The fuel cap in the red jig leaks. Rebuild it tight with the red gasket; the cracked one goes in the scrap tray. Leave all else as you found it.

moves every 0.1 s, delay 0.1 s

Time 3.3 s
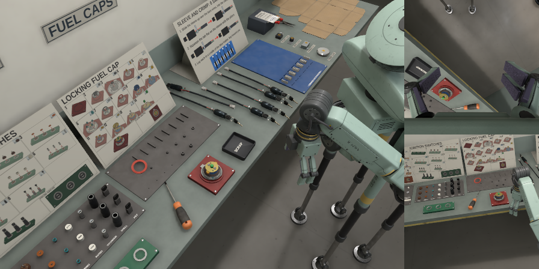C548 R582713407500600500522500402120e654695374

hold
R500497500
R500491500e500491500
R500483500e500482500
R500476500e500477500
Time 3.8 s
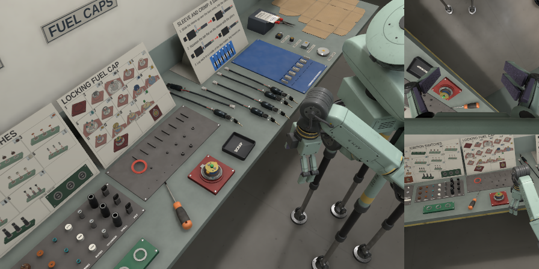C548 R582710407500600500522500402120e654694374

R500474500e499477501
R500477500e499479500
R500480500e500480500
R500480500e500480500
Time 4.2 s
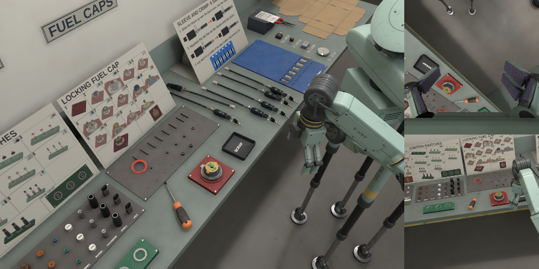C548 R582700407500600500522500402120e653684375

R500482500e501481500
R500489500e502485499
hold
hold
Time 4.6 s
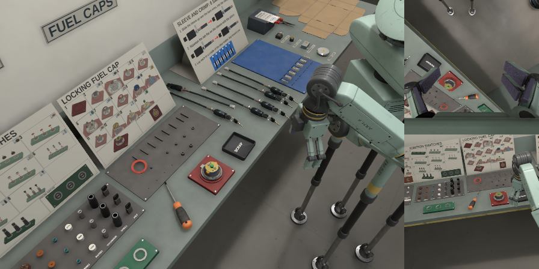C548 R582694407500600500522500402120e654676374

hold
hold
hold
B500501500
B501504500
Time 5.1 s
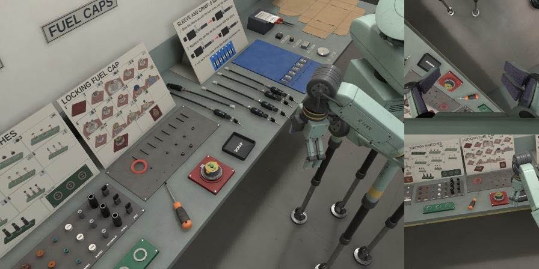C548 R582694407500600500522500402120e654676374

B503508500
B505512500
B506516500
B507519499
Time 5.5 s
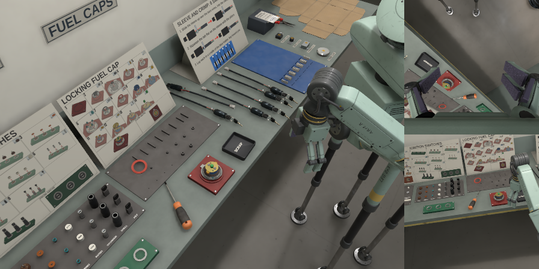C548 R581694403500600500522500402120e654676371

B508523499
B510527500
B511530500
B512533499
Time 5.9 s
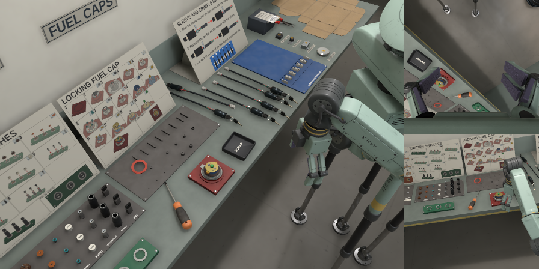C548 R580694392500600500522500402120e652676361

B513535499
B514538499
B515540500
B515541500
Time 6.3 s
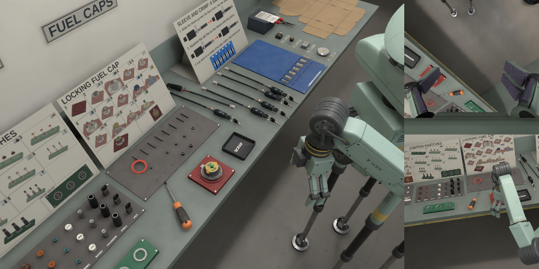C548 R577694375500600500522500402120e650676345

B516543499
B516544499
B516545499
B516544499
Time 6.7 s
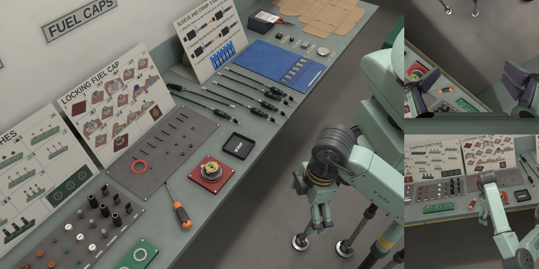C548 R574694356500600500521500402120e647676326

B516544499
B516544499
B516543499
B515541500
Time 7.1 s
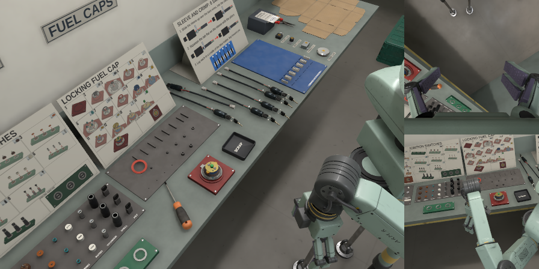C548 R571694336500600500521500402120e644676305

B515540500
B514538499
B513536499
B512533499
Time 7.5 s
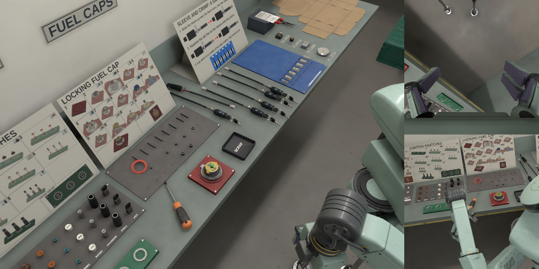C548 R569694318500600500521500402120e641676287

B511529500
B510527500
B508524500
B507520499
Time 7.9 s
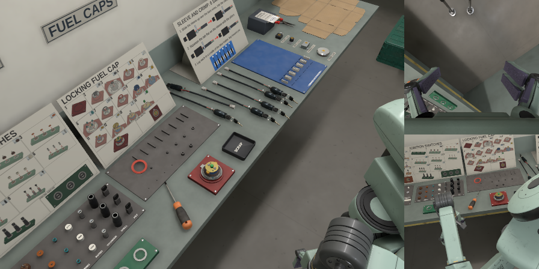C548 R567694305500600500521500402120e639676273

B506516499
B505511500
B503508500
hold
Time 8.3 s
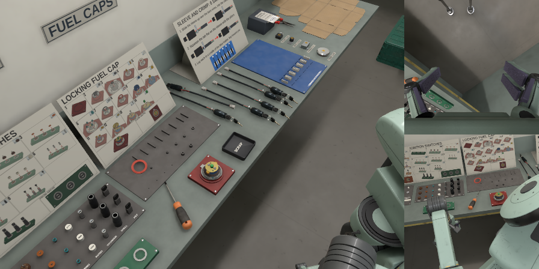C548 R566694298500600500521500402120e638676266

hold
hold
hold
hold
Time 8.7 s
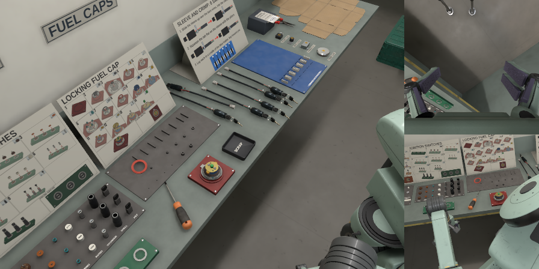C548 R566694298500600500521500402120e638676265

R494504508501495500460e503490505
R486508517503489501460e497486506
R474515531505480501460e479493499
R464520541508473501460e464500494
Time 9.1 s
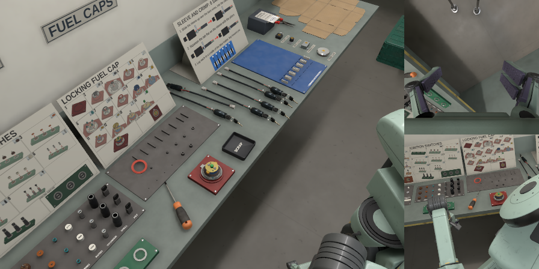C548 R563696302500600502528502404116e637673266

R458524549510468501460e456504493
R458524551511466502460e459500498
R457524552512466501460e454509496
R457524552514466500500e450517496
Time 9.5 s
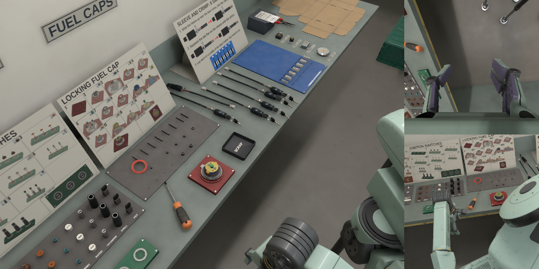C548 R544707324494599515571514431078e620672265

R457525553516467499500e450523497
R457524552517468498500e456518501
R457524552518468497500e462509506
R457524552519468496500e466504509
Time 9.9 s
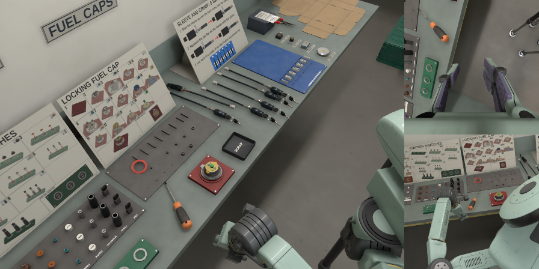C548 R528716343488595530593521471052e599679264

R457524552521469494500e466504511
R457523551521471493500
R461520546520474494500
R469516537517479495500
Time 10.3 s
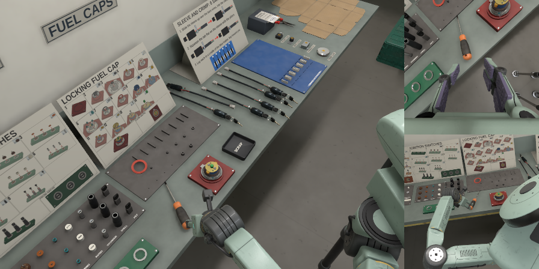C548 R507728368478584550596510525052e583680269

R478511525512485497500
R485507516508490498500
R493503507504495499500
hold
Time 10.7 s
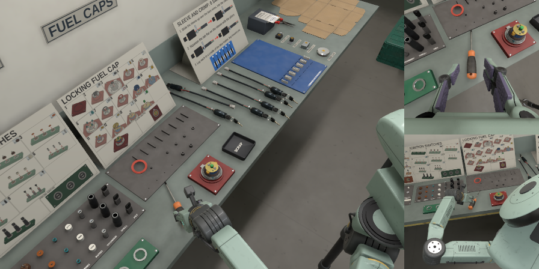C548 R499732378472577557590500544052e575681273

hold
hold
hold
R499507502509499503500
R499515503518498506500
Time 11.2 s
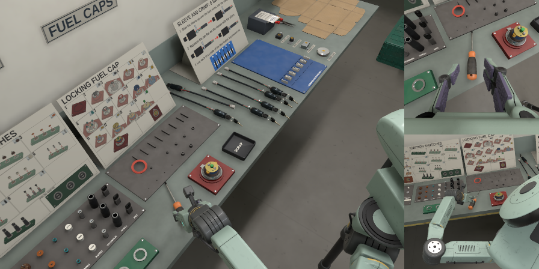C548 R499732378471577557589500545052e574682273

R498522502526498508500
R498524503530498509500
R499524503530497510500e526591486
R499522502528497509500e528588497
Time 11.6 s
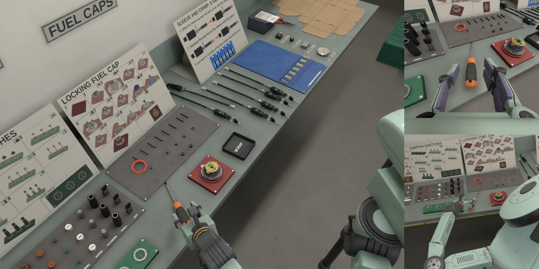C548 R498741379463549578588494546052e582709264

R498523503526498508500e528595510
R496524505523498507500e527596524
R497520508515498505500e518569525
R497514508506499503500e505533516
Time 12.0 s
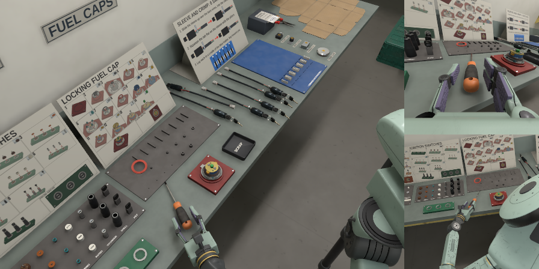C548 R497750381455511589588487546052e593748268

R498507505
R499503502
hold
R500500500
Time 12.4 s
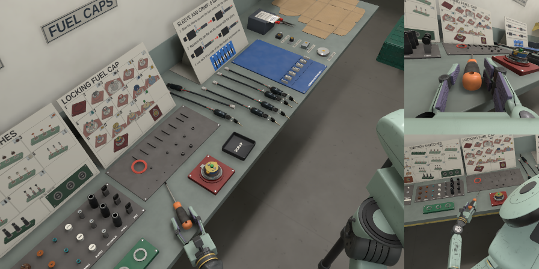C548 R496754383454505589588486546052e594757272

hold
hold
R500500500500500500460
R500500500500500500460
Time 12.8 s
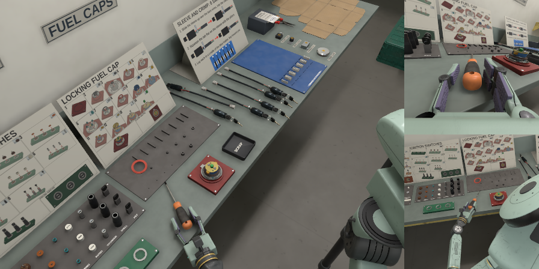C548 R496754383454506589588486546052e594757272

R500500500500500500460
R500500500500500500460
R500500500500500500463
hold
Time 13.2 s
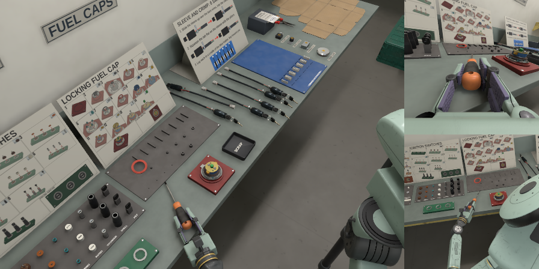C548 R496754383455506589588487546032e594757272

hold
hold
hold
hold
R500492500499500499500
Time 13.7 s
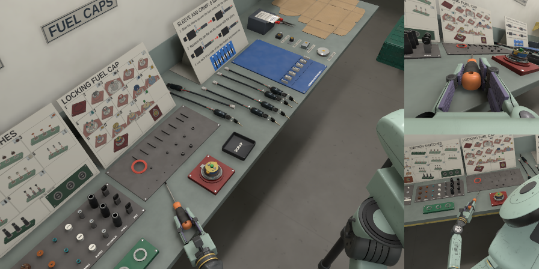C548 R496754383455506589588486546031e594757272

R500482500496500498500
R502466502491501497500e479438479
R504453505486502498500e475420481
R508445510479505501500e473412490
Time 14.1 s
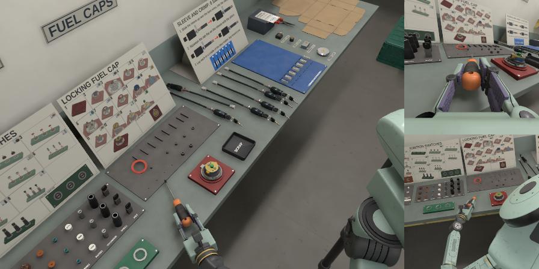C548 R496746383455513588588487546031e589742266

R512442515473507504500
R514445520469509507500e472407515
R515449526466513509500e470420527
R514452530464519512500
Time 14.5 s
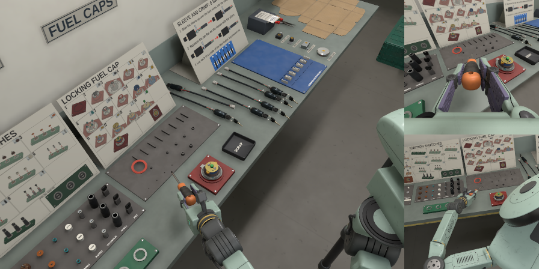C548 R501723389462544581592508539031e578701266

R515457534464525513500e458445551
R516463537464531514500e448468562
R515469538465534513500e442486572
R513478537468537511500e446497578
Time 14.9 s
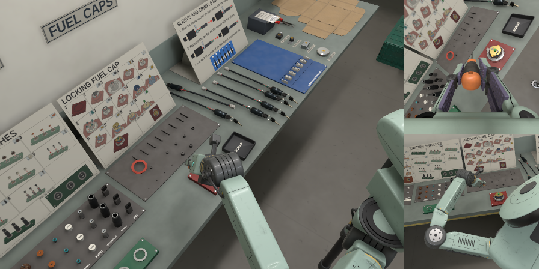C548 R507704403476578558593536491031e559677288

R513484537470541509500e454499584
R513491536472543506500e468495584
R513495536474544504500e482489581
R511501532478543501500e494487569
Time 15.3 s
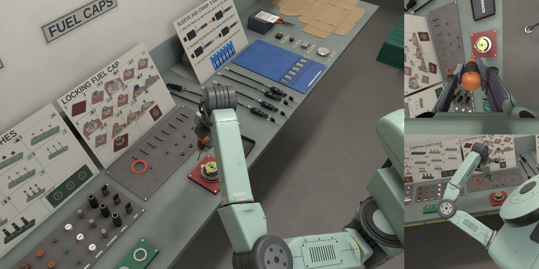C548 R513696419490596528563528428031e540675322

R510504527482541499500e499490559
R506508518487533499500e500498541
R503511511493523499500e498504524
R501513505497515499500
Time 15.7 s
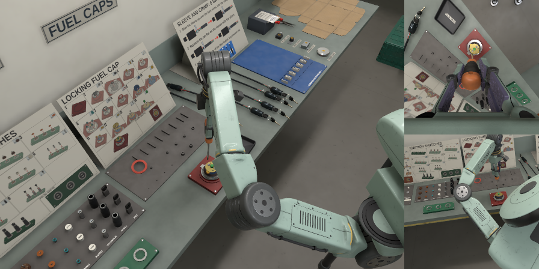C548 R517697430499600503512503401031e538671348

R500512501499508500500
R500507500
hold
hold
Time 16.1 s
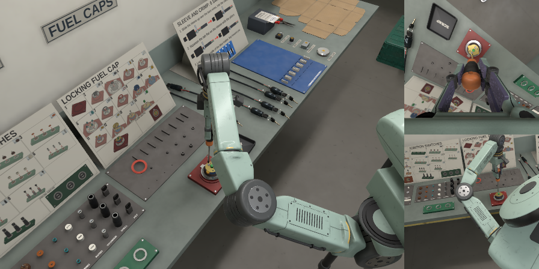C548 R518701431500600500496500400031e537673350

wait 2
R501503500
R501506501
R500508501
R500508501500497500500
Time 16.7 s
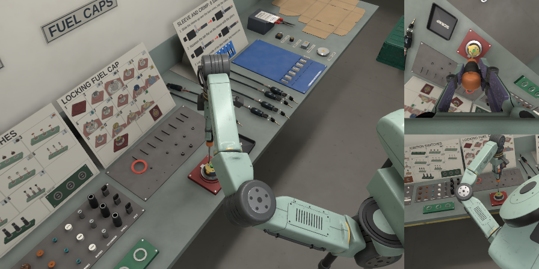C548 R518702432500600500497500400031e537674349

R499504501500477500500
R498503503500456500500
R497503503500445499500
R496503503500444500500
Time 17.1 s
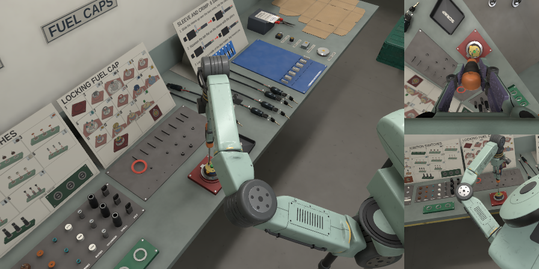C548 R518704432500600500529500404031e537673350

R496503502500445500500
R495503501500443500500
R496502500500444500500e502497499
R496502499500444500500e500500499
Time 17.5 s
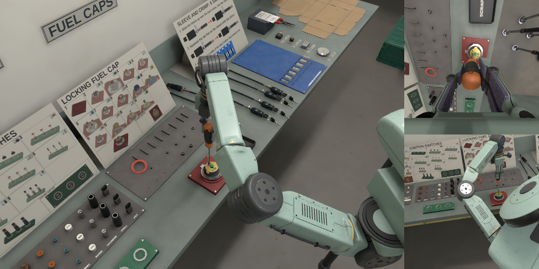C548 R516704433500600500585500448031e540668350

R496502499500443500500e502497497
R496502498500444500500e500500498
R496502497500445500500e500500497
R497502497500444500500e498503497
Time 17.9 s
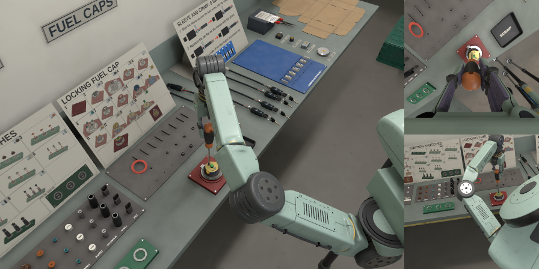C548 R515704433500600500593500538031e540667350

R498502496500443500500
R498502496500444500500e500501495
R499502496500443500500e499502495
R500502496500444500500e498503496
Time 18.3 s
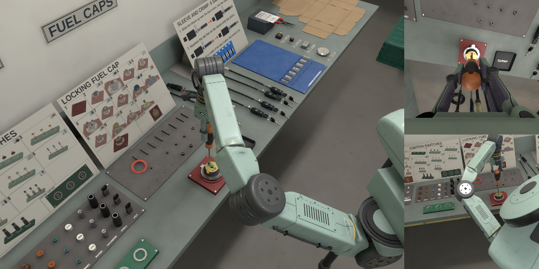C548 R514704431500600501534499594031e540667348

R501502496500444500500e499501496
R502502497499444500500e502498495
R503502498499444500500e500500497
R503502498499444500500
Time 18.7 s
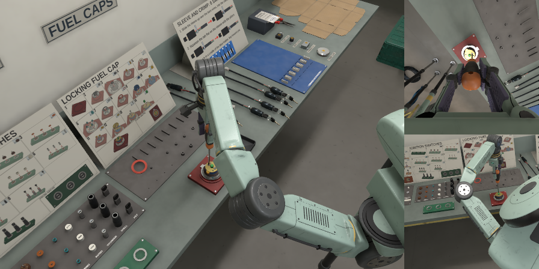C548 R514704430500600501463500593031e540667346

R503502498500445500500
R503503499500449500500e504494497
R502502500499466500500
hold
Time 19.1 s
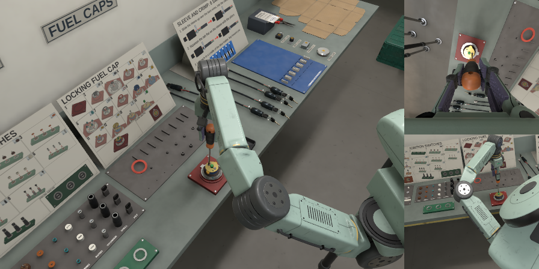C548 R516704429500600501404500527031e542665345

hold
hold
hold
R500498500
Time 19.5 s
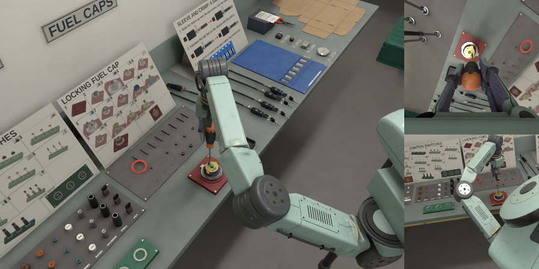C548 R516704429500600500401500517031e542664345

R500495500500504500500
R499494501500524500500
R497497501500546500500
R496500501500557501500e490517505
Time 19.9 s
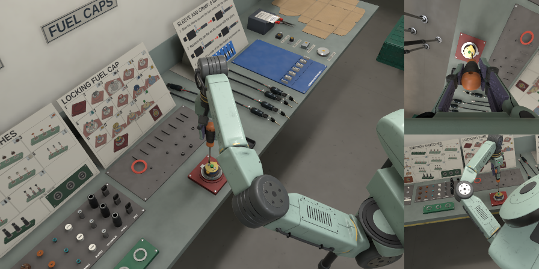C548 R516702429500600500408500540031e542665346

R496500501500559501500
R497500502500559500500
R497500503500558500500
R498500504500559501500
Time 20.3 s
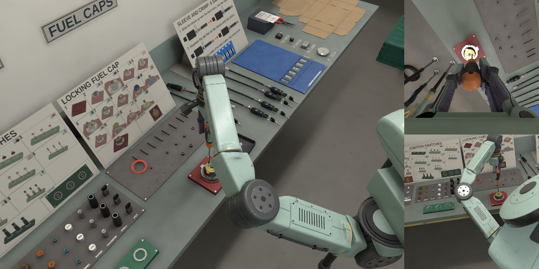C548 R514702430500600500472500596031e538671348

R499499504500558501500
R500500504500559500500
R501500504500558500500
R501500503500559501500e500500503
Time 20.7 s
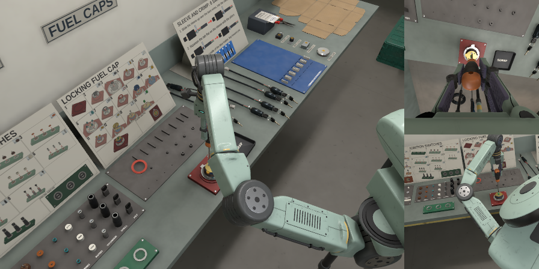C548 R514702432500600500555500584031e536676351

R502500503500558501500
R504499503500558500500
R504500503500558500500e501498501
R503500501500558500500e501496500
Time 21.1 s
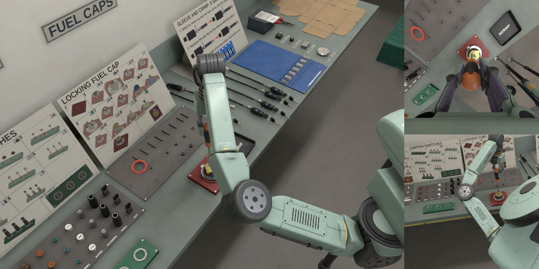C548 R515702433500600501599500512031e536677353

R504499500500558500500
R504500500500558500500e500499499
R504501499499558500500e501498499
R504500497500558500500e499501498
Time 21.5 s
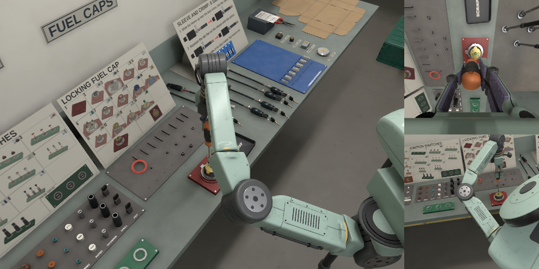C548 R517702433500600501580500440031e536677352

R503500497500559500500e501498496
R501501497500559500500
R502501497500555500500e500501496
R501504498500534500500e501497494
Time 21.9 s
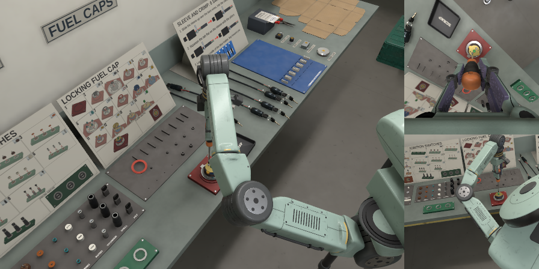C548 R518703432501600500495500400031e536677351

R500506499500508501500e502494495
R500505501500478500500e503492497
R499503503500454500500
R497503504500443499500e503493501
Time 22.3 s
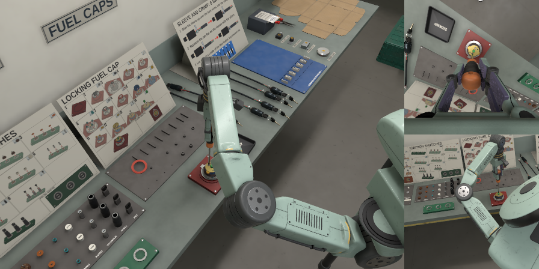C548 R518704432500600500499500400031e537674349

R497503504500441499500e502496502
R496503503500441500500
R496503502500440500500
R496503501500440500500
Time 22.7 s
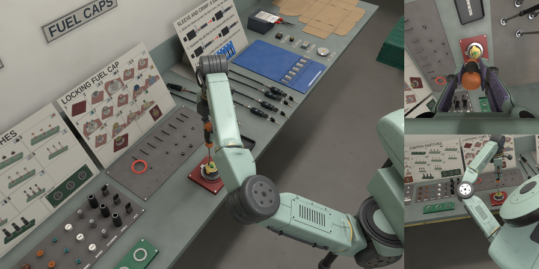C548 R517704433500600500567500426031e538671350

R496503500500440500500e503496498
R496503499500441500500e500501498
R496503498500440500500e502497497
R496503498500441500500e500501496
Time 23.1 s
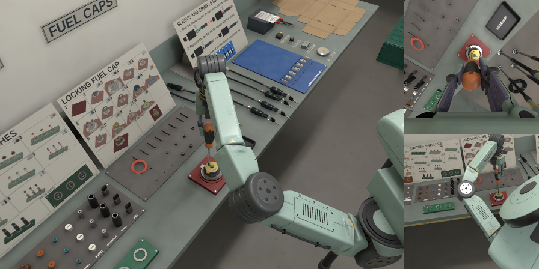C548 R515704433500600500600500505031e540668350

R497503497500441500500e499501497
R497503497500439500500e498504497
R499503496500439500500
R499503496500441500500e499502495
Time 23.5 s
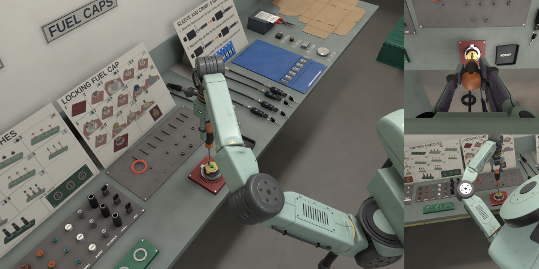C548 R514704432500600500552500585031e540668349

R500503496500440500500e498503496
R501503497500441500500e501499495
R502503497500441500500e500501494
R503503498500440500500e498503496
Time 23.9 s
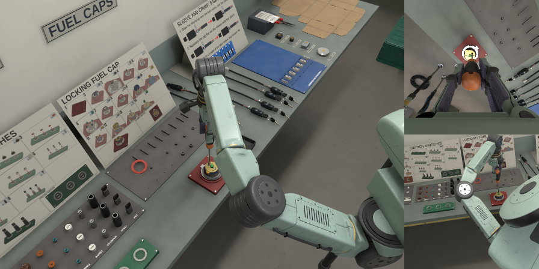C548 R515704430500600500468500595031e540667347

R503503498500440499500e500500497
R503503499500440499500e500501497
R503503500500444500500
R502503500500465500500
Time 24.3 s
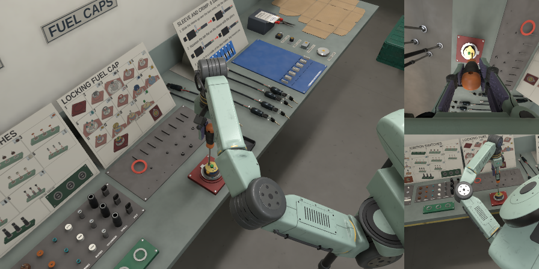C548 R516704429500600500407500538031e540667346

R501503500500486500500
R500503500500497500500
hold
R499502500
R499498500
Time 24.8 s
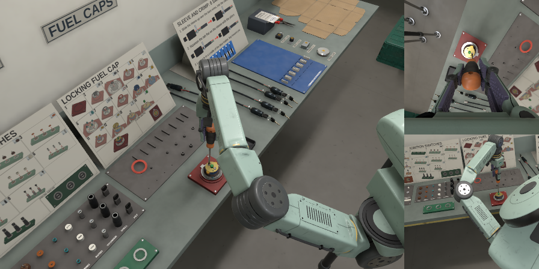C548 R517704429500600500401500517031e541665345

R499495500500503500500
R499494500500524500500
R497497500500546500500e492514504
R496500501500556500500
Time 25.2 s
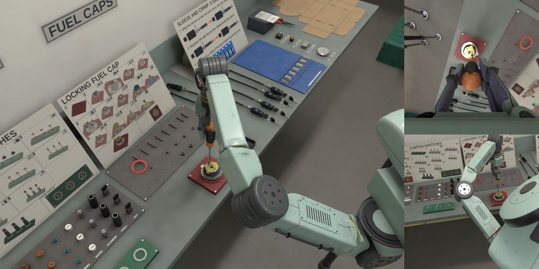C548 R516702429500600500405500532031e541666346

R496501502500559500500
R497500503500559501500
R497500503500558501500
R498500503500558500500
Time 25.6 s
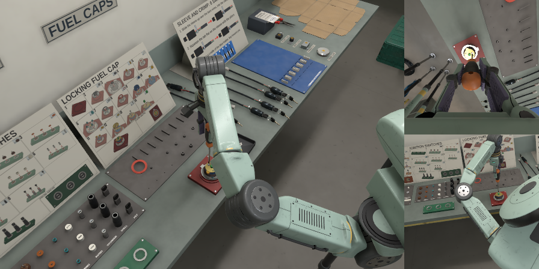C548 R515702430500600500461500592031e538672348

R499500504500559500500
R500500504500558501500
R501500504500558501500e500500503
R501500504500559500500
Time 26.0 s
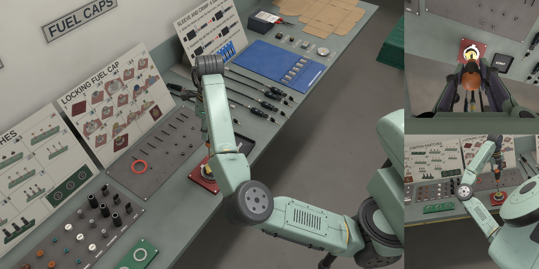C548 R514702431500600500535500594031e536676351

R502499503500559500500
R503500503500559500500e501499502
R504500502500558500500
R504499501500557500500
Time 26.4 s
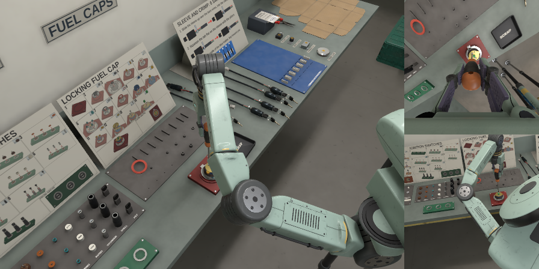C548 R515702433500600501598500522031e536676352

R504500501500558500500e501498499
R504500500500559500500e501496499
R504499498500559501500e499501499
R503500498500558500500e501498496
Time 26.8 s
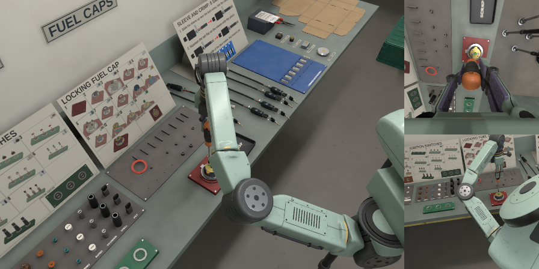C548 R517702433500600500580500440031e536676352

R502501497500558500500
R503500496500559500500e498503497
R502502496500555500500e500498495
R500504498499534500500e502496495
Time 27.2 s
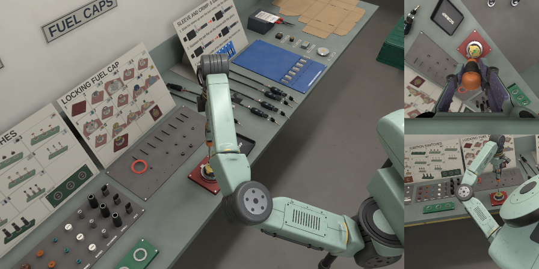C548 R518702432501600500506500400031e536677351

R500506500500509500500
R500505502500478500500
R499503503500454500500
R498503504500443500500
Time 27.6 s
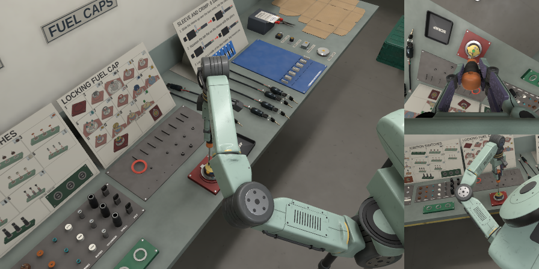C548 R518704432500600500489500401031e536675350

R497503503500441500500e503494501
R496503503500440500500
R496503502500441500500
R495503501500441500500
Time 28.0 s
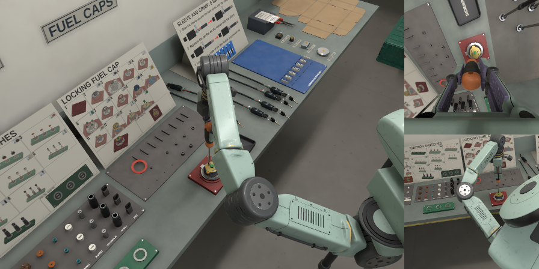C548 R517703433500600500568500426031e538671350

R495503500500441500500
R496503499500441500500e501498498
R496503498500440500500e500500497
R496503497500441500500e500500497
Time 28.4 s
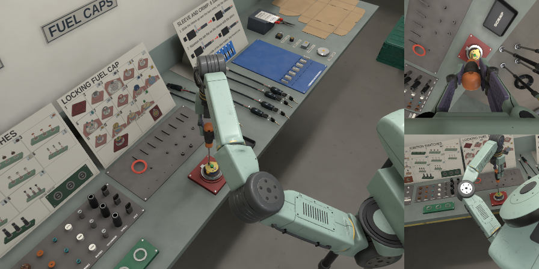C548 R515703433500600500600500494031e540668350

R497503497500440500500e499502497
R498503497500440500500
R498503496500441500500e499502496
R499503496500441500500e500501494
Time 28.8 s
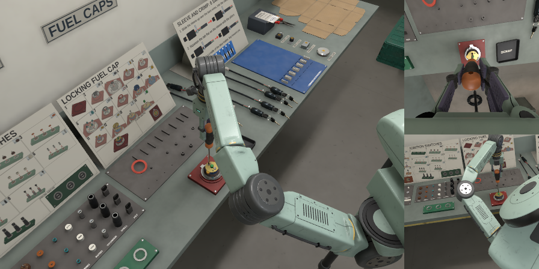C548 R514703432500600500560500580031e540667349

R500503496500440500500e498503496
R501503496500441500500e500500495
R502503497500441500500e501498496
R503503498500440500500e499502497
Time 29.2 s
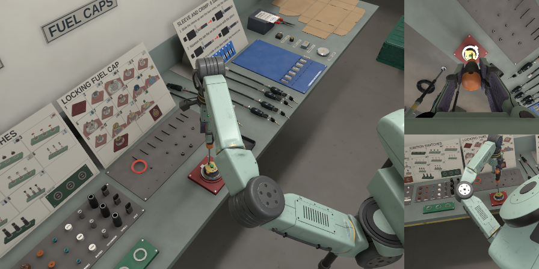C548 R514703430500600500479500598031e540667347

R503503498500440499500e499502498
R503503499500440499500
R503503500500444499500
R502503500500464500500
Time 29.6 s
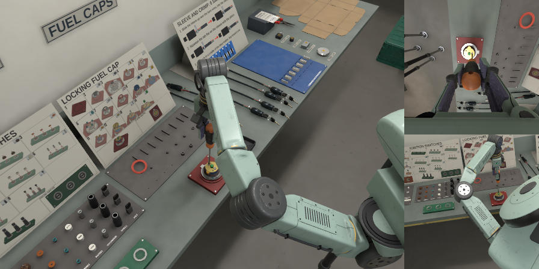C548 R516703429500600500417500556031e541666346

hold
hold
hold
R500498500
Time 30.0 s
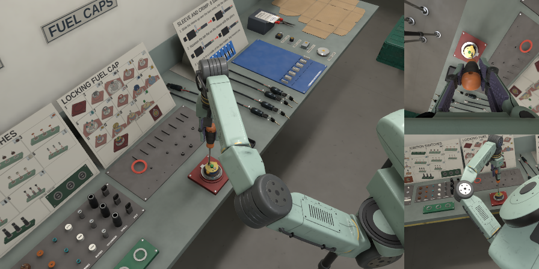C548 R517703429500600500402500517031e543663345

R499495500500503500500
R498495500500523500500
R497497501500546500500
R496499501499556500500
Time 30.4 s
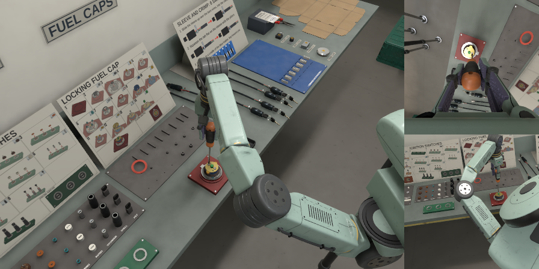C548 R516702429500600500405500531031e542664346

R496500502500559500500e490517505
R497500502500558501500e491517505
R498500503500558501500
R498500504500558500500
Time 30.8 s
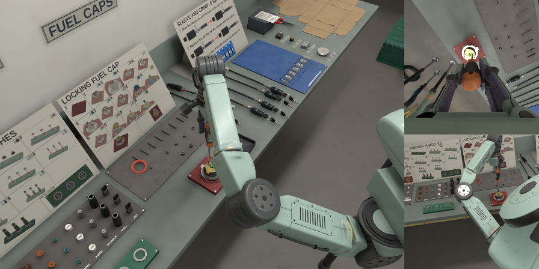C548 R514702430499600500471500596031e538671348

R499500504500558500500
R500500504500558500500
R501500504500558501500
R501500503500558501500e499502503
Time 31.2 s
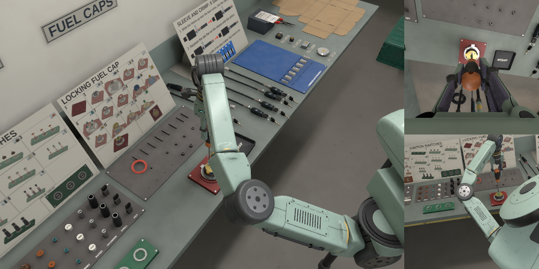C548 R514702432500600500555500584031e536675351

R502500503500558500500e500499502
R503500503500558500500
R504500502500558500500e500500501
R504500501500558500500e501497500
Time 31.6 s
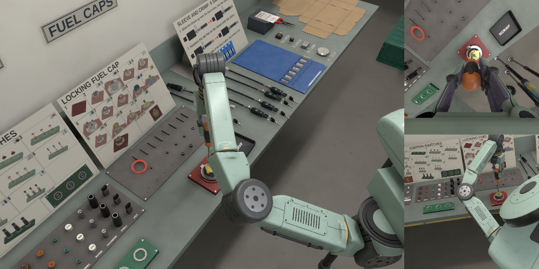C548 R515702433500600500599500512031e536676352

R504499500500559500500
R504500500500558500500e499502500
R503500499500558500500e501498498
R503499498500558500500
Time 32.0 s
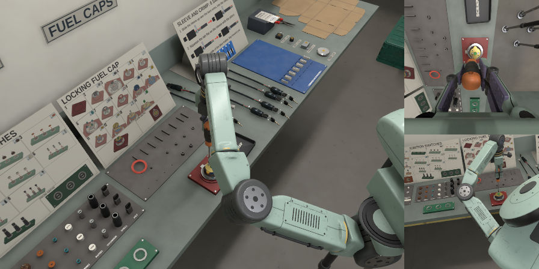C548 R517702433500600500574500432031e536677352

R503500497500559500500e501497496
R502502497500558500500
R502502496500554501500
R501504497500534500500
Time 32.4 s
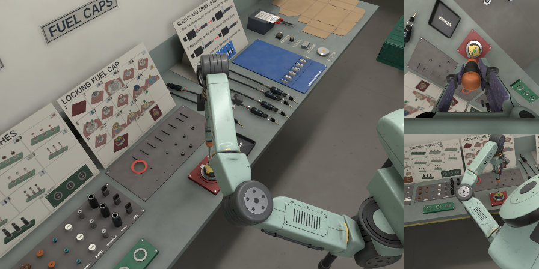C548 R518702432501600500496500400031e536676351

R500506499499509500500
R500504502500478500500
R499503503500454500500
R497503504500442499500
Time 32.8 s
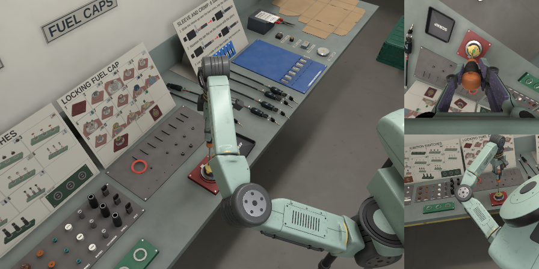C548 R518703432500600500499500400031e535678350

R497503504500441499500
R497503503500440500500
R496503502500439500500
R495503501500440500500e504493498
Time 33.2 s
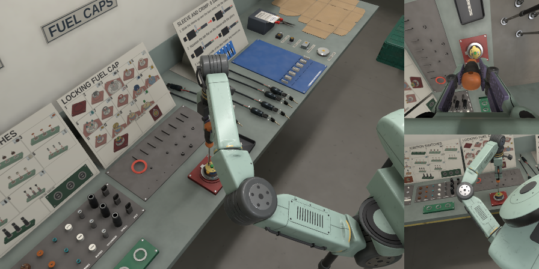C548 R517703433500600500575500434031e537673351

R495503500500441500500
R495503499500441500500
R496503498500441500500
R497503497500441500500e501498496
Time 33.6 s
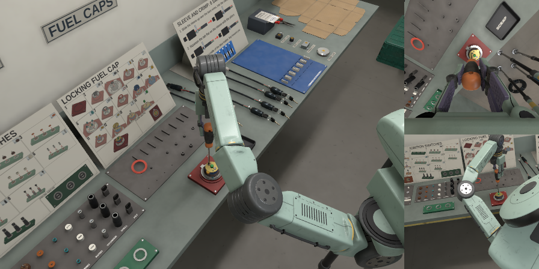C548 R515703433500600500599500515031e539669350

R497503497500440500500
R497503497500440500500e499503497
R498503496500440500500
R499503496500440500500e499501495
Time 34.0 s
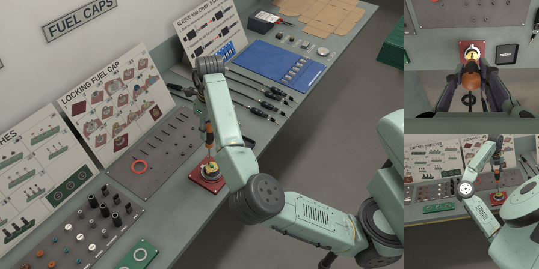C548 R514703432500600500552500585031e540667349

R500503496500440500500e498502495
R501503497500441500500e499501496
R502503497500439500500e501499496
R503503497500441500500e499502497
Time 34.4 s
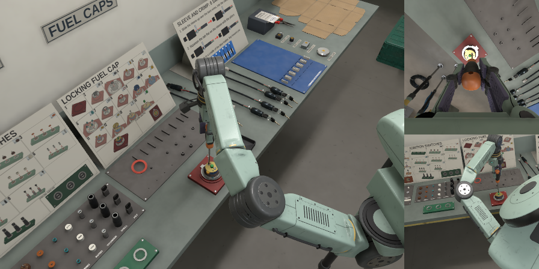C548 R515703430500600500468500595031e540667347

R503503498500441500500
R503503499500440499500e500499498
R503503500500444499500e499501500
R502503500500464500500
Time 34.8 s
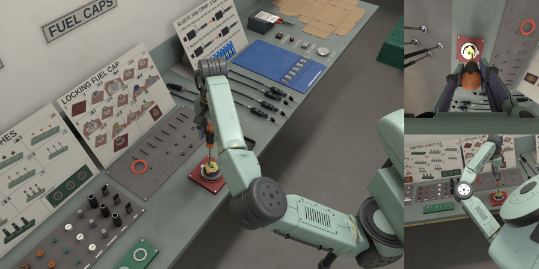C548 R516703429500600500407500538031e541666346

R501503500500485500500
hold
hold
R499498500
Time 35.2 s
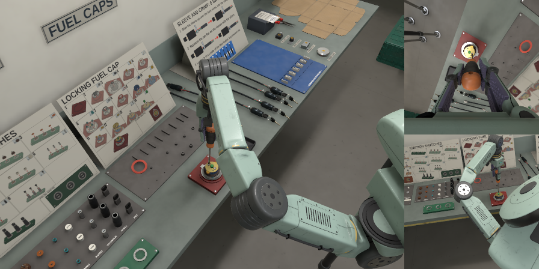C548 R517703429500600500401500517031e541666345

R499495500499504500500
R498495500499524500500
R497497501500546500500
R496499501500556500500
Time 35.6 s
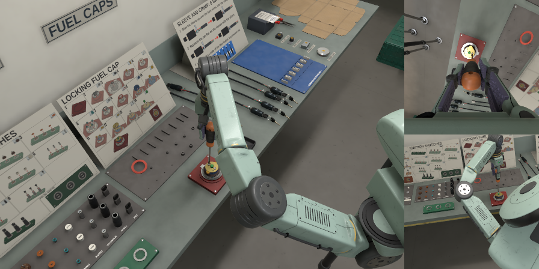C548 R516702429500600499405500532031e541666346

R496500502500557500500
R497500502500558500500
R498500503500559500500e493515506
R498500504500558500500
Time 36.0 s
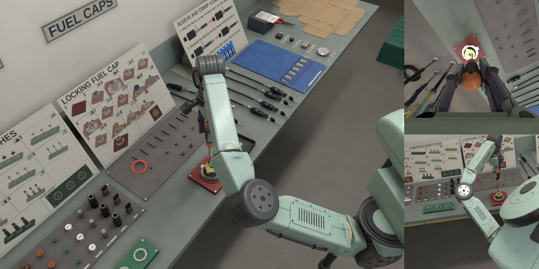C548 R515702430500600500461500592031e538672348

R499500504500558500500
R500500504500558500500
R500500503500557501500e501500502
R501500504500557501500
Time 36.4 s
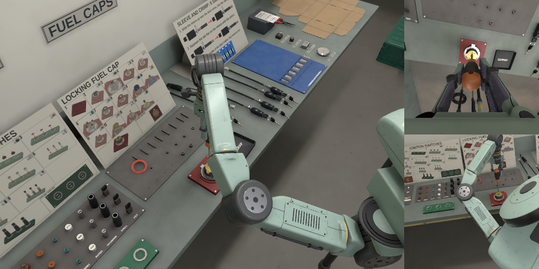C548 R514702431500600500546500589031e536677352

R503499503500559500500
R504500503500558499500e501498500
R503501502500558500500e501496499
R504499501500559500500
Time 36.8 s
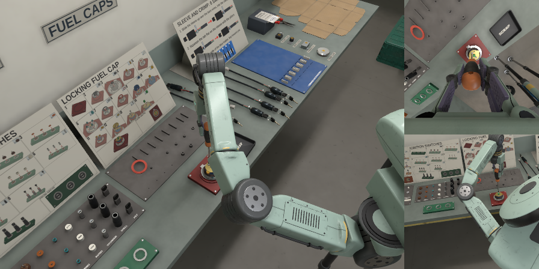C548 R515702433500600500599500513031e536676353

R504500501500559500500e501498499
R504500500500559500500e501498498
R504499498500558500500e499503499
R503500498500558500500e500499497
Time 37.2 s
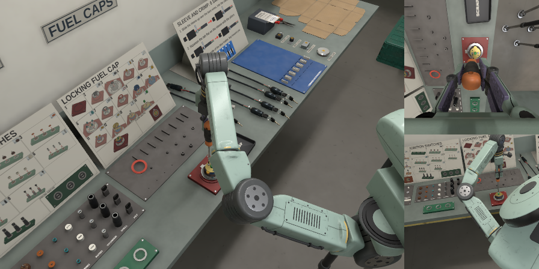C548 R517702433500600500573500432031e536676352

R502501498500558500500
R503500497500559500500e500499496
R502502496500555500500e501497495
R500504497500534500500e501498495
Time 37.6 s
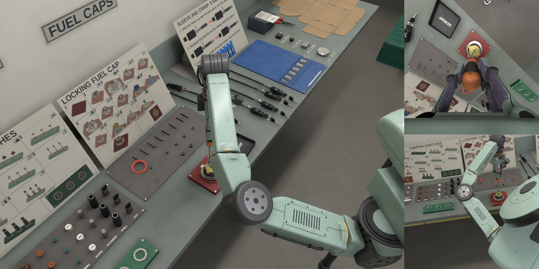C548 R518702432500600500506500400031e536676351

R500506499500508500500
R500505502500478500500
R499503504500454500500
R497503504500443500500
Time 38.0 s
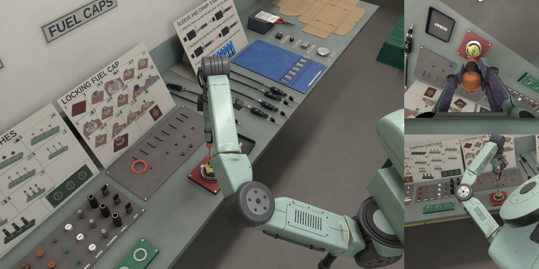C548 R518703432500600500489500401031e536675350

R497503503500441500500e503494501
R496503502500441500500
R496503502500441500500
R496503501500442500500
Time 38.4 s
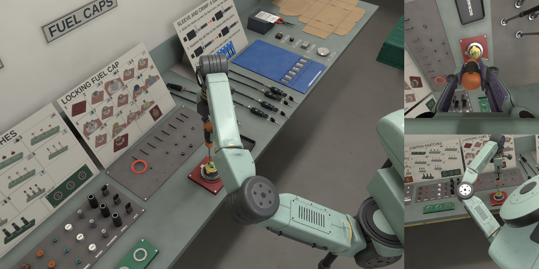C548 R517703433500600500575500434031e538671350

R496503500500441500500
R495503499500440500500e502495498
R496503498500440500500e499501498
R496503498500441500500e500500497
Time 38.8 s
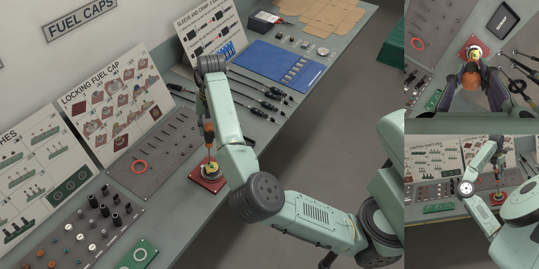C548 R515703433500600500599500516031e540667350

R497503497500441500500e499502497
R497503496500440500500
R498503496500440500500e499502496
R499503496500440500500e499502495
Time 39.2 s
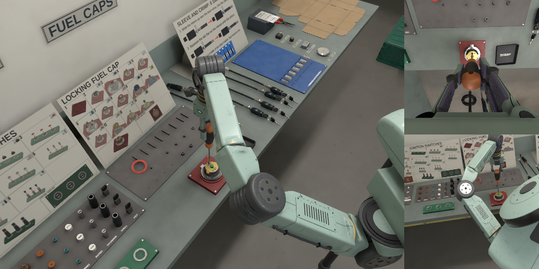C548 R514703431500600500552500585031e540667349

R500503496500440500500e498504496
R501503496500440500500e500500495
R502503497500441500500e501498496
R503503498500440500500e499502497
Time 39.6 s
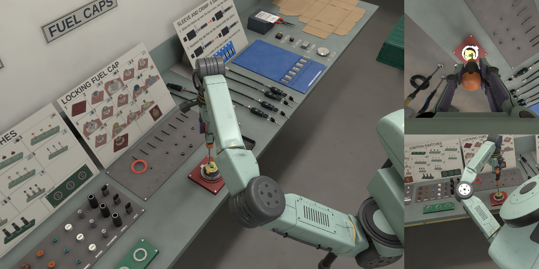C548 R515703430500600500468500595031e540667347

R503503498500440499500e499502498
R503503499500441499500
R503503500500445500500
R502503500500464500500
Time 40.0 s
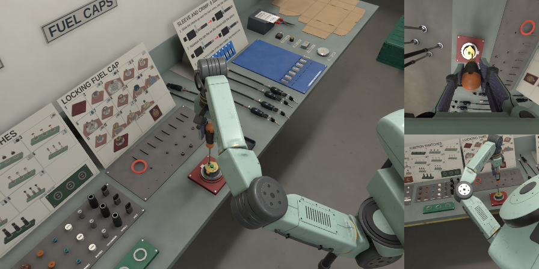C548 R516703429500600500407500537031e541666346

hold
hold
hold
R500499500
R499495500500503500500
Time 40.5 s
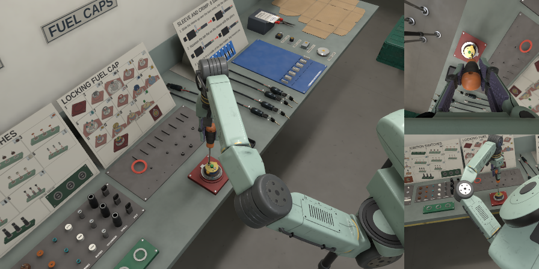C548 R516703429500600500402500517031e543663345

R498494500500523500500
R497497501500546500500
R496500501499556500500
R496500502500557500500e490517505
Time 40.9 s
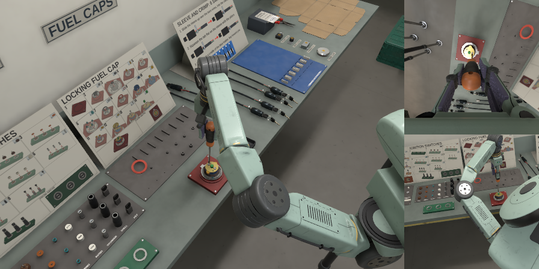C548 R516701429500600500413500550031e541665346

R497500502500558501500e491516505
R498500503500558501500
R498500504500558500500
R499500504500559500500
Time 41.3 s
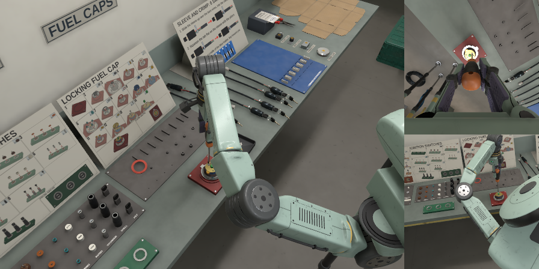C548 R514702430500600500481500598031e538672349

R500500504500559500500
R501500504500559501500
R501500504500559501500e499503504
R502500503500558500500e500500502
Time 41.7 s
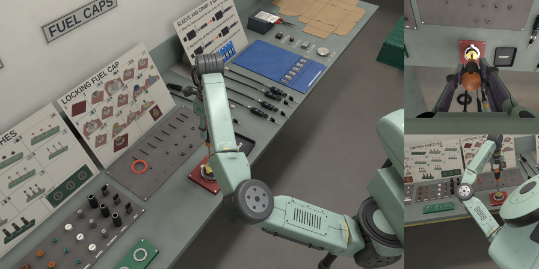C548 R514702432500600500563500577031e536676352

R503499502500558500500
R504500502500559500500e500500501
R504500502500558500500e502497500
R504499501500559500500
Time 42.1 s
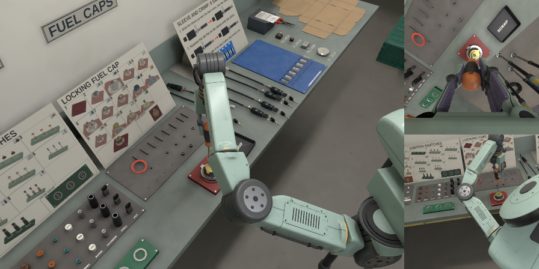C548 R515702433500600500600500502031e536676352

R504500499500559500500e500499499
R504501499500558500500e500498497
R503499498500558500500
R503499497500559500500e501498496
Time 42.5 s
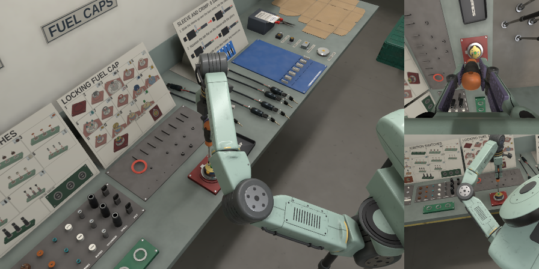C548 R517702433500600500566500424031e536676352

R502501496500558500500
R502502496500554501500
R500505498500534500500
R499506500499509500500
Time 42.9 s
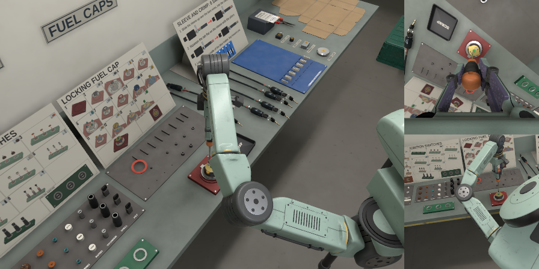C548 R518702432500600500487500401031e536677351

R500504502499478500500
R500503503500454500500
R498503503500443500500
R497503503500442499500
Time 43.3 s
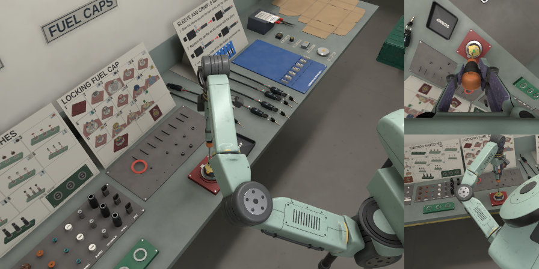C548 R518703432500600500510500401031e536676351

R496503502500441499500
R496503502500440500500
R496503501500441500500e503494498
R495503500500440500500
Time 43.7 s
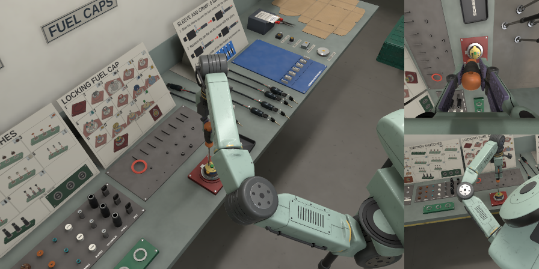C548 R517703433500600500582500443031e538672351

R495503499500441500500
R496503498500440500500
R497503497500440500500e502496496
R497503497500439500500e501499496
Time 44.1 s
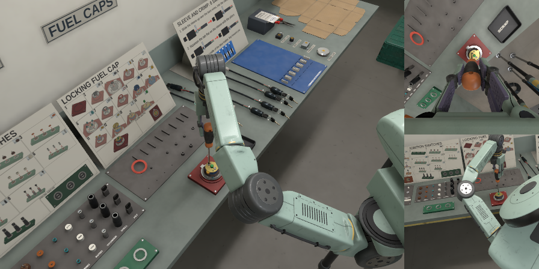C548 R515703433500600500599500514031e540668350

R497503497500441500500e498503497
R498503496500441500500e499502496
R499503496500440500500e500500495
R500503496500440500500e500500495
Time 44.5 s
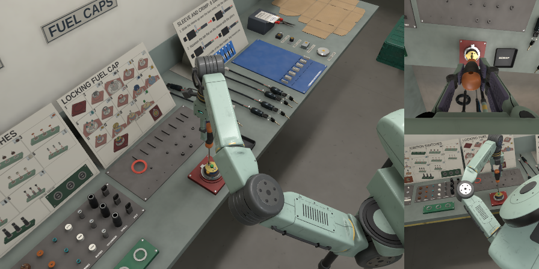C548 R514703431500600500543500590031e540668349

R501503496500441500500e501498495
R502503497500440500500e500499496
R503503497500440500500e498503497
R503503498500441499500
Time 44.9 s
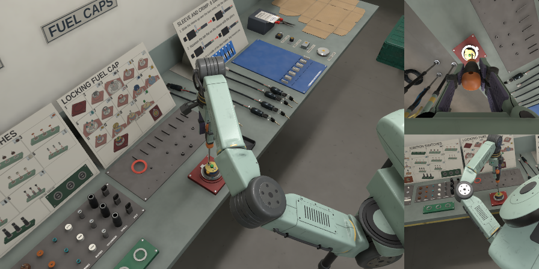C548 R515703430499600500457499590031e540667346

R503503499500440499500e502496498
R503503500499445499500e500500499
R502503500499465500500
R501503500500485500500
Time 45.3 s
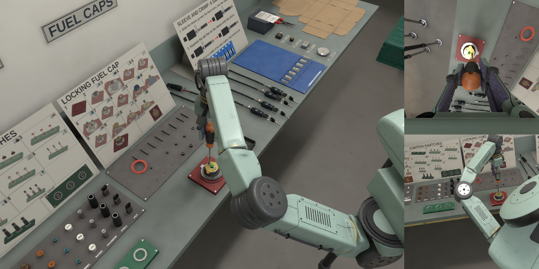C548 R516703429500600500404500529031e541666346

hold
hold
R500497500
R500492500499504500500
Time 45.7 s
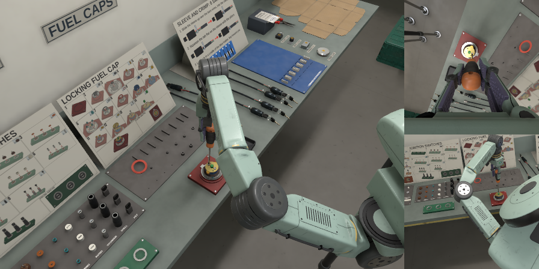C548 R516703429500600500401500517031e541666345

R498491500500523500500
R497494500500544500500
R497498500500555500500
R498500501500556500500e492516504
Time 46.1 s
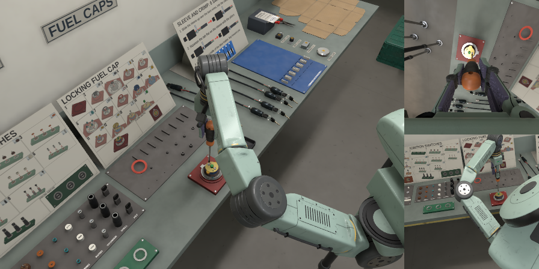C548 R516700429500600500413500548031e540667347

R499500501500556500500
R500500501500557501500
R502500501500556501500
R503500501500556500500
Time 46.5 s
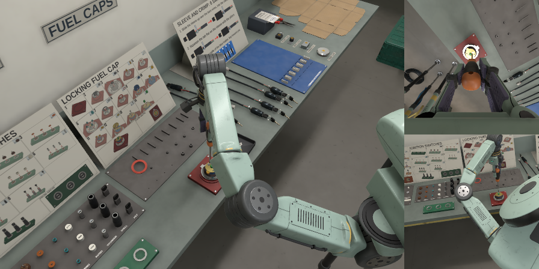C548 R515700429500600500478500598031e537673348

R503500501500556500500
R504500501500556500500e500500500
R506500501500558500500
R507499500500556500500e501498499
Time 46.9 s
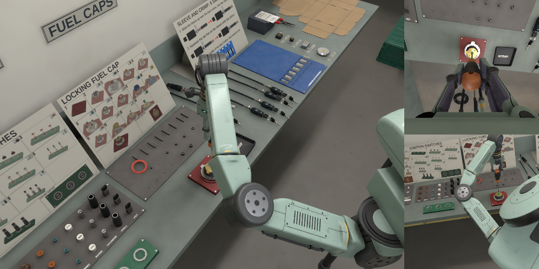C548 R517700430500600500558500581031e536675349

R507500500500557500500e501498498
R507500499500557500500e499502499
R506500499500556500500e501498496
R506500499500557500500e500499498
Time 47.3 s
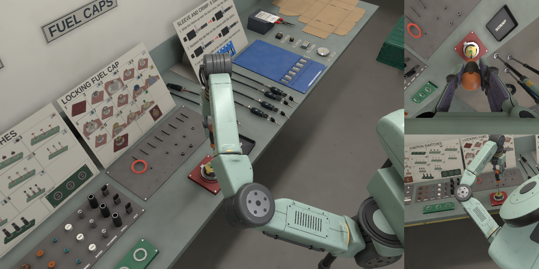C548 R520700430500600500599500511031e536675349

R506499499500557500500e500500498
R505500499500556500500e500500499
R503502498500556500500e499504498
R503503497500557500500e500500496
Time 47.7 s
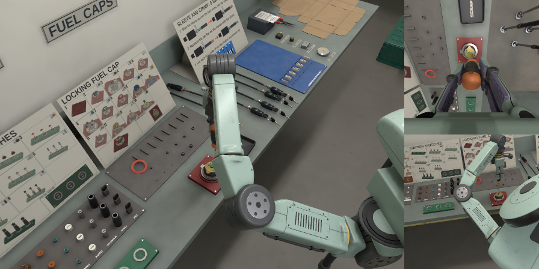C548 R522700429500600500574500433031e536675348

R503504497500556500500
R503503497500552500500e499502497
R501502498500534500500
hold
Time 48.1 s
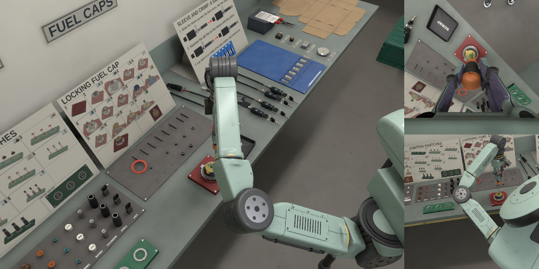C548 R523701428501600500510500401031e536676346

R500500500500502500500
R500500500
hold
hold
R500502500
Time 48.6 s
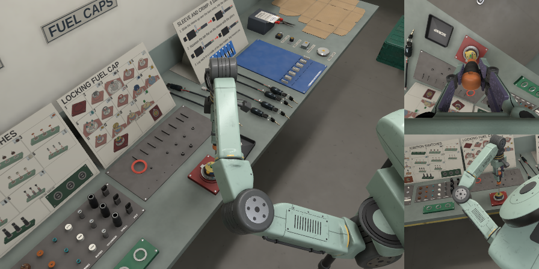C548 R523702428501600500490500400031e536676346

R500504500499500501500
R500506500
R500506500500497500500
R499505501501477500500
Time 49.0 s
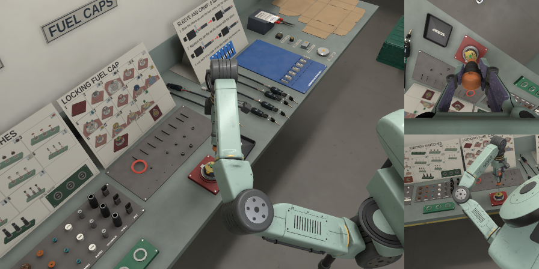C548 R523704428500600499491499400031e536677346

R497504502500456500500
R497503503500446499500
R496503503500444500500
R496504502500444500500
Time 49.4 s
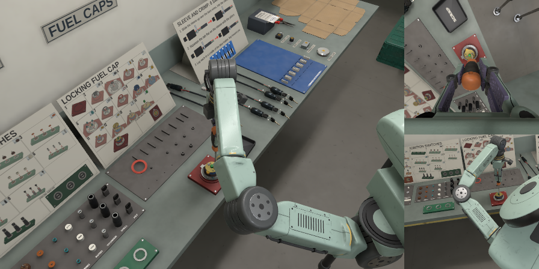C548 R523704429500600500551500414031e537674345

R496504501500443500500
R496503500500443500500e505490498
R496503500500444500500e502496499
R495503499500443499500e501497499
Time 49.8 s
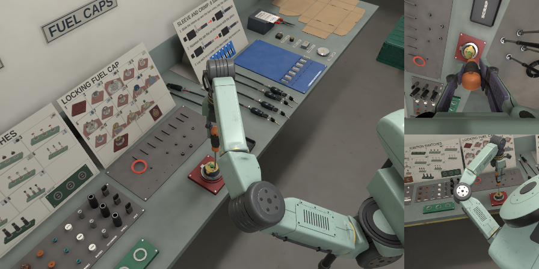C548 R521704429500600500598500480031e540668344

R496503498500444499500e499501499
R497503497500443500500e500501497
R498503497500444500500e499503497
R498503497500444500500
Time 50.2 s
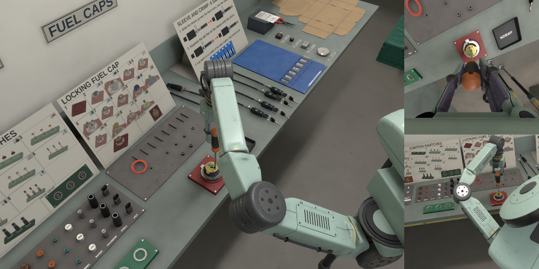C548 R520704428500600501582500558031e540668344

R498503496500443499500e499501497
R499503496500443499500e499501496
R501503497500444500500e498503497
R502503497500443500500e500500497
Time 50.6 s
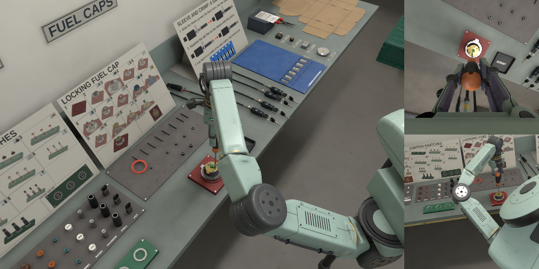C548 R519704427500600501512499599031e540667342

R502503497500444500500e499502497
R502503498500443499500e500500497
R502503499500444499500e499502498
R503503499500444500500e501499498
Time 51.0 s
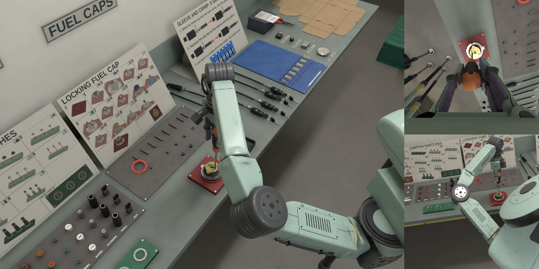C548 R520704425500600500434500575031e540667341

R503503500500448500500
R502503500500466500500
hold
hold
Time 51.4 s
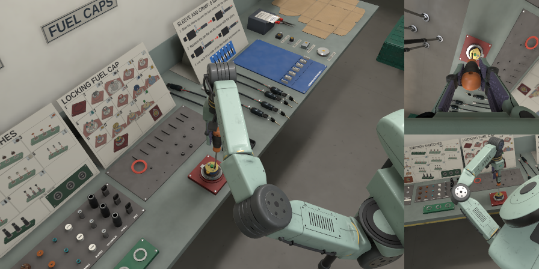C548 R522704425500600500403499525031e542665340

hold
R499498500
R499495500500503500500
R498494500500524500500
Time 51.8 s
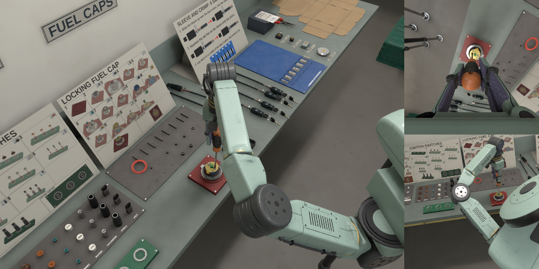C548 R521703425500600500403500526031e542665340

R498497501500546500500
R497500502500557500500
R496500502500559501500e489519507
R497500502500558501500
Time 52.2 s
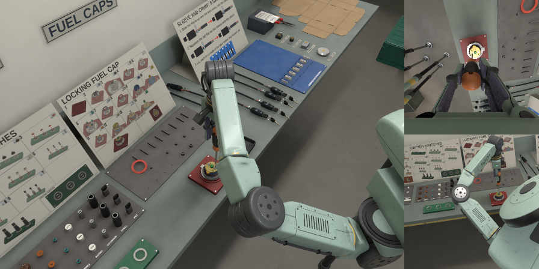C548 R520702426500600500439500580031e540669342

R498500503500559500500
R498500504500558500500
R499500504500559500500e497507506
R500500504500559501500e500501504
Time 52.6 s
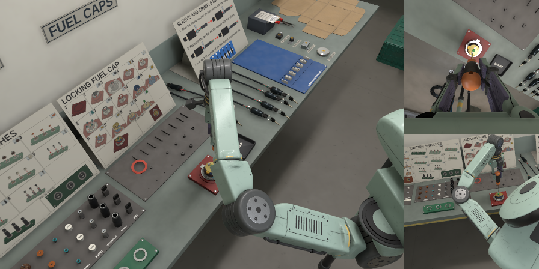C548 R519702427500600501522499598031e536676345

R501500503500558501500e499502505
R502500503500558500500e501498503
R502500503500558500500
R503499503500559500500e500500503
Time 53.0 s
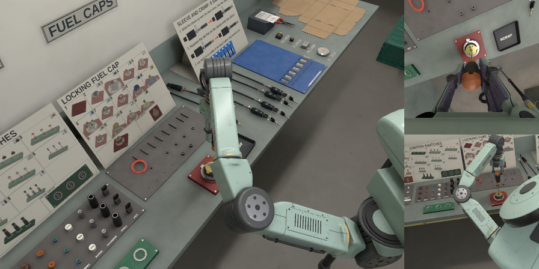C548 R520702428500600500589500546031e536676347

R503500502500558500500e501497500
R504500501500558500500
R504500500500558500500e500500500
R504500500500558500500e500500500
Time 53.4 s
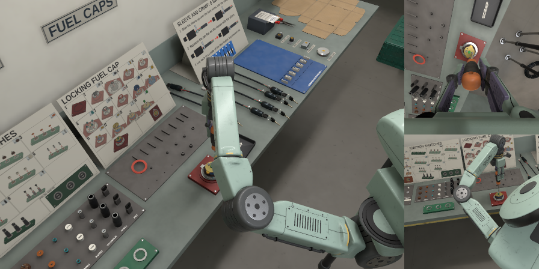C548 R521702429501600500592499461031e536676347

R504499498500558500500e501497497
R503500498500559500500e501498497
R502500497500559500500e500500497
R502501497500558500500e500500496
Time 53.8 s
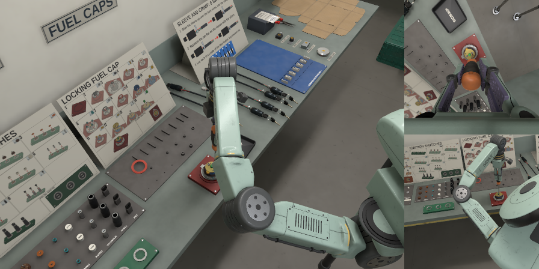C548 R523702429500600500540500408031e536675346

R502502496500555500500
R501504497500534500500
R499506500500508500500
R499504502500478500500
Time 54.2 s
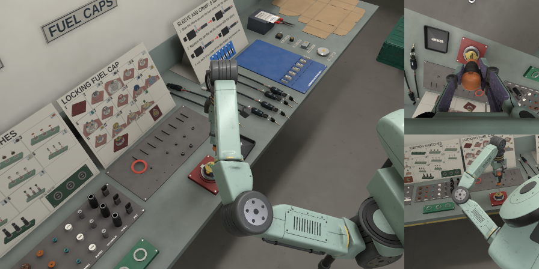C548 R523704427500600500469500405031e535677345

R499503503499454500500
R498503503500442500500
R497503503500441500500
R496503502500441500500e505490499
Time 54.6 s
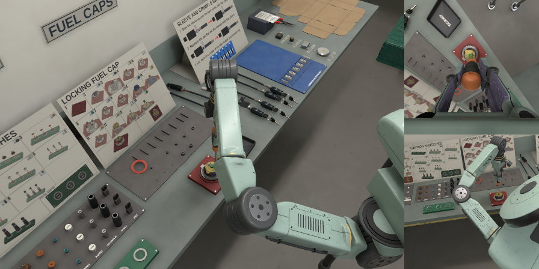C548 R523704429500600500533500405031e537674345

R496503502499439500500e505490500
R496503501499439500500
R496503500500441500500
R496503499500440500500e502497499
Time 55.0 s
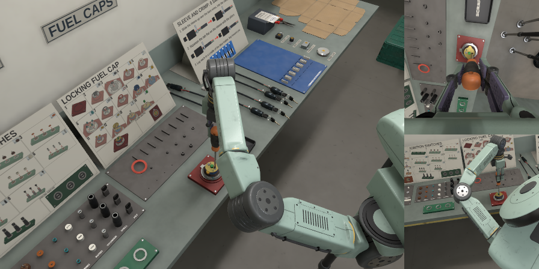C548 R521704429500600500594500465031e539669345

R496503499500440499500e499502500
R496503498500441499500e498503499
R497503497500441500500e500501497
R498503496500440500500e499502496
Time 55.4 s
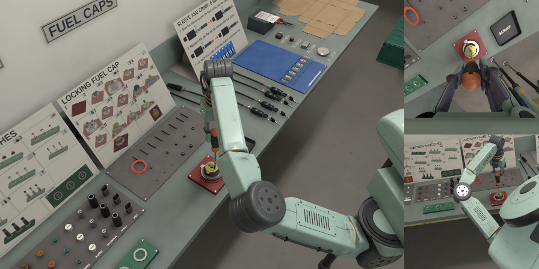C548 R520704429500600500588500548031e540668344

R498503496500440499500e500501496
R499503496500441499500e499502496
R501503496499440500500e500500496
R502503497499440500500e499501497
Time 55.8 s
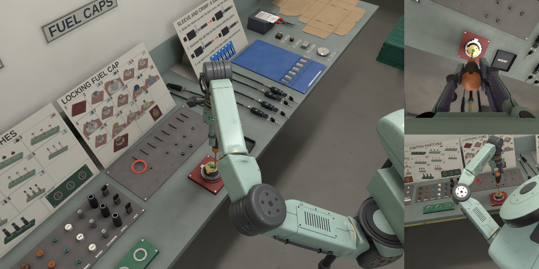C548 R519704427500600501519499598031e540668342

R502503497500441499500e501499496
R502503497500440499500e500501497
R503503498500440499500e499502498
R503503499500441499500
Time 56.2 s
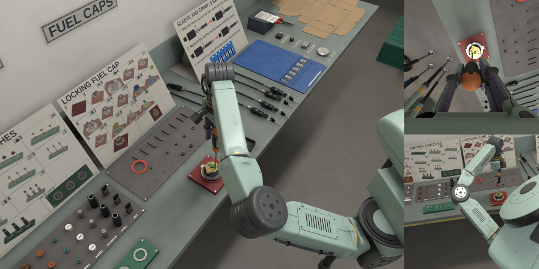C548 R520704425500600501437499578031e540667341

R503503500500444500500
R502503500499463500500
hold
hold
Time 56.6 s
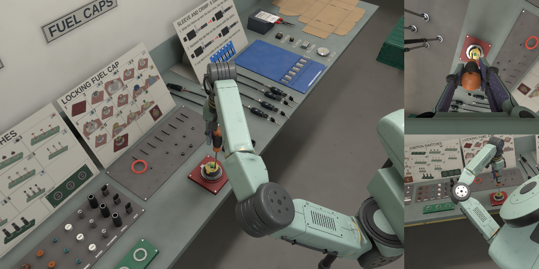C548 R522704425500600500403500526031e543663340

R500503500500499500500
hold
R500502500
R499498500
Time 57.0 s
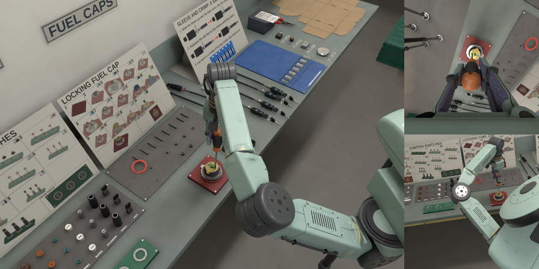C548 R522704425500600500403500525031e543663340

R499495500500503500500
R499494500500524500500e494509503
R497497501500546500500
R496500502500556500500
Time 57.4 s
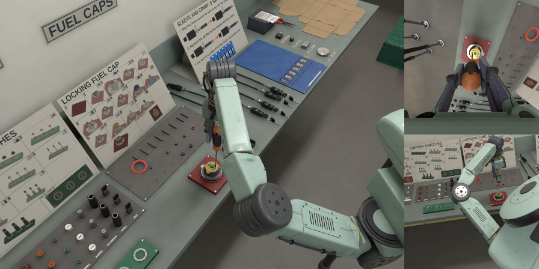C548 R521702425500600500412500547031e542664340

R496500502500559500500
R497500502500558501500
R498500503500558501500
R499500504500559500500
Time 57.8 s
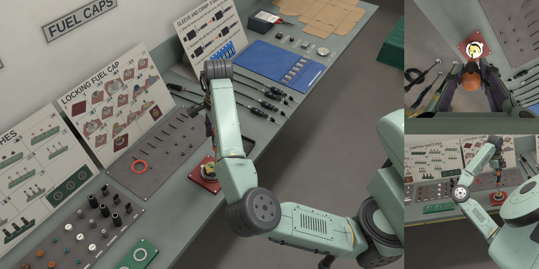C548 R520702426500600500479500598031e538671343

R499500504500558500500
R500500504500559500500e498505505
R501500504500558501500e499503504
R502500503500558501500e500501503
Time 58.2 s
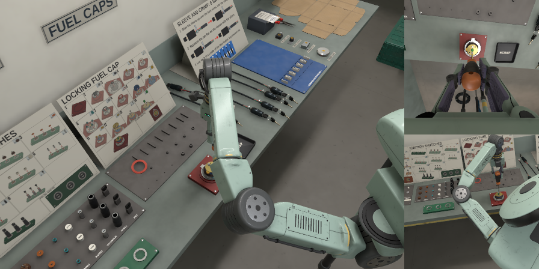C548 R519702428500600500561500579031e536676346

R502500503500559500500e501499502
R503499502500559500500
R504500502500558500500e500499501
R504501501500558500500e500498500
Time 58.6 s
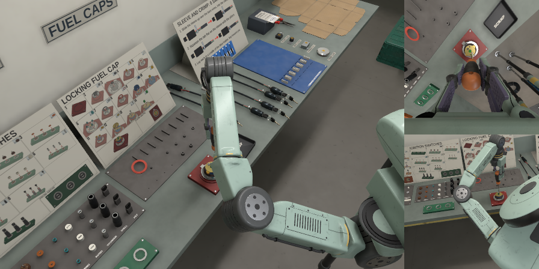C548 R520702429500600500599500514031e536676347

R504499500500559500500e500500500
R504500499500558500500e501499499
R503500499500558500500e500501500
R503499498500559500500e501497497
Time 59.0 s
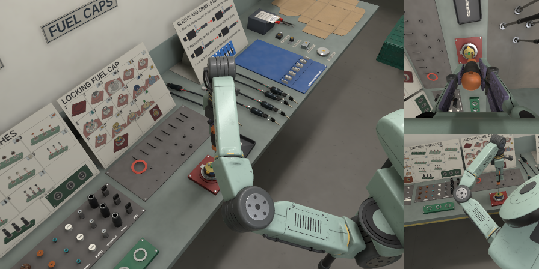C548 R522702429500600500568500426031e536676347

R503500497500558500500
R502501496500559500500e500499496
R501503497500555500500e501498495
R501504498500535501500
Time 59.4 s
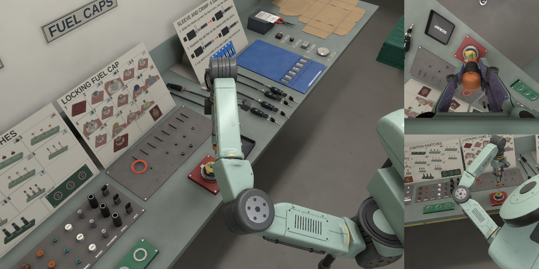C548 R523702428500600500488500401031e536676346

R500506500500509500500
R499504501500478500500
R499502503500454500500
R498502504500442500500
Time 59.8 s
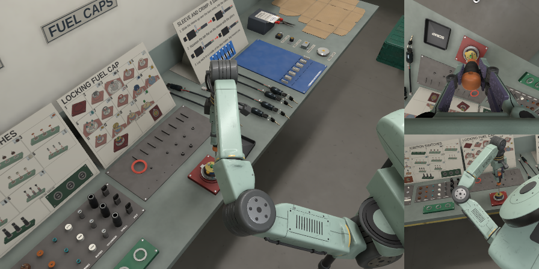C548 R523704428500600500490500400031e536675345

R497503503500440500500e504491502
R497503502500440500500
R496503502500441500500
R496503501500441499500
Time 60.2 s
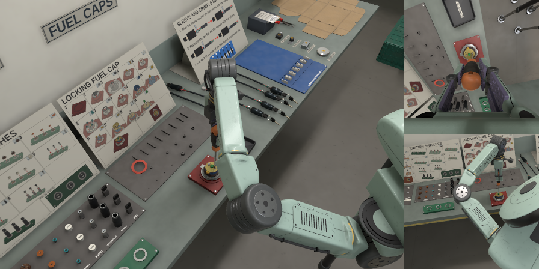C548 R522703429500600500570500429031e539670345

R496503500500441499500e501497500
R496503499500440500500e500500499
R496503499500440500500e498503500
R496503498500441499500e500500498
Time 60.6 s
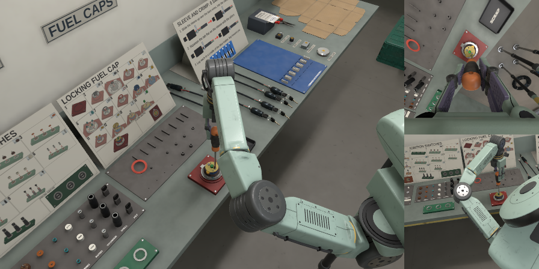C548 R521703429500600500600500508031e540667344

R497503497500441499500e498503499
R498503496500441500500
R499503496500441500500e499502496
R499503496500440499500e499501496
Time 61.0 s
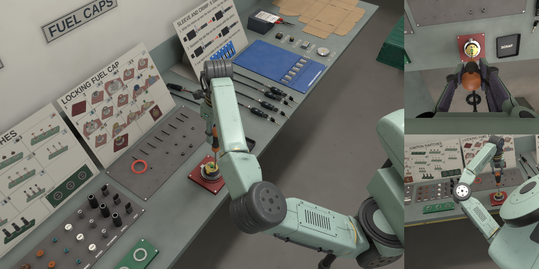C548 R520703428500600500568500574031e540667343

R500503496500440499500e498503497
R501503497500441499500e501500496
R502503497500441500500e502498496
R503503498500440499500e498503497
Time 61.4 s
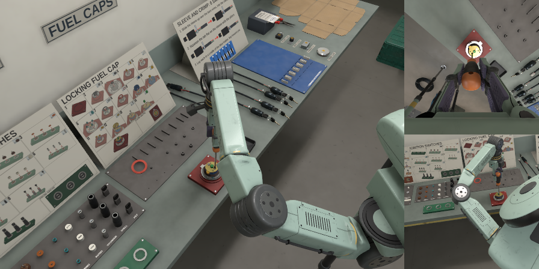C548 R520703426500600500475500597031e540667342

R503503498500441499500e499501497
R503503499500442499500e499502498
R503503500500445500500e501499498
R502503500500464500500
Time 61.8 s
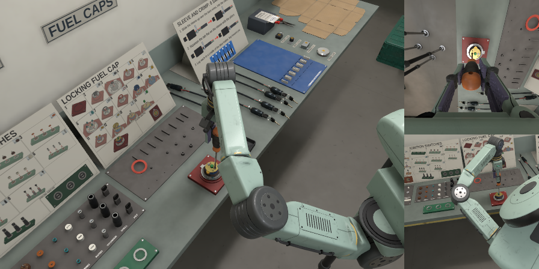C548 R521703425500600500411500545031e540667340

hold
hold
hold
R500498501
R500495501500503500500
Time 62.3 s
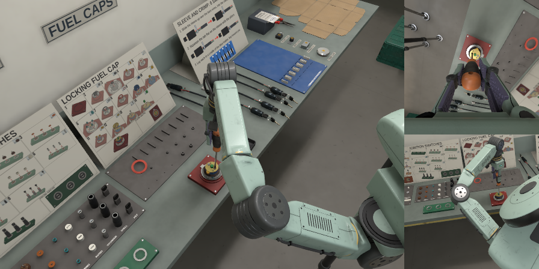C548 R522703425500600500403500525031e541666340

R498495500500523500500
R497497500500546500500
R496499501500557500500
R496500502500558500500e491518507
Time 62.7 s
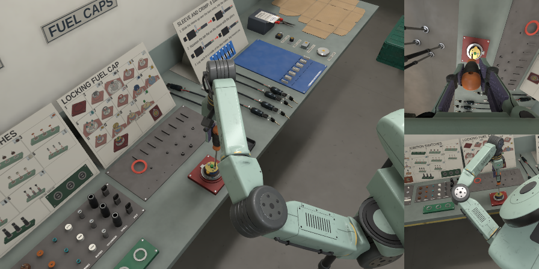C548 R521702425500600500418500557031e540668341

R497500502500559500500e491518508
R498500503500559501500
R498500504500559501500e496508507
R499500504500559501500e500500505
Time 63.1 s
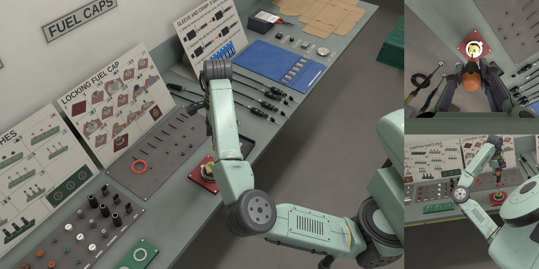C548 R520702426500600501489499599031e536675344

R500500504500559500500
R501500504500558500500e501499503
R502500503500558500500e500499503
R503499503500558501500e499501503
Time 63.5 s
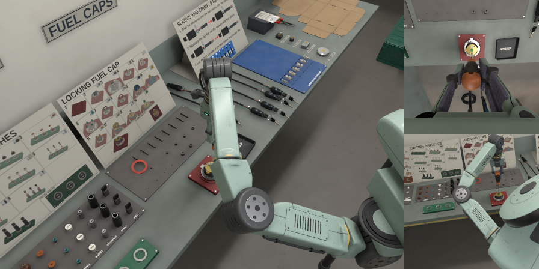C548 R519702428501600500562499579031e536676346

R503500503500558500500e500500503
R503500502500558500500
R504500501500557500500e501498500
R504500500500559500500e501497499
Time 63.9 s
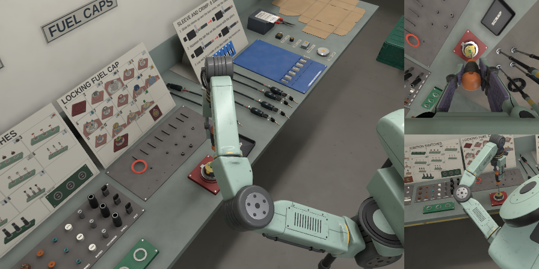C548 R521702429500600500600500494031e536676348

R504499499500559500500e499502499
R504500498500559500500e500500498
R503500498500558500500e500501498
R502499497500558500500e502497496
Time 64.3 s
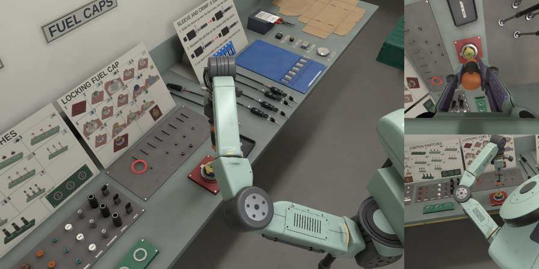C548 R522702429500600500559500419031e536676347

R502501497500559500500
R501502496500554501500e499501496
R501505498500535500500e501497495
R500506499499508500500e503493495
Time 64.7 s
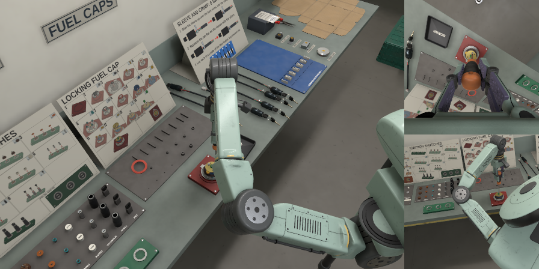C548 R523702428500600500478500402031e536676345

R500504502500478500500e505489497
R499503503500454500500e505490499
R498503504500443500500e504492501
R497503503500440500500e504491501
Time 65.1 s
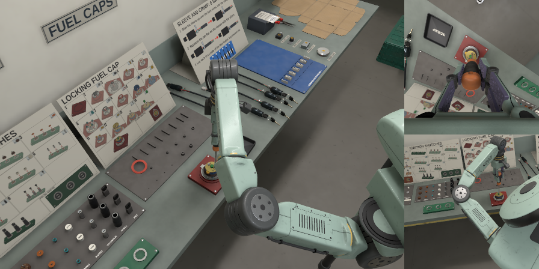C548 R523703428500600500501500400031e538672344

R496503502500441500500
R496503502500440500500
R496503501500441500500e501498501
R496503500500440500500e501499500
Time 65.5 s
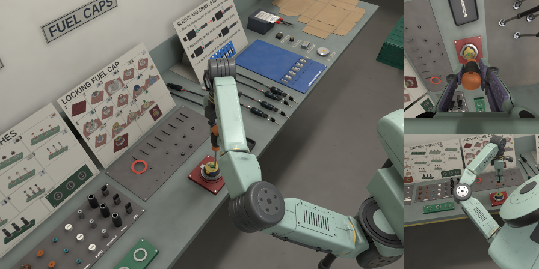C548 R522703429500600500577500436031e540667344

R495503499500440499500e499502500
R496503498500440499500e500500499
R497503498500441500500e498503499
R497503497500441500500
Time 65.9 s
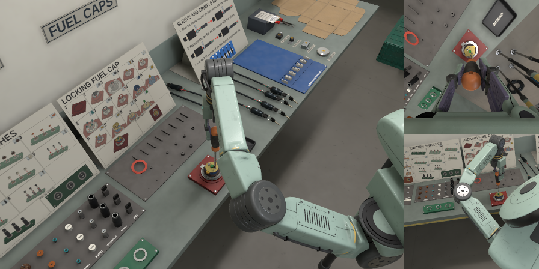C548 R520703429500600500598500519031e540667344

R497503497500441499500e498503497
R498503496500441499500e499502496
R500503496500440500500e498503497
R501503496500440500500e500500495
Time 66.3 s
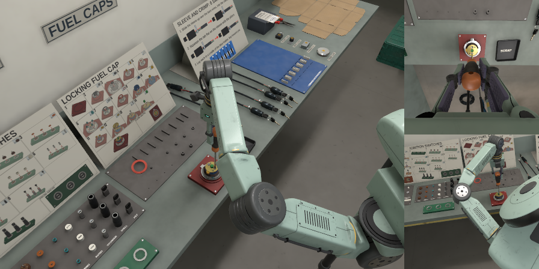C548 R519703428500600500549500587031e540667343

R501503497500441499500e499502497
R501503497500441499500e500501497
R503503498500442499500e501499497
R503503498500441500500e499502497
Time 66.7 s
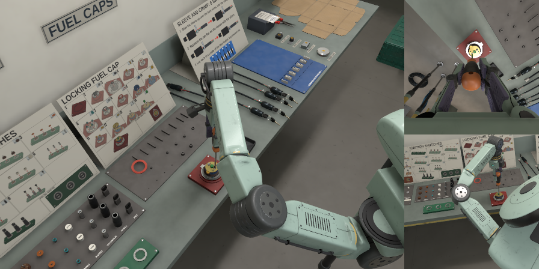C548 R520703426500600500465500594031e540667341

R504503499500440500500
R503503500500445499500e506490497
R502503500500465499500
R501503500500486500500
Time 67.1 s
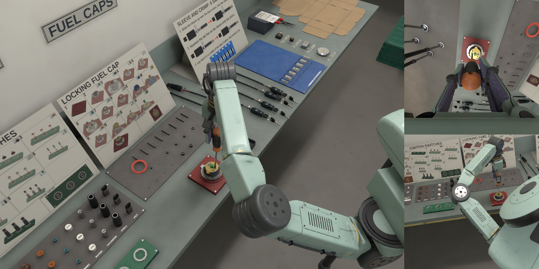C548 R521703425500600500411499545031e542665340

hold
hold
R499498501
R499495500500503500500
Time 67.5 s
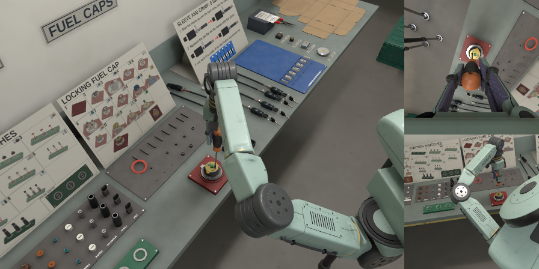C548 R522703425499600500403499525031e543664340

R498495500500523500500
R497497500500546500500
R496500501500556500500
R497500503500559500500e489519507
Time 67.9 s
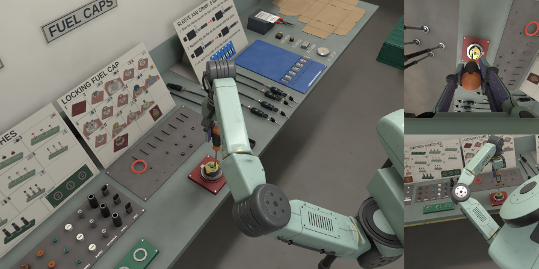C548 R521702425500600500417500556031e541666341

R497499503500559501500
R498500503500558501500
R498500503500558500500
R499500504500559500500
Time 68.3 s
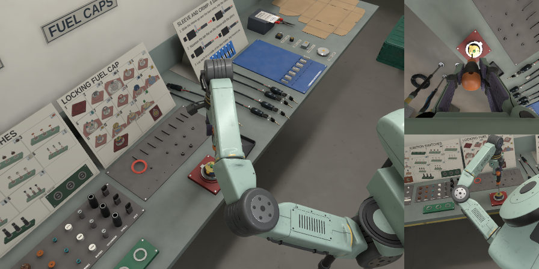C548 R520702426500600501479499598031e537673344

R500500504500558501500e499502505
R501500504500559501500e500501504
R502499503500559500500e501498503
R502500503500558500500
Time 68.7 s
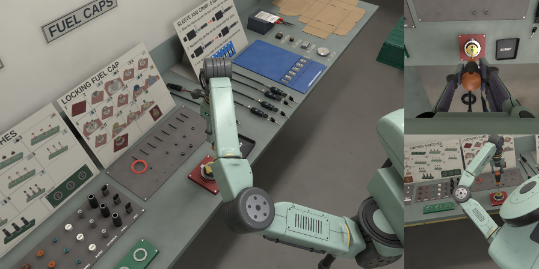C548 R519702428500600500561500579031e536676346

R503500503500559500500e499503504
R504500502500559500500e502497501
R504500501500558501500e501498500
R504499500500559501500e500499499
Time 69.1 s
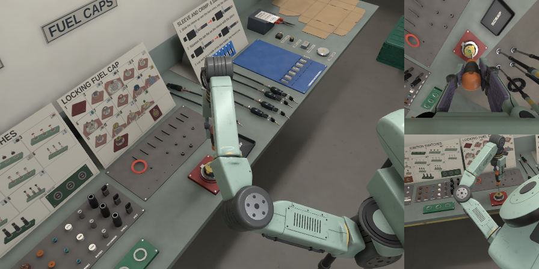C548 R521702429501600500600499494031e536676347

R504500499500558500500e500499499
R503500498499559500500e500500499
R503500498500559500500e501498498
R503500498500559500500
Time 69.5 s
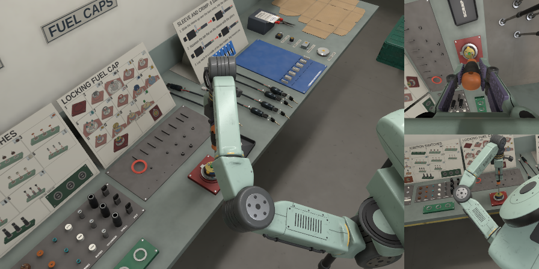C548 R522702429500600500560500420031e536676347

R502501496500558500500e500498496
R501502496499554500500e500499496
R501504497499534500500
R501507500500509500500
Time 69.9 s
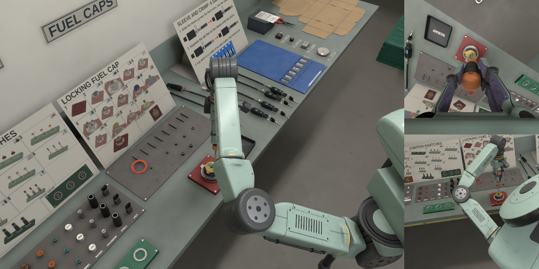C548 R523702428500600500488500401031e536675345

R499505502500478500500
R498503503500454500500
R497503503500443500500
R497503503500440500500e504492499
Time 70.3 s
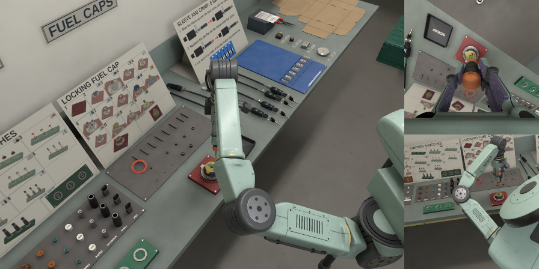C548 R523703428500600500500500400031e537674345

R496503502500441500500
R496503502500440500500
R496503501500440500500
R496503500499440500500e504493499
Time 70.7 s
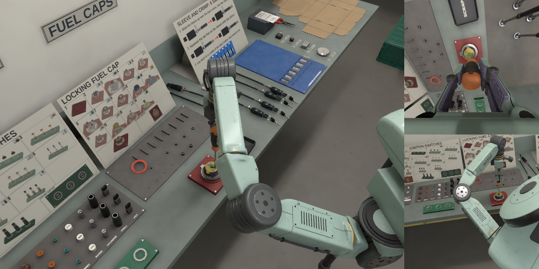C548 R522703429500600500577500436031e539670345

R495503499499441500500e501498500
R496503498499441500500e500501499
R496503497500439500500e500501498
R497503497500440500500e499502497
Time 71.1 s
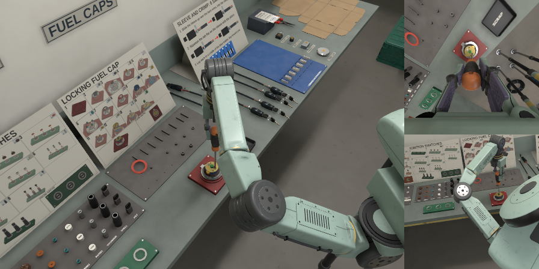C548 R520703429500600500598500518031e540667344

R497503496500440499500e500500497
R498503496499440499500e499501497
R500503496499441499500e500501496
R501503496499440500500e500501496
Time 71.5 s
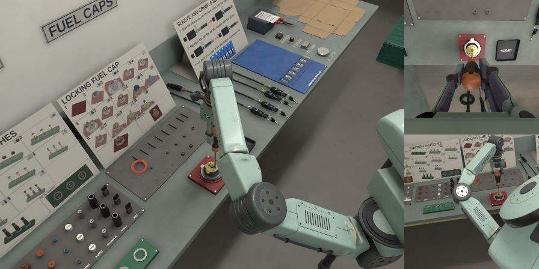C548 R519703427500600501550499587031e540668343

R502503496500441500500e500500496
R502503497500440499500e501498496
R502503498500440499500e499502498
R503503498500441499500e500501498
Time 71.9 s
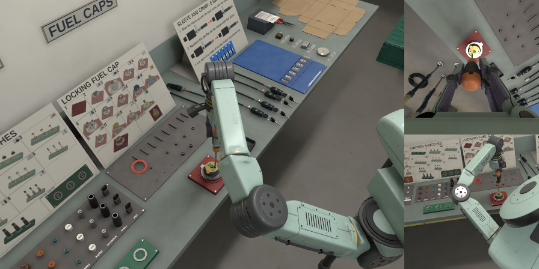C548 R520703426499600501465499594031e541667341

R503503499500441499500e503495497
R503503500500444499500e501499498
R502503501500465500500
R501503500500486500500
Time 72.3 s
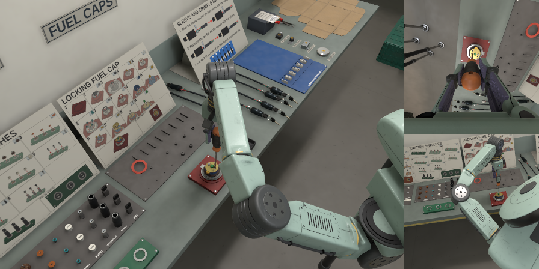C548 R521703425500600500407500536031e541666340

R500503500
hold
R500502501
R500498501
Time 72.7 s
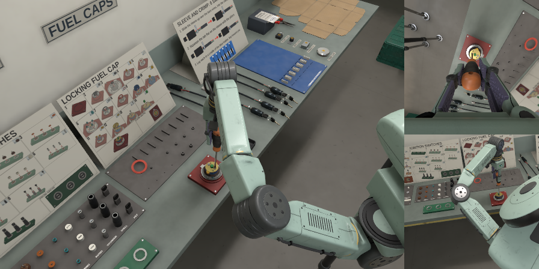C548 R522703425499600500403499525031e541666340

R499495500500504500500
R498494500500524500500e495509503
R497497500500545500500
R496500501500556500500
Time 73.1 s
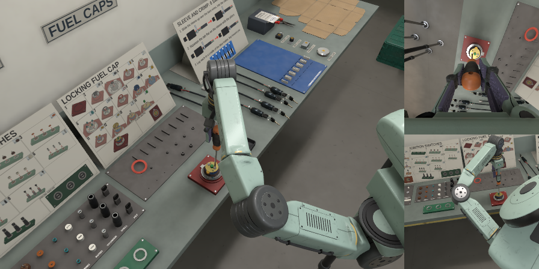C548 R521701425500600500412500547031e541667341

R496500502500558500500
R497500503500559500500
R498500503500558501500
R499500504500560501500e497506506
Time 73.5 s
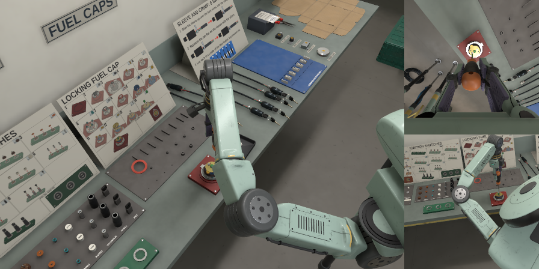C548 R520701426500600500479500598031e537673344

R499500504500558500500e499502505
R500500504500558500500e498504505
R501500503500558500500e500499503
R502500503500557501500
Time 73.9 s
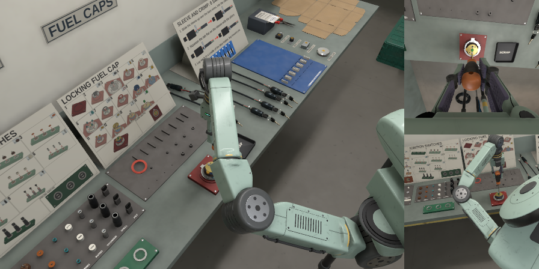C548 R519702428501600500561499579031e536676346

R502499503500558501500e501498502
R503500503500558500500e501498502
R503500502500558500500
R504500501500558500500e500500501
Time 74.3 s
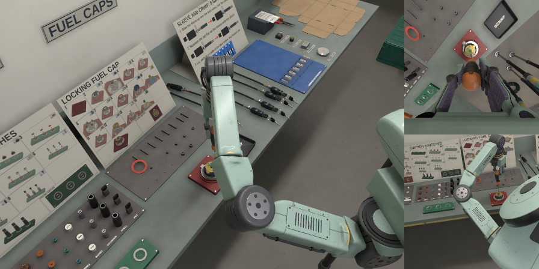C548 R521701429500600500600500505031e536675347

R504500500500559500500e500500500
R504499499500559500500e500499499
R504500499500558500500e501498498
R503500498500559500500e500500498
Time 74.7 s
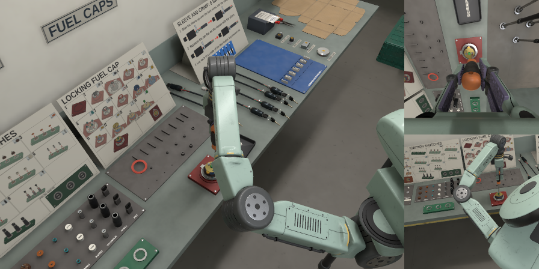C548 R522701429500600500568500426031e536676347

R503500497500559500500e501498497
R502501496500558500500
R501502496500554501500e501498495
R500505498499535500500e502495495
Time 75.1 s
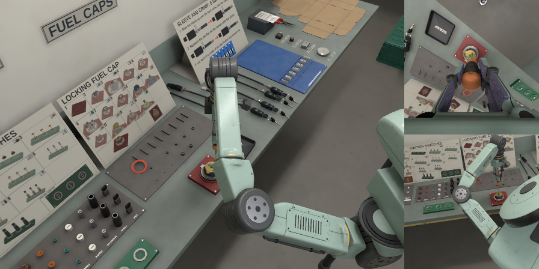C548 R523702428500600500488500401031e536676346

R500506499499509500500
R500504502500478500500
R499503503500454500500
R498503504500443500500e504492501
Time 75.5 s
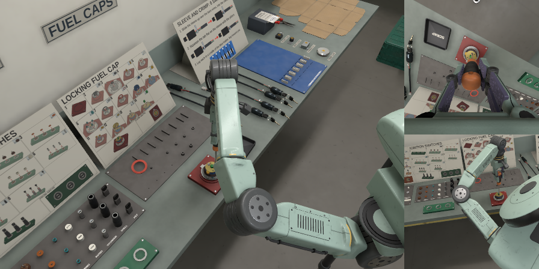C548 R523703428500600500490500400031e537674344

R497503503500440500500e504492501
R496503502500440500500
R496503502500440500500
R495503501500439500500e502496500
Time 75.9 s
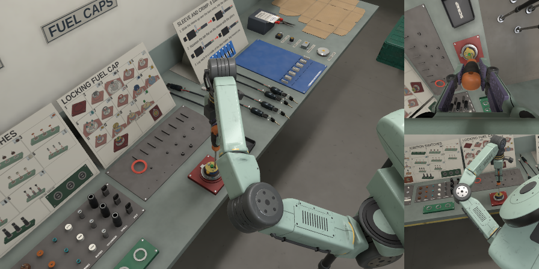C548 R522703429500600500569500428031e539669345

R495503500499440500500e501499500
R495503499500441500500e500500500
R496503498500440500500e501499498
R497503497499441500500e499502498
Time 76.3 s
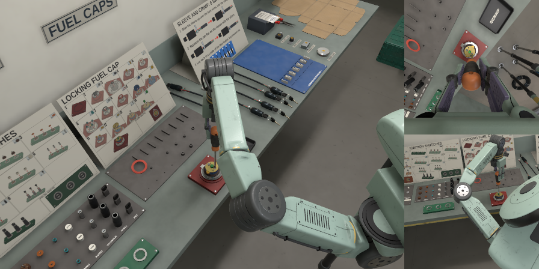C548 R520703429500600500600500507031e540667345

R497503497499441500500e500500497
R498503496499441500500e499502497
R498503496500439500500e500500496
R499503496500439499500e499502496
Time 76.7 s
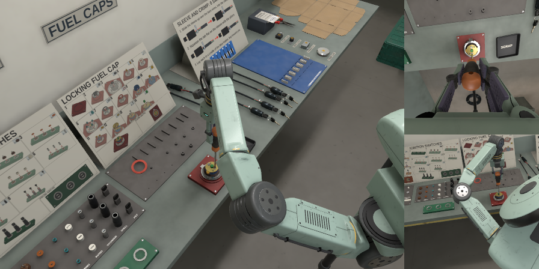C548 R520703428500600501559500580031e540667344

R500503496500440499500e500500496
R502503496499441500500e499502497
R502503497499440500500e501500496
R502503497500441499500e502497497
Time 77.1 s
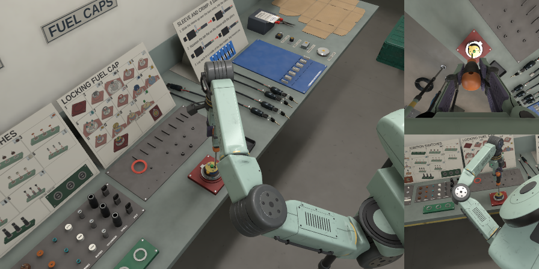C548 R520703426499600500486499599031e540667342

R503503498500441499500e499503497
R504503499500440500500e500500498
R503503500500445499500
R502503500500464499500
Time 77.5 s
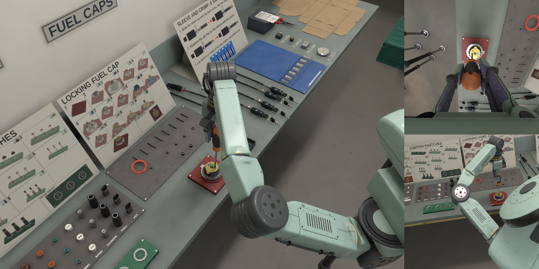C548 R521703425499600500411499545031e541667341

hold
hold
hold
R500498500
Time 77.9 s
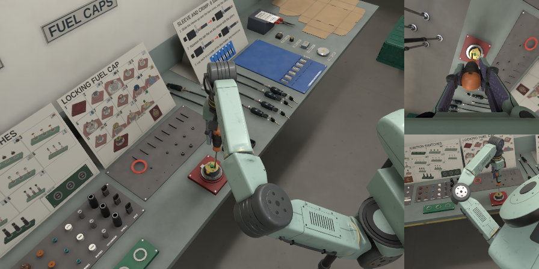C548 R522703425500600500403500525031e542664340

R500493500500500500500
R499489499501506501500
R498487497502514502500
R496491489505525505500
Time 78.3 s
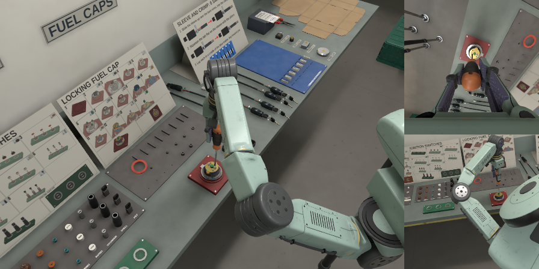C548 R521700425499600501405499531031e543663340

R493495482509536509500
R491499475512541514500e496525448
R490503472512544518500e497536442
R487508471512544522500e500545440
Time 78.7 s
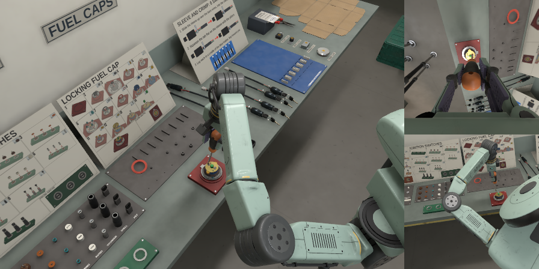C548 R518698417487597519436478573031e542669326

R485511470511544524500
R485516470510540527500
R485522469510538532500
R485528470510535535500
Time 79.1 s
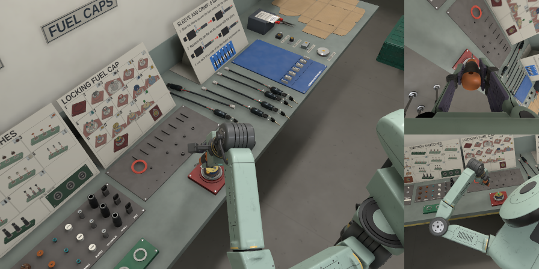C548 R512704404471584547503452588031e544691300

R483533470510533537500
R482539473510526536500e552585459
R482543475511521535500e564575464
R483544478511516533500e563578483
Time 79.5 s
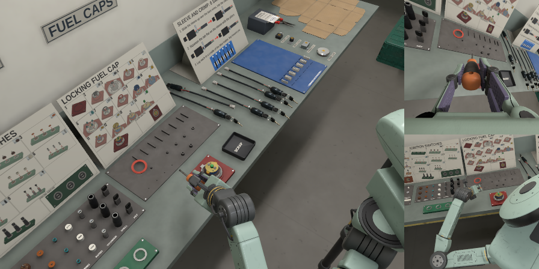C548 R505720392459555573564460565031e561728279

R483546482512511530500e558585506
R484549486512507526500
R487547490512505520500
R492542495510503514500
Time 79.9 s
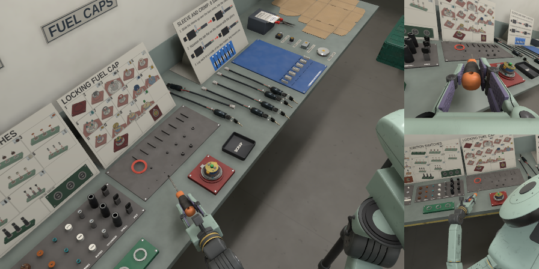C548 R498739384455521587585481549031e587763279

R497536498508501508500
R500526500505500504500
R500516500502500502500
R500509501
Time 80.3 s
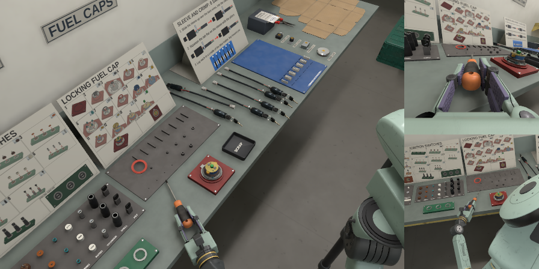C548 R497753383455506589588486546031e600782293

R500503500500500500500
hold
hold
R500501500500501500521
hold
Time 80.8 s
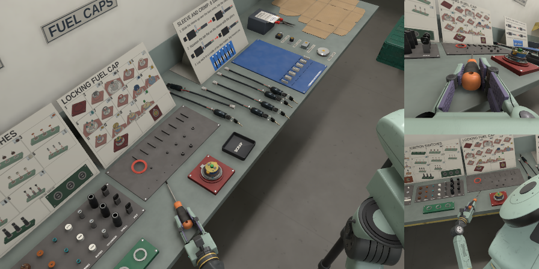C548 R497754383455506589588486546031e601783294

R500501500500500500500
hold
hold
hold
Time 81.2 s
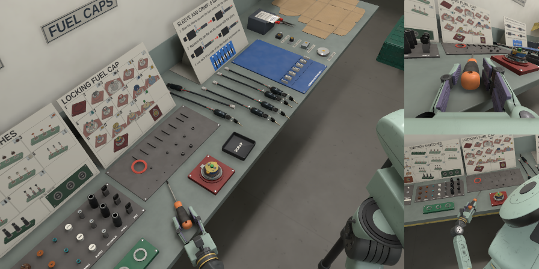C548 R497754384455505589588486545046e601783294

hold
hold
R501493499492501499508
R502486499482502497500
R505479500473503497500e458437455
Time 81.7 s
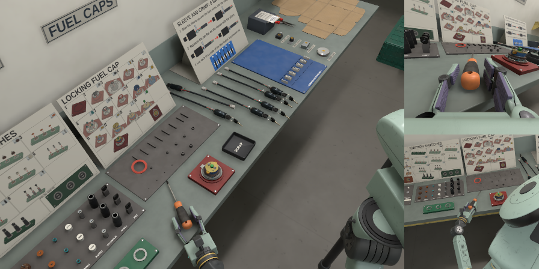C548 R497754383456509589588488545052e599781291

R509476502468504497500
R516476509464507499500
R524479518462511502500
R530484524463516503500
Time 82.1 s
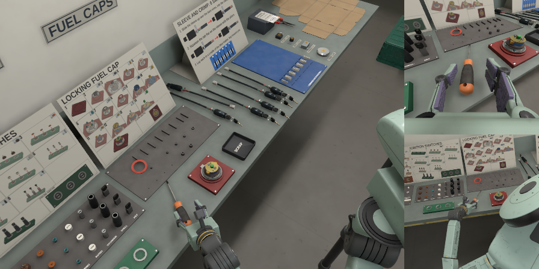C548 R501744385463551578591505541060e579748274

R535488527462519502500
R536492528464522501500
R538494529466525500500
R540496531468527498500
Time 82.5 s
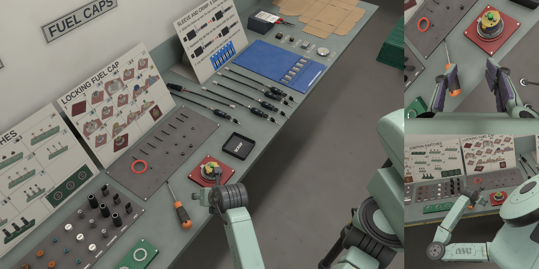C548 R513739394475582552597521513060e554711283

R540496531471528496500
R538497530476528495500e471472569
R532498525482525495500e480484559
R524499519487518496500
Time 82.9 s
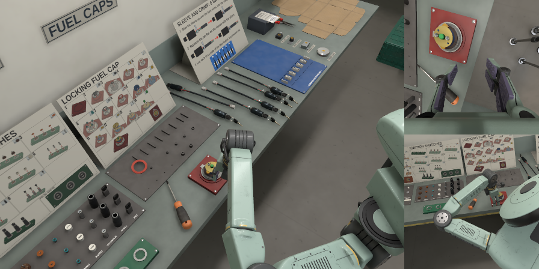C548 R532736409494599513591511459060e538690312

R514499511493510497500
R507500505497505498500
hold
hold
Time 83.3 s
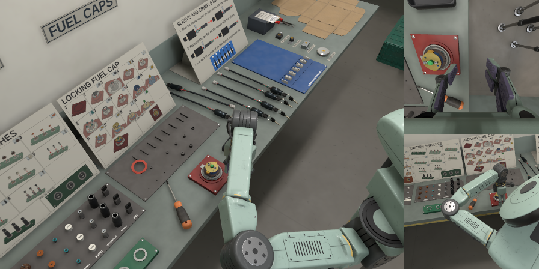C548 R539736414500600500581500442060e535687325

hold
B502497500
B509490500
B518480500
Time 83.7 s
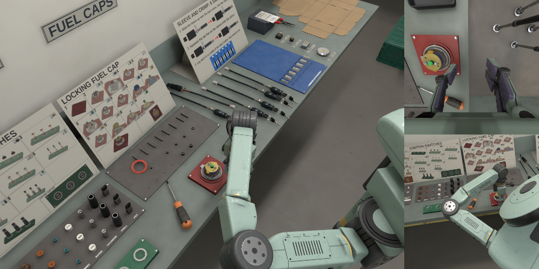C548 R538736415500600500581500442060e534687325

B525472499
R499501501 B528468499
B527470499
B523475500
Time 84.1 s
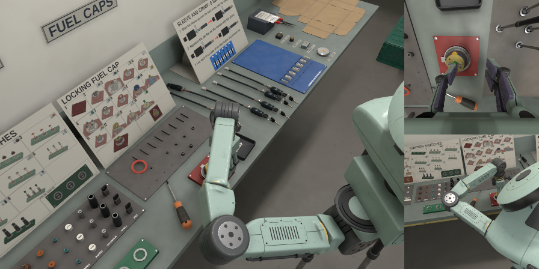C548 R525736425500600500581500442060e523687334

B516483500
hold
hold
hold
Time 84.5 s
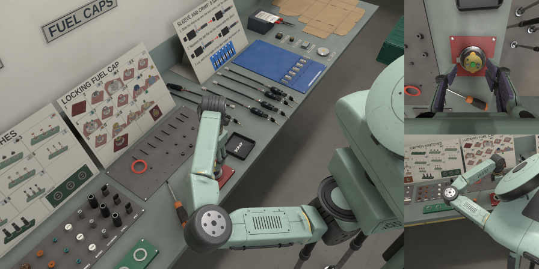C548 R519736430500600500581500442060e514687340

hold
hold
hold
R500501500
R499507500
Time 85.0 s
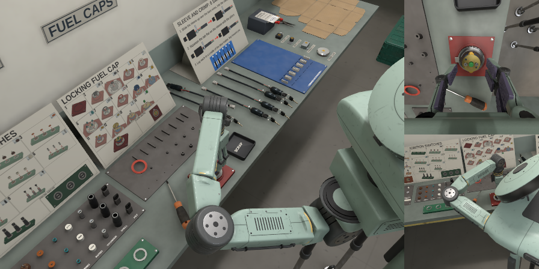C548 R519736429500600500581500442060e515687340

R498514499
R498518499
R499517499
R500515500
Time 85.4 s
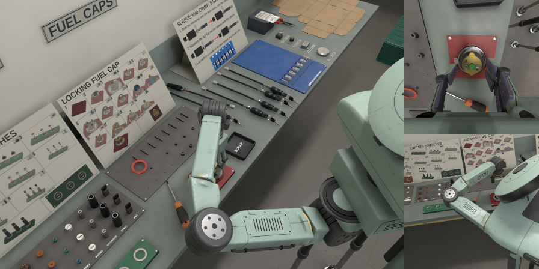C548 R518741429500600500581500442060e514689340

R500512500
R500507500
hold
hold
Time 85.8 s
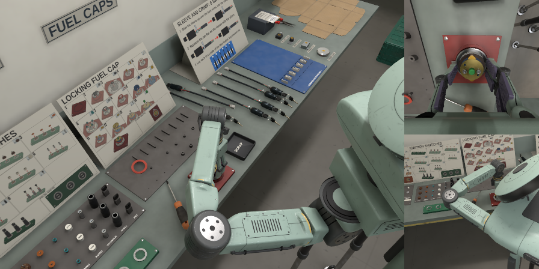C548 R519746429500600500581500442060e513692339

R500499500500500500480
hold
R500500500
hold
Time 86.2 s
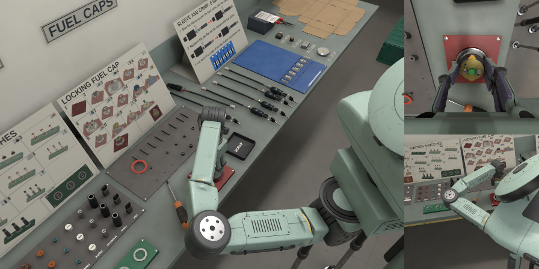C548 R518746429500600500581500442048e513692339

hold
R500500500500500500492
hold
hold
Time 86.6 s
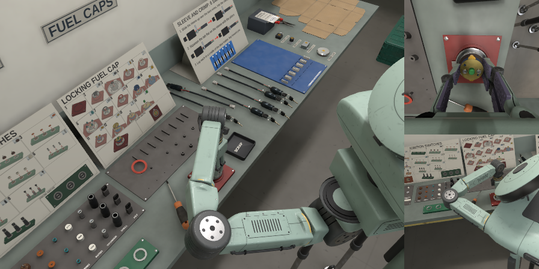C548 R518746429500600500581500442045e513692339

R500499500
R500497500
R500496500
R500497500
R500498500
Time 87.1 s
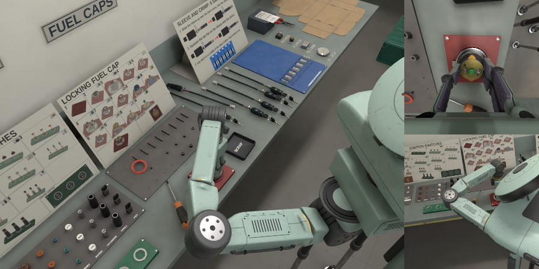C548 R518745429500600500581500442045e514691339

hold
hold
hold
hold
R500492500
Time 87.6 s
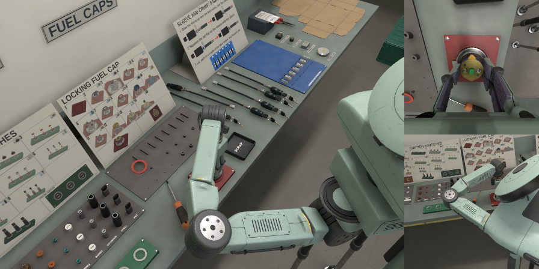C548 R518745429500600500581500442045e514691339

R500485499
R497482496
R492485490
R484492478
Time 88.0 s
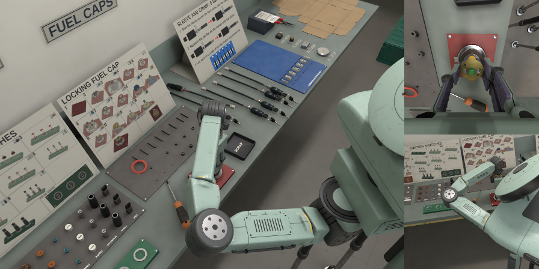C548 R518739428500600500581500442044e514689339

R476499468
R472503463
R473507464
R479516471499501501500
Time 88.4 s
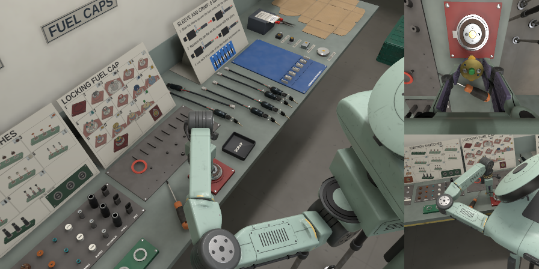C548 R507739414500600501581500442045e518690327

R486524482
R494522493
R499516498
R500507500
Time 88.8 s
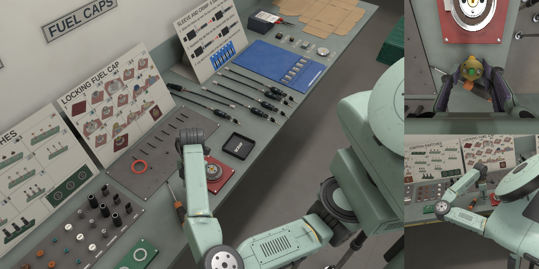C548 R502747408500600500581500441045e520696320

R500502500
hold
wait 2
R500506500
R500512500
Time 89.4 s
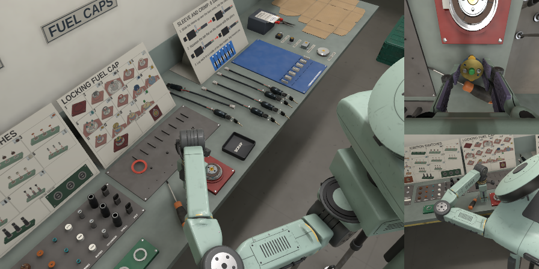C548 R503749408500600500581500441044e520696320

R500515500
R500514500
R500510500
R500505500
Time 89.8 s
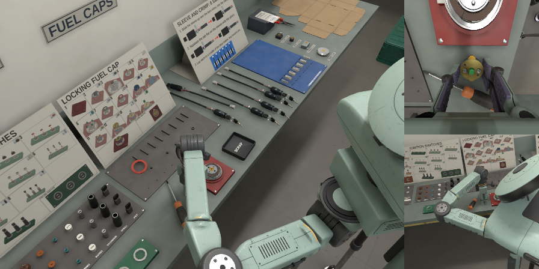C548 R503755408500600500581500441045e520699319

R500503500
hold
hold
R500501500500500500519
R500500500
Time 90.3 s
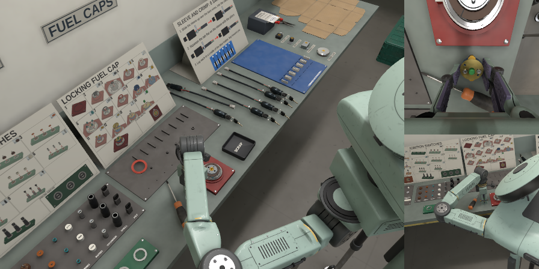C548 R502755408500600500581500441044e520700319

R500499500
hold
hold
hold
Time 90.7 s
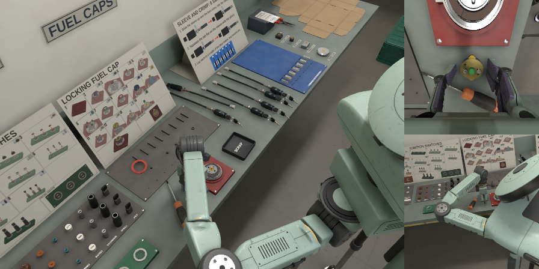C548 R503755408500600500581500441064e520700319

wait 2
R500490500
R500478500500500500503
R502468502
R505465507
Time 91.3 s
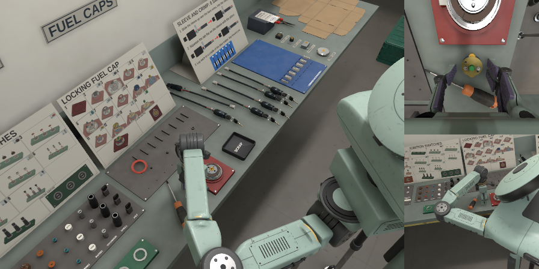C548 R503751408500600500581500441065e520697319

R514475519
R523488531500499500500
R529496539e487496534
R530500541e487498537
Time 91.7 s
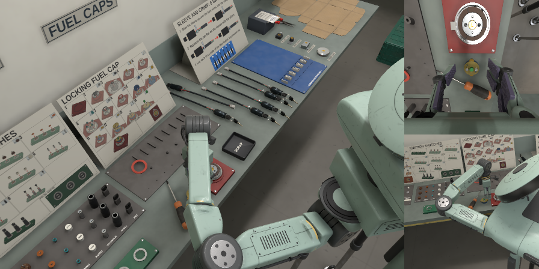C548 R508740415500600500581500442067e518691326

R523506532e491499529
R514511519
R507514509
R502515503
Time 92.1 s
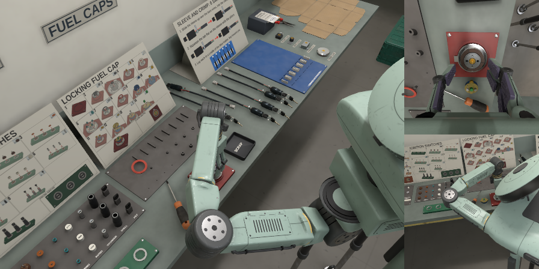C548 R518742429500600499581500442067e514690339

R500512501
R500508500
R500504499
hold
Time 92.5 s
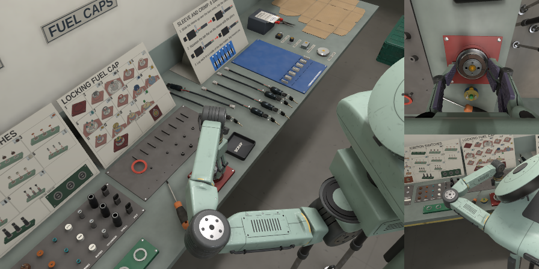C548 R518747430500600500581500442067e513692340

R500500500
hold
hold
R500500500500500500485
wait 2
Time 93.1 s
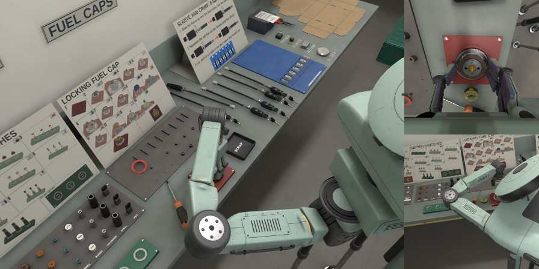C548 R518747430500600500581500442067e513692340

hold
hold
hold
R500500500500500500493
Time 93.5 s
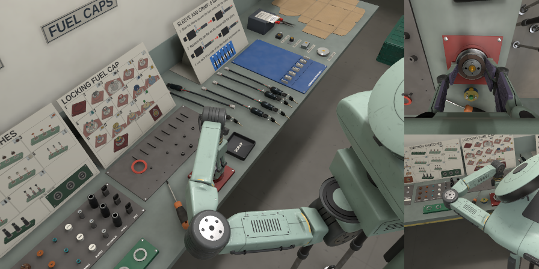C548 R518747430500600500581500442056e513692340

R500500500500500500504
hold
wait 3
R500499500
R500498500
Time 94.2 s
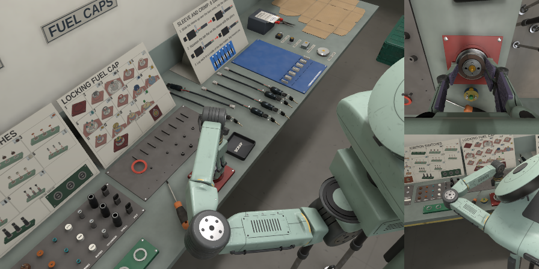C548 R518747430500600500581500442056e513693340

R500497500
R500496500
R500497500
R500498500
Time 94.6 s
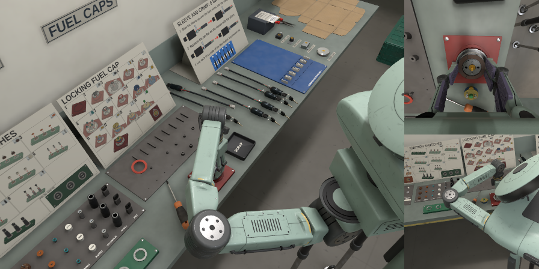C548 R519746430500600500581500442056e513692340

hold
hold
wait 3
R500493500
R500486500
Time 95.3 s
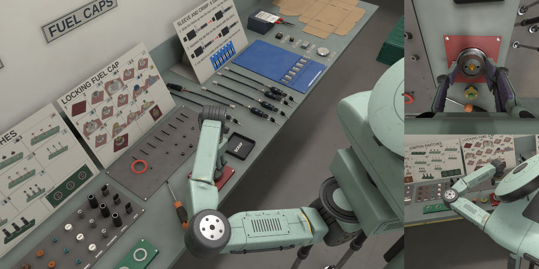C548 R519746430500600500581500442056e513692340

R501482502500501500500
R504482505500503500500
R510488513500508500500
R517495522500514500500
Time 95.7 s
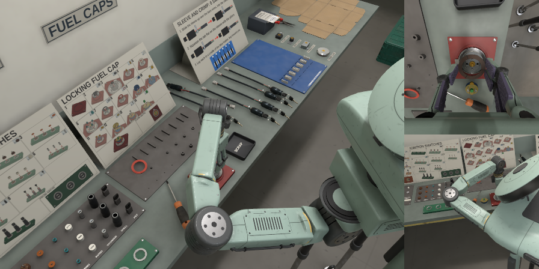C548 R519739431500600500580500440056e514688341

R525500532500520500500
R531502539500524500500
R533502542501525500500
R533502542501526499500
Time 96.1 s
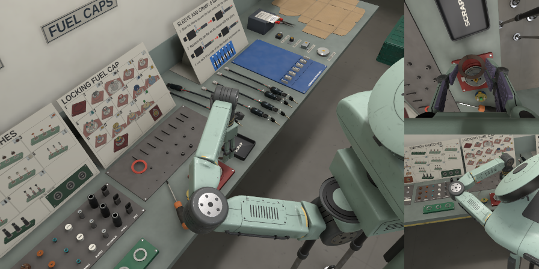C548 R529738443500600499561500421056e512688356

R530504538501524499500
R525507532501520500500
R517513522501513500500
R511519514500508500500
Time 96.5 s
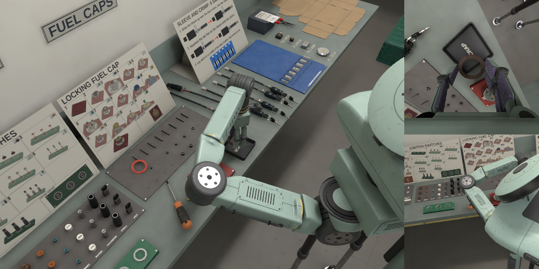C548 R542740460500600500530500405056e513689375

R505518506500504500500
R501512502
R500506499
hold
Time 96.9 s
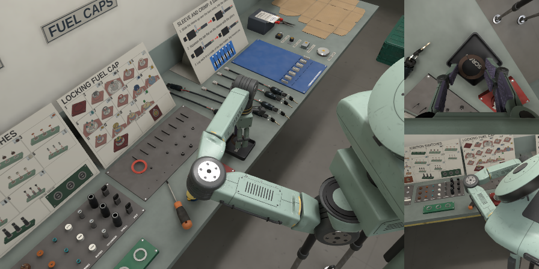C548 R545746464500600500522500402056e513693380

hold
hold
hold
R500505500
R501510500
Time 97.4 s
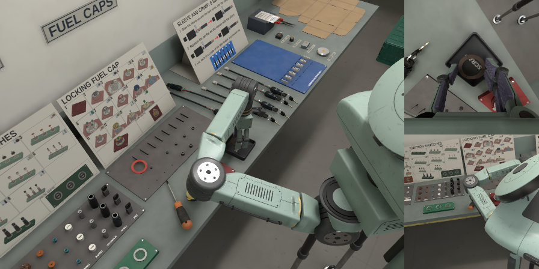C548 R545747463500600500522500403056e512693379

R501514500
R500514500
R500512500
R500508500
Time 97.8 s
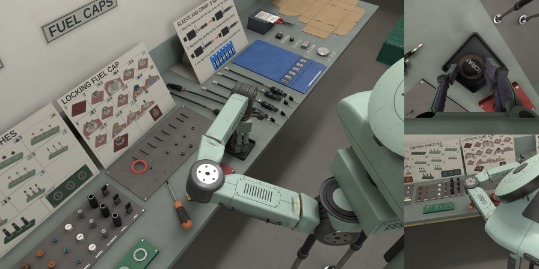C548 R545753463500600500522500403056e512695379

hold
hold
hold
R500500500500500500510
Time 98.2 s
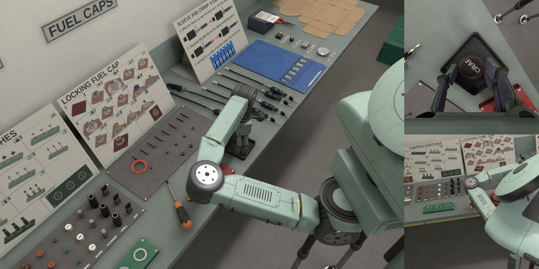C548 R545754463500600500522500403056e512696379

R500500500500500500507
hold
hold
hold
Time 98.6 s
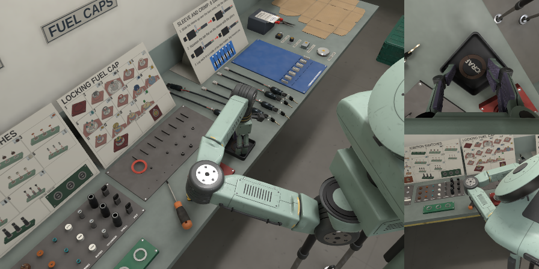C548 R545754463500600500522500403066e512696379

hold
hold
hold
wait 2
R500490500500500500503
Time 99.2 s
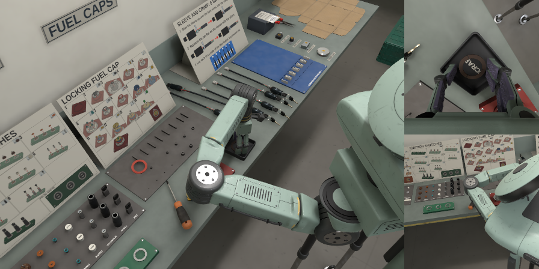C548 R545754463500600500522500403063e512696379

R499480500
R494471498500503500500
R486470496500507500500
R469479492501513500500
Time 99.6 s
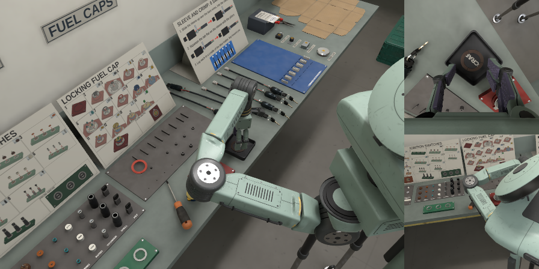C548 R544747463500600500521500402066e512693379

R454491487501520500500
R441498483501525499500
R438500483501526499500
R435500482501527500500
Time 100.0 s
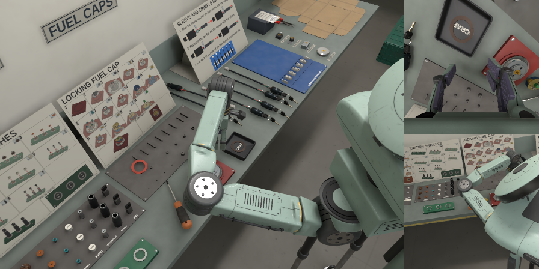C548 R522741457502600502488502401066e511694369

R435500482501528501500
R435500482501528501500
R435500482501528500500
R434501482501529500500
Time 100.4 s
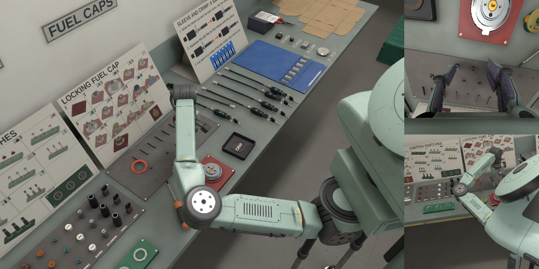C548 R494741449503600503449504414066e510698361

R436501482501528501500
R436500482501528501500
R452500487501521501500
R478501495
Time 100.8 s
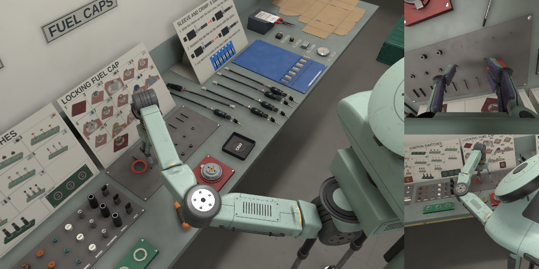C548 R468741441506600503420506441066e510699363

hold
hold
hold
R490501497500494501500
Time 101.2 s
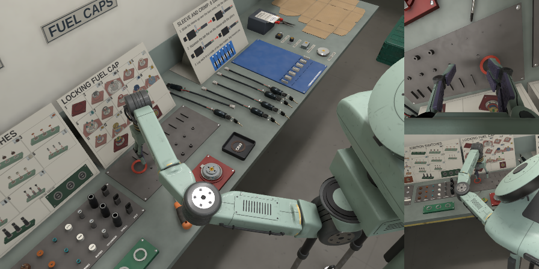C548 R465741440505600503417506444066e510699364

R479502494500487500500
R472504491501481499500
R470507491502479499500
R479511494501486500500
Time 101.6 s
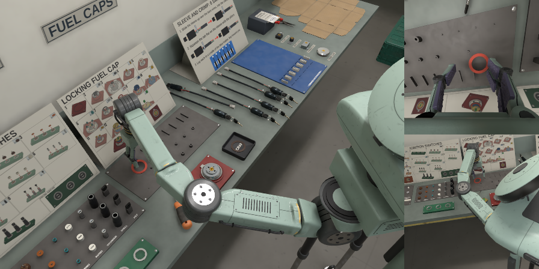C548 R456742437505600504431507428066e510699366

R490513497500493501500
R497508500
R499502500
R500500500500500500500
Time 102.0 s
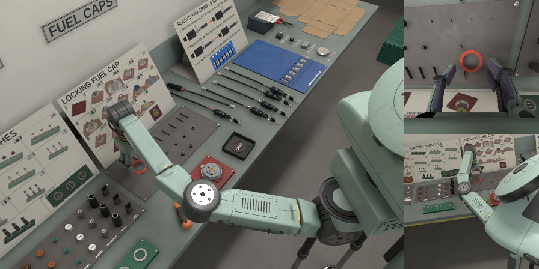C548 R451746436504600505438507422066e510701367

hold
hold
hold
R500500500500486499500
R500500500499471498500
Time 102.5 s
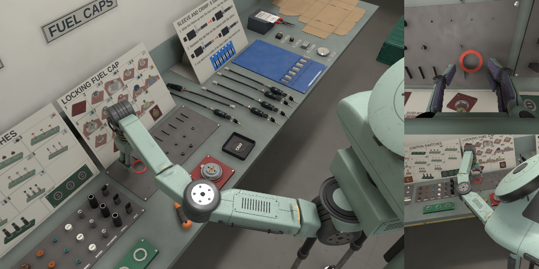C548 R451746436504600505438507422066e510701367

R501500500498459497500
R501500500498450497500
R500500500498447497500
R500500499498445496500e499503500
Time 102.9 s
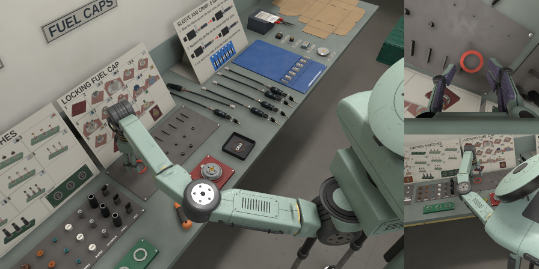C548 R452746436504600506491506401066e510700367

R501500500498444496500
R501500499498445496500
R500500499498445496500
R500500499498445496500
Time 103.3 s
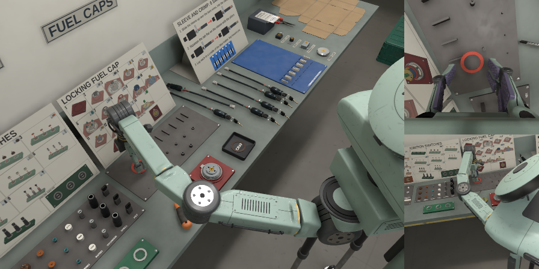C548 R452746436505600506558502419066e509701367

R500500500497445496500
R500500500497445496500
R501500499498445496500
R501500499498446496500
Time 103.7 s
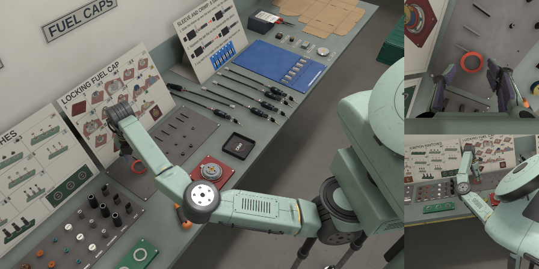C548 R452746436505600507600495497066e509700366

R500500499498455496500
R500500500499466497500
R500500500499480499500
hold
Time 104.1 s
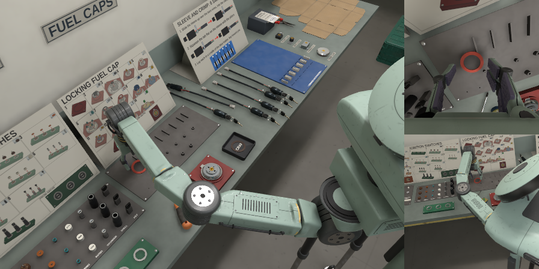C548 R452746435506600508579491561066e509700365

hold
hold
hold
R500505501500501499500
R500511502499503499500
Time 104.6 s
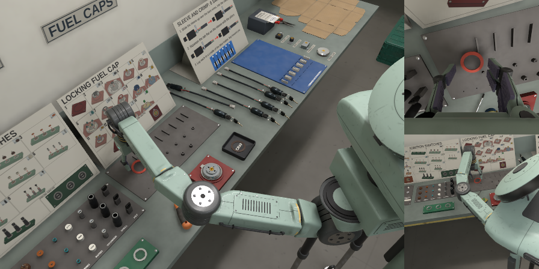C548 R452746435505600507575491565066e509700365

R500515502
R501514501499501500500
R501511501499501500500
R500507501
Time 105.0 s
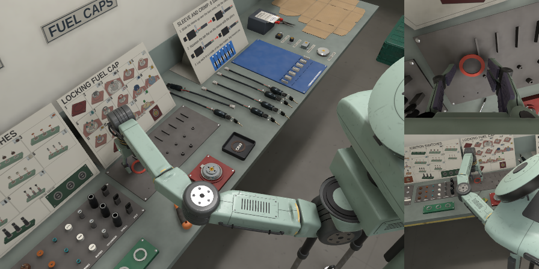C548 R452752436506600506577491563066e509702366

R500504500
hold
hold
hold
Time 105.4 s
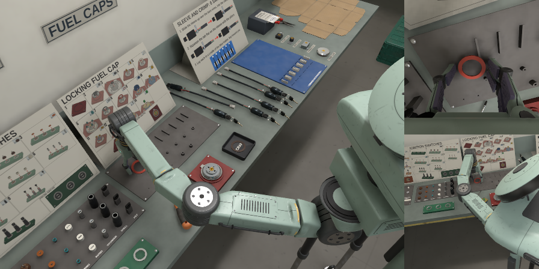C548 R452754436506600505577492563066e509703367

hold
R500500500500500500486
hold
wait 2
R500501501500500499492
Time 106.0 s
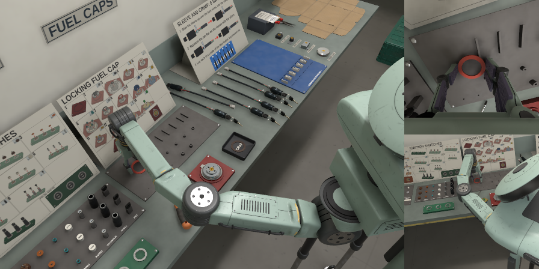C548 R452754436506600505577492563057e509703367

hold
hold
R500501500500500500504
hold
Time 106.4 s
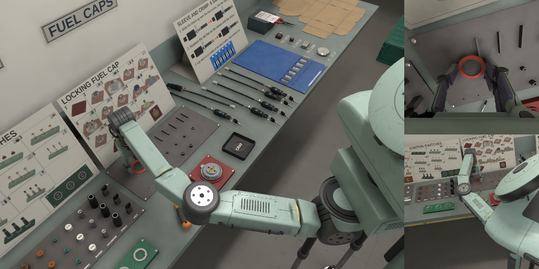C548 R452754436507600505577491563056e509703367

hold
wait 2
R500493500
R500485500
R501474500
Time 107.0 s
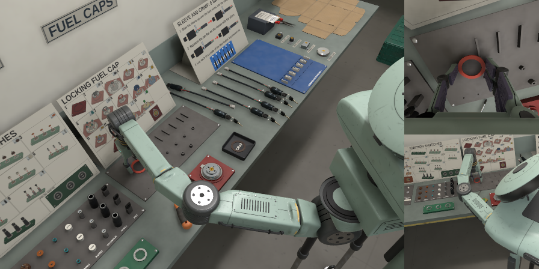C548 R452752436507600505577491563056e509703367

R504468500500502500500
R512469498500508501500
R523477497499514501500
R539487495498522501500
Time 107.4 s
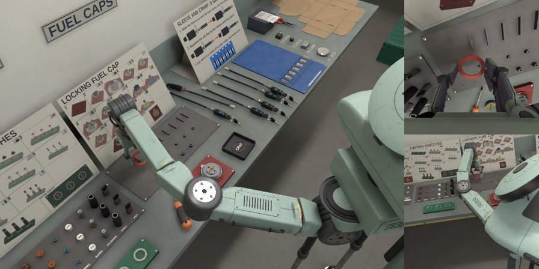C548 R456739436506600504582493556056e510696367

R552495495497529501500e502492469
R560500493497534502500e503490468
R564500493497536501500e504490473
R565501493496537501500e507483477
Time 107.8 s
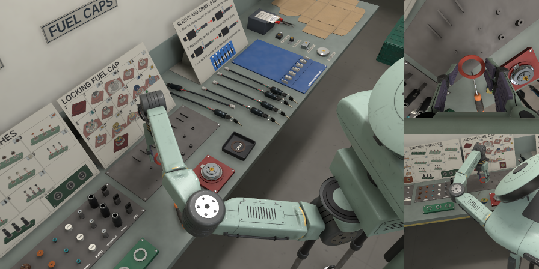C548 R475737434503600499597497522056e511692354

R565501493496537501500e507483482
R562501493497535500500
R556500494497531500500
R546502496497526500500
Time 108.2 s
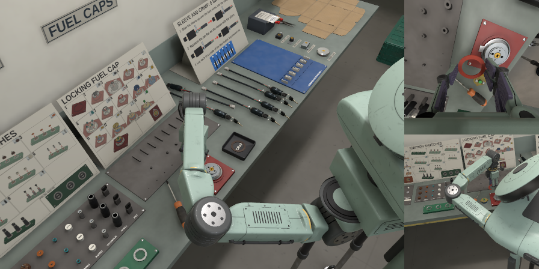C548 R506737431497600494593500464056e514687345

R534504497498520500500
R521511498499512500500
R510517499499506500500
R503517500
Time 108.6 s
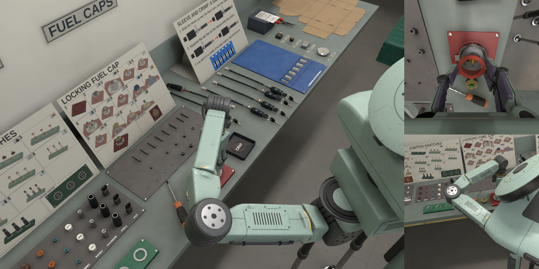C548 R518740429494600492581500442056e514687344

R501514501
R500507500
R500502500
hold
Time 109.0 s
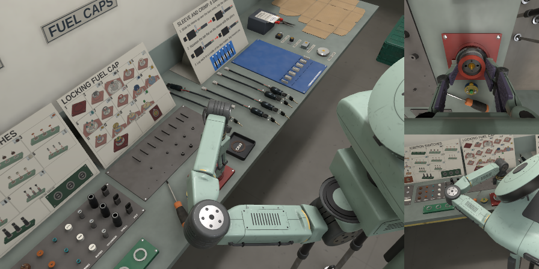C548 R519745429494599492581500441056e513689345

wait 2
R500502500
R500505500501499499500
R500506500
R500505500
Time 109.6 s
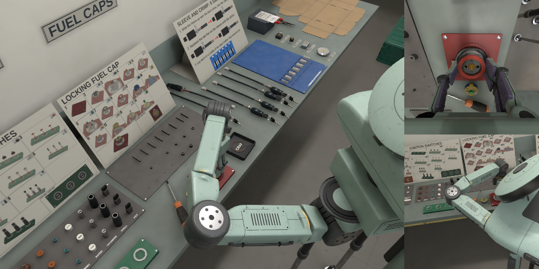C548 R519746429494600492581500441056e513690344

R500503500
R500502500
hold
hold
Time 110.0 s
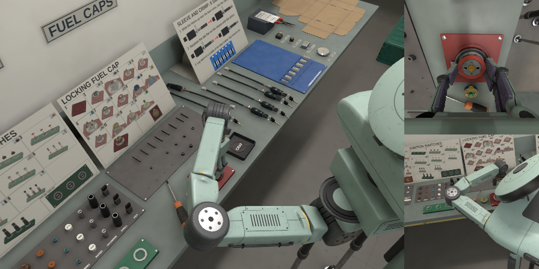C548 R519747429495600493581500442056e513691344

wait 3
R500502500500500500510
R500502500500500500509
hold
hold
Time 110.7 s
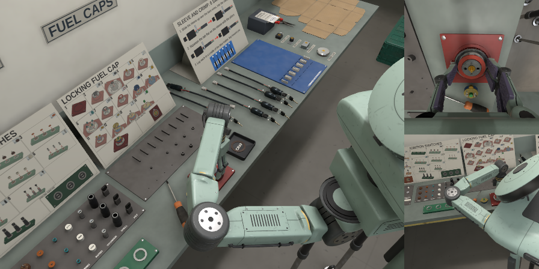C548 R519748429495600493581500442065e513691344

hold
hold
R500494500502500498500
R500489499505500497500
R499489499505500497500
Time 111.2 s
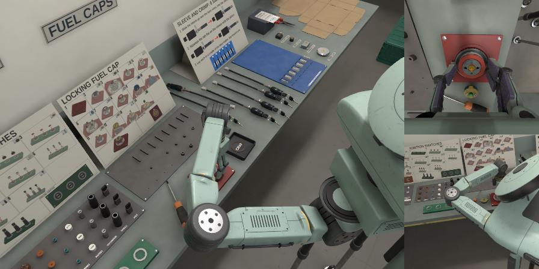C548 R519746429497600495581500442065e513691343

R500491499504500497500
R500495500502500498500
R500499500501500499500
hold
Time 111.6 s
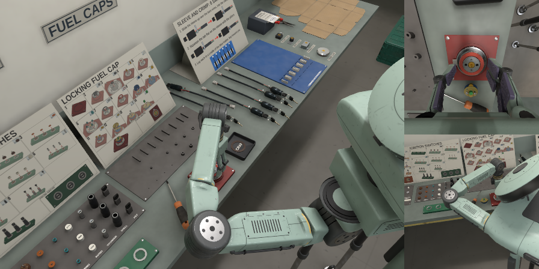C548 R519743429500600500581500442065e513692339

hold
R500500500
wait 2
R499493499500500500497
R496488496
R489490485
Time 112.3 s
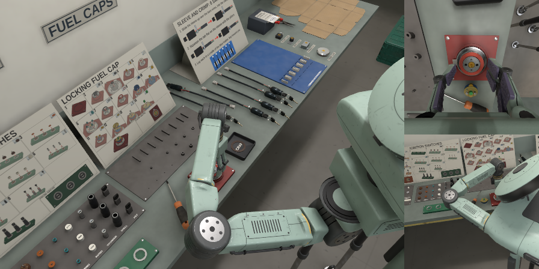C548 R518742429500600500581500442065e514692339

R481496474
R474500465500501500500
R471503462
R474509466
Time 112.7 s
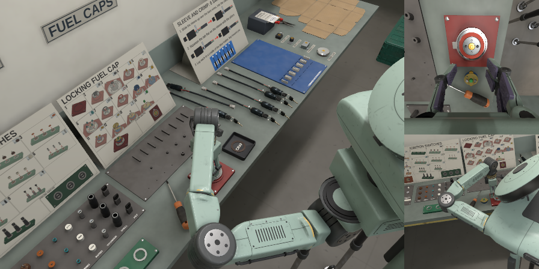C548 R511740419500600500581500441062e516692330

R481515475
R490517487
R497514496
R499508499
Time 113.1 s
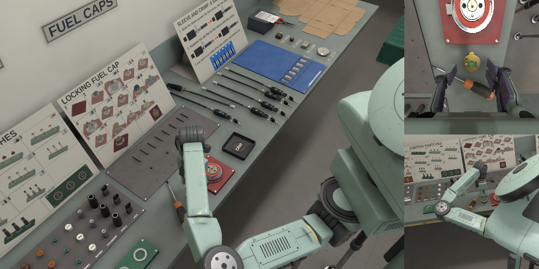C548 R503745408501600501581500441062e520697320

R500503500
hold
hold
hold
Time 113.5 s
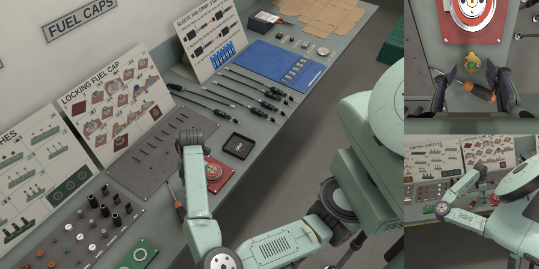C548 R503747408500600500581500441062e520698320

R500505500
R500511499
R500514499
R500513500e499510499
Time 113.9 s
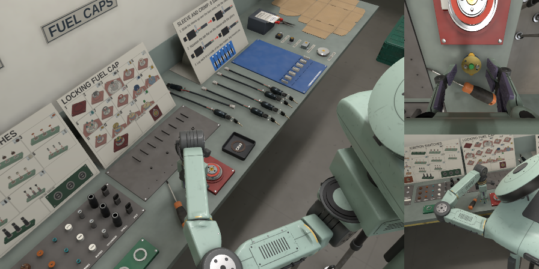C548 R503749408500600500581500441062e520699320

R500511500
R500509500
R500506500
hold
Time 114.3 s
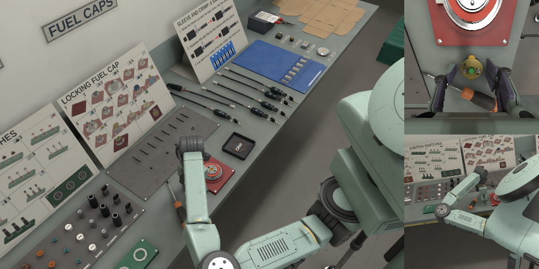C548 R503755408500600500581500441062e519702319

hold
hold
R500500500500500500477
hold
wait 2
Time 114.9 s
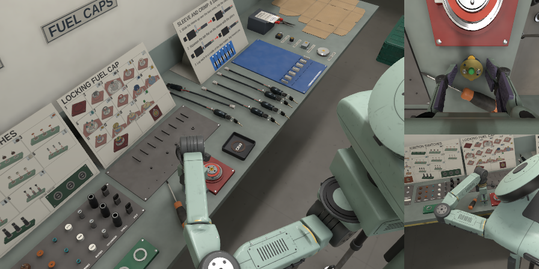C548 R503755408500600500581500441057e519702319

hold
hold
hold
R500500500500500500492
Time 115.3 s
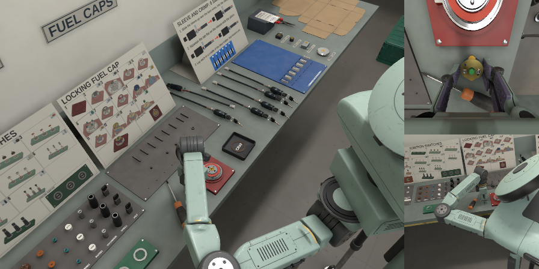C548 R503755408500600500581500441045e519702319

hold
hold
hold
hold
R500493500
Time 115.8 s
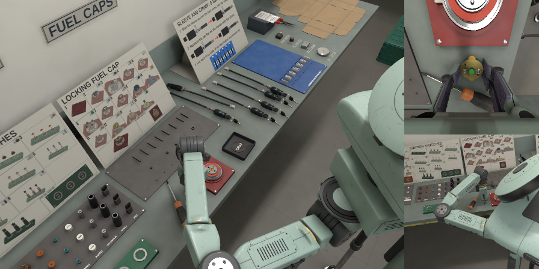C548 R503755408500600500581500441045e519702319

R500484500
R500472500
R501464502
R506467508
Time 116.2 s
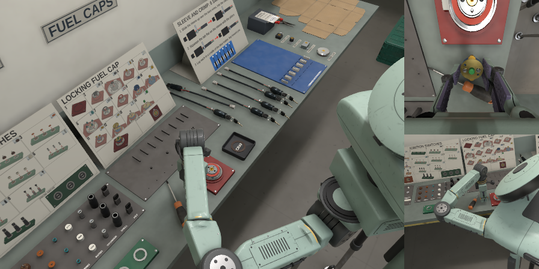C548 R503746408500600500581500441045e520699320

R512476516
R520487527
R525495535500499500500
R526500535
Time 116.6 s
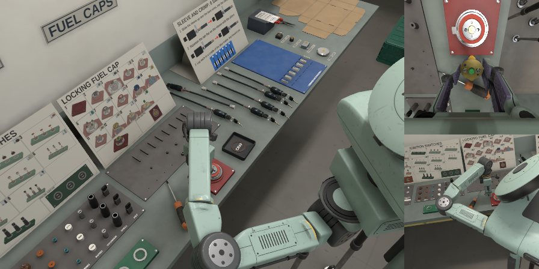C548 R509737416500600500581500441045e518692326

R524501532
R517504523
R511509514
R505511506
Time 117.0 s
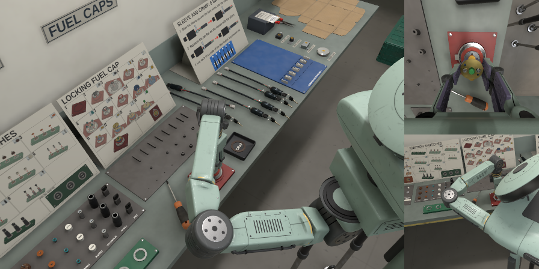C548 R518739429500600500581500442045e514689338

R502510502
R500506500500499500500
hold
hold
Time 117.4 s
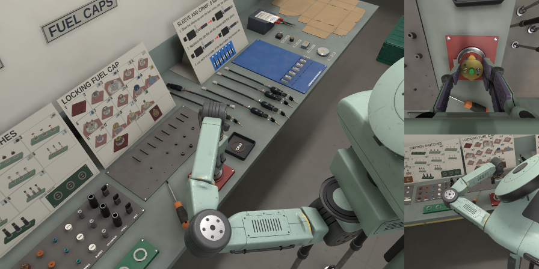C548 R519742429500600500582500442045e514691340

hold
R500500500
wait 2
R500501500500501500500
R500503500
R500504500500501500500
R500505500
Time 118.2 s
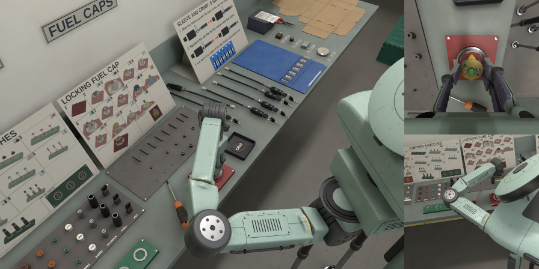C548 R519743429500600500581500442045e513691340

R500505500
R500505500
R500504500
R500503500
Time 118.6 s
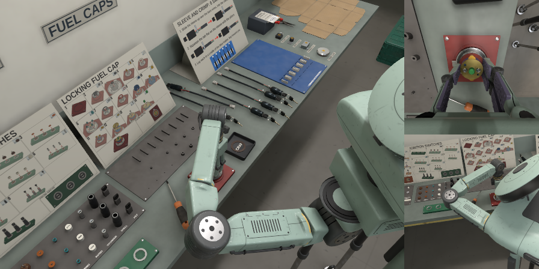C548 R519745429500600500581500441045e513692340

R500502500
hold
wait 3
R500501500500500500513
R500500500
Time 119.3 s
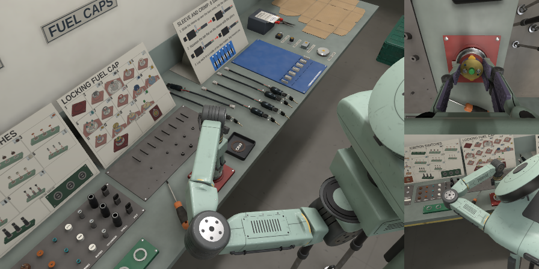C548 R519746429500600500581500441045e513693340

hold
hold
hold
hold
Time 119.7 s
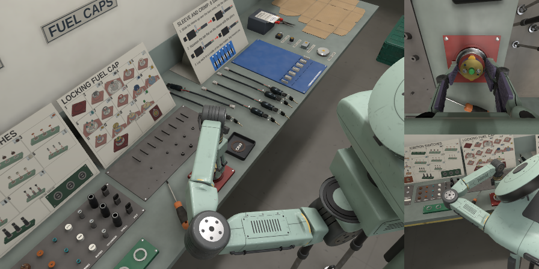C548 R519746429500600500581500441058e513693340

hold
R500494500
R500488500
R500482500
R500479500
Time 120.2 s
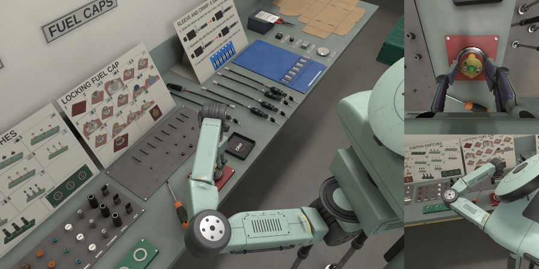C548 R519742429500600500581500441058e513691340

R500482500
R501488501
R500495500
hold
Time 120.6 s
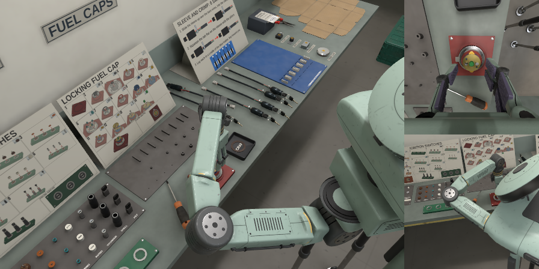C548 R519735429500600500581500441058e514688340

hold
hold
B497503500
B491510500
B483520500
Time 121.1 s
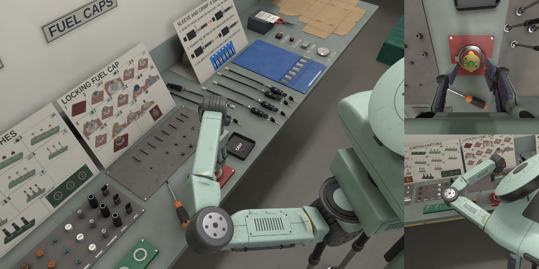C548 R519736429500600500581500441058e515688340

B475528500
B471531500
B472531500
B477525500
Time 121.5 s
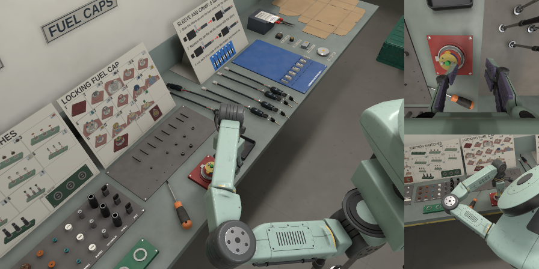C548 R533735419500600500581500441058e526688331

B485517500
B494507500
hold
R499501501500500500500
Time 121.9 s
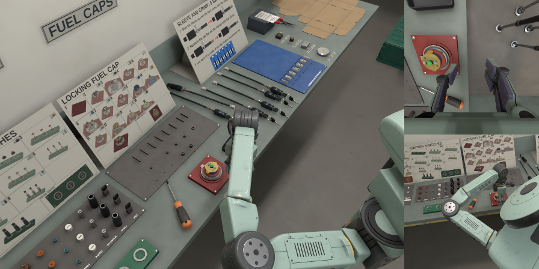C548 R539735414500600500581500441058e535688325

hold
hold
hold
hold
R493501493503495501494
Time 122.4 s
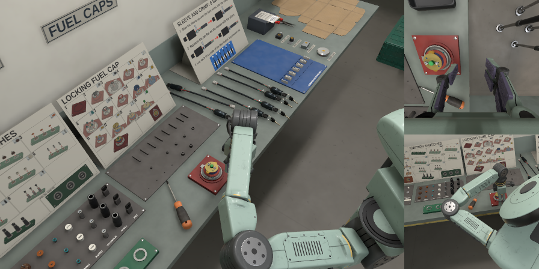C548 R539735415500600500581500441058e534688325

R485503485508488502500
R472507473515478504500
R463509464521470504500
R459509460526467503500
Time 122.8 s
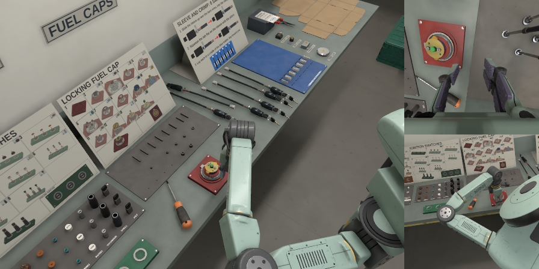C548 R532737408495599511590509457052e538691312

R460508461530469503500
R461507462533472501500
R462506464535474499500
R465507466535477498500e559580467
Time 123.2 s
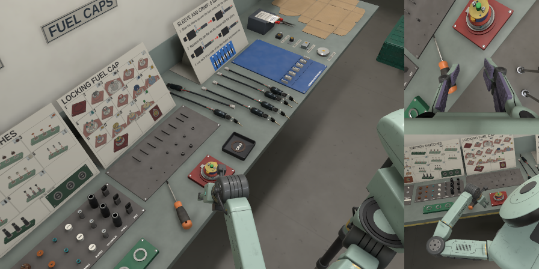C548 R515740391479586547598519509052e557713280

R468506469533481497500e555578483
R477504477524487498500
R485503486515492498500
R493502494507496499500
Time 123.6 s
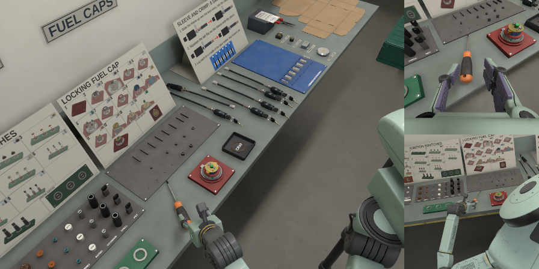C548 R502743378464559573591503542052e579743272

hold
hold
hold
hold
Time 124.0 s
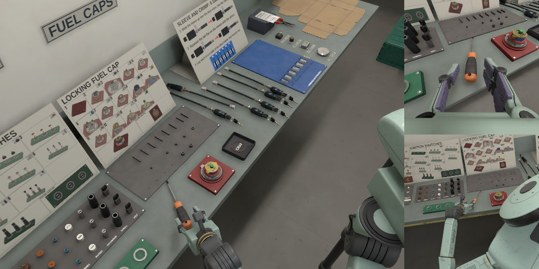C548 R500743377462554575589500545052e582747272

R499504502508500502500
R498509504518500504500
R496513505525500505500
R495514505528500505500
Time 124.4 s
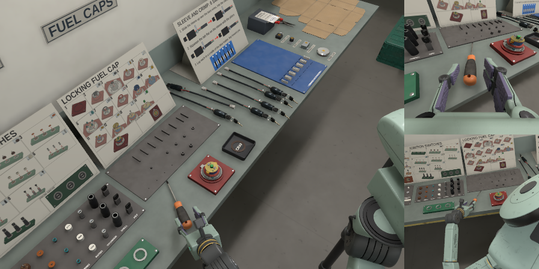C548 R500746378460539583589496545052e587756275

R495516507525499505500
R495516509519499504500
R496513509511500502500
R496511507
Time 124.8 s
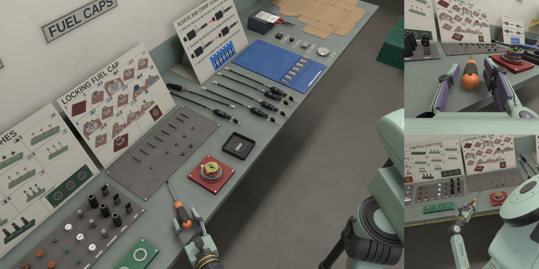C548 R498752381458507591590487542052e600780292

hold
R500502501500500500500
hold
hold
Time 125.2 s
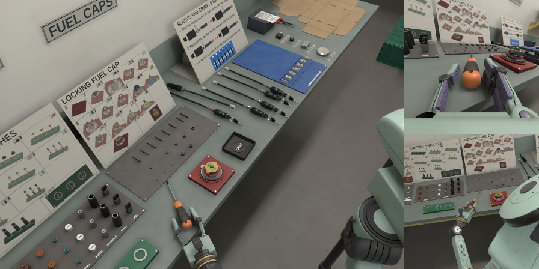C548 R497754383458505591590487542052e601783295

R500500500500500500460
R500500500500500500460
R500500500500500500460
R500500500500500500460
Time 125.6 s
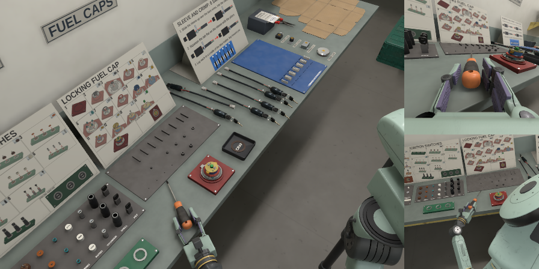C548 R497754383458505591590487542042e601783295

R500500500500500500462
hold
hold
hold
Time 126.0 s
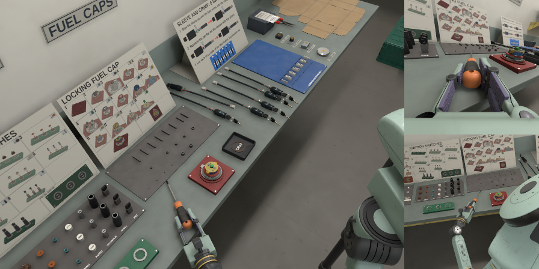C548 R497754383458505591590487542031e601783295

hold
hold
R500492500498500499500
R501482501496500498500
R503468502493500495500
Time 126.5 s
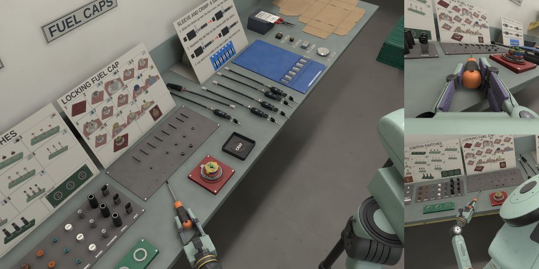C548 R497753383458506591590486542031e600782294

R505456504490499493500e466454465
R509447509486498489500e454434461
R512446514485497485500
R513446518483495481500
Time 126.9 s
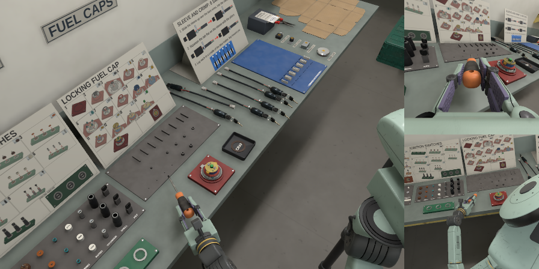C548 R499736385459525588587483546031e586762279

R514450522483494479500
R514454526483491477500e446406517
R513456531482488475500
R513461536481484474500e453408553
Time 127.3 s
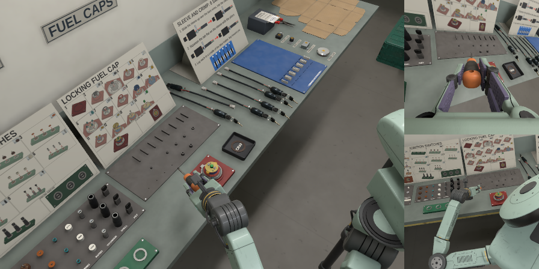C548 R505714394465559573575471559031e561720277

R512464539479480473500e461411569
R512470545478474472500e471413585
R512476549476469473500e482423597
R511485548477467477500e487451600
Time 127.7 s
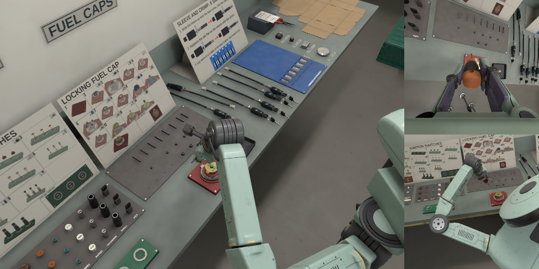C548 R510699410480589541541469586031e544681306

R509493543479468481500e492475595
R505504531484474488500
R503510520489480493500
R501512510494487497500
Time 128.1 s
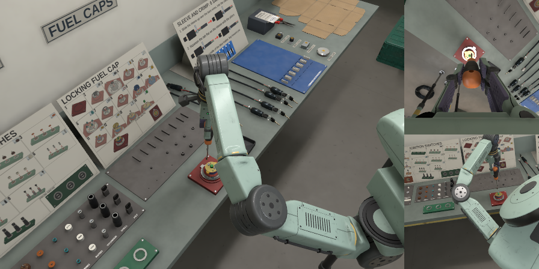C548 R514695427497600508496492600031e541667344

R500512503498493499500
R500509500
hold
hold
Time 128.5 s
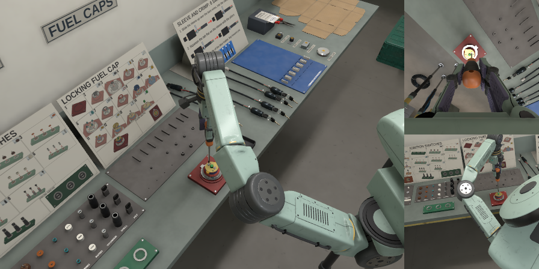C548 R514700431500600500479500598031e540667349

hold
hold
R499502500
R499504500
R499506500
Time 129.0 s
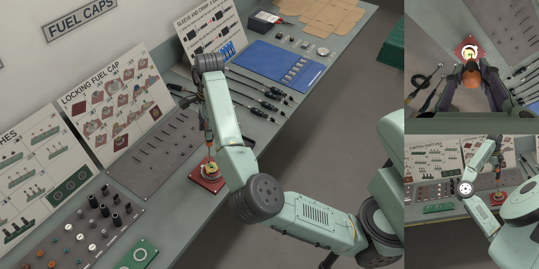C548 R514701431500600500479500598031e540667349

R500507500500503500500
R500505501500522500500
R500505503500542500500
R500505504500552500500
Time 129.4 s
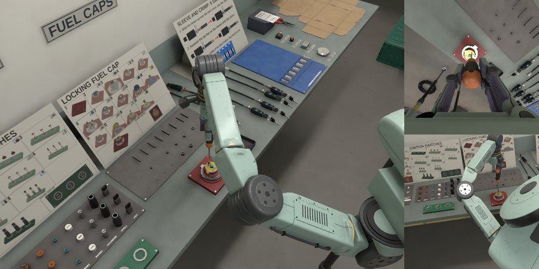C548 R514702431500600500492500600031e539669349

R501504504500554500500
R501504503500555500500
R502504503500555500500
R502504502500555500500
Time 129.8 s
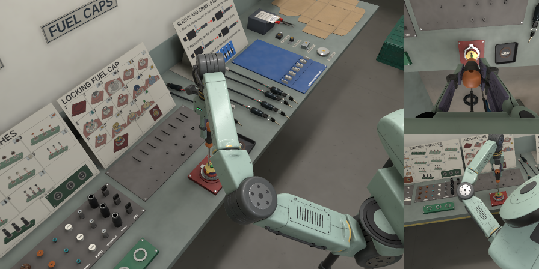C548 R515702433500600500572500570031e537673351

R503504501500554500500
R503504501500555500500e498504500
R503504500500555500500e499501499
R503504500500554500500
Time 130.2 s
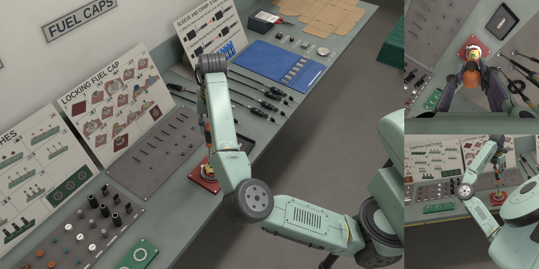C548 R516702433500600500600500497031e536676352

R503504499500555500500e499502497
R502504498499555500500e500499497
R502504498500554500500e498504497
R501504497500555500500e499502496
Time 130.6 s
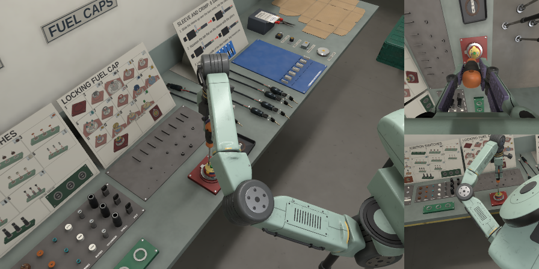C548 R518702432500600500567500426031e536676351

R500504497500554500500e500499495
R500504496500555500500
R499504497499555500500e499502497
R498504497499554500500e501499497
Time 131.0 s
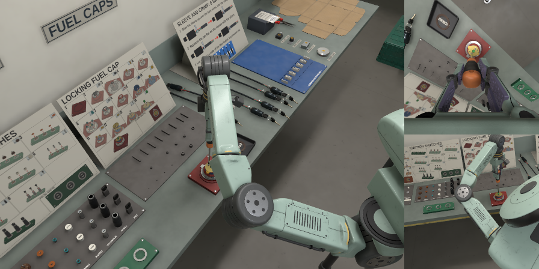C548 R518702431500600500494500400031e536676349

R498504497500555500500e499503497
R498504497500554500500e496509499
R497504498500550500500
R497504499500533500500
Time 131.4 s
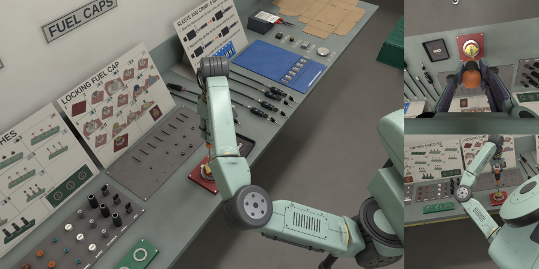C548 R517702430500600500424500435031e535677349

hold
hold
hold
R500499500
R500495500500496500500
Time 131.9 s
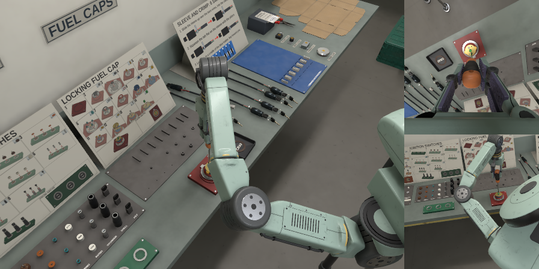C548 R517702429500600500413500450031e535679349

R501494501500476500500
R503496503500455500500
R503499504500444500500
R502500504500441500500
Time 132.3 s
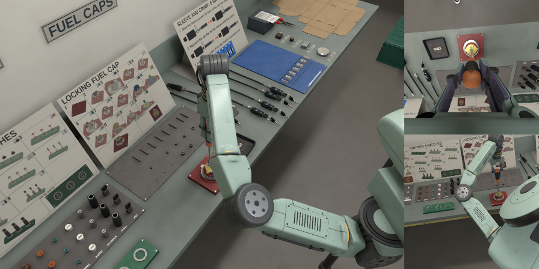C548 R518701430500600500444500417031e536676349

R501500503500442499500
R500499504500442500500
R499500504500441500500
R499500504501442500500
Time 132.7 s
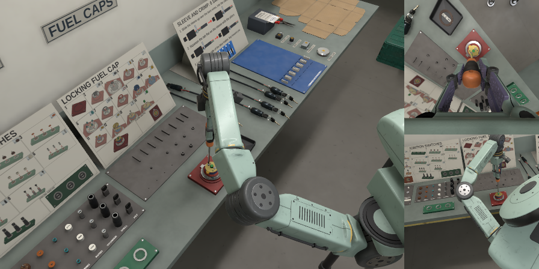C548 R518701432500600499528499404031e538671349

R498500503501442500500
R497499502500441500500e504494502
R497499502500442500500e501498503
R496500502500442500500
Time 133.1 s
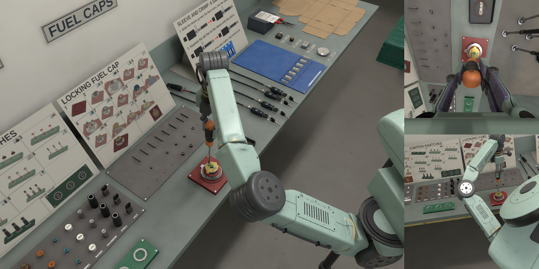C548 R517701433500600500591500458031e541666350

R496500501500441500500e501500500
R496500499500441500500
R496500498500441500500e499502499
R496499498500441500500e499501499
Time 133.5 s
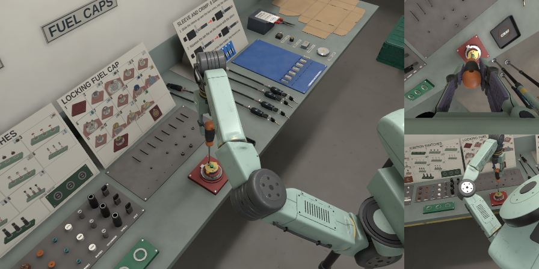C548 R515701433500600500590500543031e541666351

R497500497500442500500e500501498
R498500497500441500500e500500497
R499500496500442500500e499501497
R500500496500442500500e499501496
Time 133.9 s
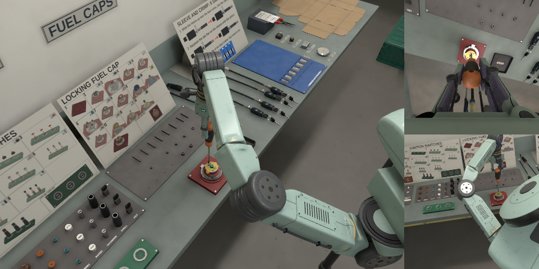C548 R514701432500600500526500597031e541666350

R500501496500440500500e501499495
R501502496500446500500e499502496
R501504498500465499500e497505497
R500506500500492499500e497506499
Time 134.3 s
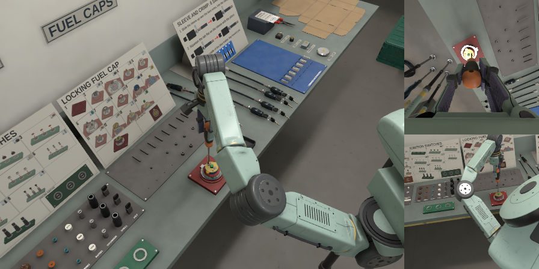C548 R514701430499600500453500588031e541666348

R499505502500522500500e496508502
R499503503500546501500e494512504
R499503504500557500500
R499503504500559500500e496508504
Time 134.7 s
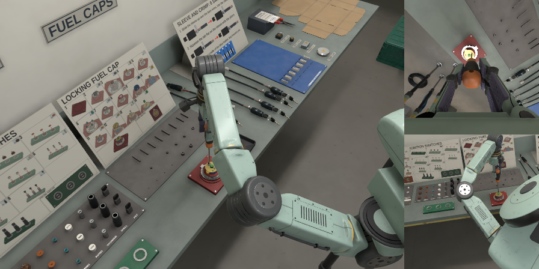C548 R514702431500600500486500599031e539670349

R501503504500559500500
R502503503500559500500
R502503503500559500500
R502503502500560500500
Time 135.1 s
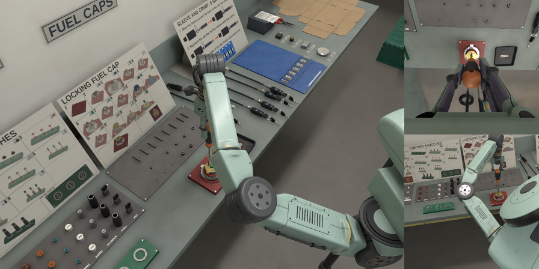C548 R515702433500600500566500575031e537673351

R503503502500560500500
R503503501500560500500e498505501
R503503500500559500500e500500498
R504503499500560500500
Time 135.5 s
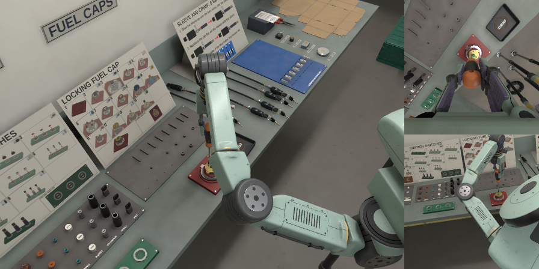C548 R516702433500600500600500499031e536676352

R503503498500560500500e500500497
R502503498499559500500
R502503497500560500500e498504497
R501503497500559500500e500498494
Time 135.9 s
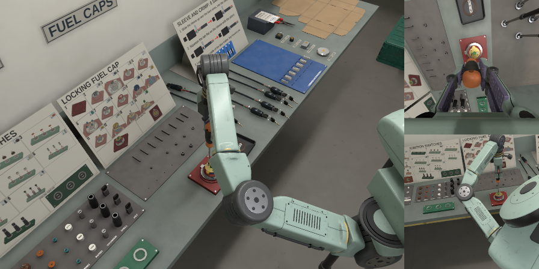C548 R518702432500600500562500422031e536676351

R500503496500560500500
R500503496500559500500e499502496
R499503496500559500500e501498495
R498503496500560500500e500500495
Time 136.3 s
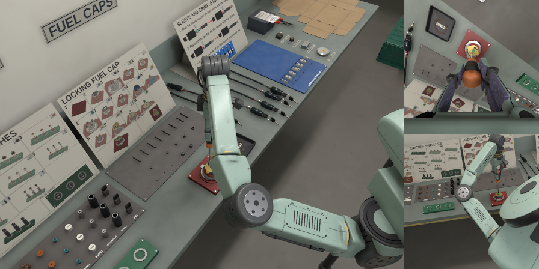C548 R518702431500600500492500400031e536677350

R498503497500559500500e497508499
R497503498499557500500
R498503499499536500500
R499503499500514500500
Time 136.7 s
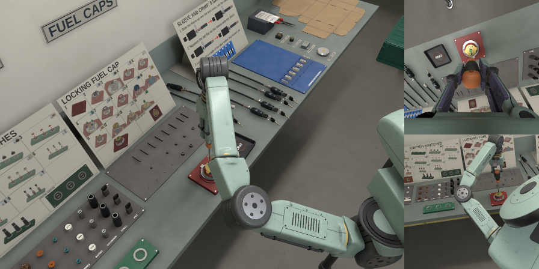C548 R517702430500600500416500446031e535678349

hold
hold
R499498500
R500495501499497500500
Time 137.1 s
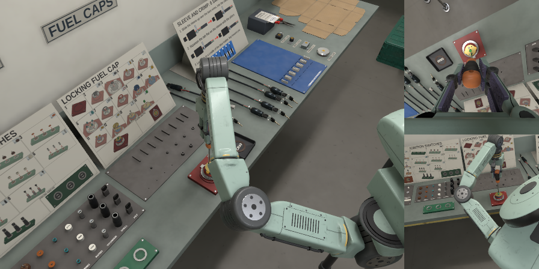C548 R517702429500600500413500450031e535679349

R501495501500477500500
R503497502500455500500
R503499503500444500500
R502499504500441500500
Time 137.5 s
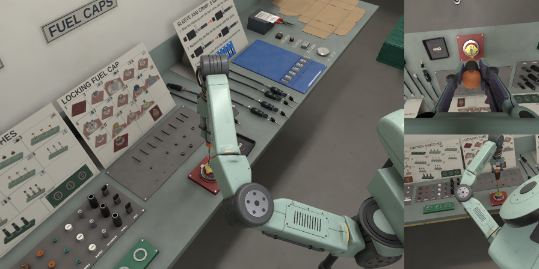C548 R518701430500600500443500418031e536676349

R501500504500441500500
R500500504501442500500
R499500504501441500500
R499499503500440500500
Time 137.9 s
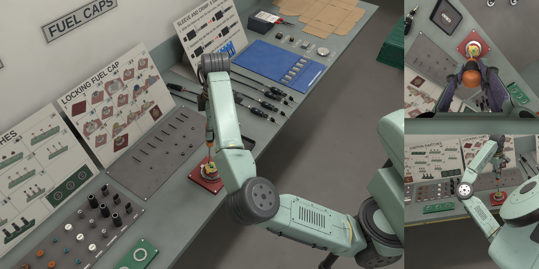C548 R518701432500600500515500401031e538671349

R498499503500442500500
R497500503500441500500e503493502
R496500502500442500500e501498502
R496500501500442500500e501499501
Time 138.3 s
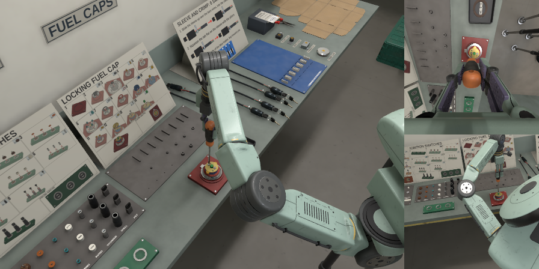C548 R517701433500600500591500459031e541666350

R496500501501442500500e499502501
R497499500501442500500e501498500
R497500498500442500500e500499500
R497499497500442500500e500499499
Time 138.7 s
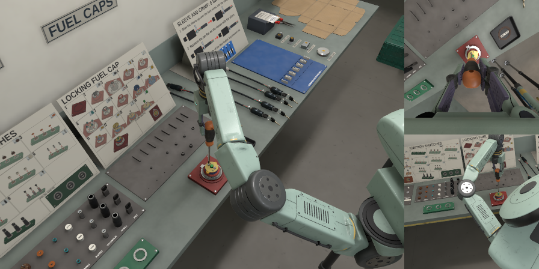C548 R515701433500600500590500544031e541666350

R497500497500443500500e499500500
R497500497500442500500e500500498
R498500496500442500500e499501498
R500500496500441500500e499501497
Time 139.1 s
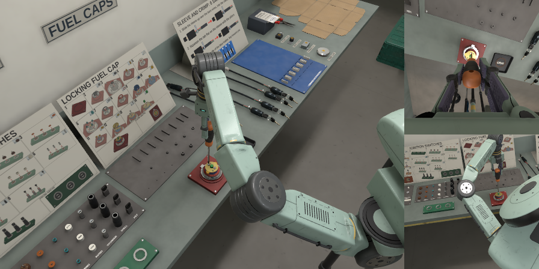C548 R514701432500600500525500597031e541666350

R501501496500442499500e501498496
R501502496500445499500e499502496
R501504497500466500500e497505497
R500506500500492500500
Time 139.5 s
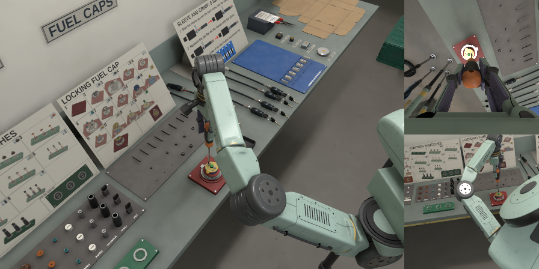C548 R514702430500600500448500585031e541667348

R499504502500522500500
R499503503500546500500
R499503504500556500500
R500503504500558500500
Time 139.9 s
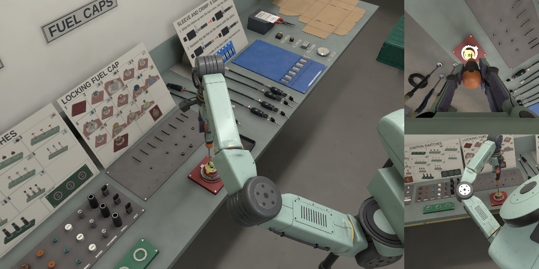C548 R514702431500600500485500599031e539670348

R501503504500560500500e496508505
R501503504500561500500
R502503503500559500500
R503503502500558500500
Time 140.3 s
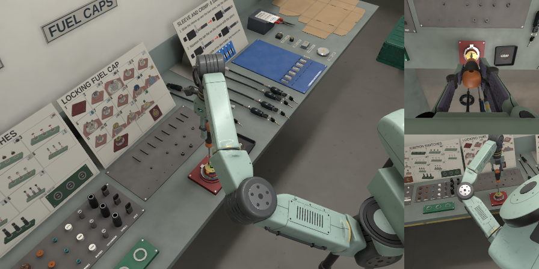C548 R515702432500600500558500581031e537673351

R503503502500560500500
R503503501500561500500e498505501
R503503500499559500500e500500499
R503503499500560500500
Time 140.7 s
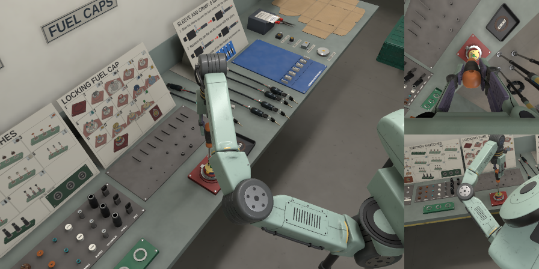C548 R516702433500600500600500498031e536676352

R503503498500559500500e499500497
R503503498499560500500e500500497
R502503497499559500500
R501503496499560500500e500500495
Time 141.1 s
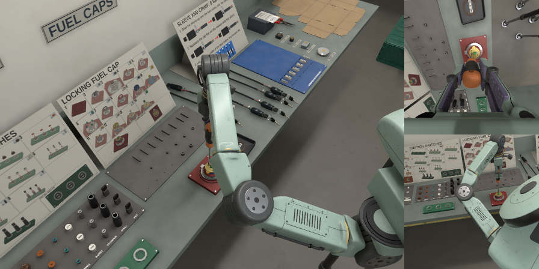C548 R518702432500600500571500429031e536676351

R500503496500560500500e500498494
R500503496500560500500e500500494
R499503497499560500500e501499496
R498503497499559500500
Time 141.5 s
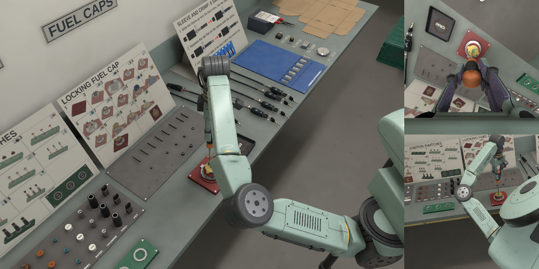C548 R518702431500600500481500402031e536676349

R497503497500560500500
R496503497500556500500
R497503498500535500500
R499503500500514500500
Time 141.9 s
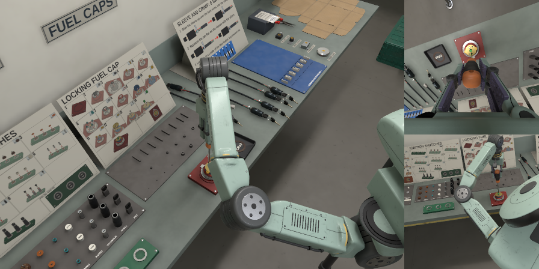C548 R517703429500600500416500446031e535679349

hold
hold
R500498500
R500495500500496500500
R501494501500476500500
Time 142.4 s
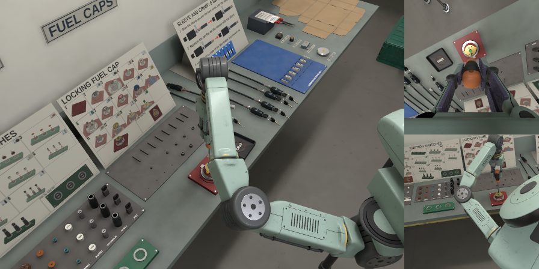C548 R517702429500600500413500450031e535679349

R503497502500455500500
R503499503500444500500
R502500504500441500500
R501500504500441500500
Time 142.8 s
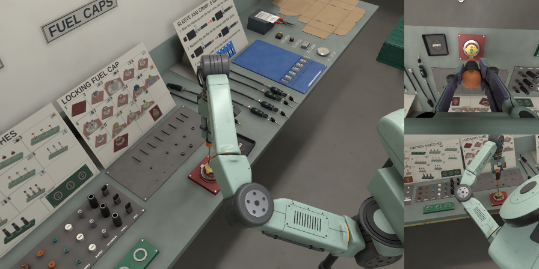C548 R518701430500600500453500412031e536675349

R500500504500441500500
R499500504501441500500
R498499504501441500500
R498499503500441500500
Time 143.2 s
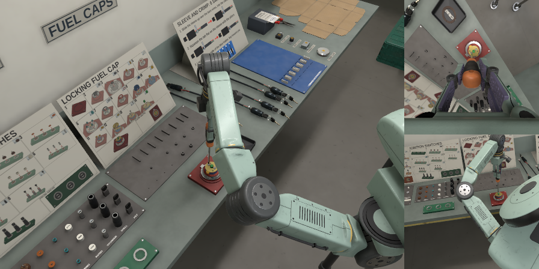C548 R518701432500600499526499404031e539670349

R498499503500442500500e505491501
R497500502500442500500e502496501
R496500501501441500500e501498501
R496500500501442500500e499502501
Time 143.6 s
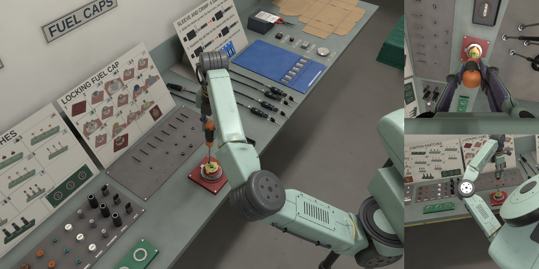C548 R517701433500600500595500469031e541666350

R496500499500441500500e501499500
R496500499500443500500e499501501
R497499498500441500500e500499499
R497500497500441500500e499501499
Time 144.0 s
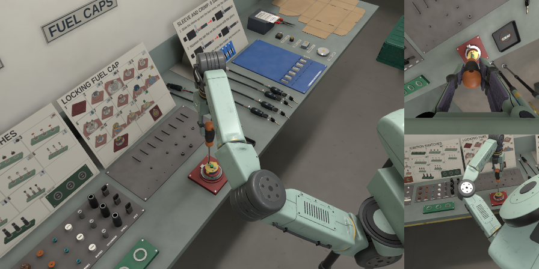C548 R515701433500600500585500552031e541666350

R498500497500442500500e500500498
R499500496500441500500e500500497
R499500496500442500500e500500496
R500501496500442500500e501498495
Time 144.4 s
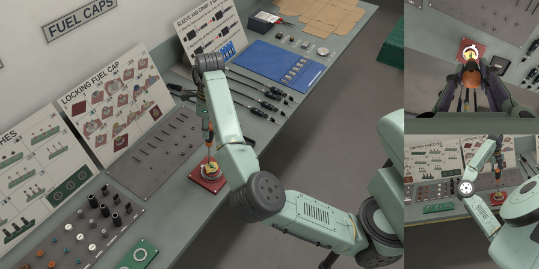C548 R514701432500600500515500599031e541666349

R501502496500446499500e499502496
R501504498500465499500e498505496
R500506500500491500500e497506498
R499504502500522500500
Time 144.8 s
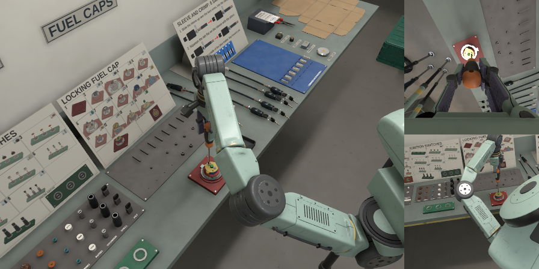C548 R514702430500600500445500584031e540667348

R499503503500546500500
R499503504500557500500
R500503504500559500500e496509504
R501503504500559500500
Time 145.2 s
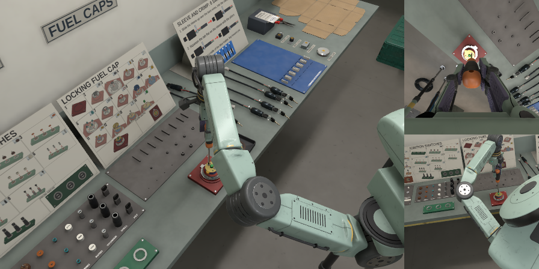C548 R514703431500600500497500600031e538671349

R502503503500559500500
R502503503500559500500
R502503502500559499500
R503503502500559499500
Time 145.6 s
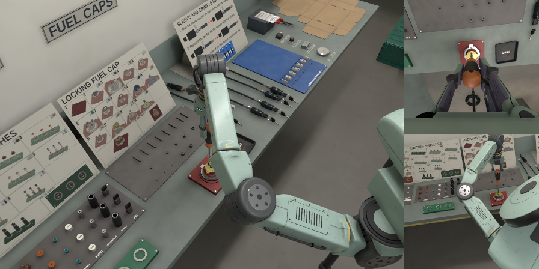C548 R515703433499600500574500567031e537674351

R503503501500560500500e498504501
R504503500500560500500e500500498
R504503499500560500500
R503503498499559500500e500500497
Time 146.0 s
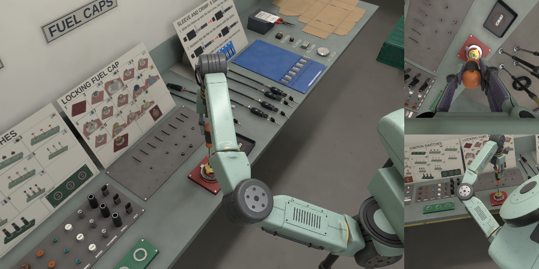C548 R516703433500600500599500486031e536676352

R502503498499560500500
R502503497500560500500e498504497
R501503496500560500500e500499495
R500503496500560500500e500499495
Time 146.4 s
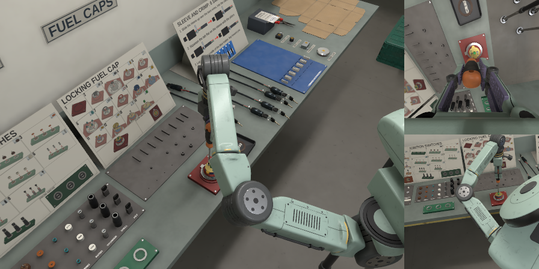C548 R518703432500600500554500416031e536677351

R500503496499560500500e500500496
R499503497499560500500e501498496
R498503496500559500500
R497503497500559500500
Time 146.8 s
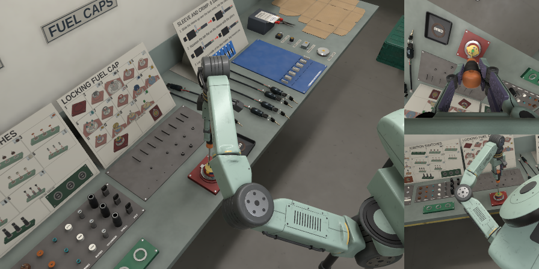C548 R518703431500600500470500405031e536676349

R497503498500556500500
R498503499500535500500
hold
R499503500
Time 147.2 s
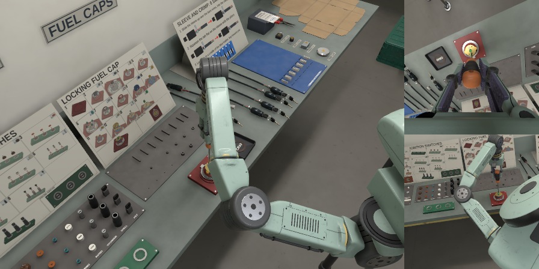C548 R517703429500600500414500449031e535679349

hold
R499502500
R500498500
R500495500500497500500
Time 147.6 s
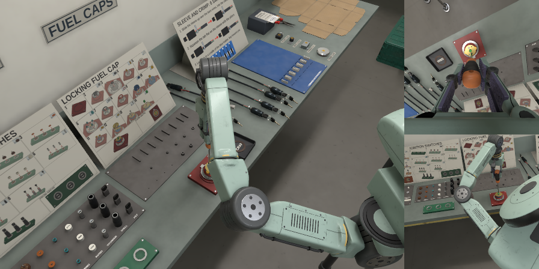C548 R517703429500600500413500450031e535679349

R501494501500477500500
R503497503500455500500
R503500503500443500500
R502500503500442500500
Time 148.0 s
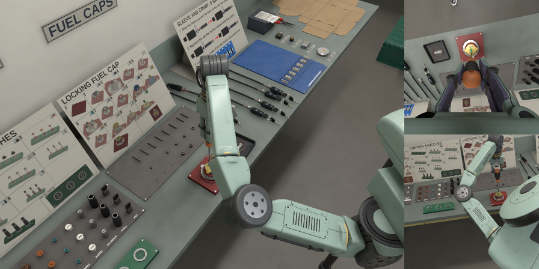C548 R517701430500600500435500424031e536676349

R501499504500441499500
R500499504500442500500
R499500504500442500500
R498500504501441500500
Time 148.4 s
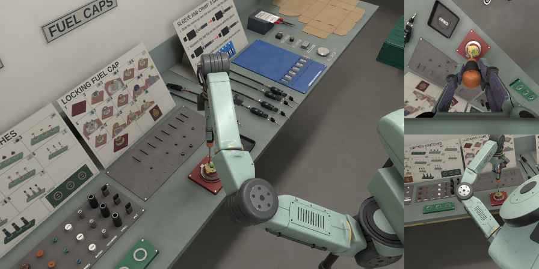C548 R518701431500600500516499401031e538671349

R498500503501442500500
R497499503500441500500e505492501
R496499502500441500500e502496503
R496500501500442500500e501498502
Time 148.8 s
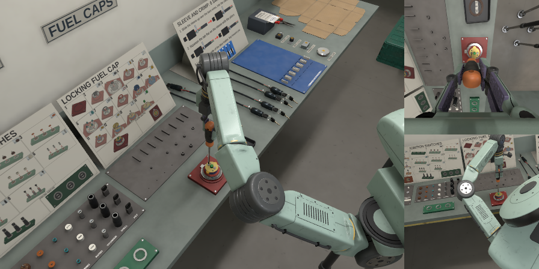C548 R517701433500600500586500449031e541667350

R496500500500442500500e500501501
R497500500500442500500e501499500
R497500499500441500500e499502500
R497500498500441500500
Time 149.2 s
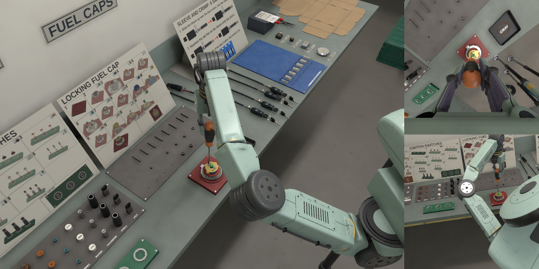C548 R515701433500600500598500522031e541666351

R497500497500441500500e499501498
R498499496500442500500e499501497
R498500496500442500500e500500496
R499500496500443500500e500500497
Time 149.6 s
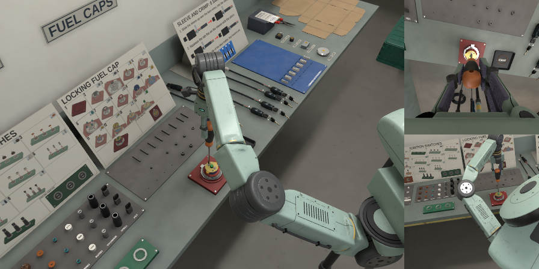C548 R514701432500600500545500589031e541667350

R501501496500441500500e501498496
R501502496500444500500e499503496
R501504498500465500500e497505497
R500506500500491499500
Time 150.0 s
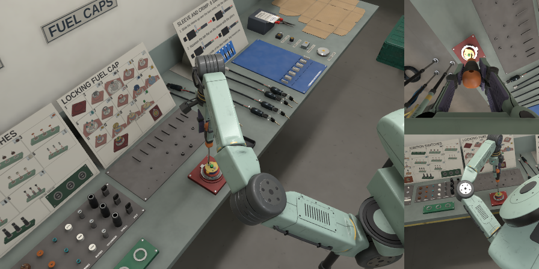C548 R514702430499600500454500589031e541667348

R499505502500522499500
R499503503500546500500
R500503504500557500500
R500503504500560500500
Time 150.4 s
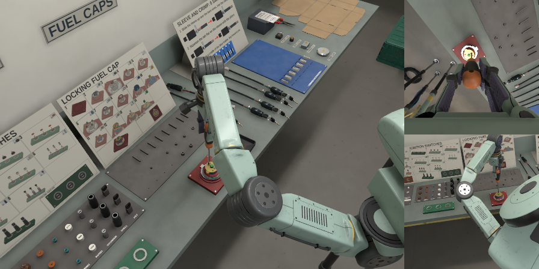C548 R514703431500600500474500597031e539670349

R500503503500559500500e497508504
R501503503500560500500
R502503503500560500500
R503503503499559500500
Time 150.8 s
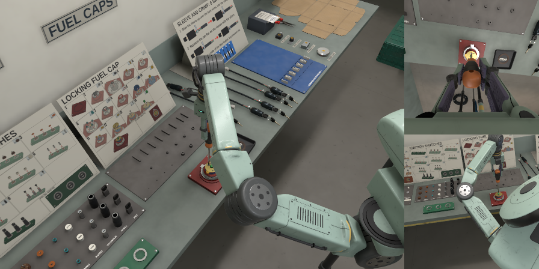C548 R514703432500600500558500581031e537673351

R503503502499560500500
R503503500500559500500e497505500
R503503499500559500500e499501497
R503503499500559500500
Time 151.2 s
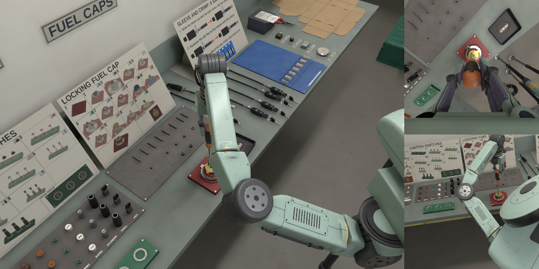C548 R516703433500600500600500509031e536676352

R503503499499560500500e500500498
R503503498499560500500e501498496
R502503497500559500500
R501503496500560500500e500500495
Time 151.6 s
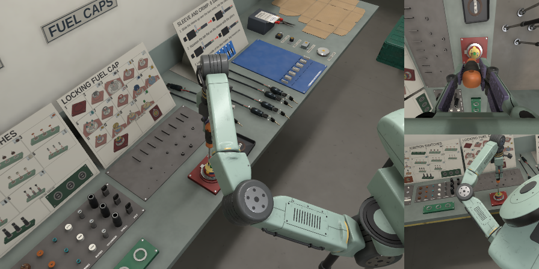C548 R518703433500600500571500430031e536676351

R500503496500560500500e500499495
R500503496500559500500e499501496
R499503497499560500500e500499496
R498503497499559500500
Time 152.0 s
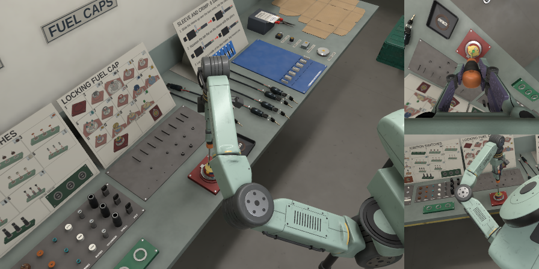C548 R518703431500600500491500400031e536676349

R497503497500560500500
R497503497500555500500
R498503498500535500500
hold
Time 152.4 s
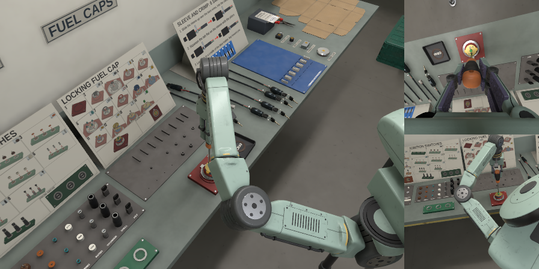C548 R517703429500600500420500440031e535679349

R499503500
hold
R499502500
R500498500500501500500
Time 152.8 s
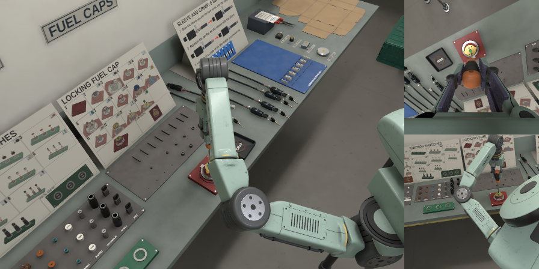C548 R517703429500600500413500450031e535679349

R500495500500497500500
R501494501500476500500
R502497503500454500500
R503499503500444500500
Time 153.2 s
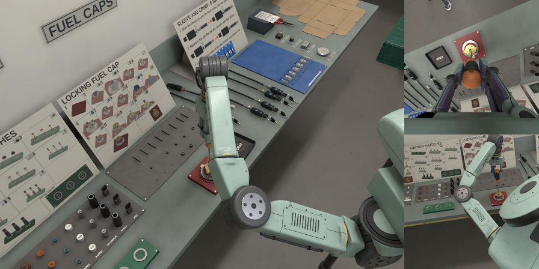C548 R517701429500600500421500438031e535678349

R502500503500443500500
R501500504500442500500
R500500504501442500500
R500500504501442500500
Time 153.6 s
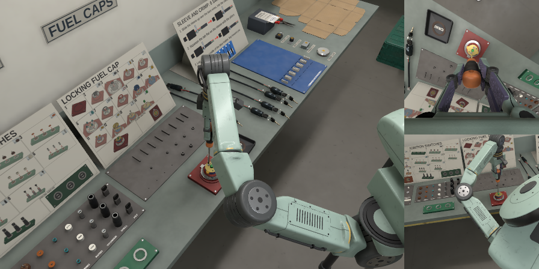C548 R518701431500600500495500400031e537673349

R498499503500441500500
R498499503500442499500
R497499503501442500500e505492502
R496500502500443500500e502497502
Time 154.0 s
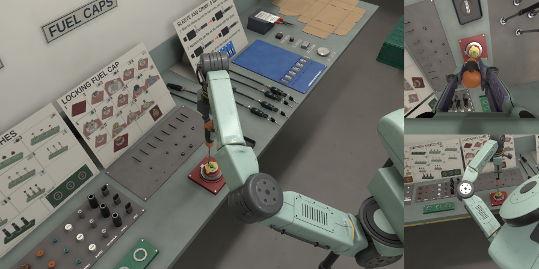C548 R517701433500600500574499432031e540667350

R496500502500441500500e501499502
R496500501500441500500e499502502
R497500500500442500500e501498500
R497500498500441500500e500501499
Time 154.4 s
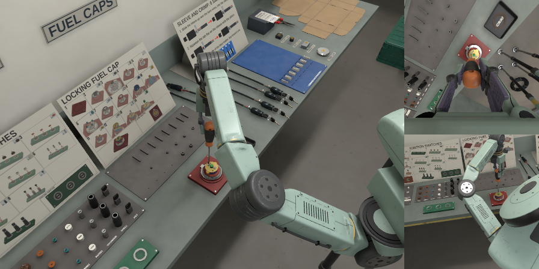C548 R516701433500600500600500501031e540667351

R497499497500441500500
R497500497500443500500e501498497
R497499497500442500500e499500498
R498500496500442500500e499502497
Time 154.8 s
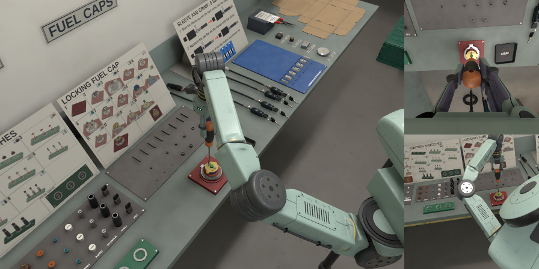C548 R514701432500600500554500584031e541666350

R499500496500441500500e499502496
R501501496500441500500e501498496
R502502496500445500500e498502497
R501504498500466500500e497506497
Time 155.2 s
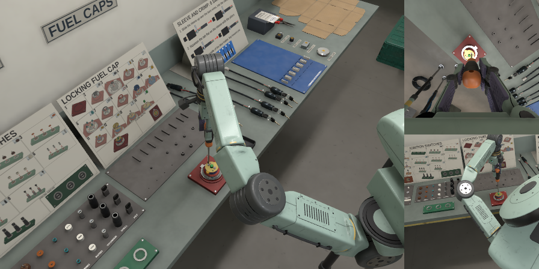C548 R514701431500600500471500596031e541666348

R500506500500491499500
R499505501500521499500
R499503503500544500500
R499503504500554500500
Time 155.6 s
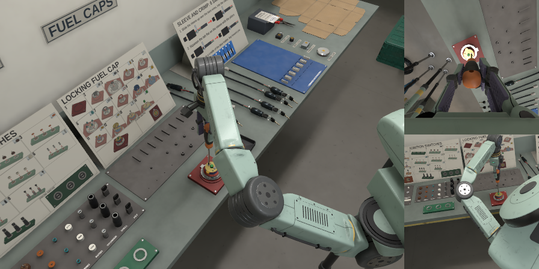C548 R514703430500600500449500586031e539669348

R500503504500557500500e496508505
R501503504500557500500e497507503
R501503503500558500500
R502503503500556500500
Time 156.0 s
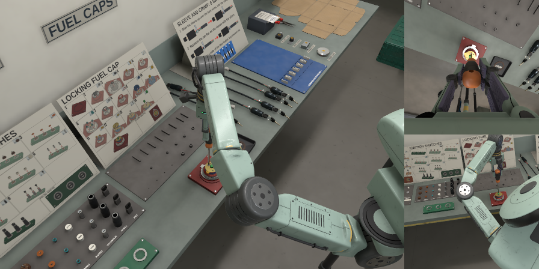C548 R514703432500600500535500594031e538672350

R502503502500556500500
R503503502500557500500
R503503501500556500500
R503503501499557500500e500501500
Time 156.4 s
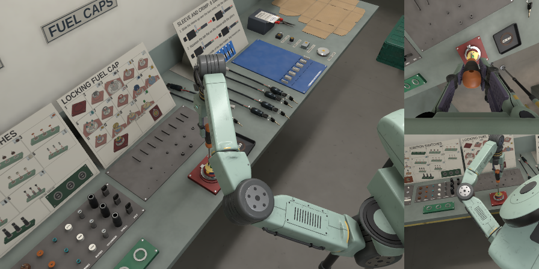C548 R515703433500600500592500538031e536676352

R503503500499556500500
R503503499500556500500e499502497
R502503498500557500500e500499496
R502503497500557500500
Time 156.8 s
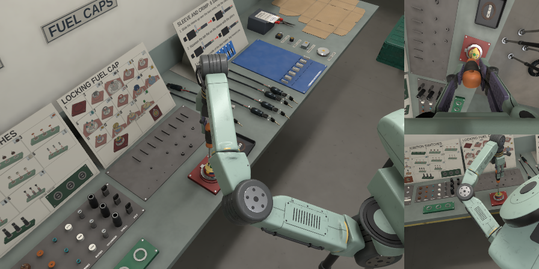C548 R517703433500600500590500457031e536677352

R501503497500557500500e499503495
R501503496500558500500e500499495
R500503497500554501500e500500496
R500503498499534501500
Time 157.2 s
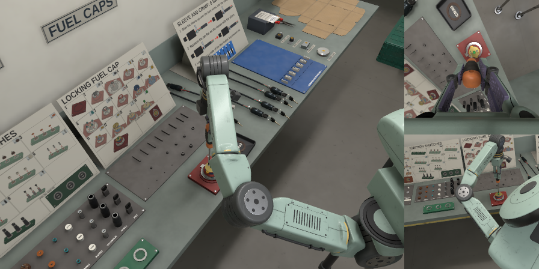C548 R518703432501600500529500404031e536676350

R500503500499514500500
hold
hold
R500502500500498500500
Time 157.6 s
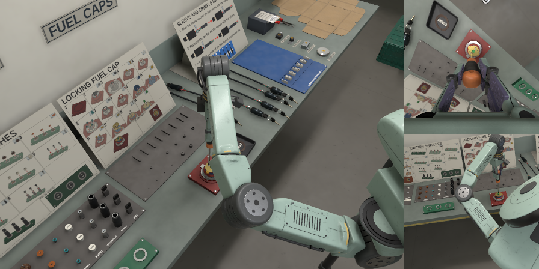C548 R518703431500600500501500400031e536677350

R500501500500494500500
R500496500500495500500
R500490501500494500500
R500490502500478500500
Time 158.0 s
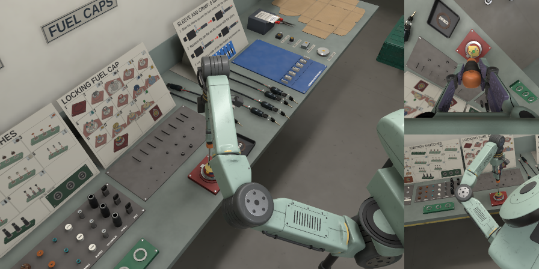C548 R518702431500600500507500400031e536676350

R500494502500458500500
R500498501500449500500
R501499500500447500500
R502499499500447500500
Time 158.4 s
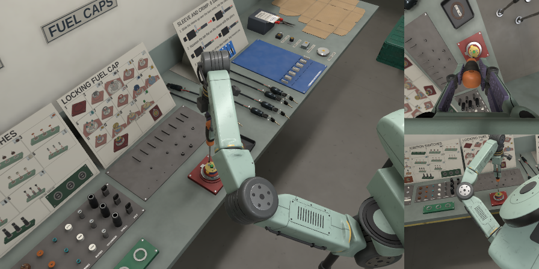C548 R518700432500600500556500417031e538672350

R503500498500448500500
R503500497500448500500
R502499496500448500500e504493492
R502499495500447500500e501498494
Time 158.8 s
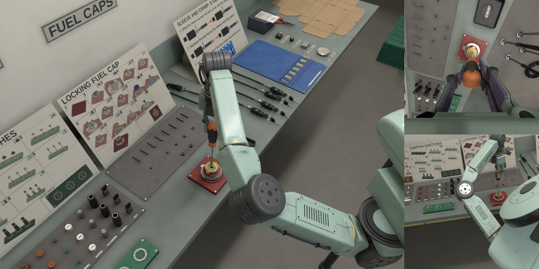C548 R519700431500600500598500480031e541666348

R502500495500447500500e498502495
R501500496500448500500e499502495
R499500496500447500500e501498496
R498501496500448500500e500501497
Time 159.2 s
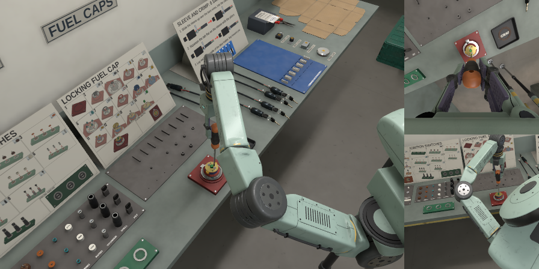C548 R520699429500600500588500547031e541666346

R498501497500447500500e501499496
R499502497500447500500e499502497
R500501497500450500500
R500501498500469500500
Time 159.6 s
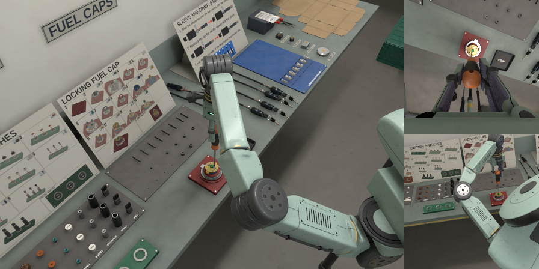C548 R519700428500600500520500598031e541666344

R500500499500488500500
hold
hold
hold
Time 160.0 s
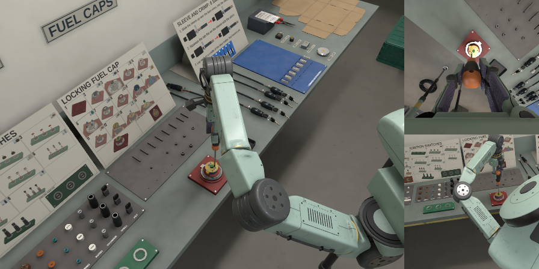C548 R519700427500600500491500600031e542665343

R500501500
R500503500e497506499
R500506500501500499500e496507498
R500507501501504499500
R500505502500524500500
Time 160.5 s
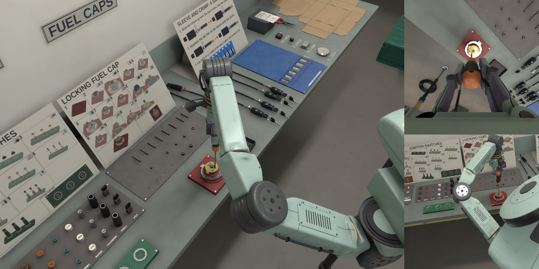C548 R519702427500600500492500600031e541666343

R501504503500546500500
R501504503500556500500
R502504503500558500500
R502504503500559500500
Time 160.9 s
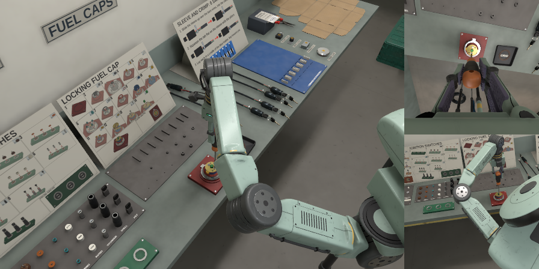C548 R520702428500600500555500584031e539670345

R503503503499559500500
R503503501500558500500
R503504500500558500500e498505500
R503504499500559500500e498504500
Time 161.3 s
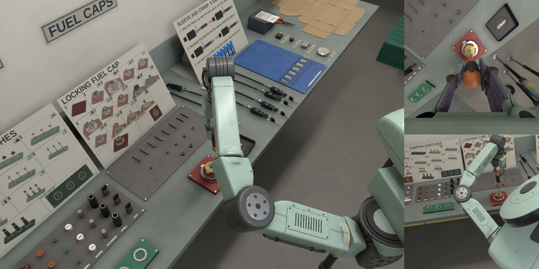C548 R521702429500600500599500512031e536675347

R503503499499558500500e499502500
R503504498499559500500e500500498
R502504497499559500500e500500497
R501503497499559500500e500500497
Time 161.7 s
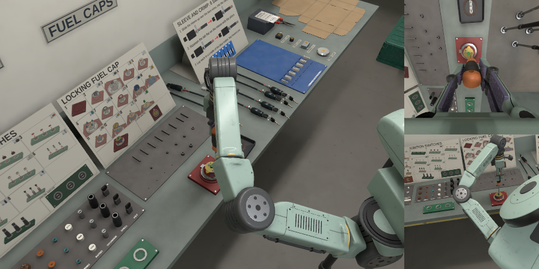C548 R523702429500600500574500432031e536676346

R500503497499558500500e499502497
R500503496499560500500e501498494
R500504496500558501500e500500495
R499503496500558501500e500500495
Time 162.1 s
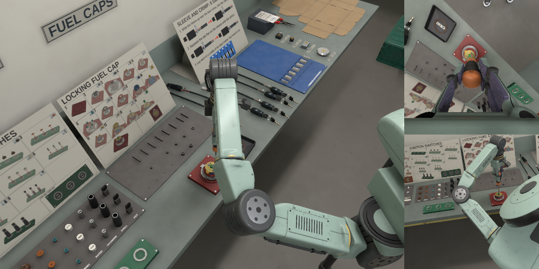C548 R523702427500600500507500400031e536675345

R497503497499558500500e500501497
R496503497499560500500
R497503497500554501500
R498503498500535501500
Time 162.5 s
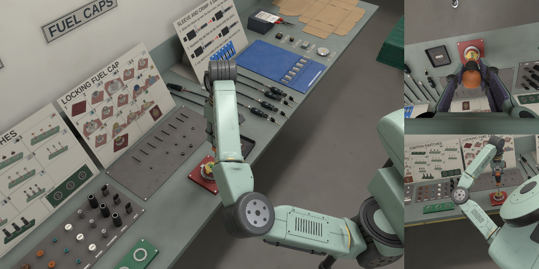C548 R522702426500600500429500429031e536677344

hold
R499503501499503500500
hold
hold
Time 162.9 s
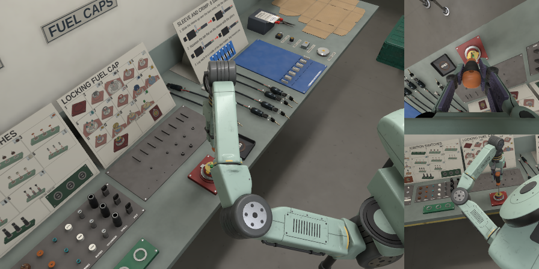C548 R522702425500600500411500455031e535679344

R500499500
R500495500500496500500
R501494501500475500500
R503496502500454500500
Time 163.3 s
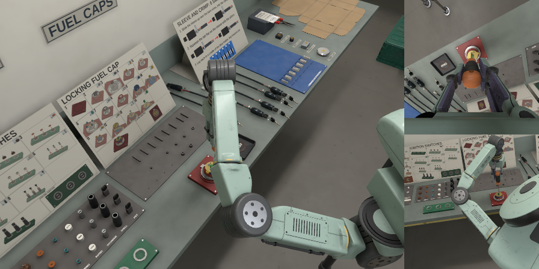C548 R522701425500600500414500449031e535678344

R503499502500444500500
R502500503500442500500
R501500504500442500500
R500500504500442500500
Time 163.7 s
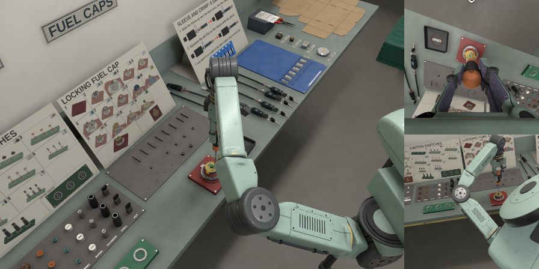C548 R523701427500600499479499402031e538672344

R500499504501441500500
R499499503501441500500e504492501
R498500503500442500500
R497500503500442500500e500500504
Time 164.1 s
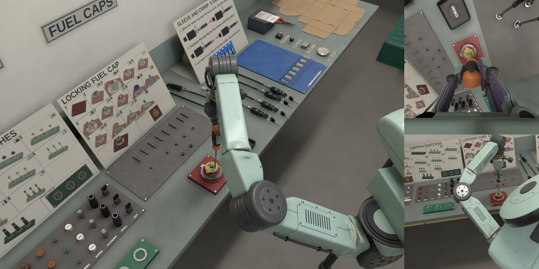C548 R523701428500600500561500421031e540667344

R497499502500441500500
R496500501501442500500e499501501
R496500501500442500500e499501501
R496500500500442500500e499502501
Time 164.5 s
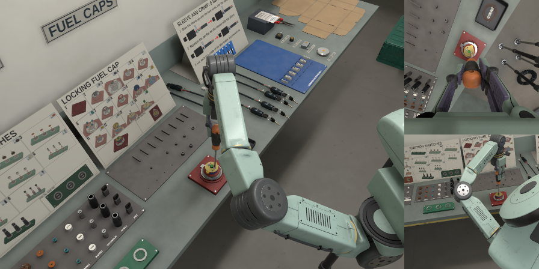C548 R521701429500600500599500486031e541666345

R497500499500441500500e500500500
R497500498500441500500e500501499
R497500498500441500500e501499497
R498500497500442500500e499501497
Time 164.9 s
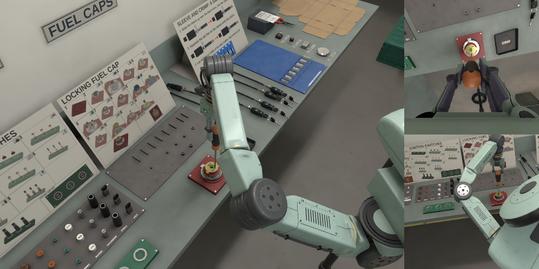C548 R520701429500600500567500574031e541666345

R499499496500442500500e500500497
R499500496500441500500e500501496
R499501496500441500500e501499496
R500502496500447500500e500500496
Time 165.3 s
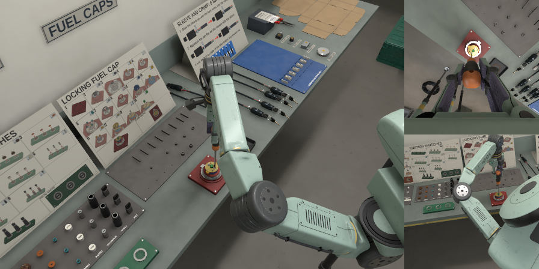C548 R519701427500600500487500599031e541666343

R501504498500466499500e497505497
R501506500500491499500e494510500
R500505502500522500500e493513503
R499503503500546500500e494513505
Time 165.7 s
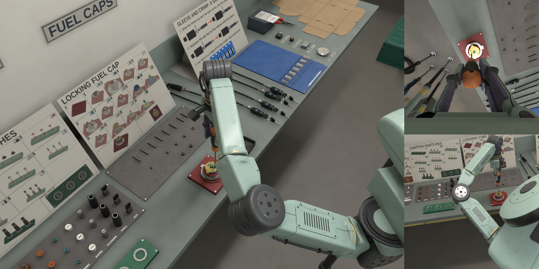C548 R519702426500600500453500588031e540668342

R499503504500557500500
R500503504500560500500
R501503504500560500500
R501503503500560500500
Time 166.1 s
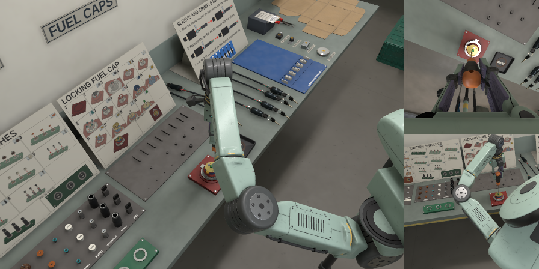C548 R519702428500600500533500594031e537673345

R502503502500559500500e497506503
R503503502500560500500e500500501
R503503501500559500500
R503503501499560500500e500500500
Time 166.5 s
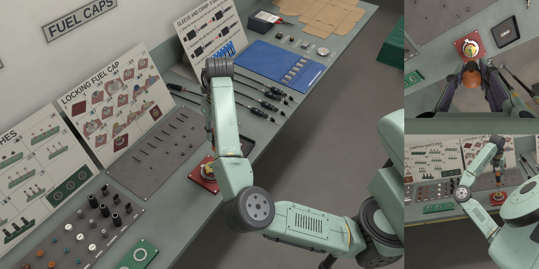C548 R521702429500600500593500536031e536676347

R503503500499560500500
R504503499499559500500e499502499
R503503498499559500500e501498496
R502503497499560500500
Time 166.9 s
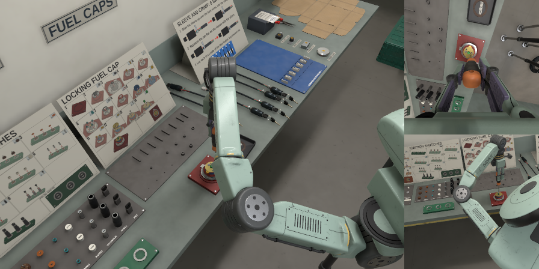C548 R522702429500600500588500452031e536676347

R501503496499560500500e501499495
R501503496499560500500e500500496
R500503496499558500500e501499495
R499503496499560500500e500500496
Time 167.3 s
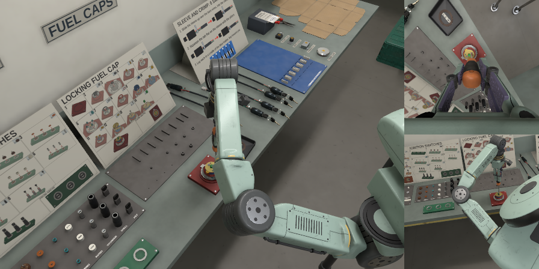C548 R523702428500600500530500405031e536676345

R498503496499560500500e500501496
R498503496499559500500e500500497
R497503497499559500500e498505499
R497503497499556500500
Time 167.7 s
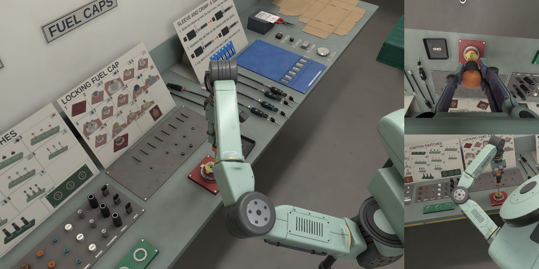C548 R523702426500600500438500422031e536676343

R498503498499536500500
R499503499
R499503500499503500500
hold
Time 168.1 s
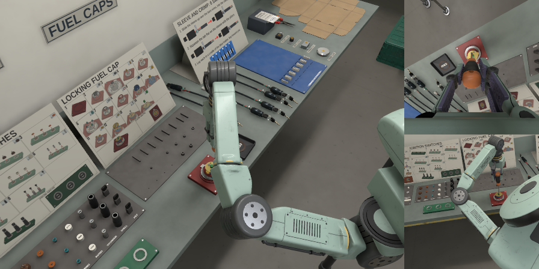C548 R522702425500600501411500454031e535678344

hold
R500498500
R500495500500497500500
R501494501500476500500
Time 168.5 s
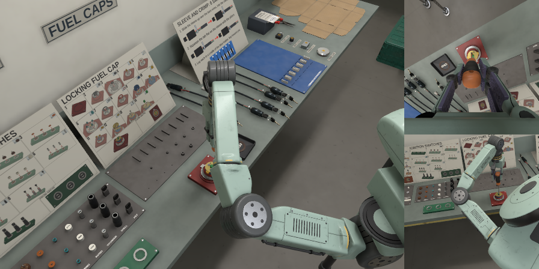C548 R522702425500600500411500454031e535678344

R503497502500454500500
R503499503500444500500
R502500503500442500500
R501500503500441500500
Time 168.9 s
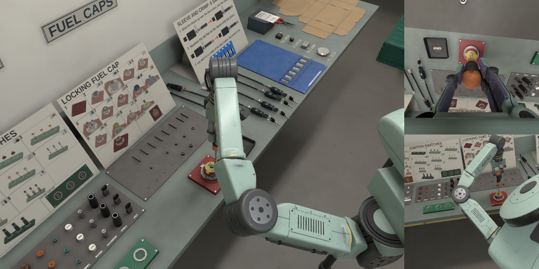C548 R523701426500600500458500409031e537674344

R500500503500441500500
R500499504500442500500
R499499504501441500500e505492502
R498500503501442500500e502496503
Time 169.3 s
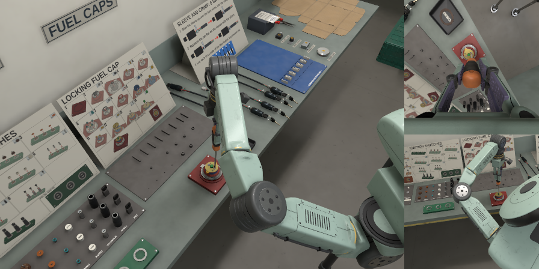C548 R523701428500600499543499410031e540667344

R497500503500442500500e500501502
R497499502500441500500
R497500502500442500500e499502502
R496500500500442500500
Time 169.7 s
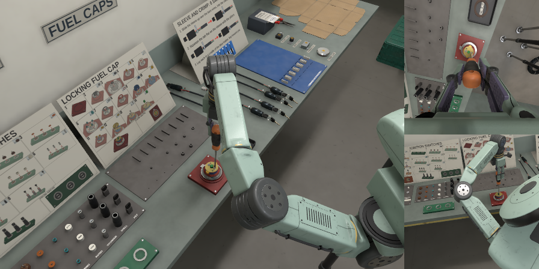C548 R522701429500600500597500475031e541665345

R496501500500441500500e498504501
R497499499500442500500e499501500
R497500499500443500500e499503498
R497499498500443500500e501499497
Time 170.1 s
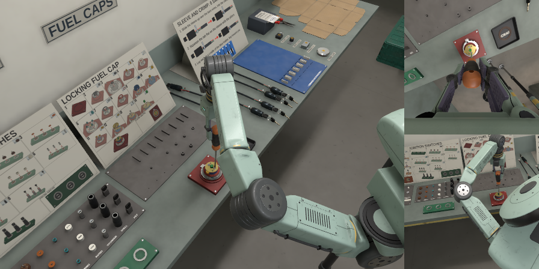C548 R520701429500600500581500558031e541666345

R497500497500442500500e499502497
R498499496500440500500e501499496
R499501496500441500500e499502496
R500501496500441500500e501499495
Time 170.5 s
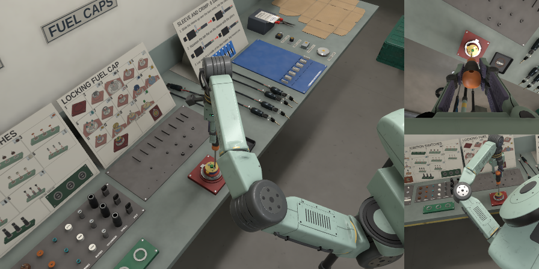C548 R519701427500600500508500600031e541666344

R501502496500446500500e499503496
R501504497500466500500e497506497
R500506500500492499500e496508499
R499504502500522499500e494510503
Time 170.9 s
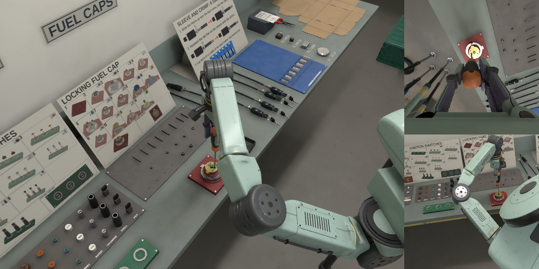C548 R519702426500600500449500586031e540668342

R499503503500546500500
R500503504500557500500e496509504
R500503504500560500500e496510506
R501503504500560500500e494513506
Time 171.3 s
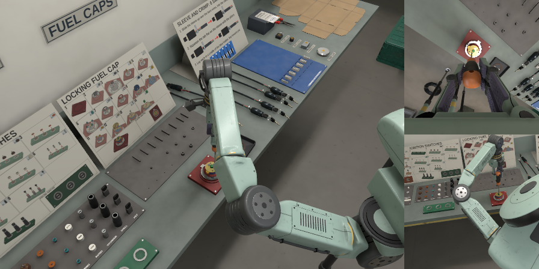C548 R519702427500600500512500599031e538671344

R502503503500559500500e493515506
R503503503500558500500
R503503502500559500500e499503501
R503503501500560500500
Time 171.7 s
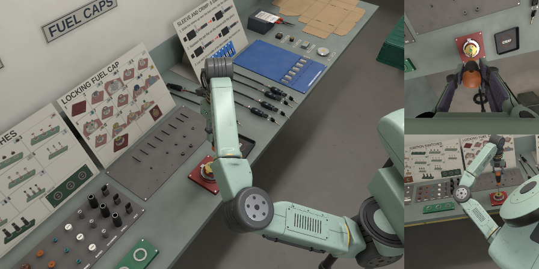C548 R520702429500600500584500555031e536676347

R503503500500559500500e500500499
R503503500499560500500e501499499
R504503499499560500500e500500499
R503503498499560500500e500500498
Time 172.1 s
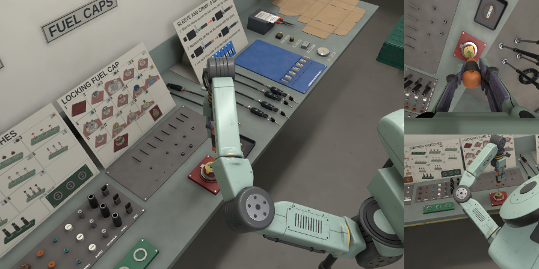C548 R522702429500600500596500472031e536676347

R502503497499559500500
R502503497499559500500e500500496
R501503496499559500500e501498495
R500503496499559500500e500501495
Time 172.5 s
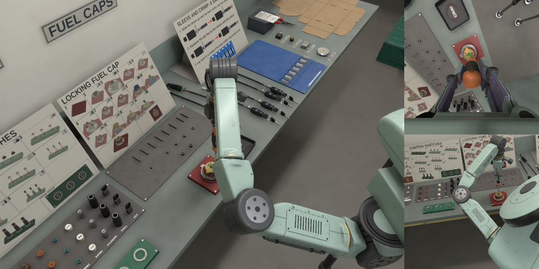C548 R523702428500600500540500408031e536676346

R499503496499559500500e500500496
R499503496499560500500e499502497
R498503496499559500500e501499496
R497503497499560500500e499504498
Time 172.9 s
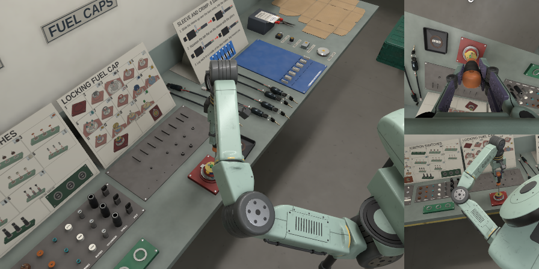C548 R523702426500600500456500410031e536676344

R497503497499556500500
R498503498499534500500
R499503499500513500500
hold
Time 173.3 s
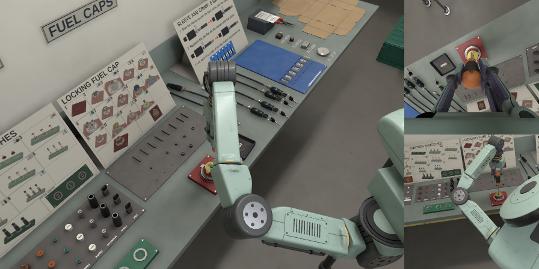C548 R522703425500600500411500454031e535678344

R499503500499501500500
hold
hold
R500498500
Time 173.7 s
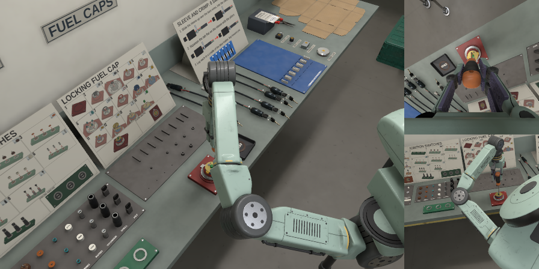C548 R522703425500600500411500454031e535679344

R500495500499497500500
R502494501499477500500
R503497502500454501500
R502499503500444501500
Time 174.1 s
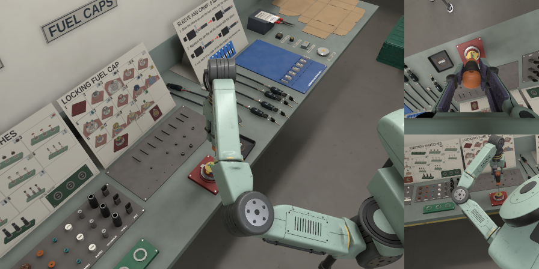C548 R522701426500600499424500435031e536677344

R502500503501441500500
R501500504501441500500
R501500503500441500500
R500499504500442500500
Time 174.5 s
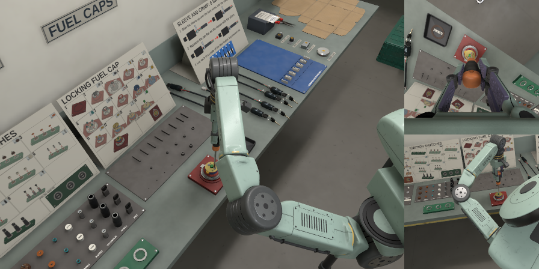C548 R523701427500600500490500401031e539670343

R499499504501442500500e504493501
R498499503501441500500e502496501
R497500503501442500500e499501503
R497500502500441500500
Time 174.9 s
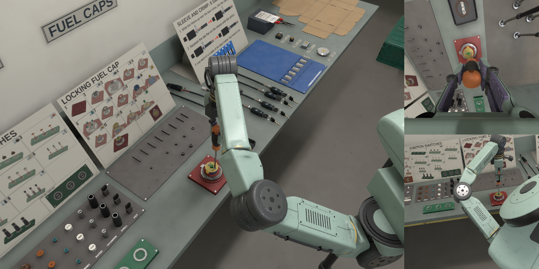C548 R522701429500600500577500437031e541666344

R496500501500443500500e499502502
R496499500500442500500e500501500
R496500500500442500500e499503501
R497500499500442500500e501498499
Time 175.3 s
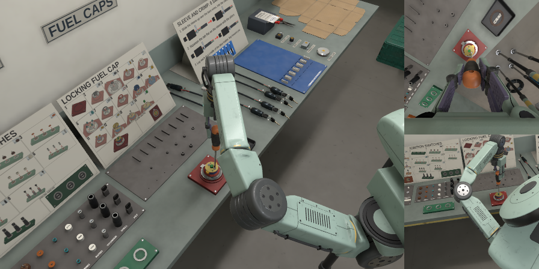C548 R521701429500600500598500518031e541666345

R497500499500441500500e500501499
R497499498500443500500
R497500497500441500500e499502497
R499500496500442500500
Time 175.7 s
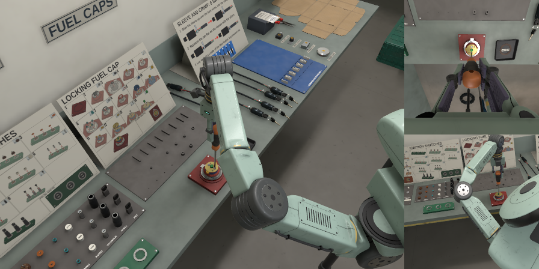C548 R519701428500600500550500587031e541666345

R499501496500442500500e499503496
R500500496500441500500e500501495
R501502496500446500500e498504496
R501504497500465500500e497506497
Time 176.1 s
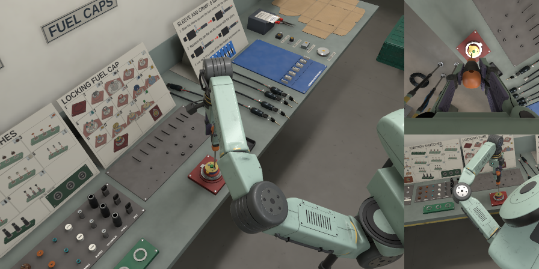C548 R519701427500600500467500594031e541666343

R500507500500491499500
R499504502500522499500
R499503503500546500500
R500503504500558500500e495509505
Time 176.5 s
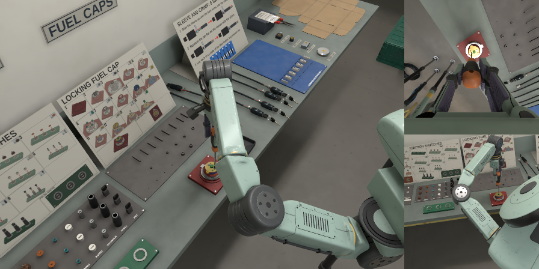C548 R519702426500600500460500592031e539669343

R500503504500560500500e495510506
R501503504500560500500e493514506
R502503503500559500500
R502503503500560500500
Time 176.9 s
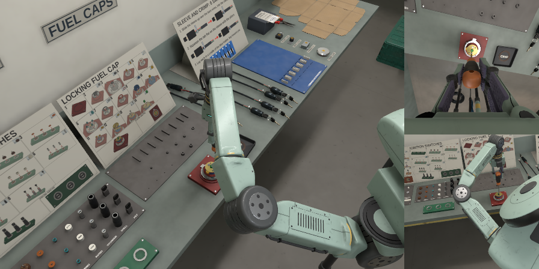C548 R520703428500600500552500585031e537673345

R503503502500560500500e499503502
R503503501500559500500
R504503501500559500500e500500499
R503503500499560500500e501499499
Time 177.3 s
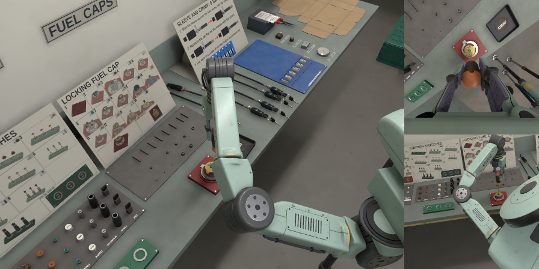C548 R521703429500600501599500515031e536676347

R503503499499560500500
R503503498499560500500e500500497
R503503497499560500500
R502503496499560500500e501498495
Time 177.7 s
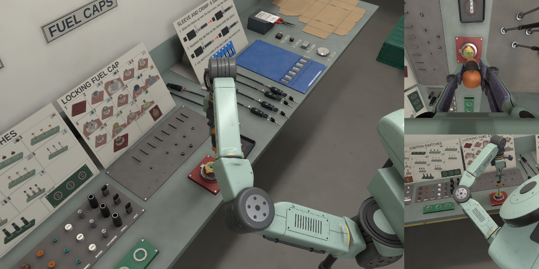C548 R523703429500600500575500434031e536676346

R501503496499560500500e500500496
R500503496499560500500e500500496
R499503496499560500500e500500496
R498503496499559500500e499502498
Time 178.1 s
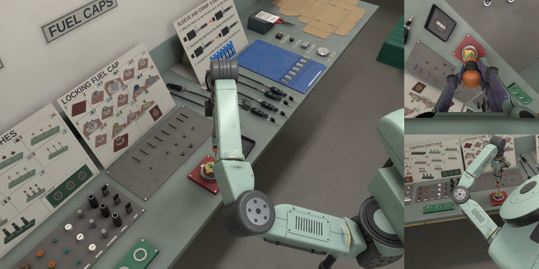C548 R523703427500600500508500400031e536676344

R498503497499560500500e501499497
R497503497499559500500
R497503497499555501500
R498503498499535500500
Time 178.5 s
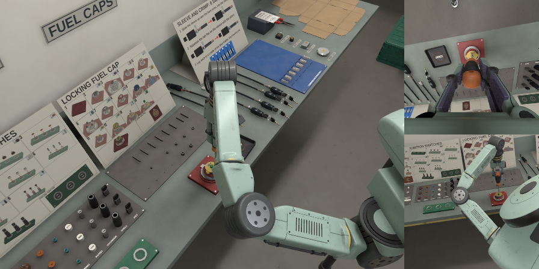C548 R522703426500600500429500430031e536676343

hold
R500503500499503500500
hold
R499502500
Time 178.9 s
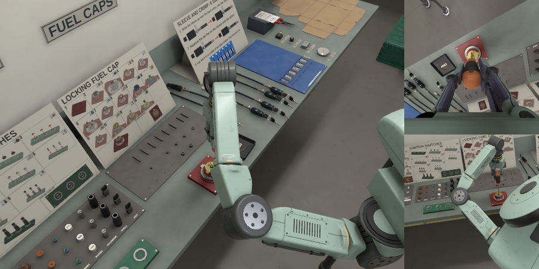C548 R522703425500600500411500454031e535679344

R499498500
R500495500499497500500
R502494501500476501500
R503497502500454501500
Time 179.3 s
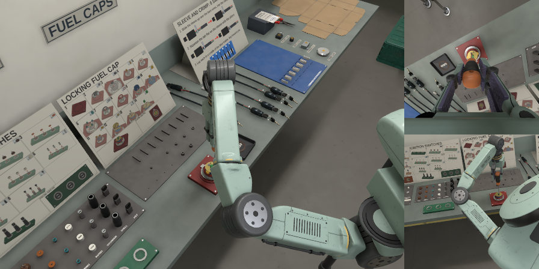C548 R522701425500600500414500450031e535678344

R503499503500443500500
R502500503500443499500
R501500503501442500500
R500500503501442500500e510481497
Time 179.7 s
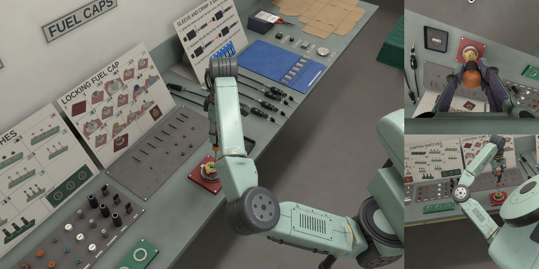C548 R523701427500600499479499402031e538672344

R500499504500441500500
R499499504500441500500e503494503
R498500504500442500500e498503503
R497500503501441500500e498503503
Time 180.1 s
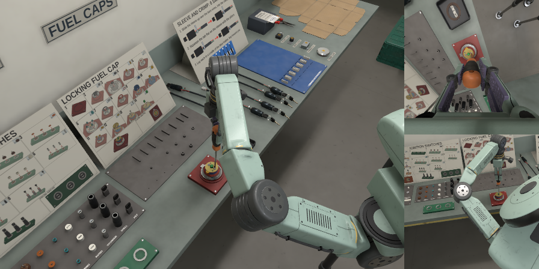C548 R523701428500600499562500421031e541666344

R497500502500442500500
R497499501500442500500e500500502
R496499500500441500500e499501501
R496500500500441500500e498503500
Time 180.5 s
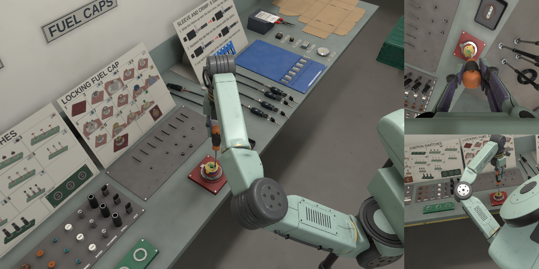C548 R521701429500600500600500496031e541666345

R496500499500442500500e501499499
R497500499500442500500e499502499
R497500497500441500500e501499498
R498500497500441500500e499501497
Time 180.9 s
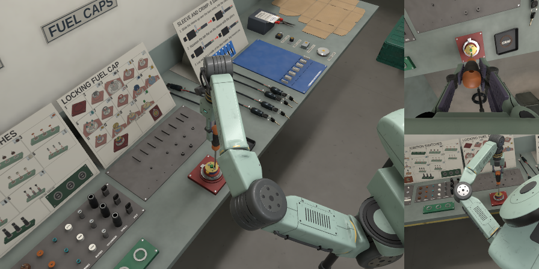C548 R520701429501600500567500574031e541666345

R499499496500442500500e501499496
R499500496500442500500e499502496
R499501496500440500500e501499496
R500502497500445500500e498503498
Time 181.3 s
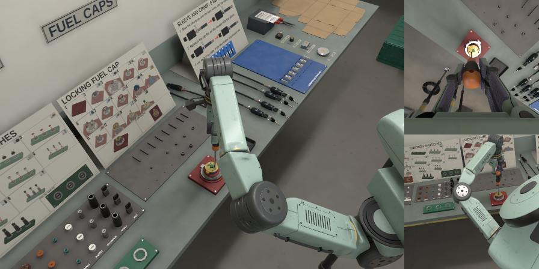C548 R519701427500600500486500599031e541667343

R501504498500467500500
R501507499500491499500
R500505501500522500500
R499503503500546500500
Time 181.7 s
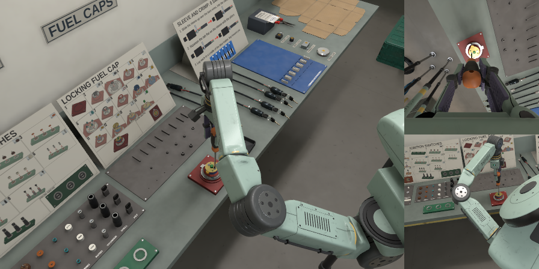C548 R519703426500600501453500589031e540668342

R499503504499556500500
R500503504500560500500
R501503503500559500500
R502503503500560500500
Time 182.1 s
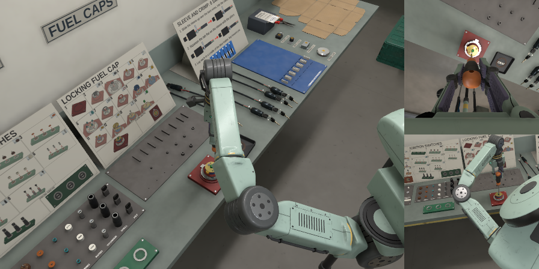C548 R519703428500600500522500598031e537673345

R502503503499559500500
R503503502499559500500e500501502
R503503501500559500500
R503503500500559500500e499502500
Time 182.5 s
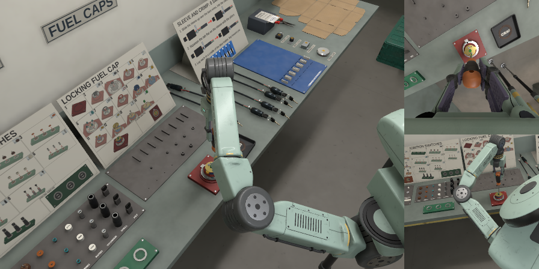C548 R521703429500600500593500536031e536676347

R503503500499560500500e501498499
R503503499499560500500
R503503498499559500500e501497497
R502503497499559500500
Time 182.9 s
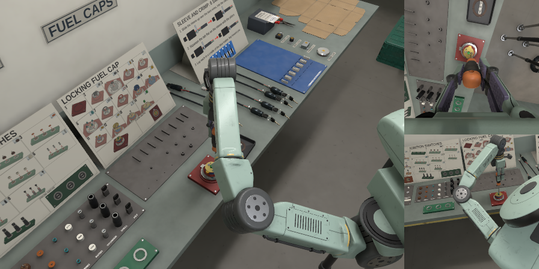C548 R522703429500600500587500451031e536676347

R502503496499558500500e499502497
R501503496499559500500e500501496
R500503496499560500500e499502497
R499503496499559500500e500499496
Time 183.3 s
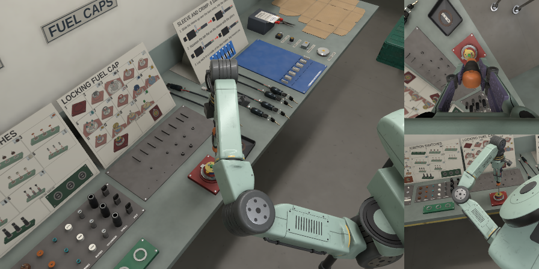C548 R523703427500600501520501402031e536676345

R498503496499560500500e499502497
R498503496499559500500e501499496
R497503497499560501500e500501498
R497503497499556501500
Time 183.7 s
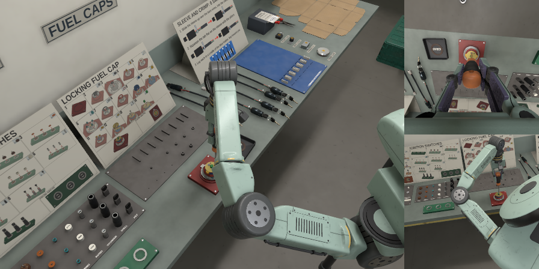C548 R523703426500600501437501422031e536676343

R498503499499535500500
hold
hold
hold
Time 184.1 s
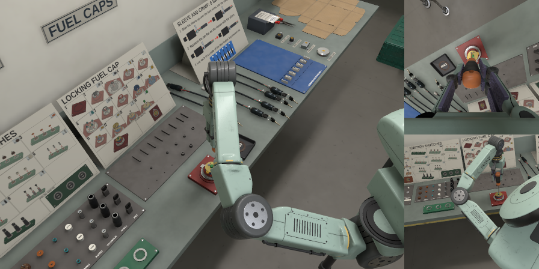C548 R522703425500600500411500454031e535678344

R499498499
R500494500500497500500
R501494501500477500500
R503497502499455500500
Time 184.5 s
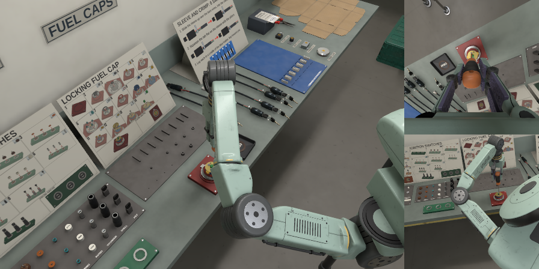C548 R522701425500600500414500449031e535677344

R503500503500444500500
R502500503500441500500
R501499503500442500500
R500499504500441500500
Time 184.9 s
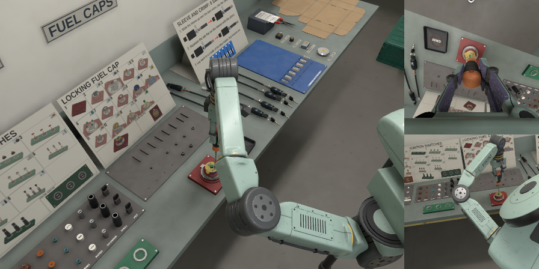C548 R523701427500600499479499402031e538672343

R500500504501441500500
R499500503501442500500e503494501
R498500503500443500500e500500503
R497500503500442500500e499501504
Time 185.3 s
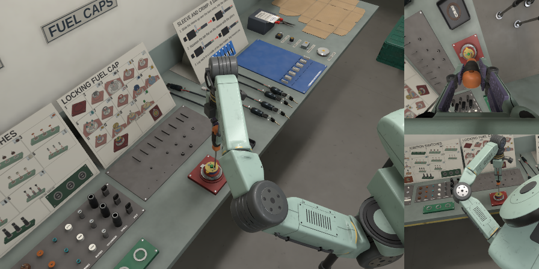C548 R523701428500600500552500415031e541666343

R497500502500441500500e500500503
R497499501500442500500e500501502
R496500501500442500500e500501501
R496500501500441500500e500500500
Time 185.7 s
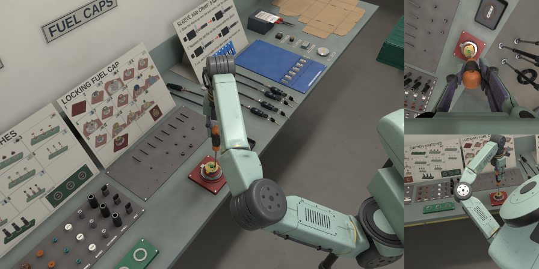C548 R522701429500600500599500485031e541666345

R496500499500440500500e500500499
R497499498500442500500e500501497
R497500497500443500500e502497497
R498500497500441500500e500500497
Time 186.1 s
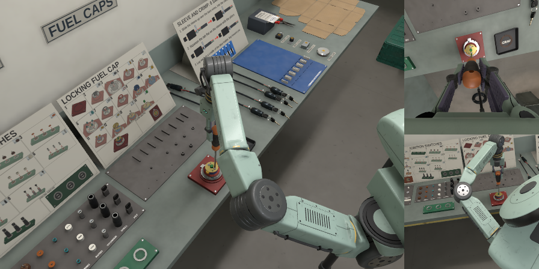C548 R520701429501600500568500573031e541667345

R499500496500440500500e501499496
R499500496500441500500e499501496
R500500496500441500500e498502497
R501502497500445500500e498504497
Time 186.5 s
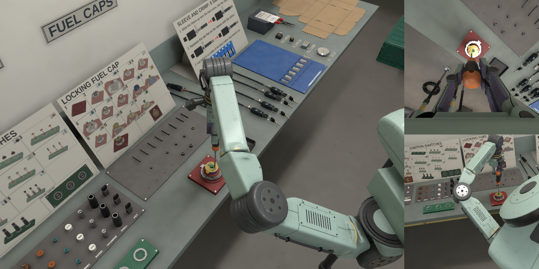C548 R519701427500600500487500599031e541666343

R500505498500466500500
R500506499500492499500
R499504501500521500500
R499503503500544500500
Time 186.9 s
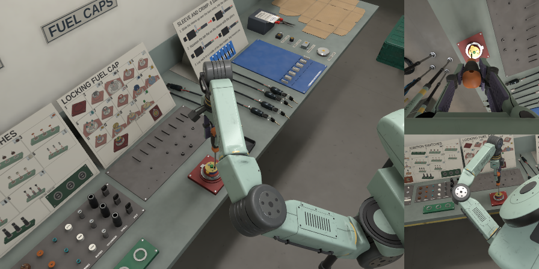C548 R519703426500600501453500589031e540668342

R499503504499554500500
R500503504500556500500e495510506
R501503503500557500500e495510505
R502503503500558500500
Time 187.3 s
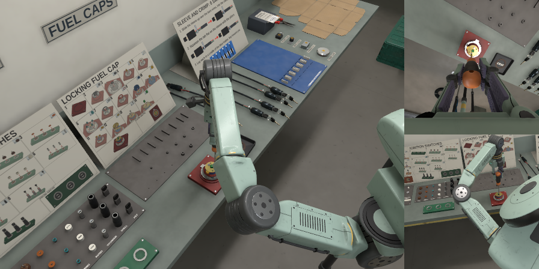C548 R519703428500600500519500598031e538672344

R502503503499558500500
R503502502499558500500
R503503501500557500500e499502501
R503503500500557500500
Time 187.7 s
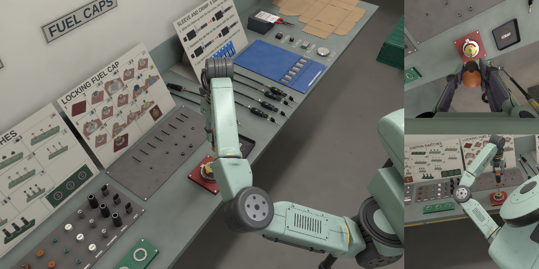C548 R520703429500600500586500552031e536676347

R503503500499557500500e500500500
R503503500499558500500e500499500
R503503499499558500500e500500499
R503502498499557500500e501499496
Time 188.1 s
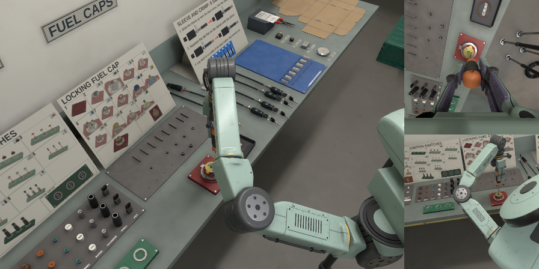C548 R522703429500600500592500462031e536676346

R502503497499558500500
R502503496500557500500e499501496
R501503496500557500500e500499495
R500503496499554500500
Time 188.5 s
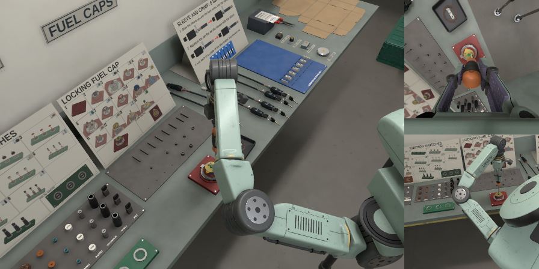C548 R523703428500600500534500406031e536676345

R500503498499536500500
hold
hold
hold
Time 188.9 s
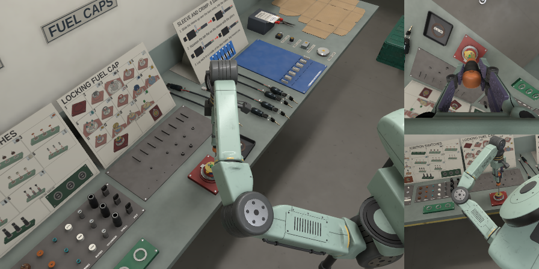C548 R523703427500600500495500400031e535677345

R500502500499497500500
R500501501499493500500
R500497501
R500493500500498500500
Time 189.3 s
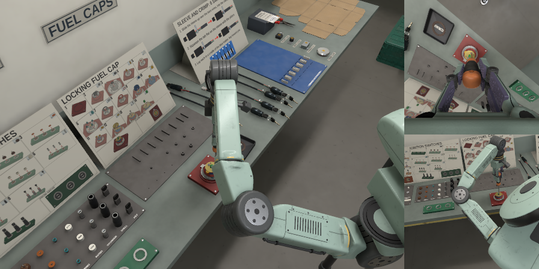C548 R523703427500600500501500400031e536677345

R500488498
R499486496502496501500
R497489492506485501500
R494493486511473502500
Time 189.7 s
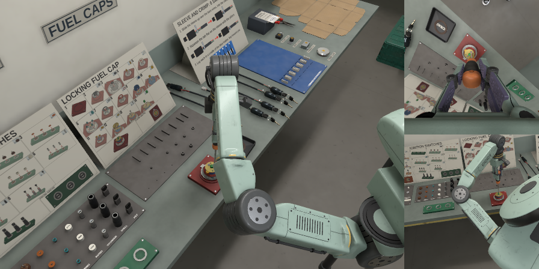C548 R523698426499600502507502400031e536674344

R489498477517463500500
R485501471522458498500
R484506468525456496500
R485510467527457494500
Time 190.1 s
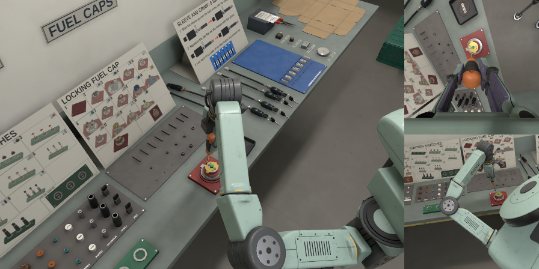C548 R518698416491596527559527424031e539677323

R484515467529459491500
R481521465532461488500
R481528465535465485500e532575439
R482534466536469484500
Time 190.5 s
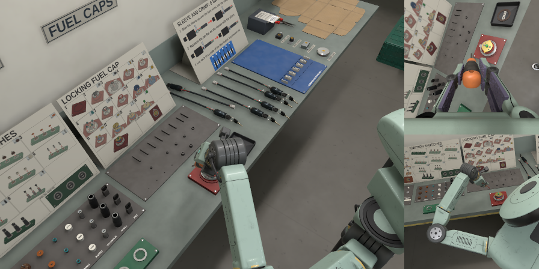C548 R511705401478579558592536486031e548695293

R481541469537474485500
R481546473536479487500e557589471
R482550477534485488500e560588487
R483551480532489491500e558591508
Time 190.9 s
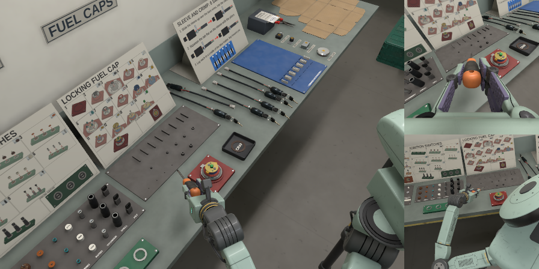C548 R503724388465545582593509535031e568734275

R486551486528493494500
R490550491523495497500
R494542496516497500500
R497534499510499502500
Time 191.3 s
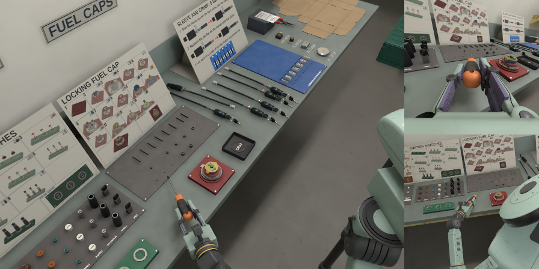C548 R498743383460516590590488542031e592770284

R499524500505500502500
R500515500502500501500
R500507500
hold
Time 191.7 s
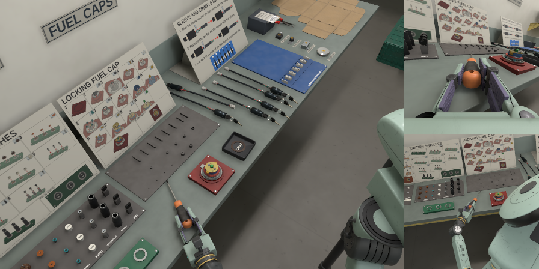C548 R497754383458505591590486542031e600782293

hold
R500500500500500500521
hold
hold
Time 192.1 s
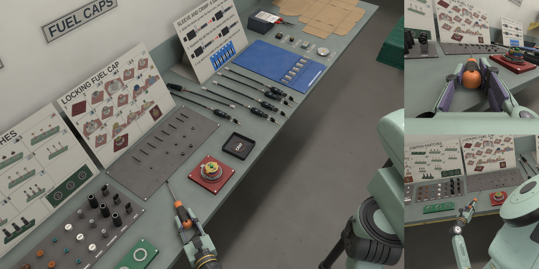C548 R497754383458505591590486542034e600782293

hold
hold
hold
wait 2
R500494500493501499500
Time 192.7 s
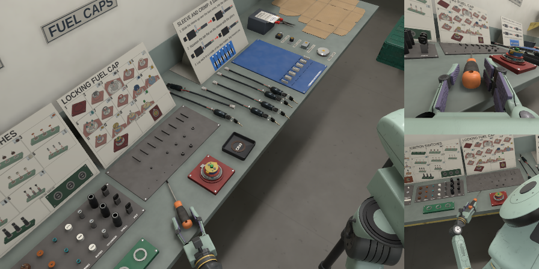C548 R497754383458505591590486542052e600782293

R501488499485501498500
R502480497477502497500
R504474494472502496500
R507469487471502495500
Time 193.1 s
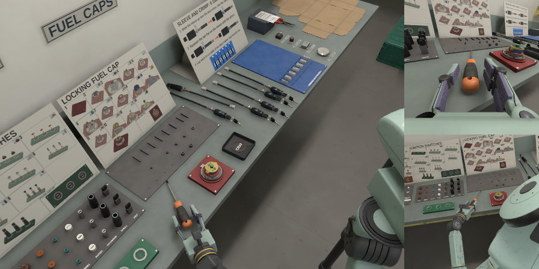C548 R497751383460520589590490543052e591768282

R510468478473501493500
R512471475478501492500
R511475476483501493500
R508484483489500495500
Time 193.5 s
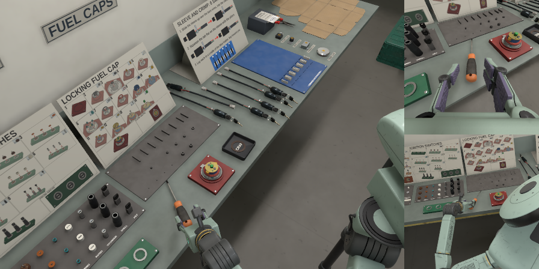C548 R501736374466560572591500542052e579735269

R505491489494500497500
R502496494
hold
hold
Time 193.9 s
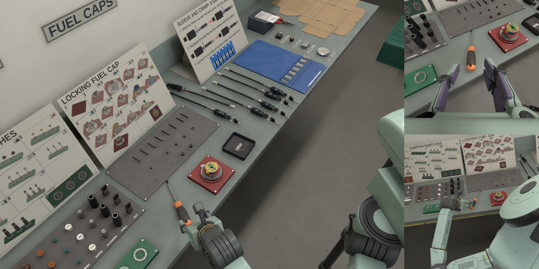C548 R504731369470570565591500542052e578724267

hold
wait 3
R499501500
hold
hold
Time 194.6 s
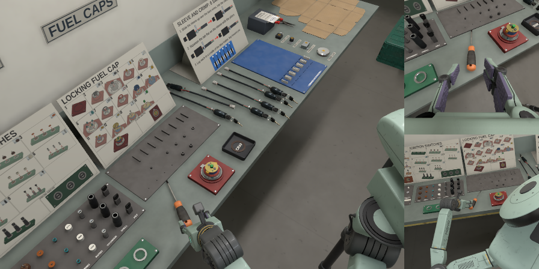C548 R504732369470569565591500542052e578725267

hold
hold
hold
hold
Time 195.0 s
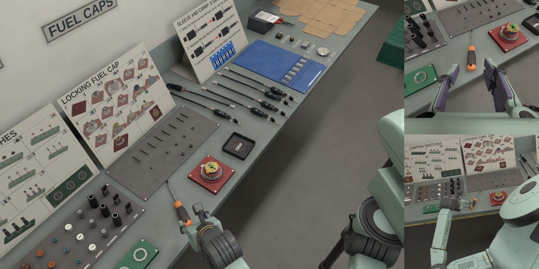C548 R503732369470569565591500542052e578725267

hold
hold
hold
hold
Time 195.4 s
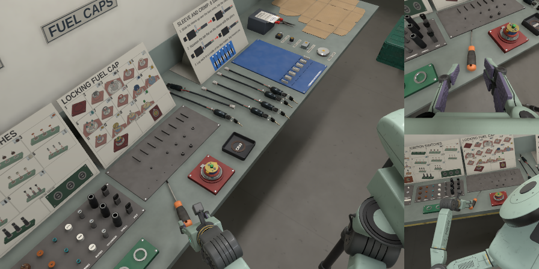C548 R503732369470569565591500542052e578725267

done
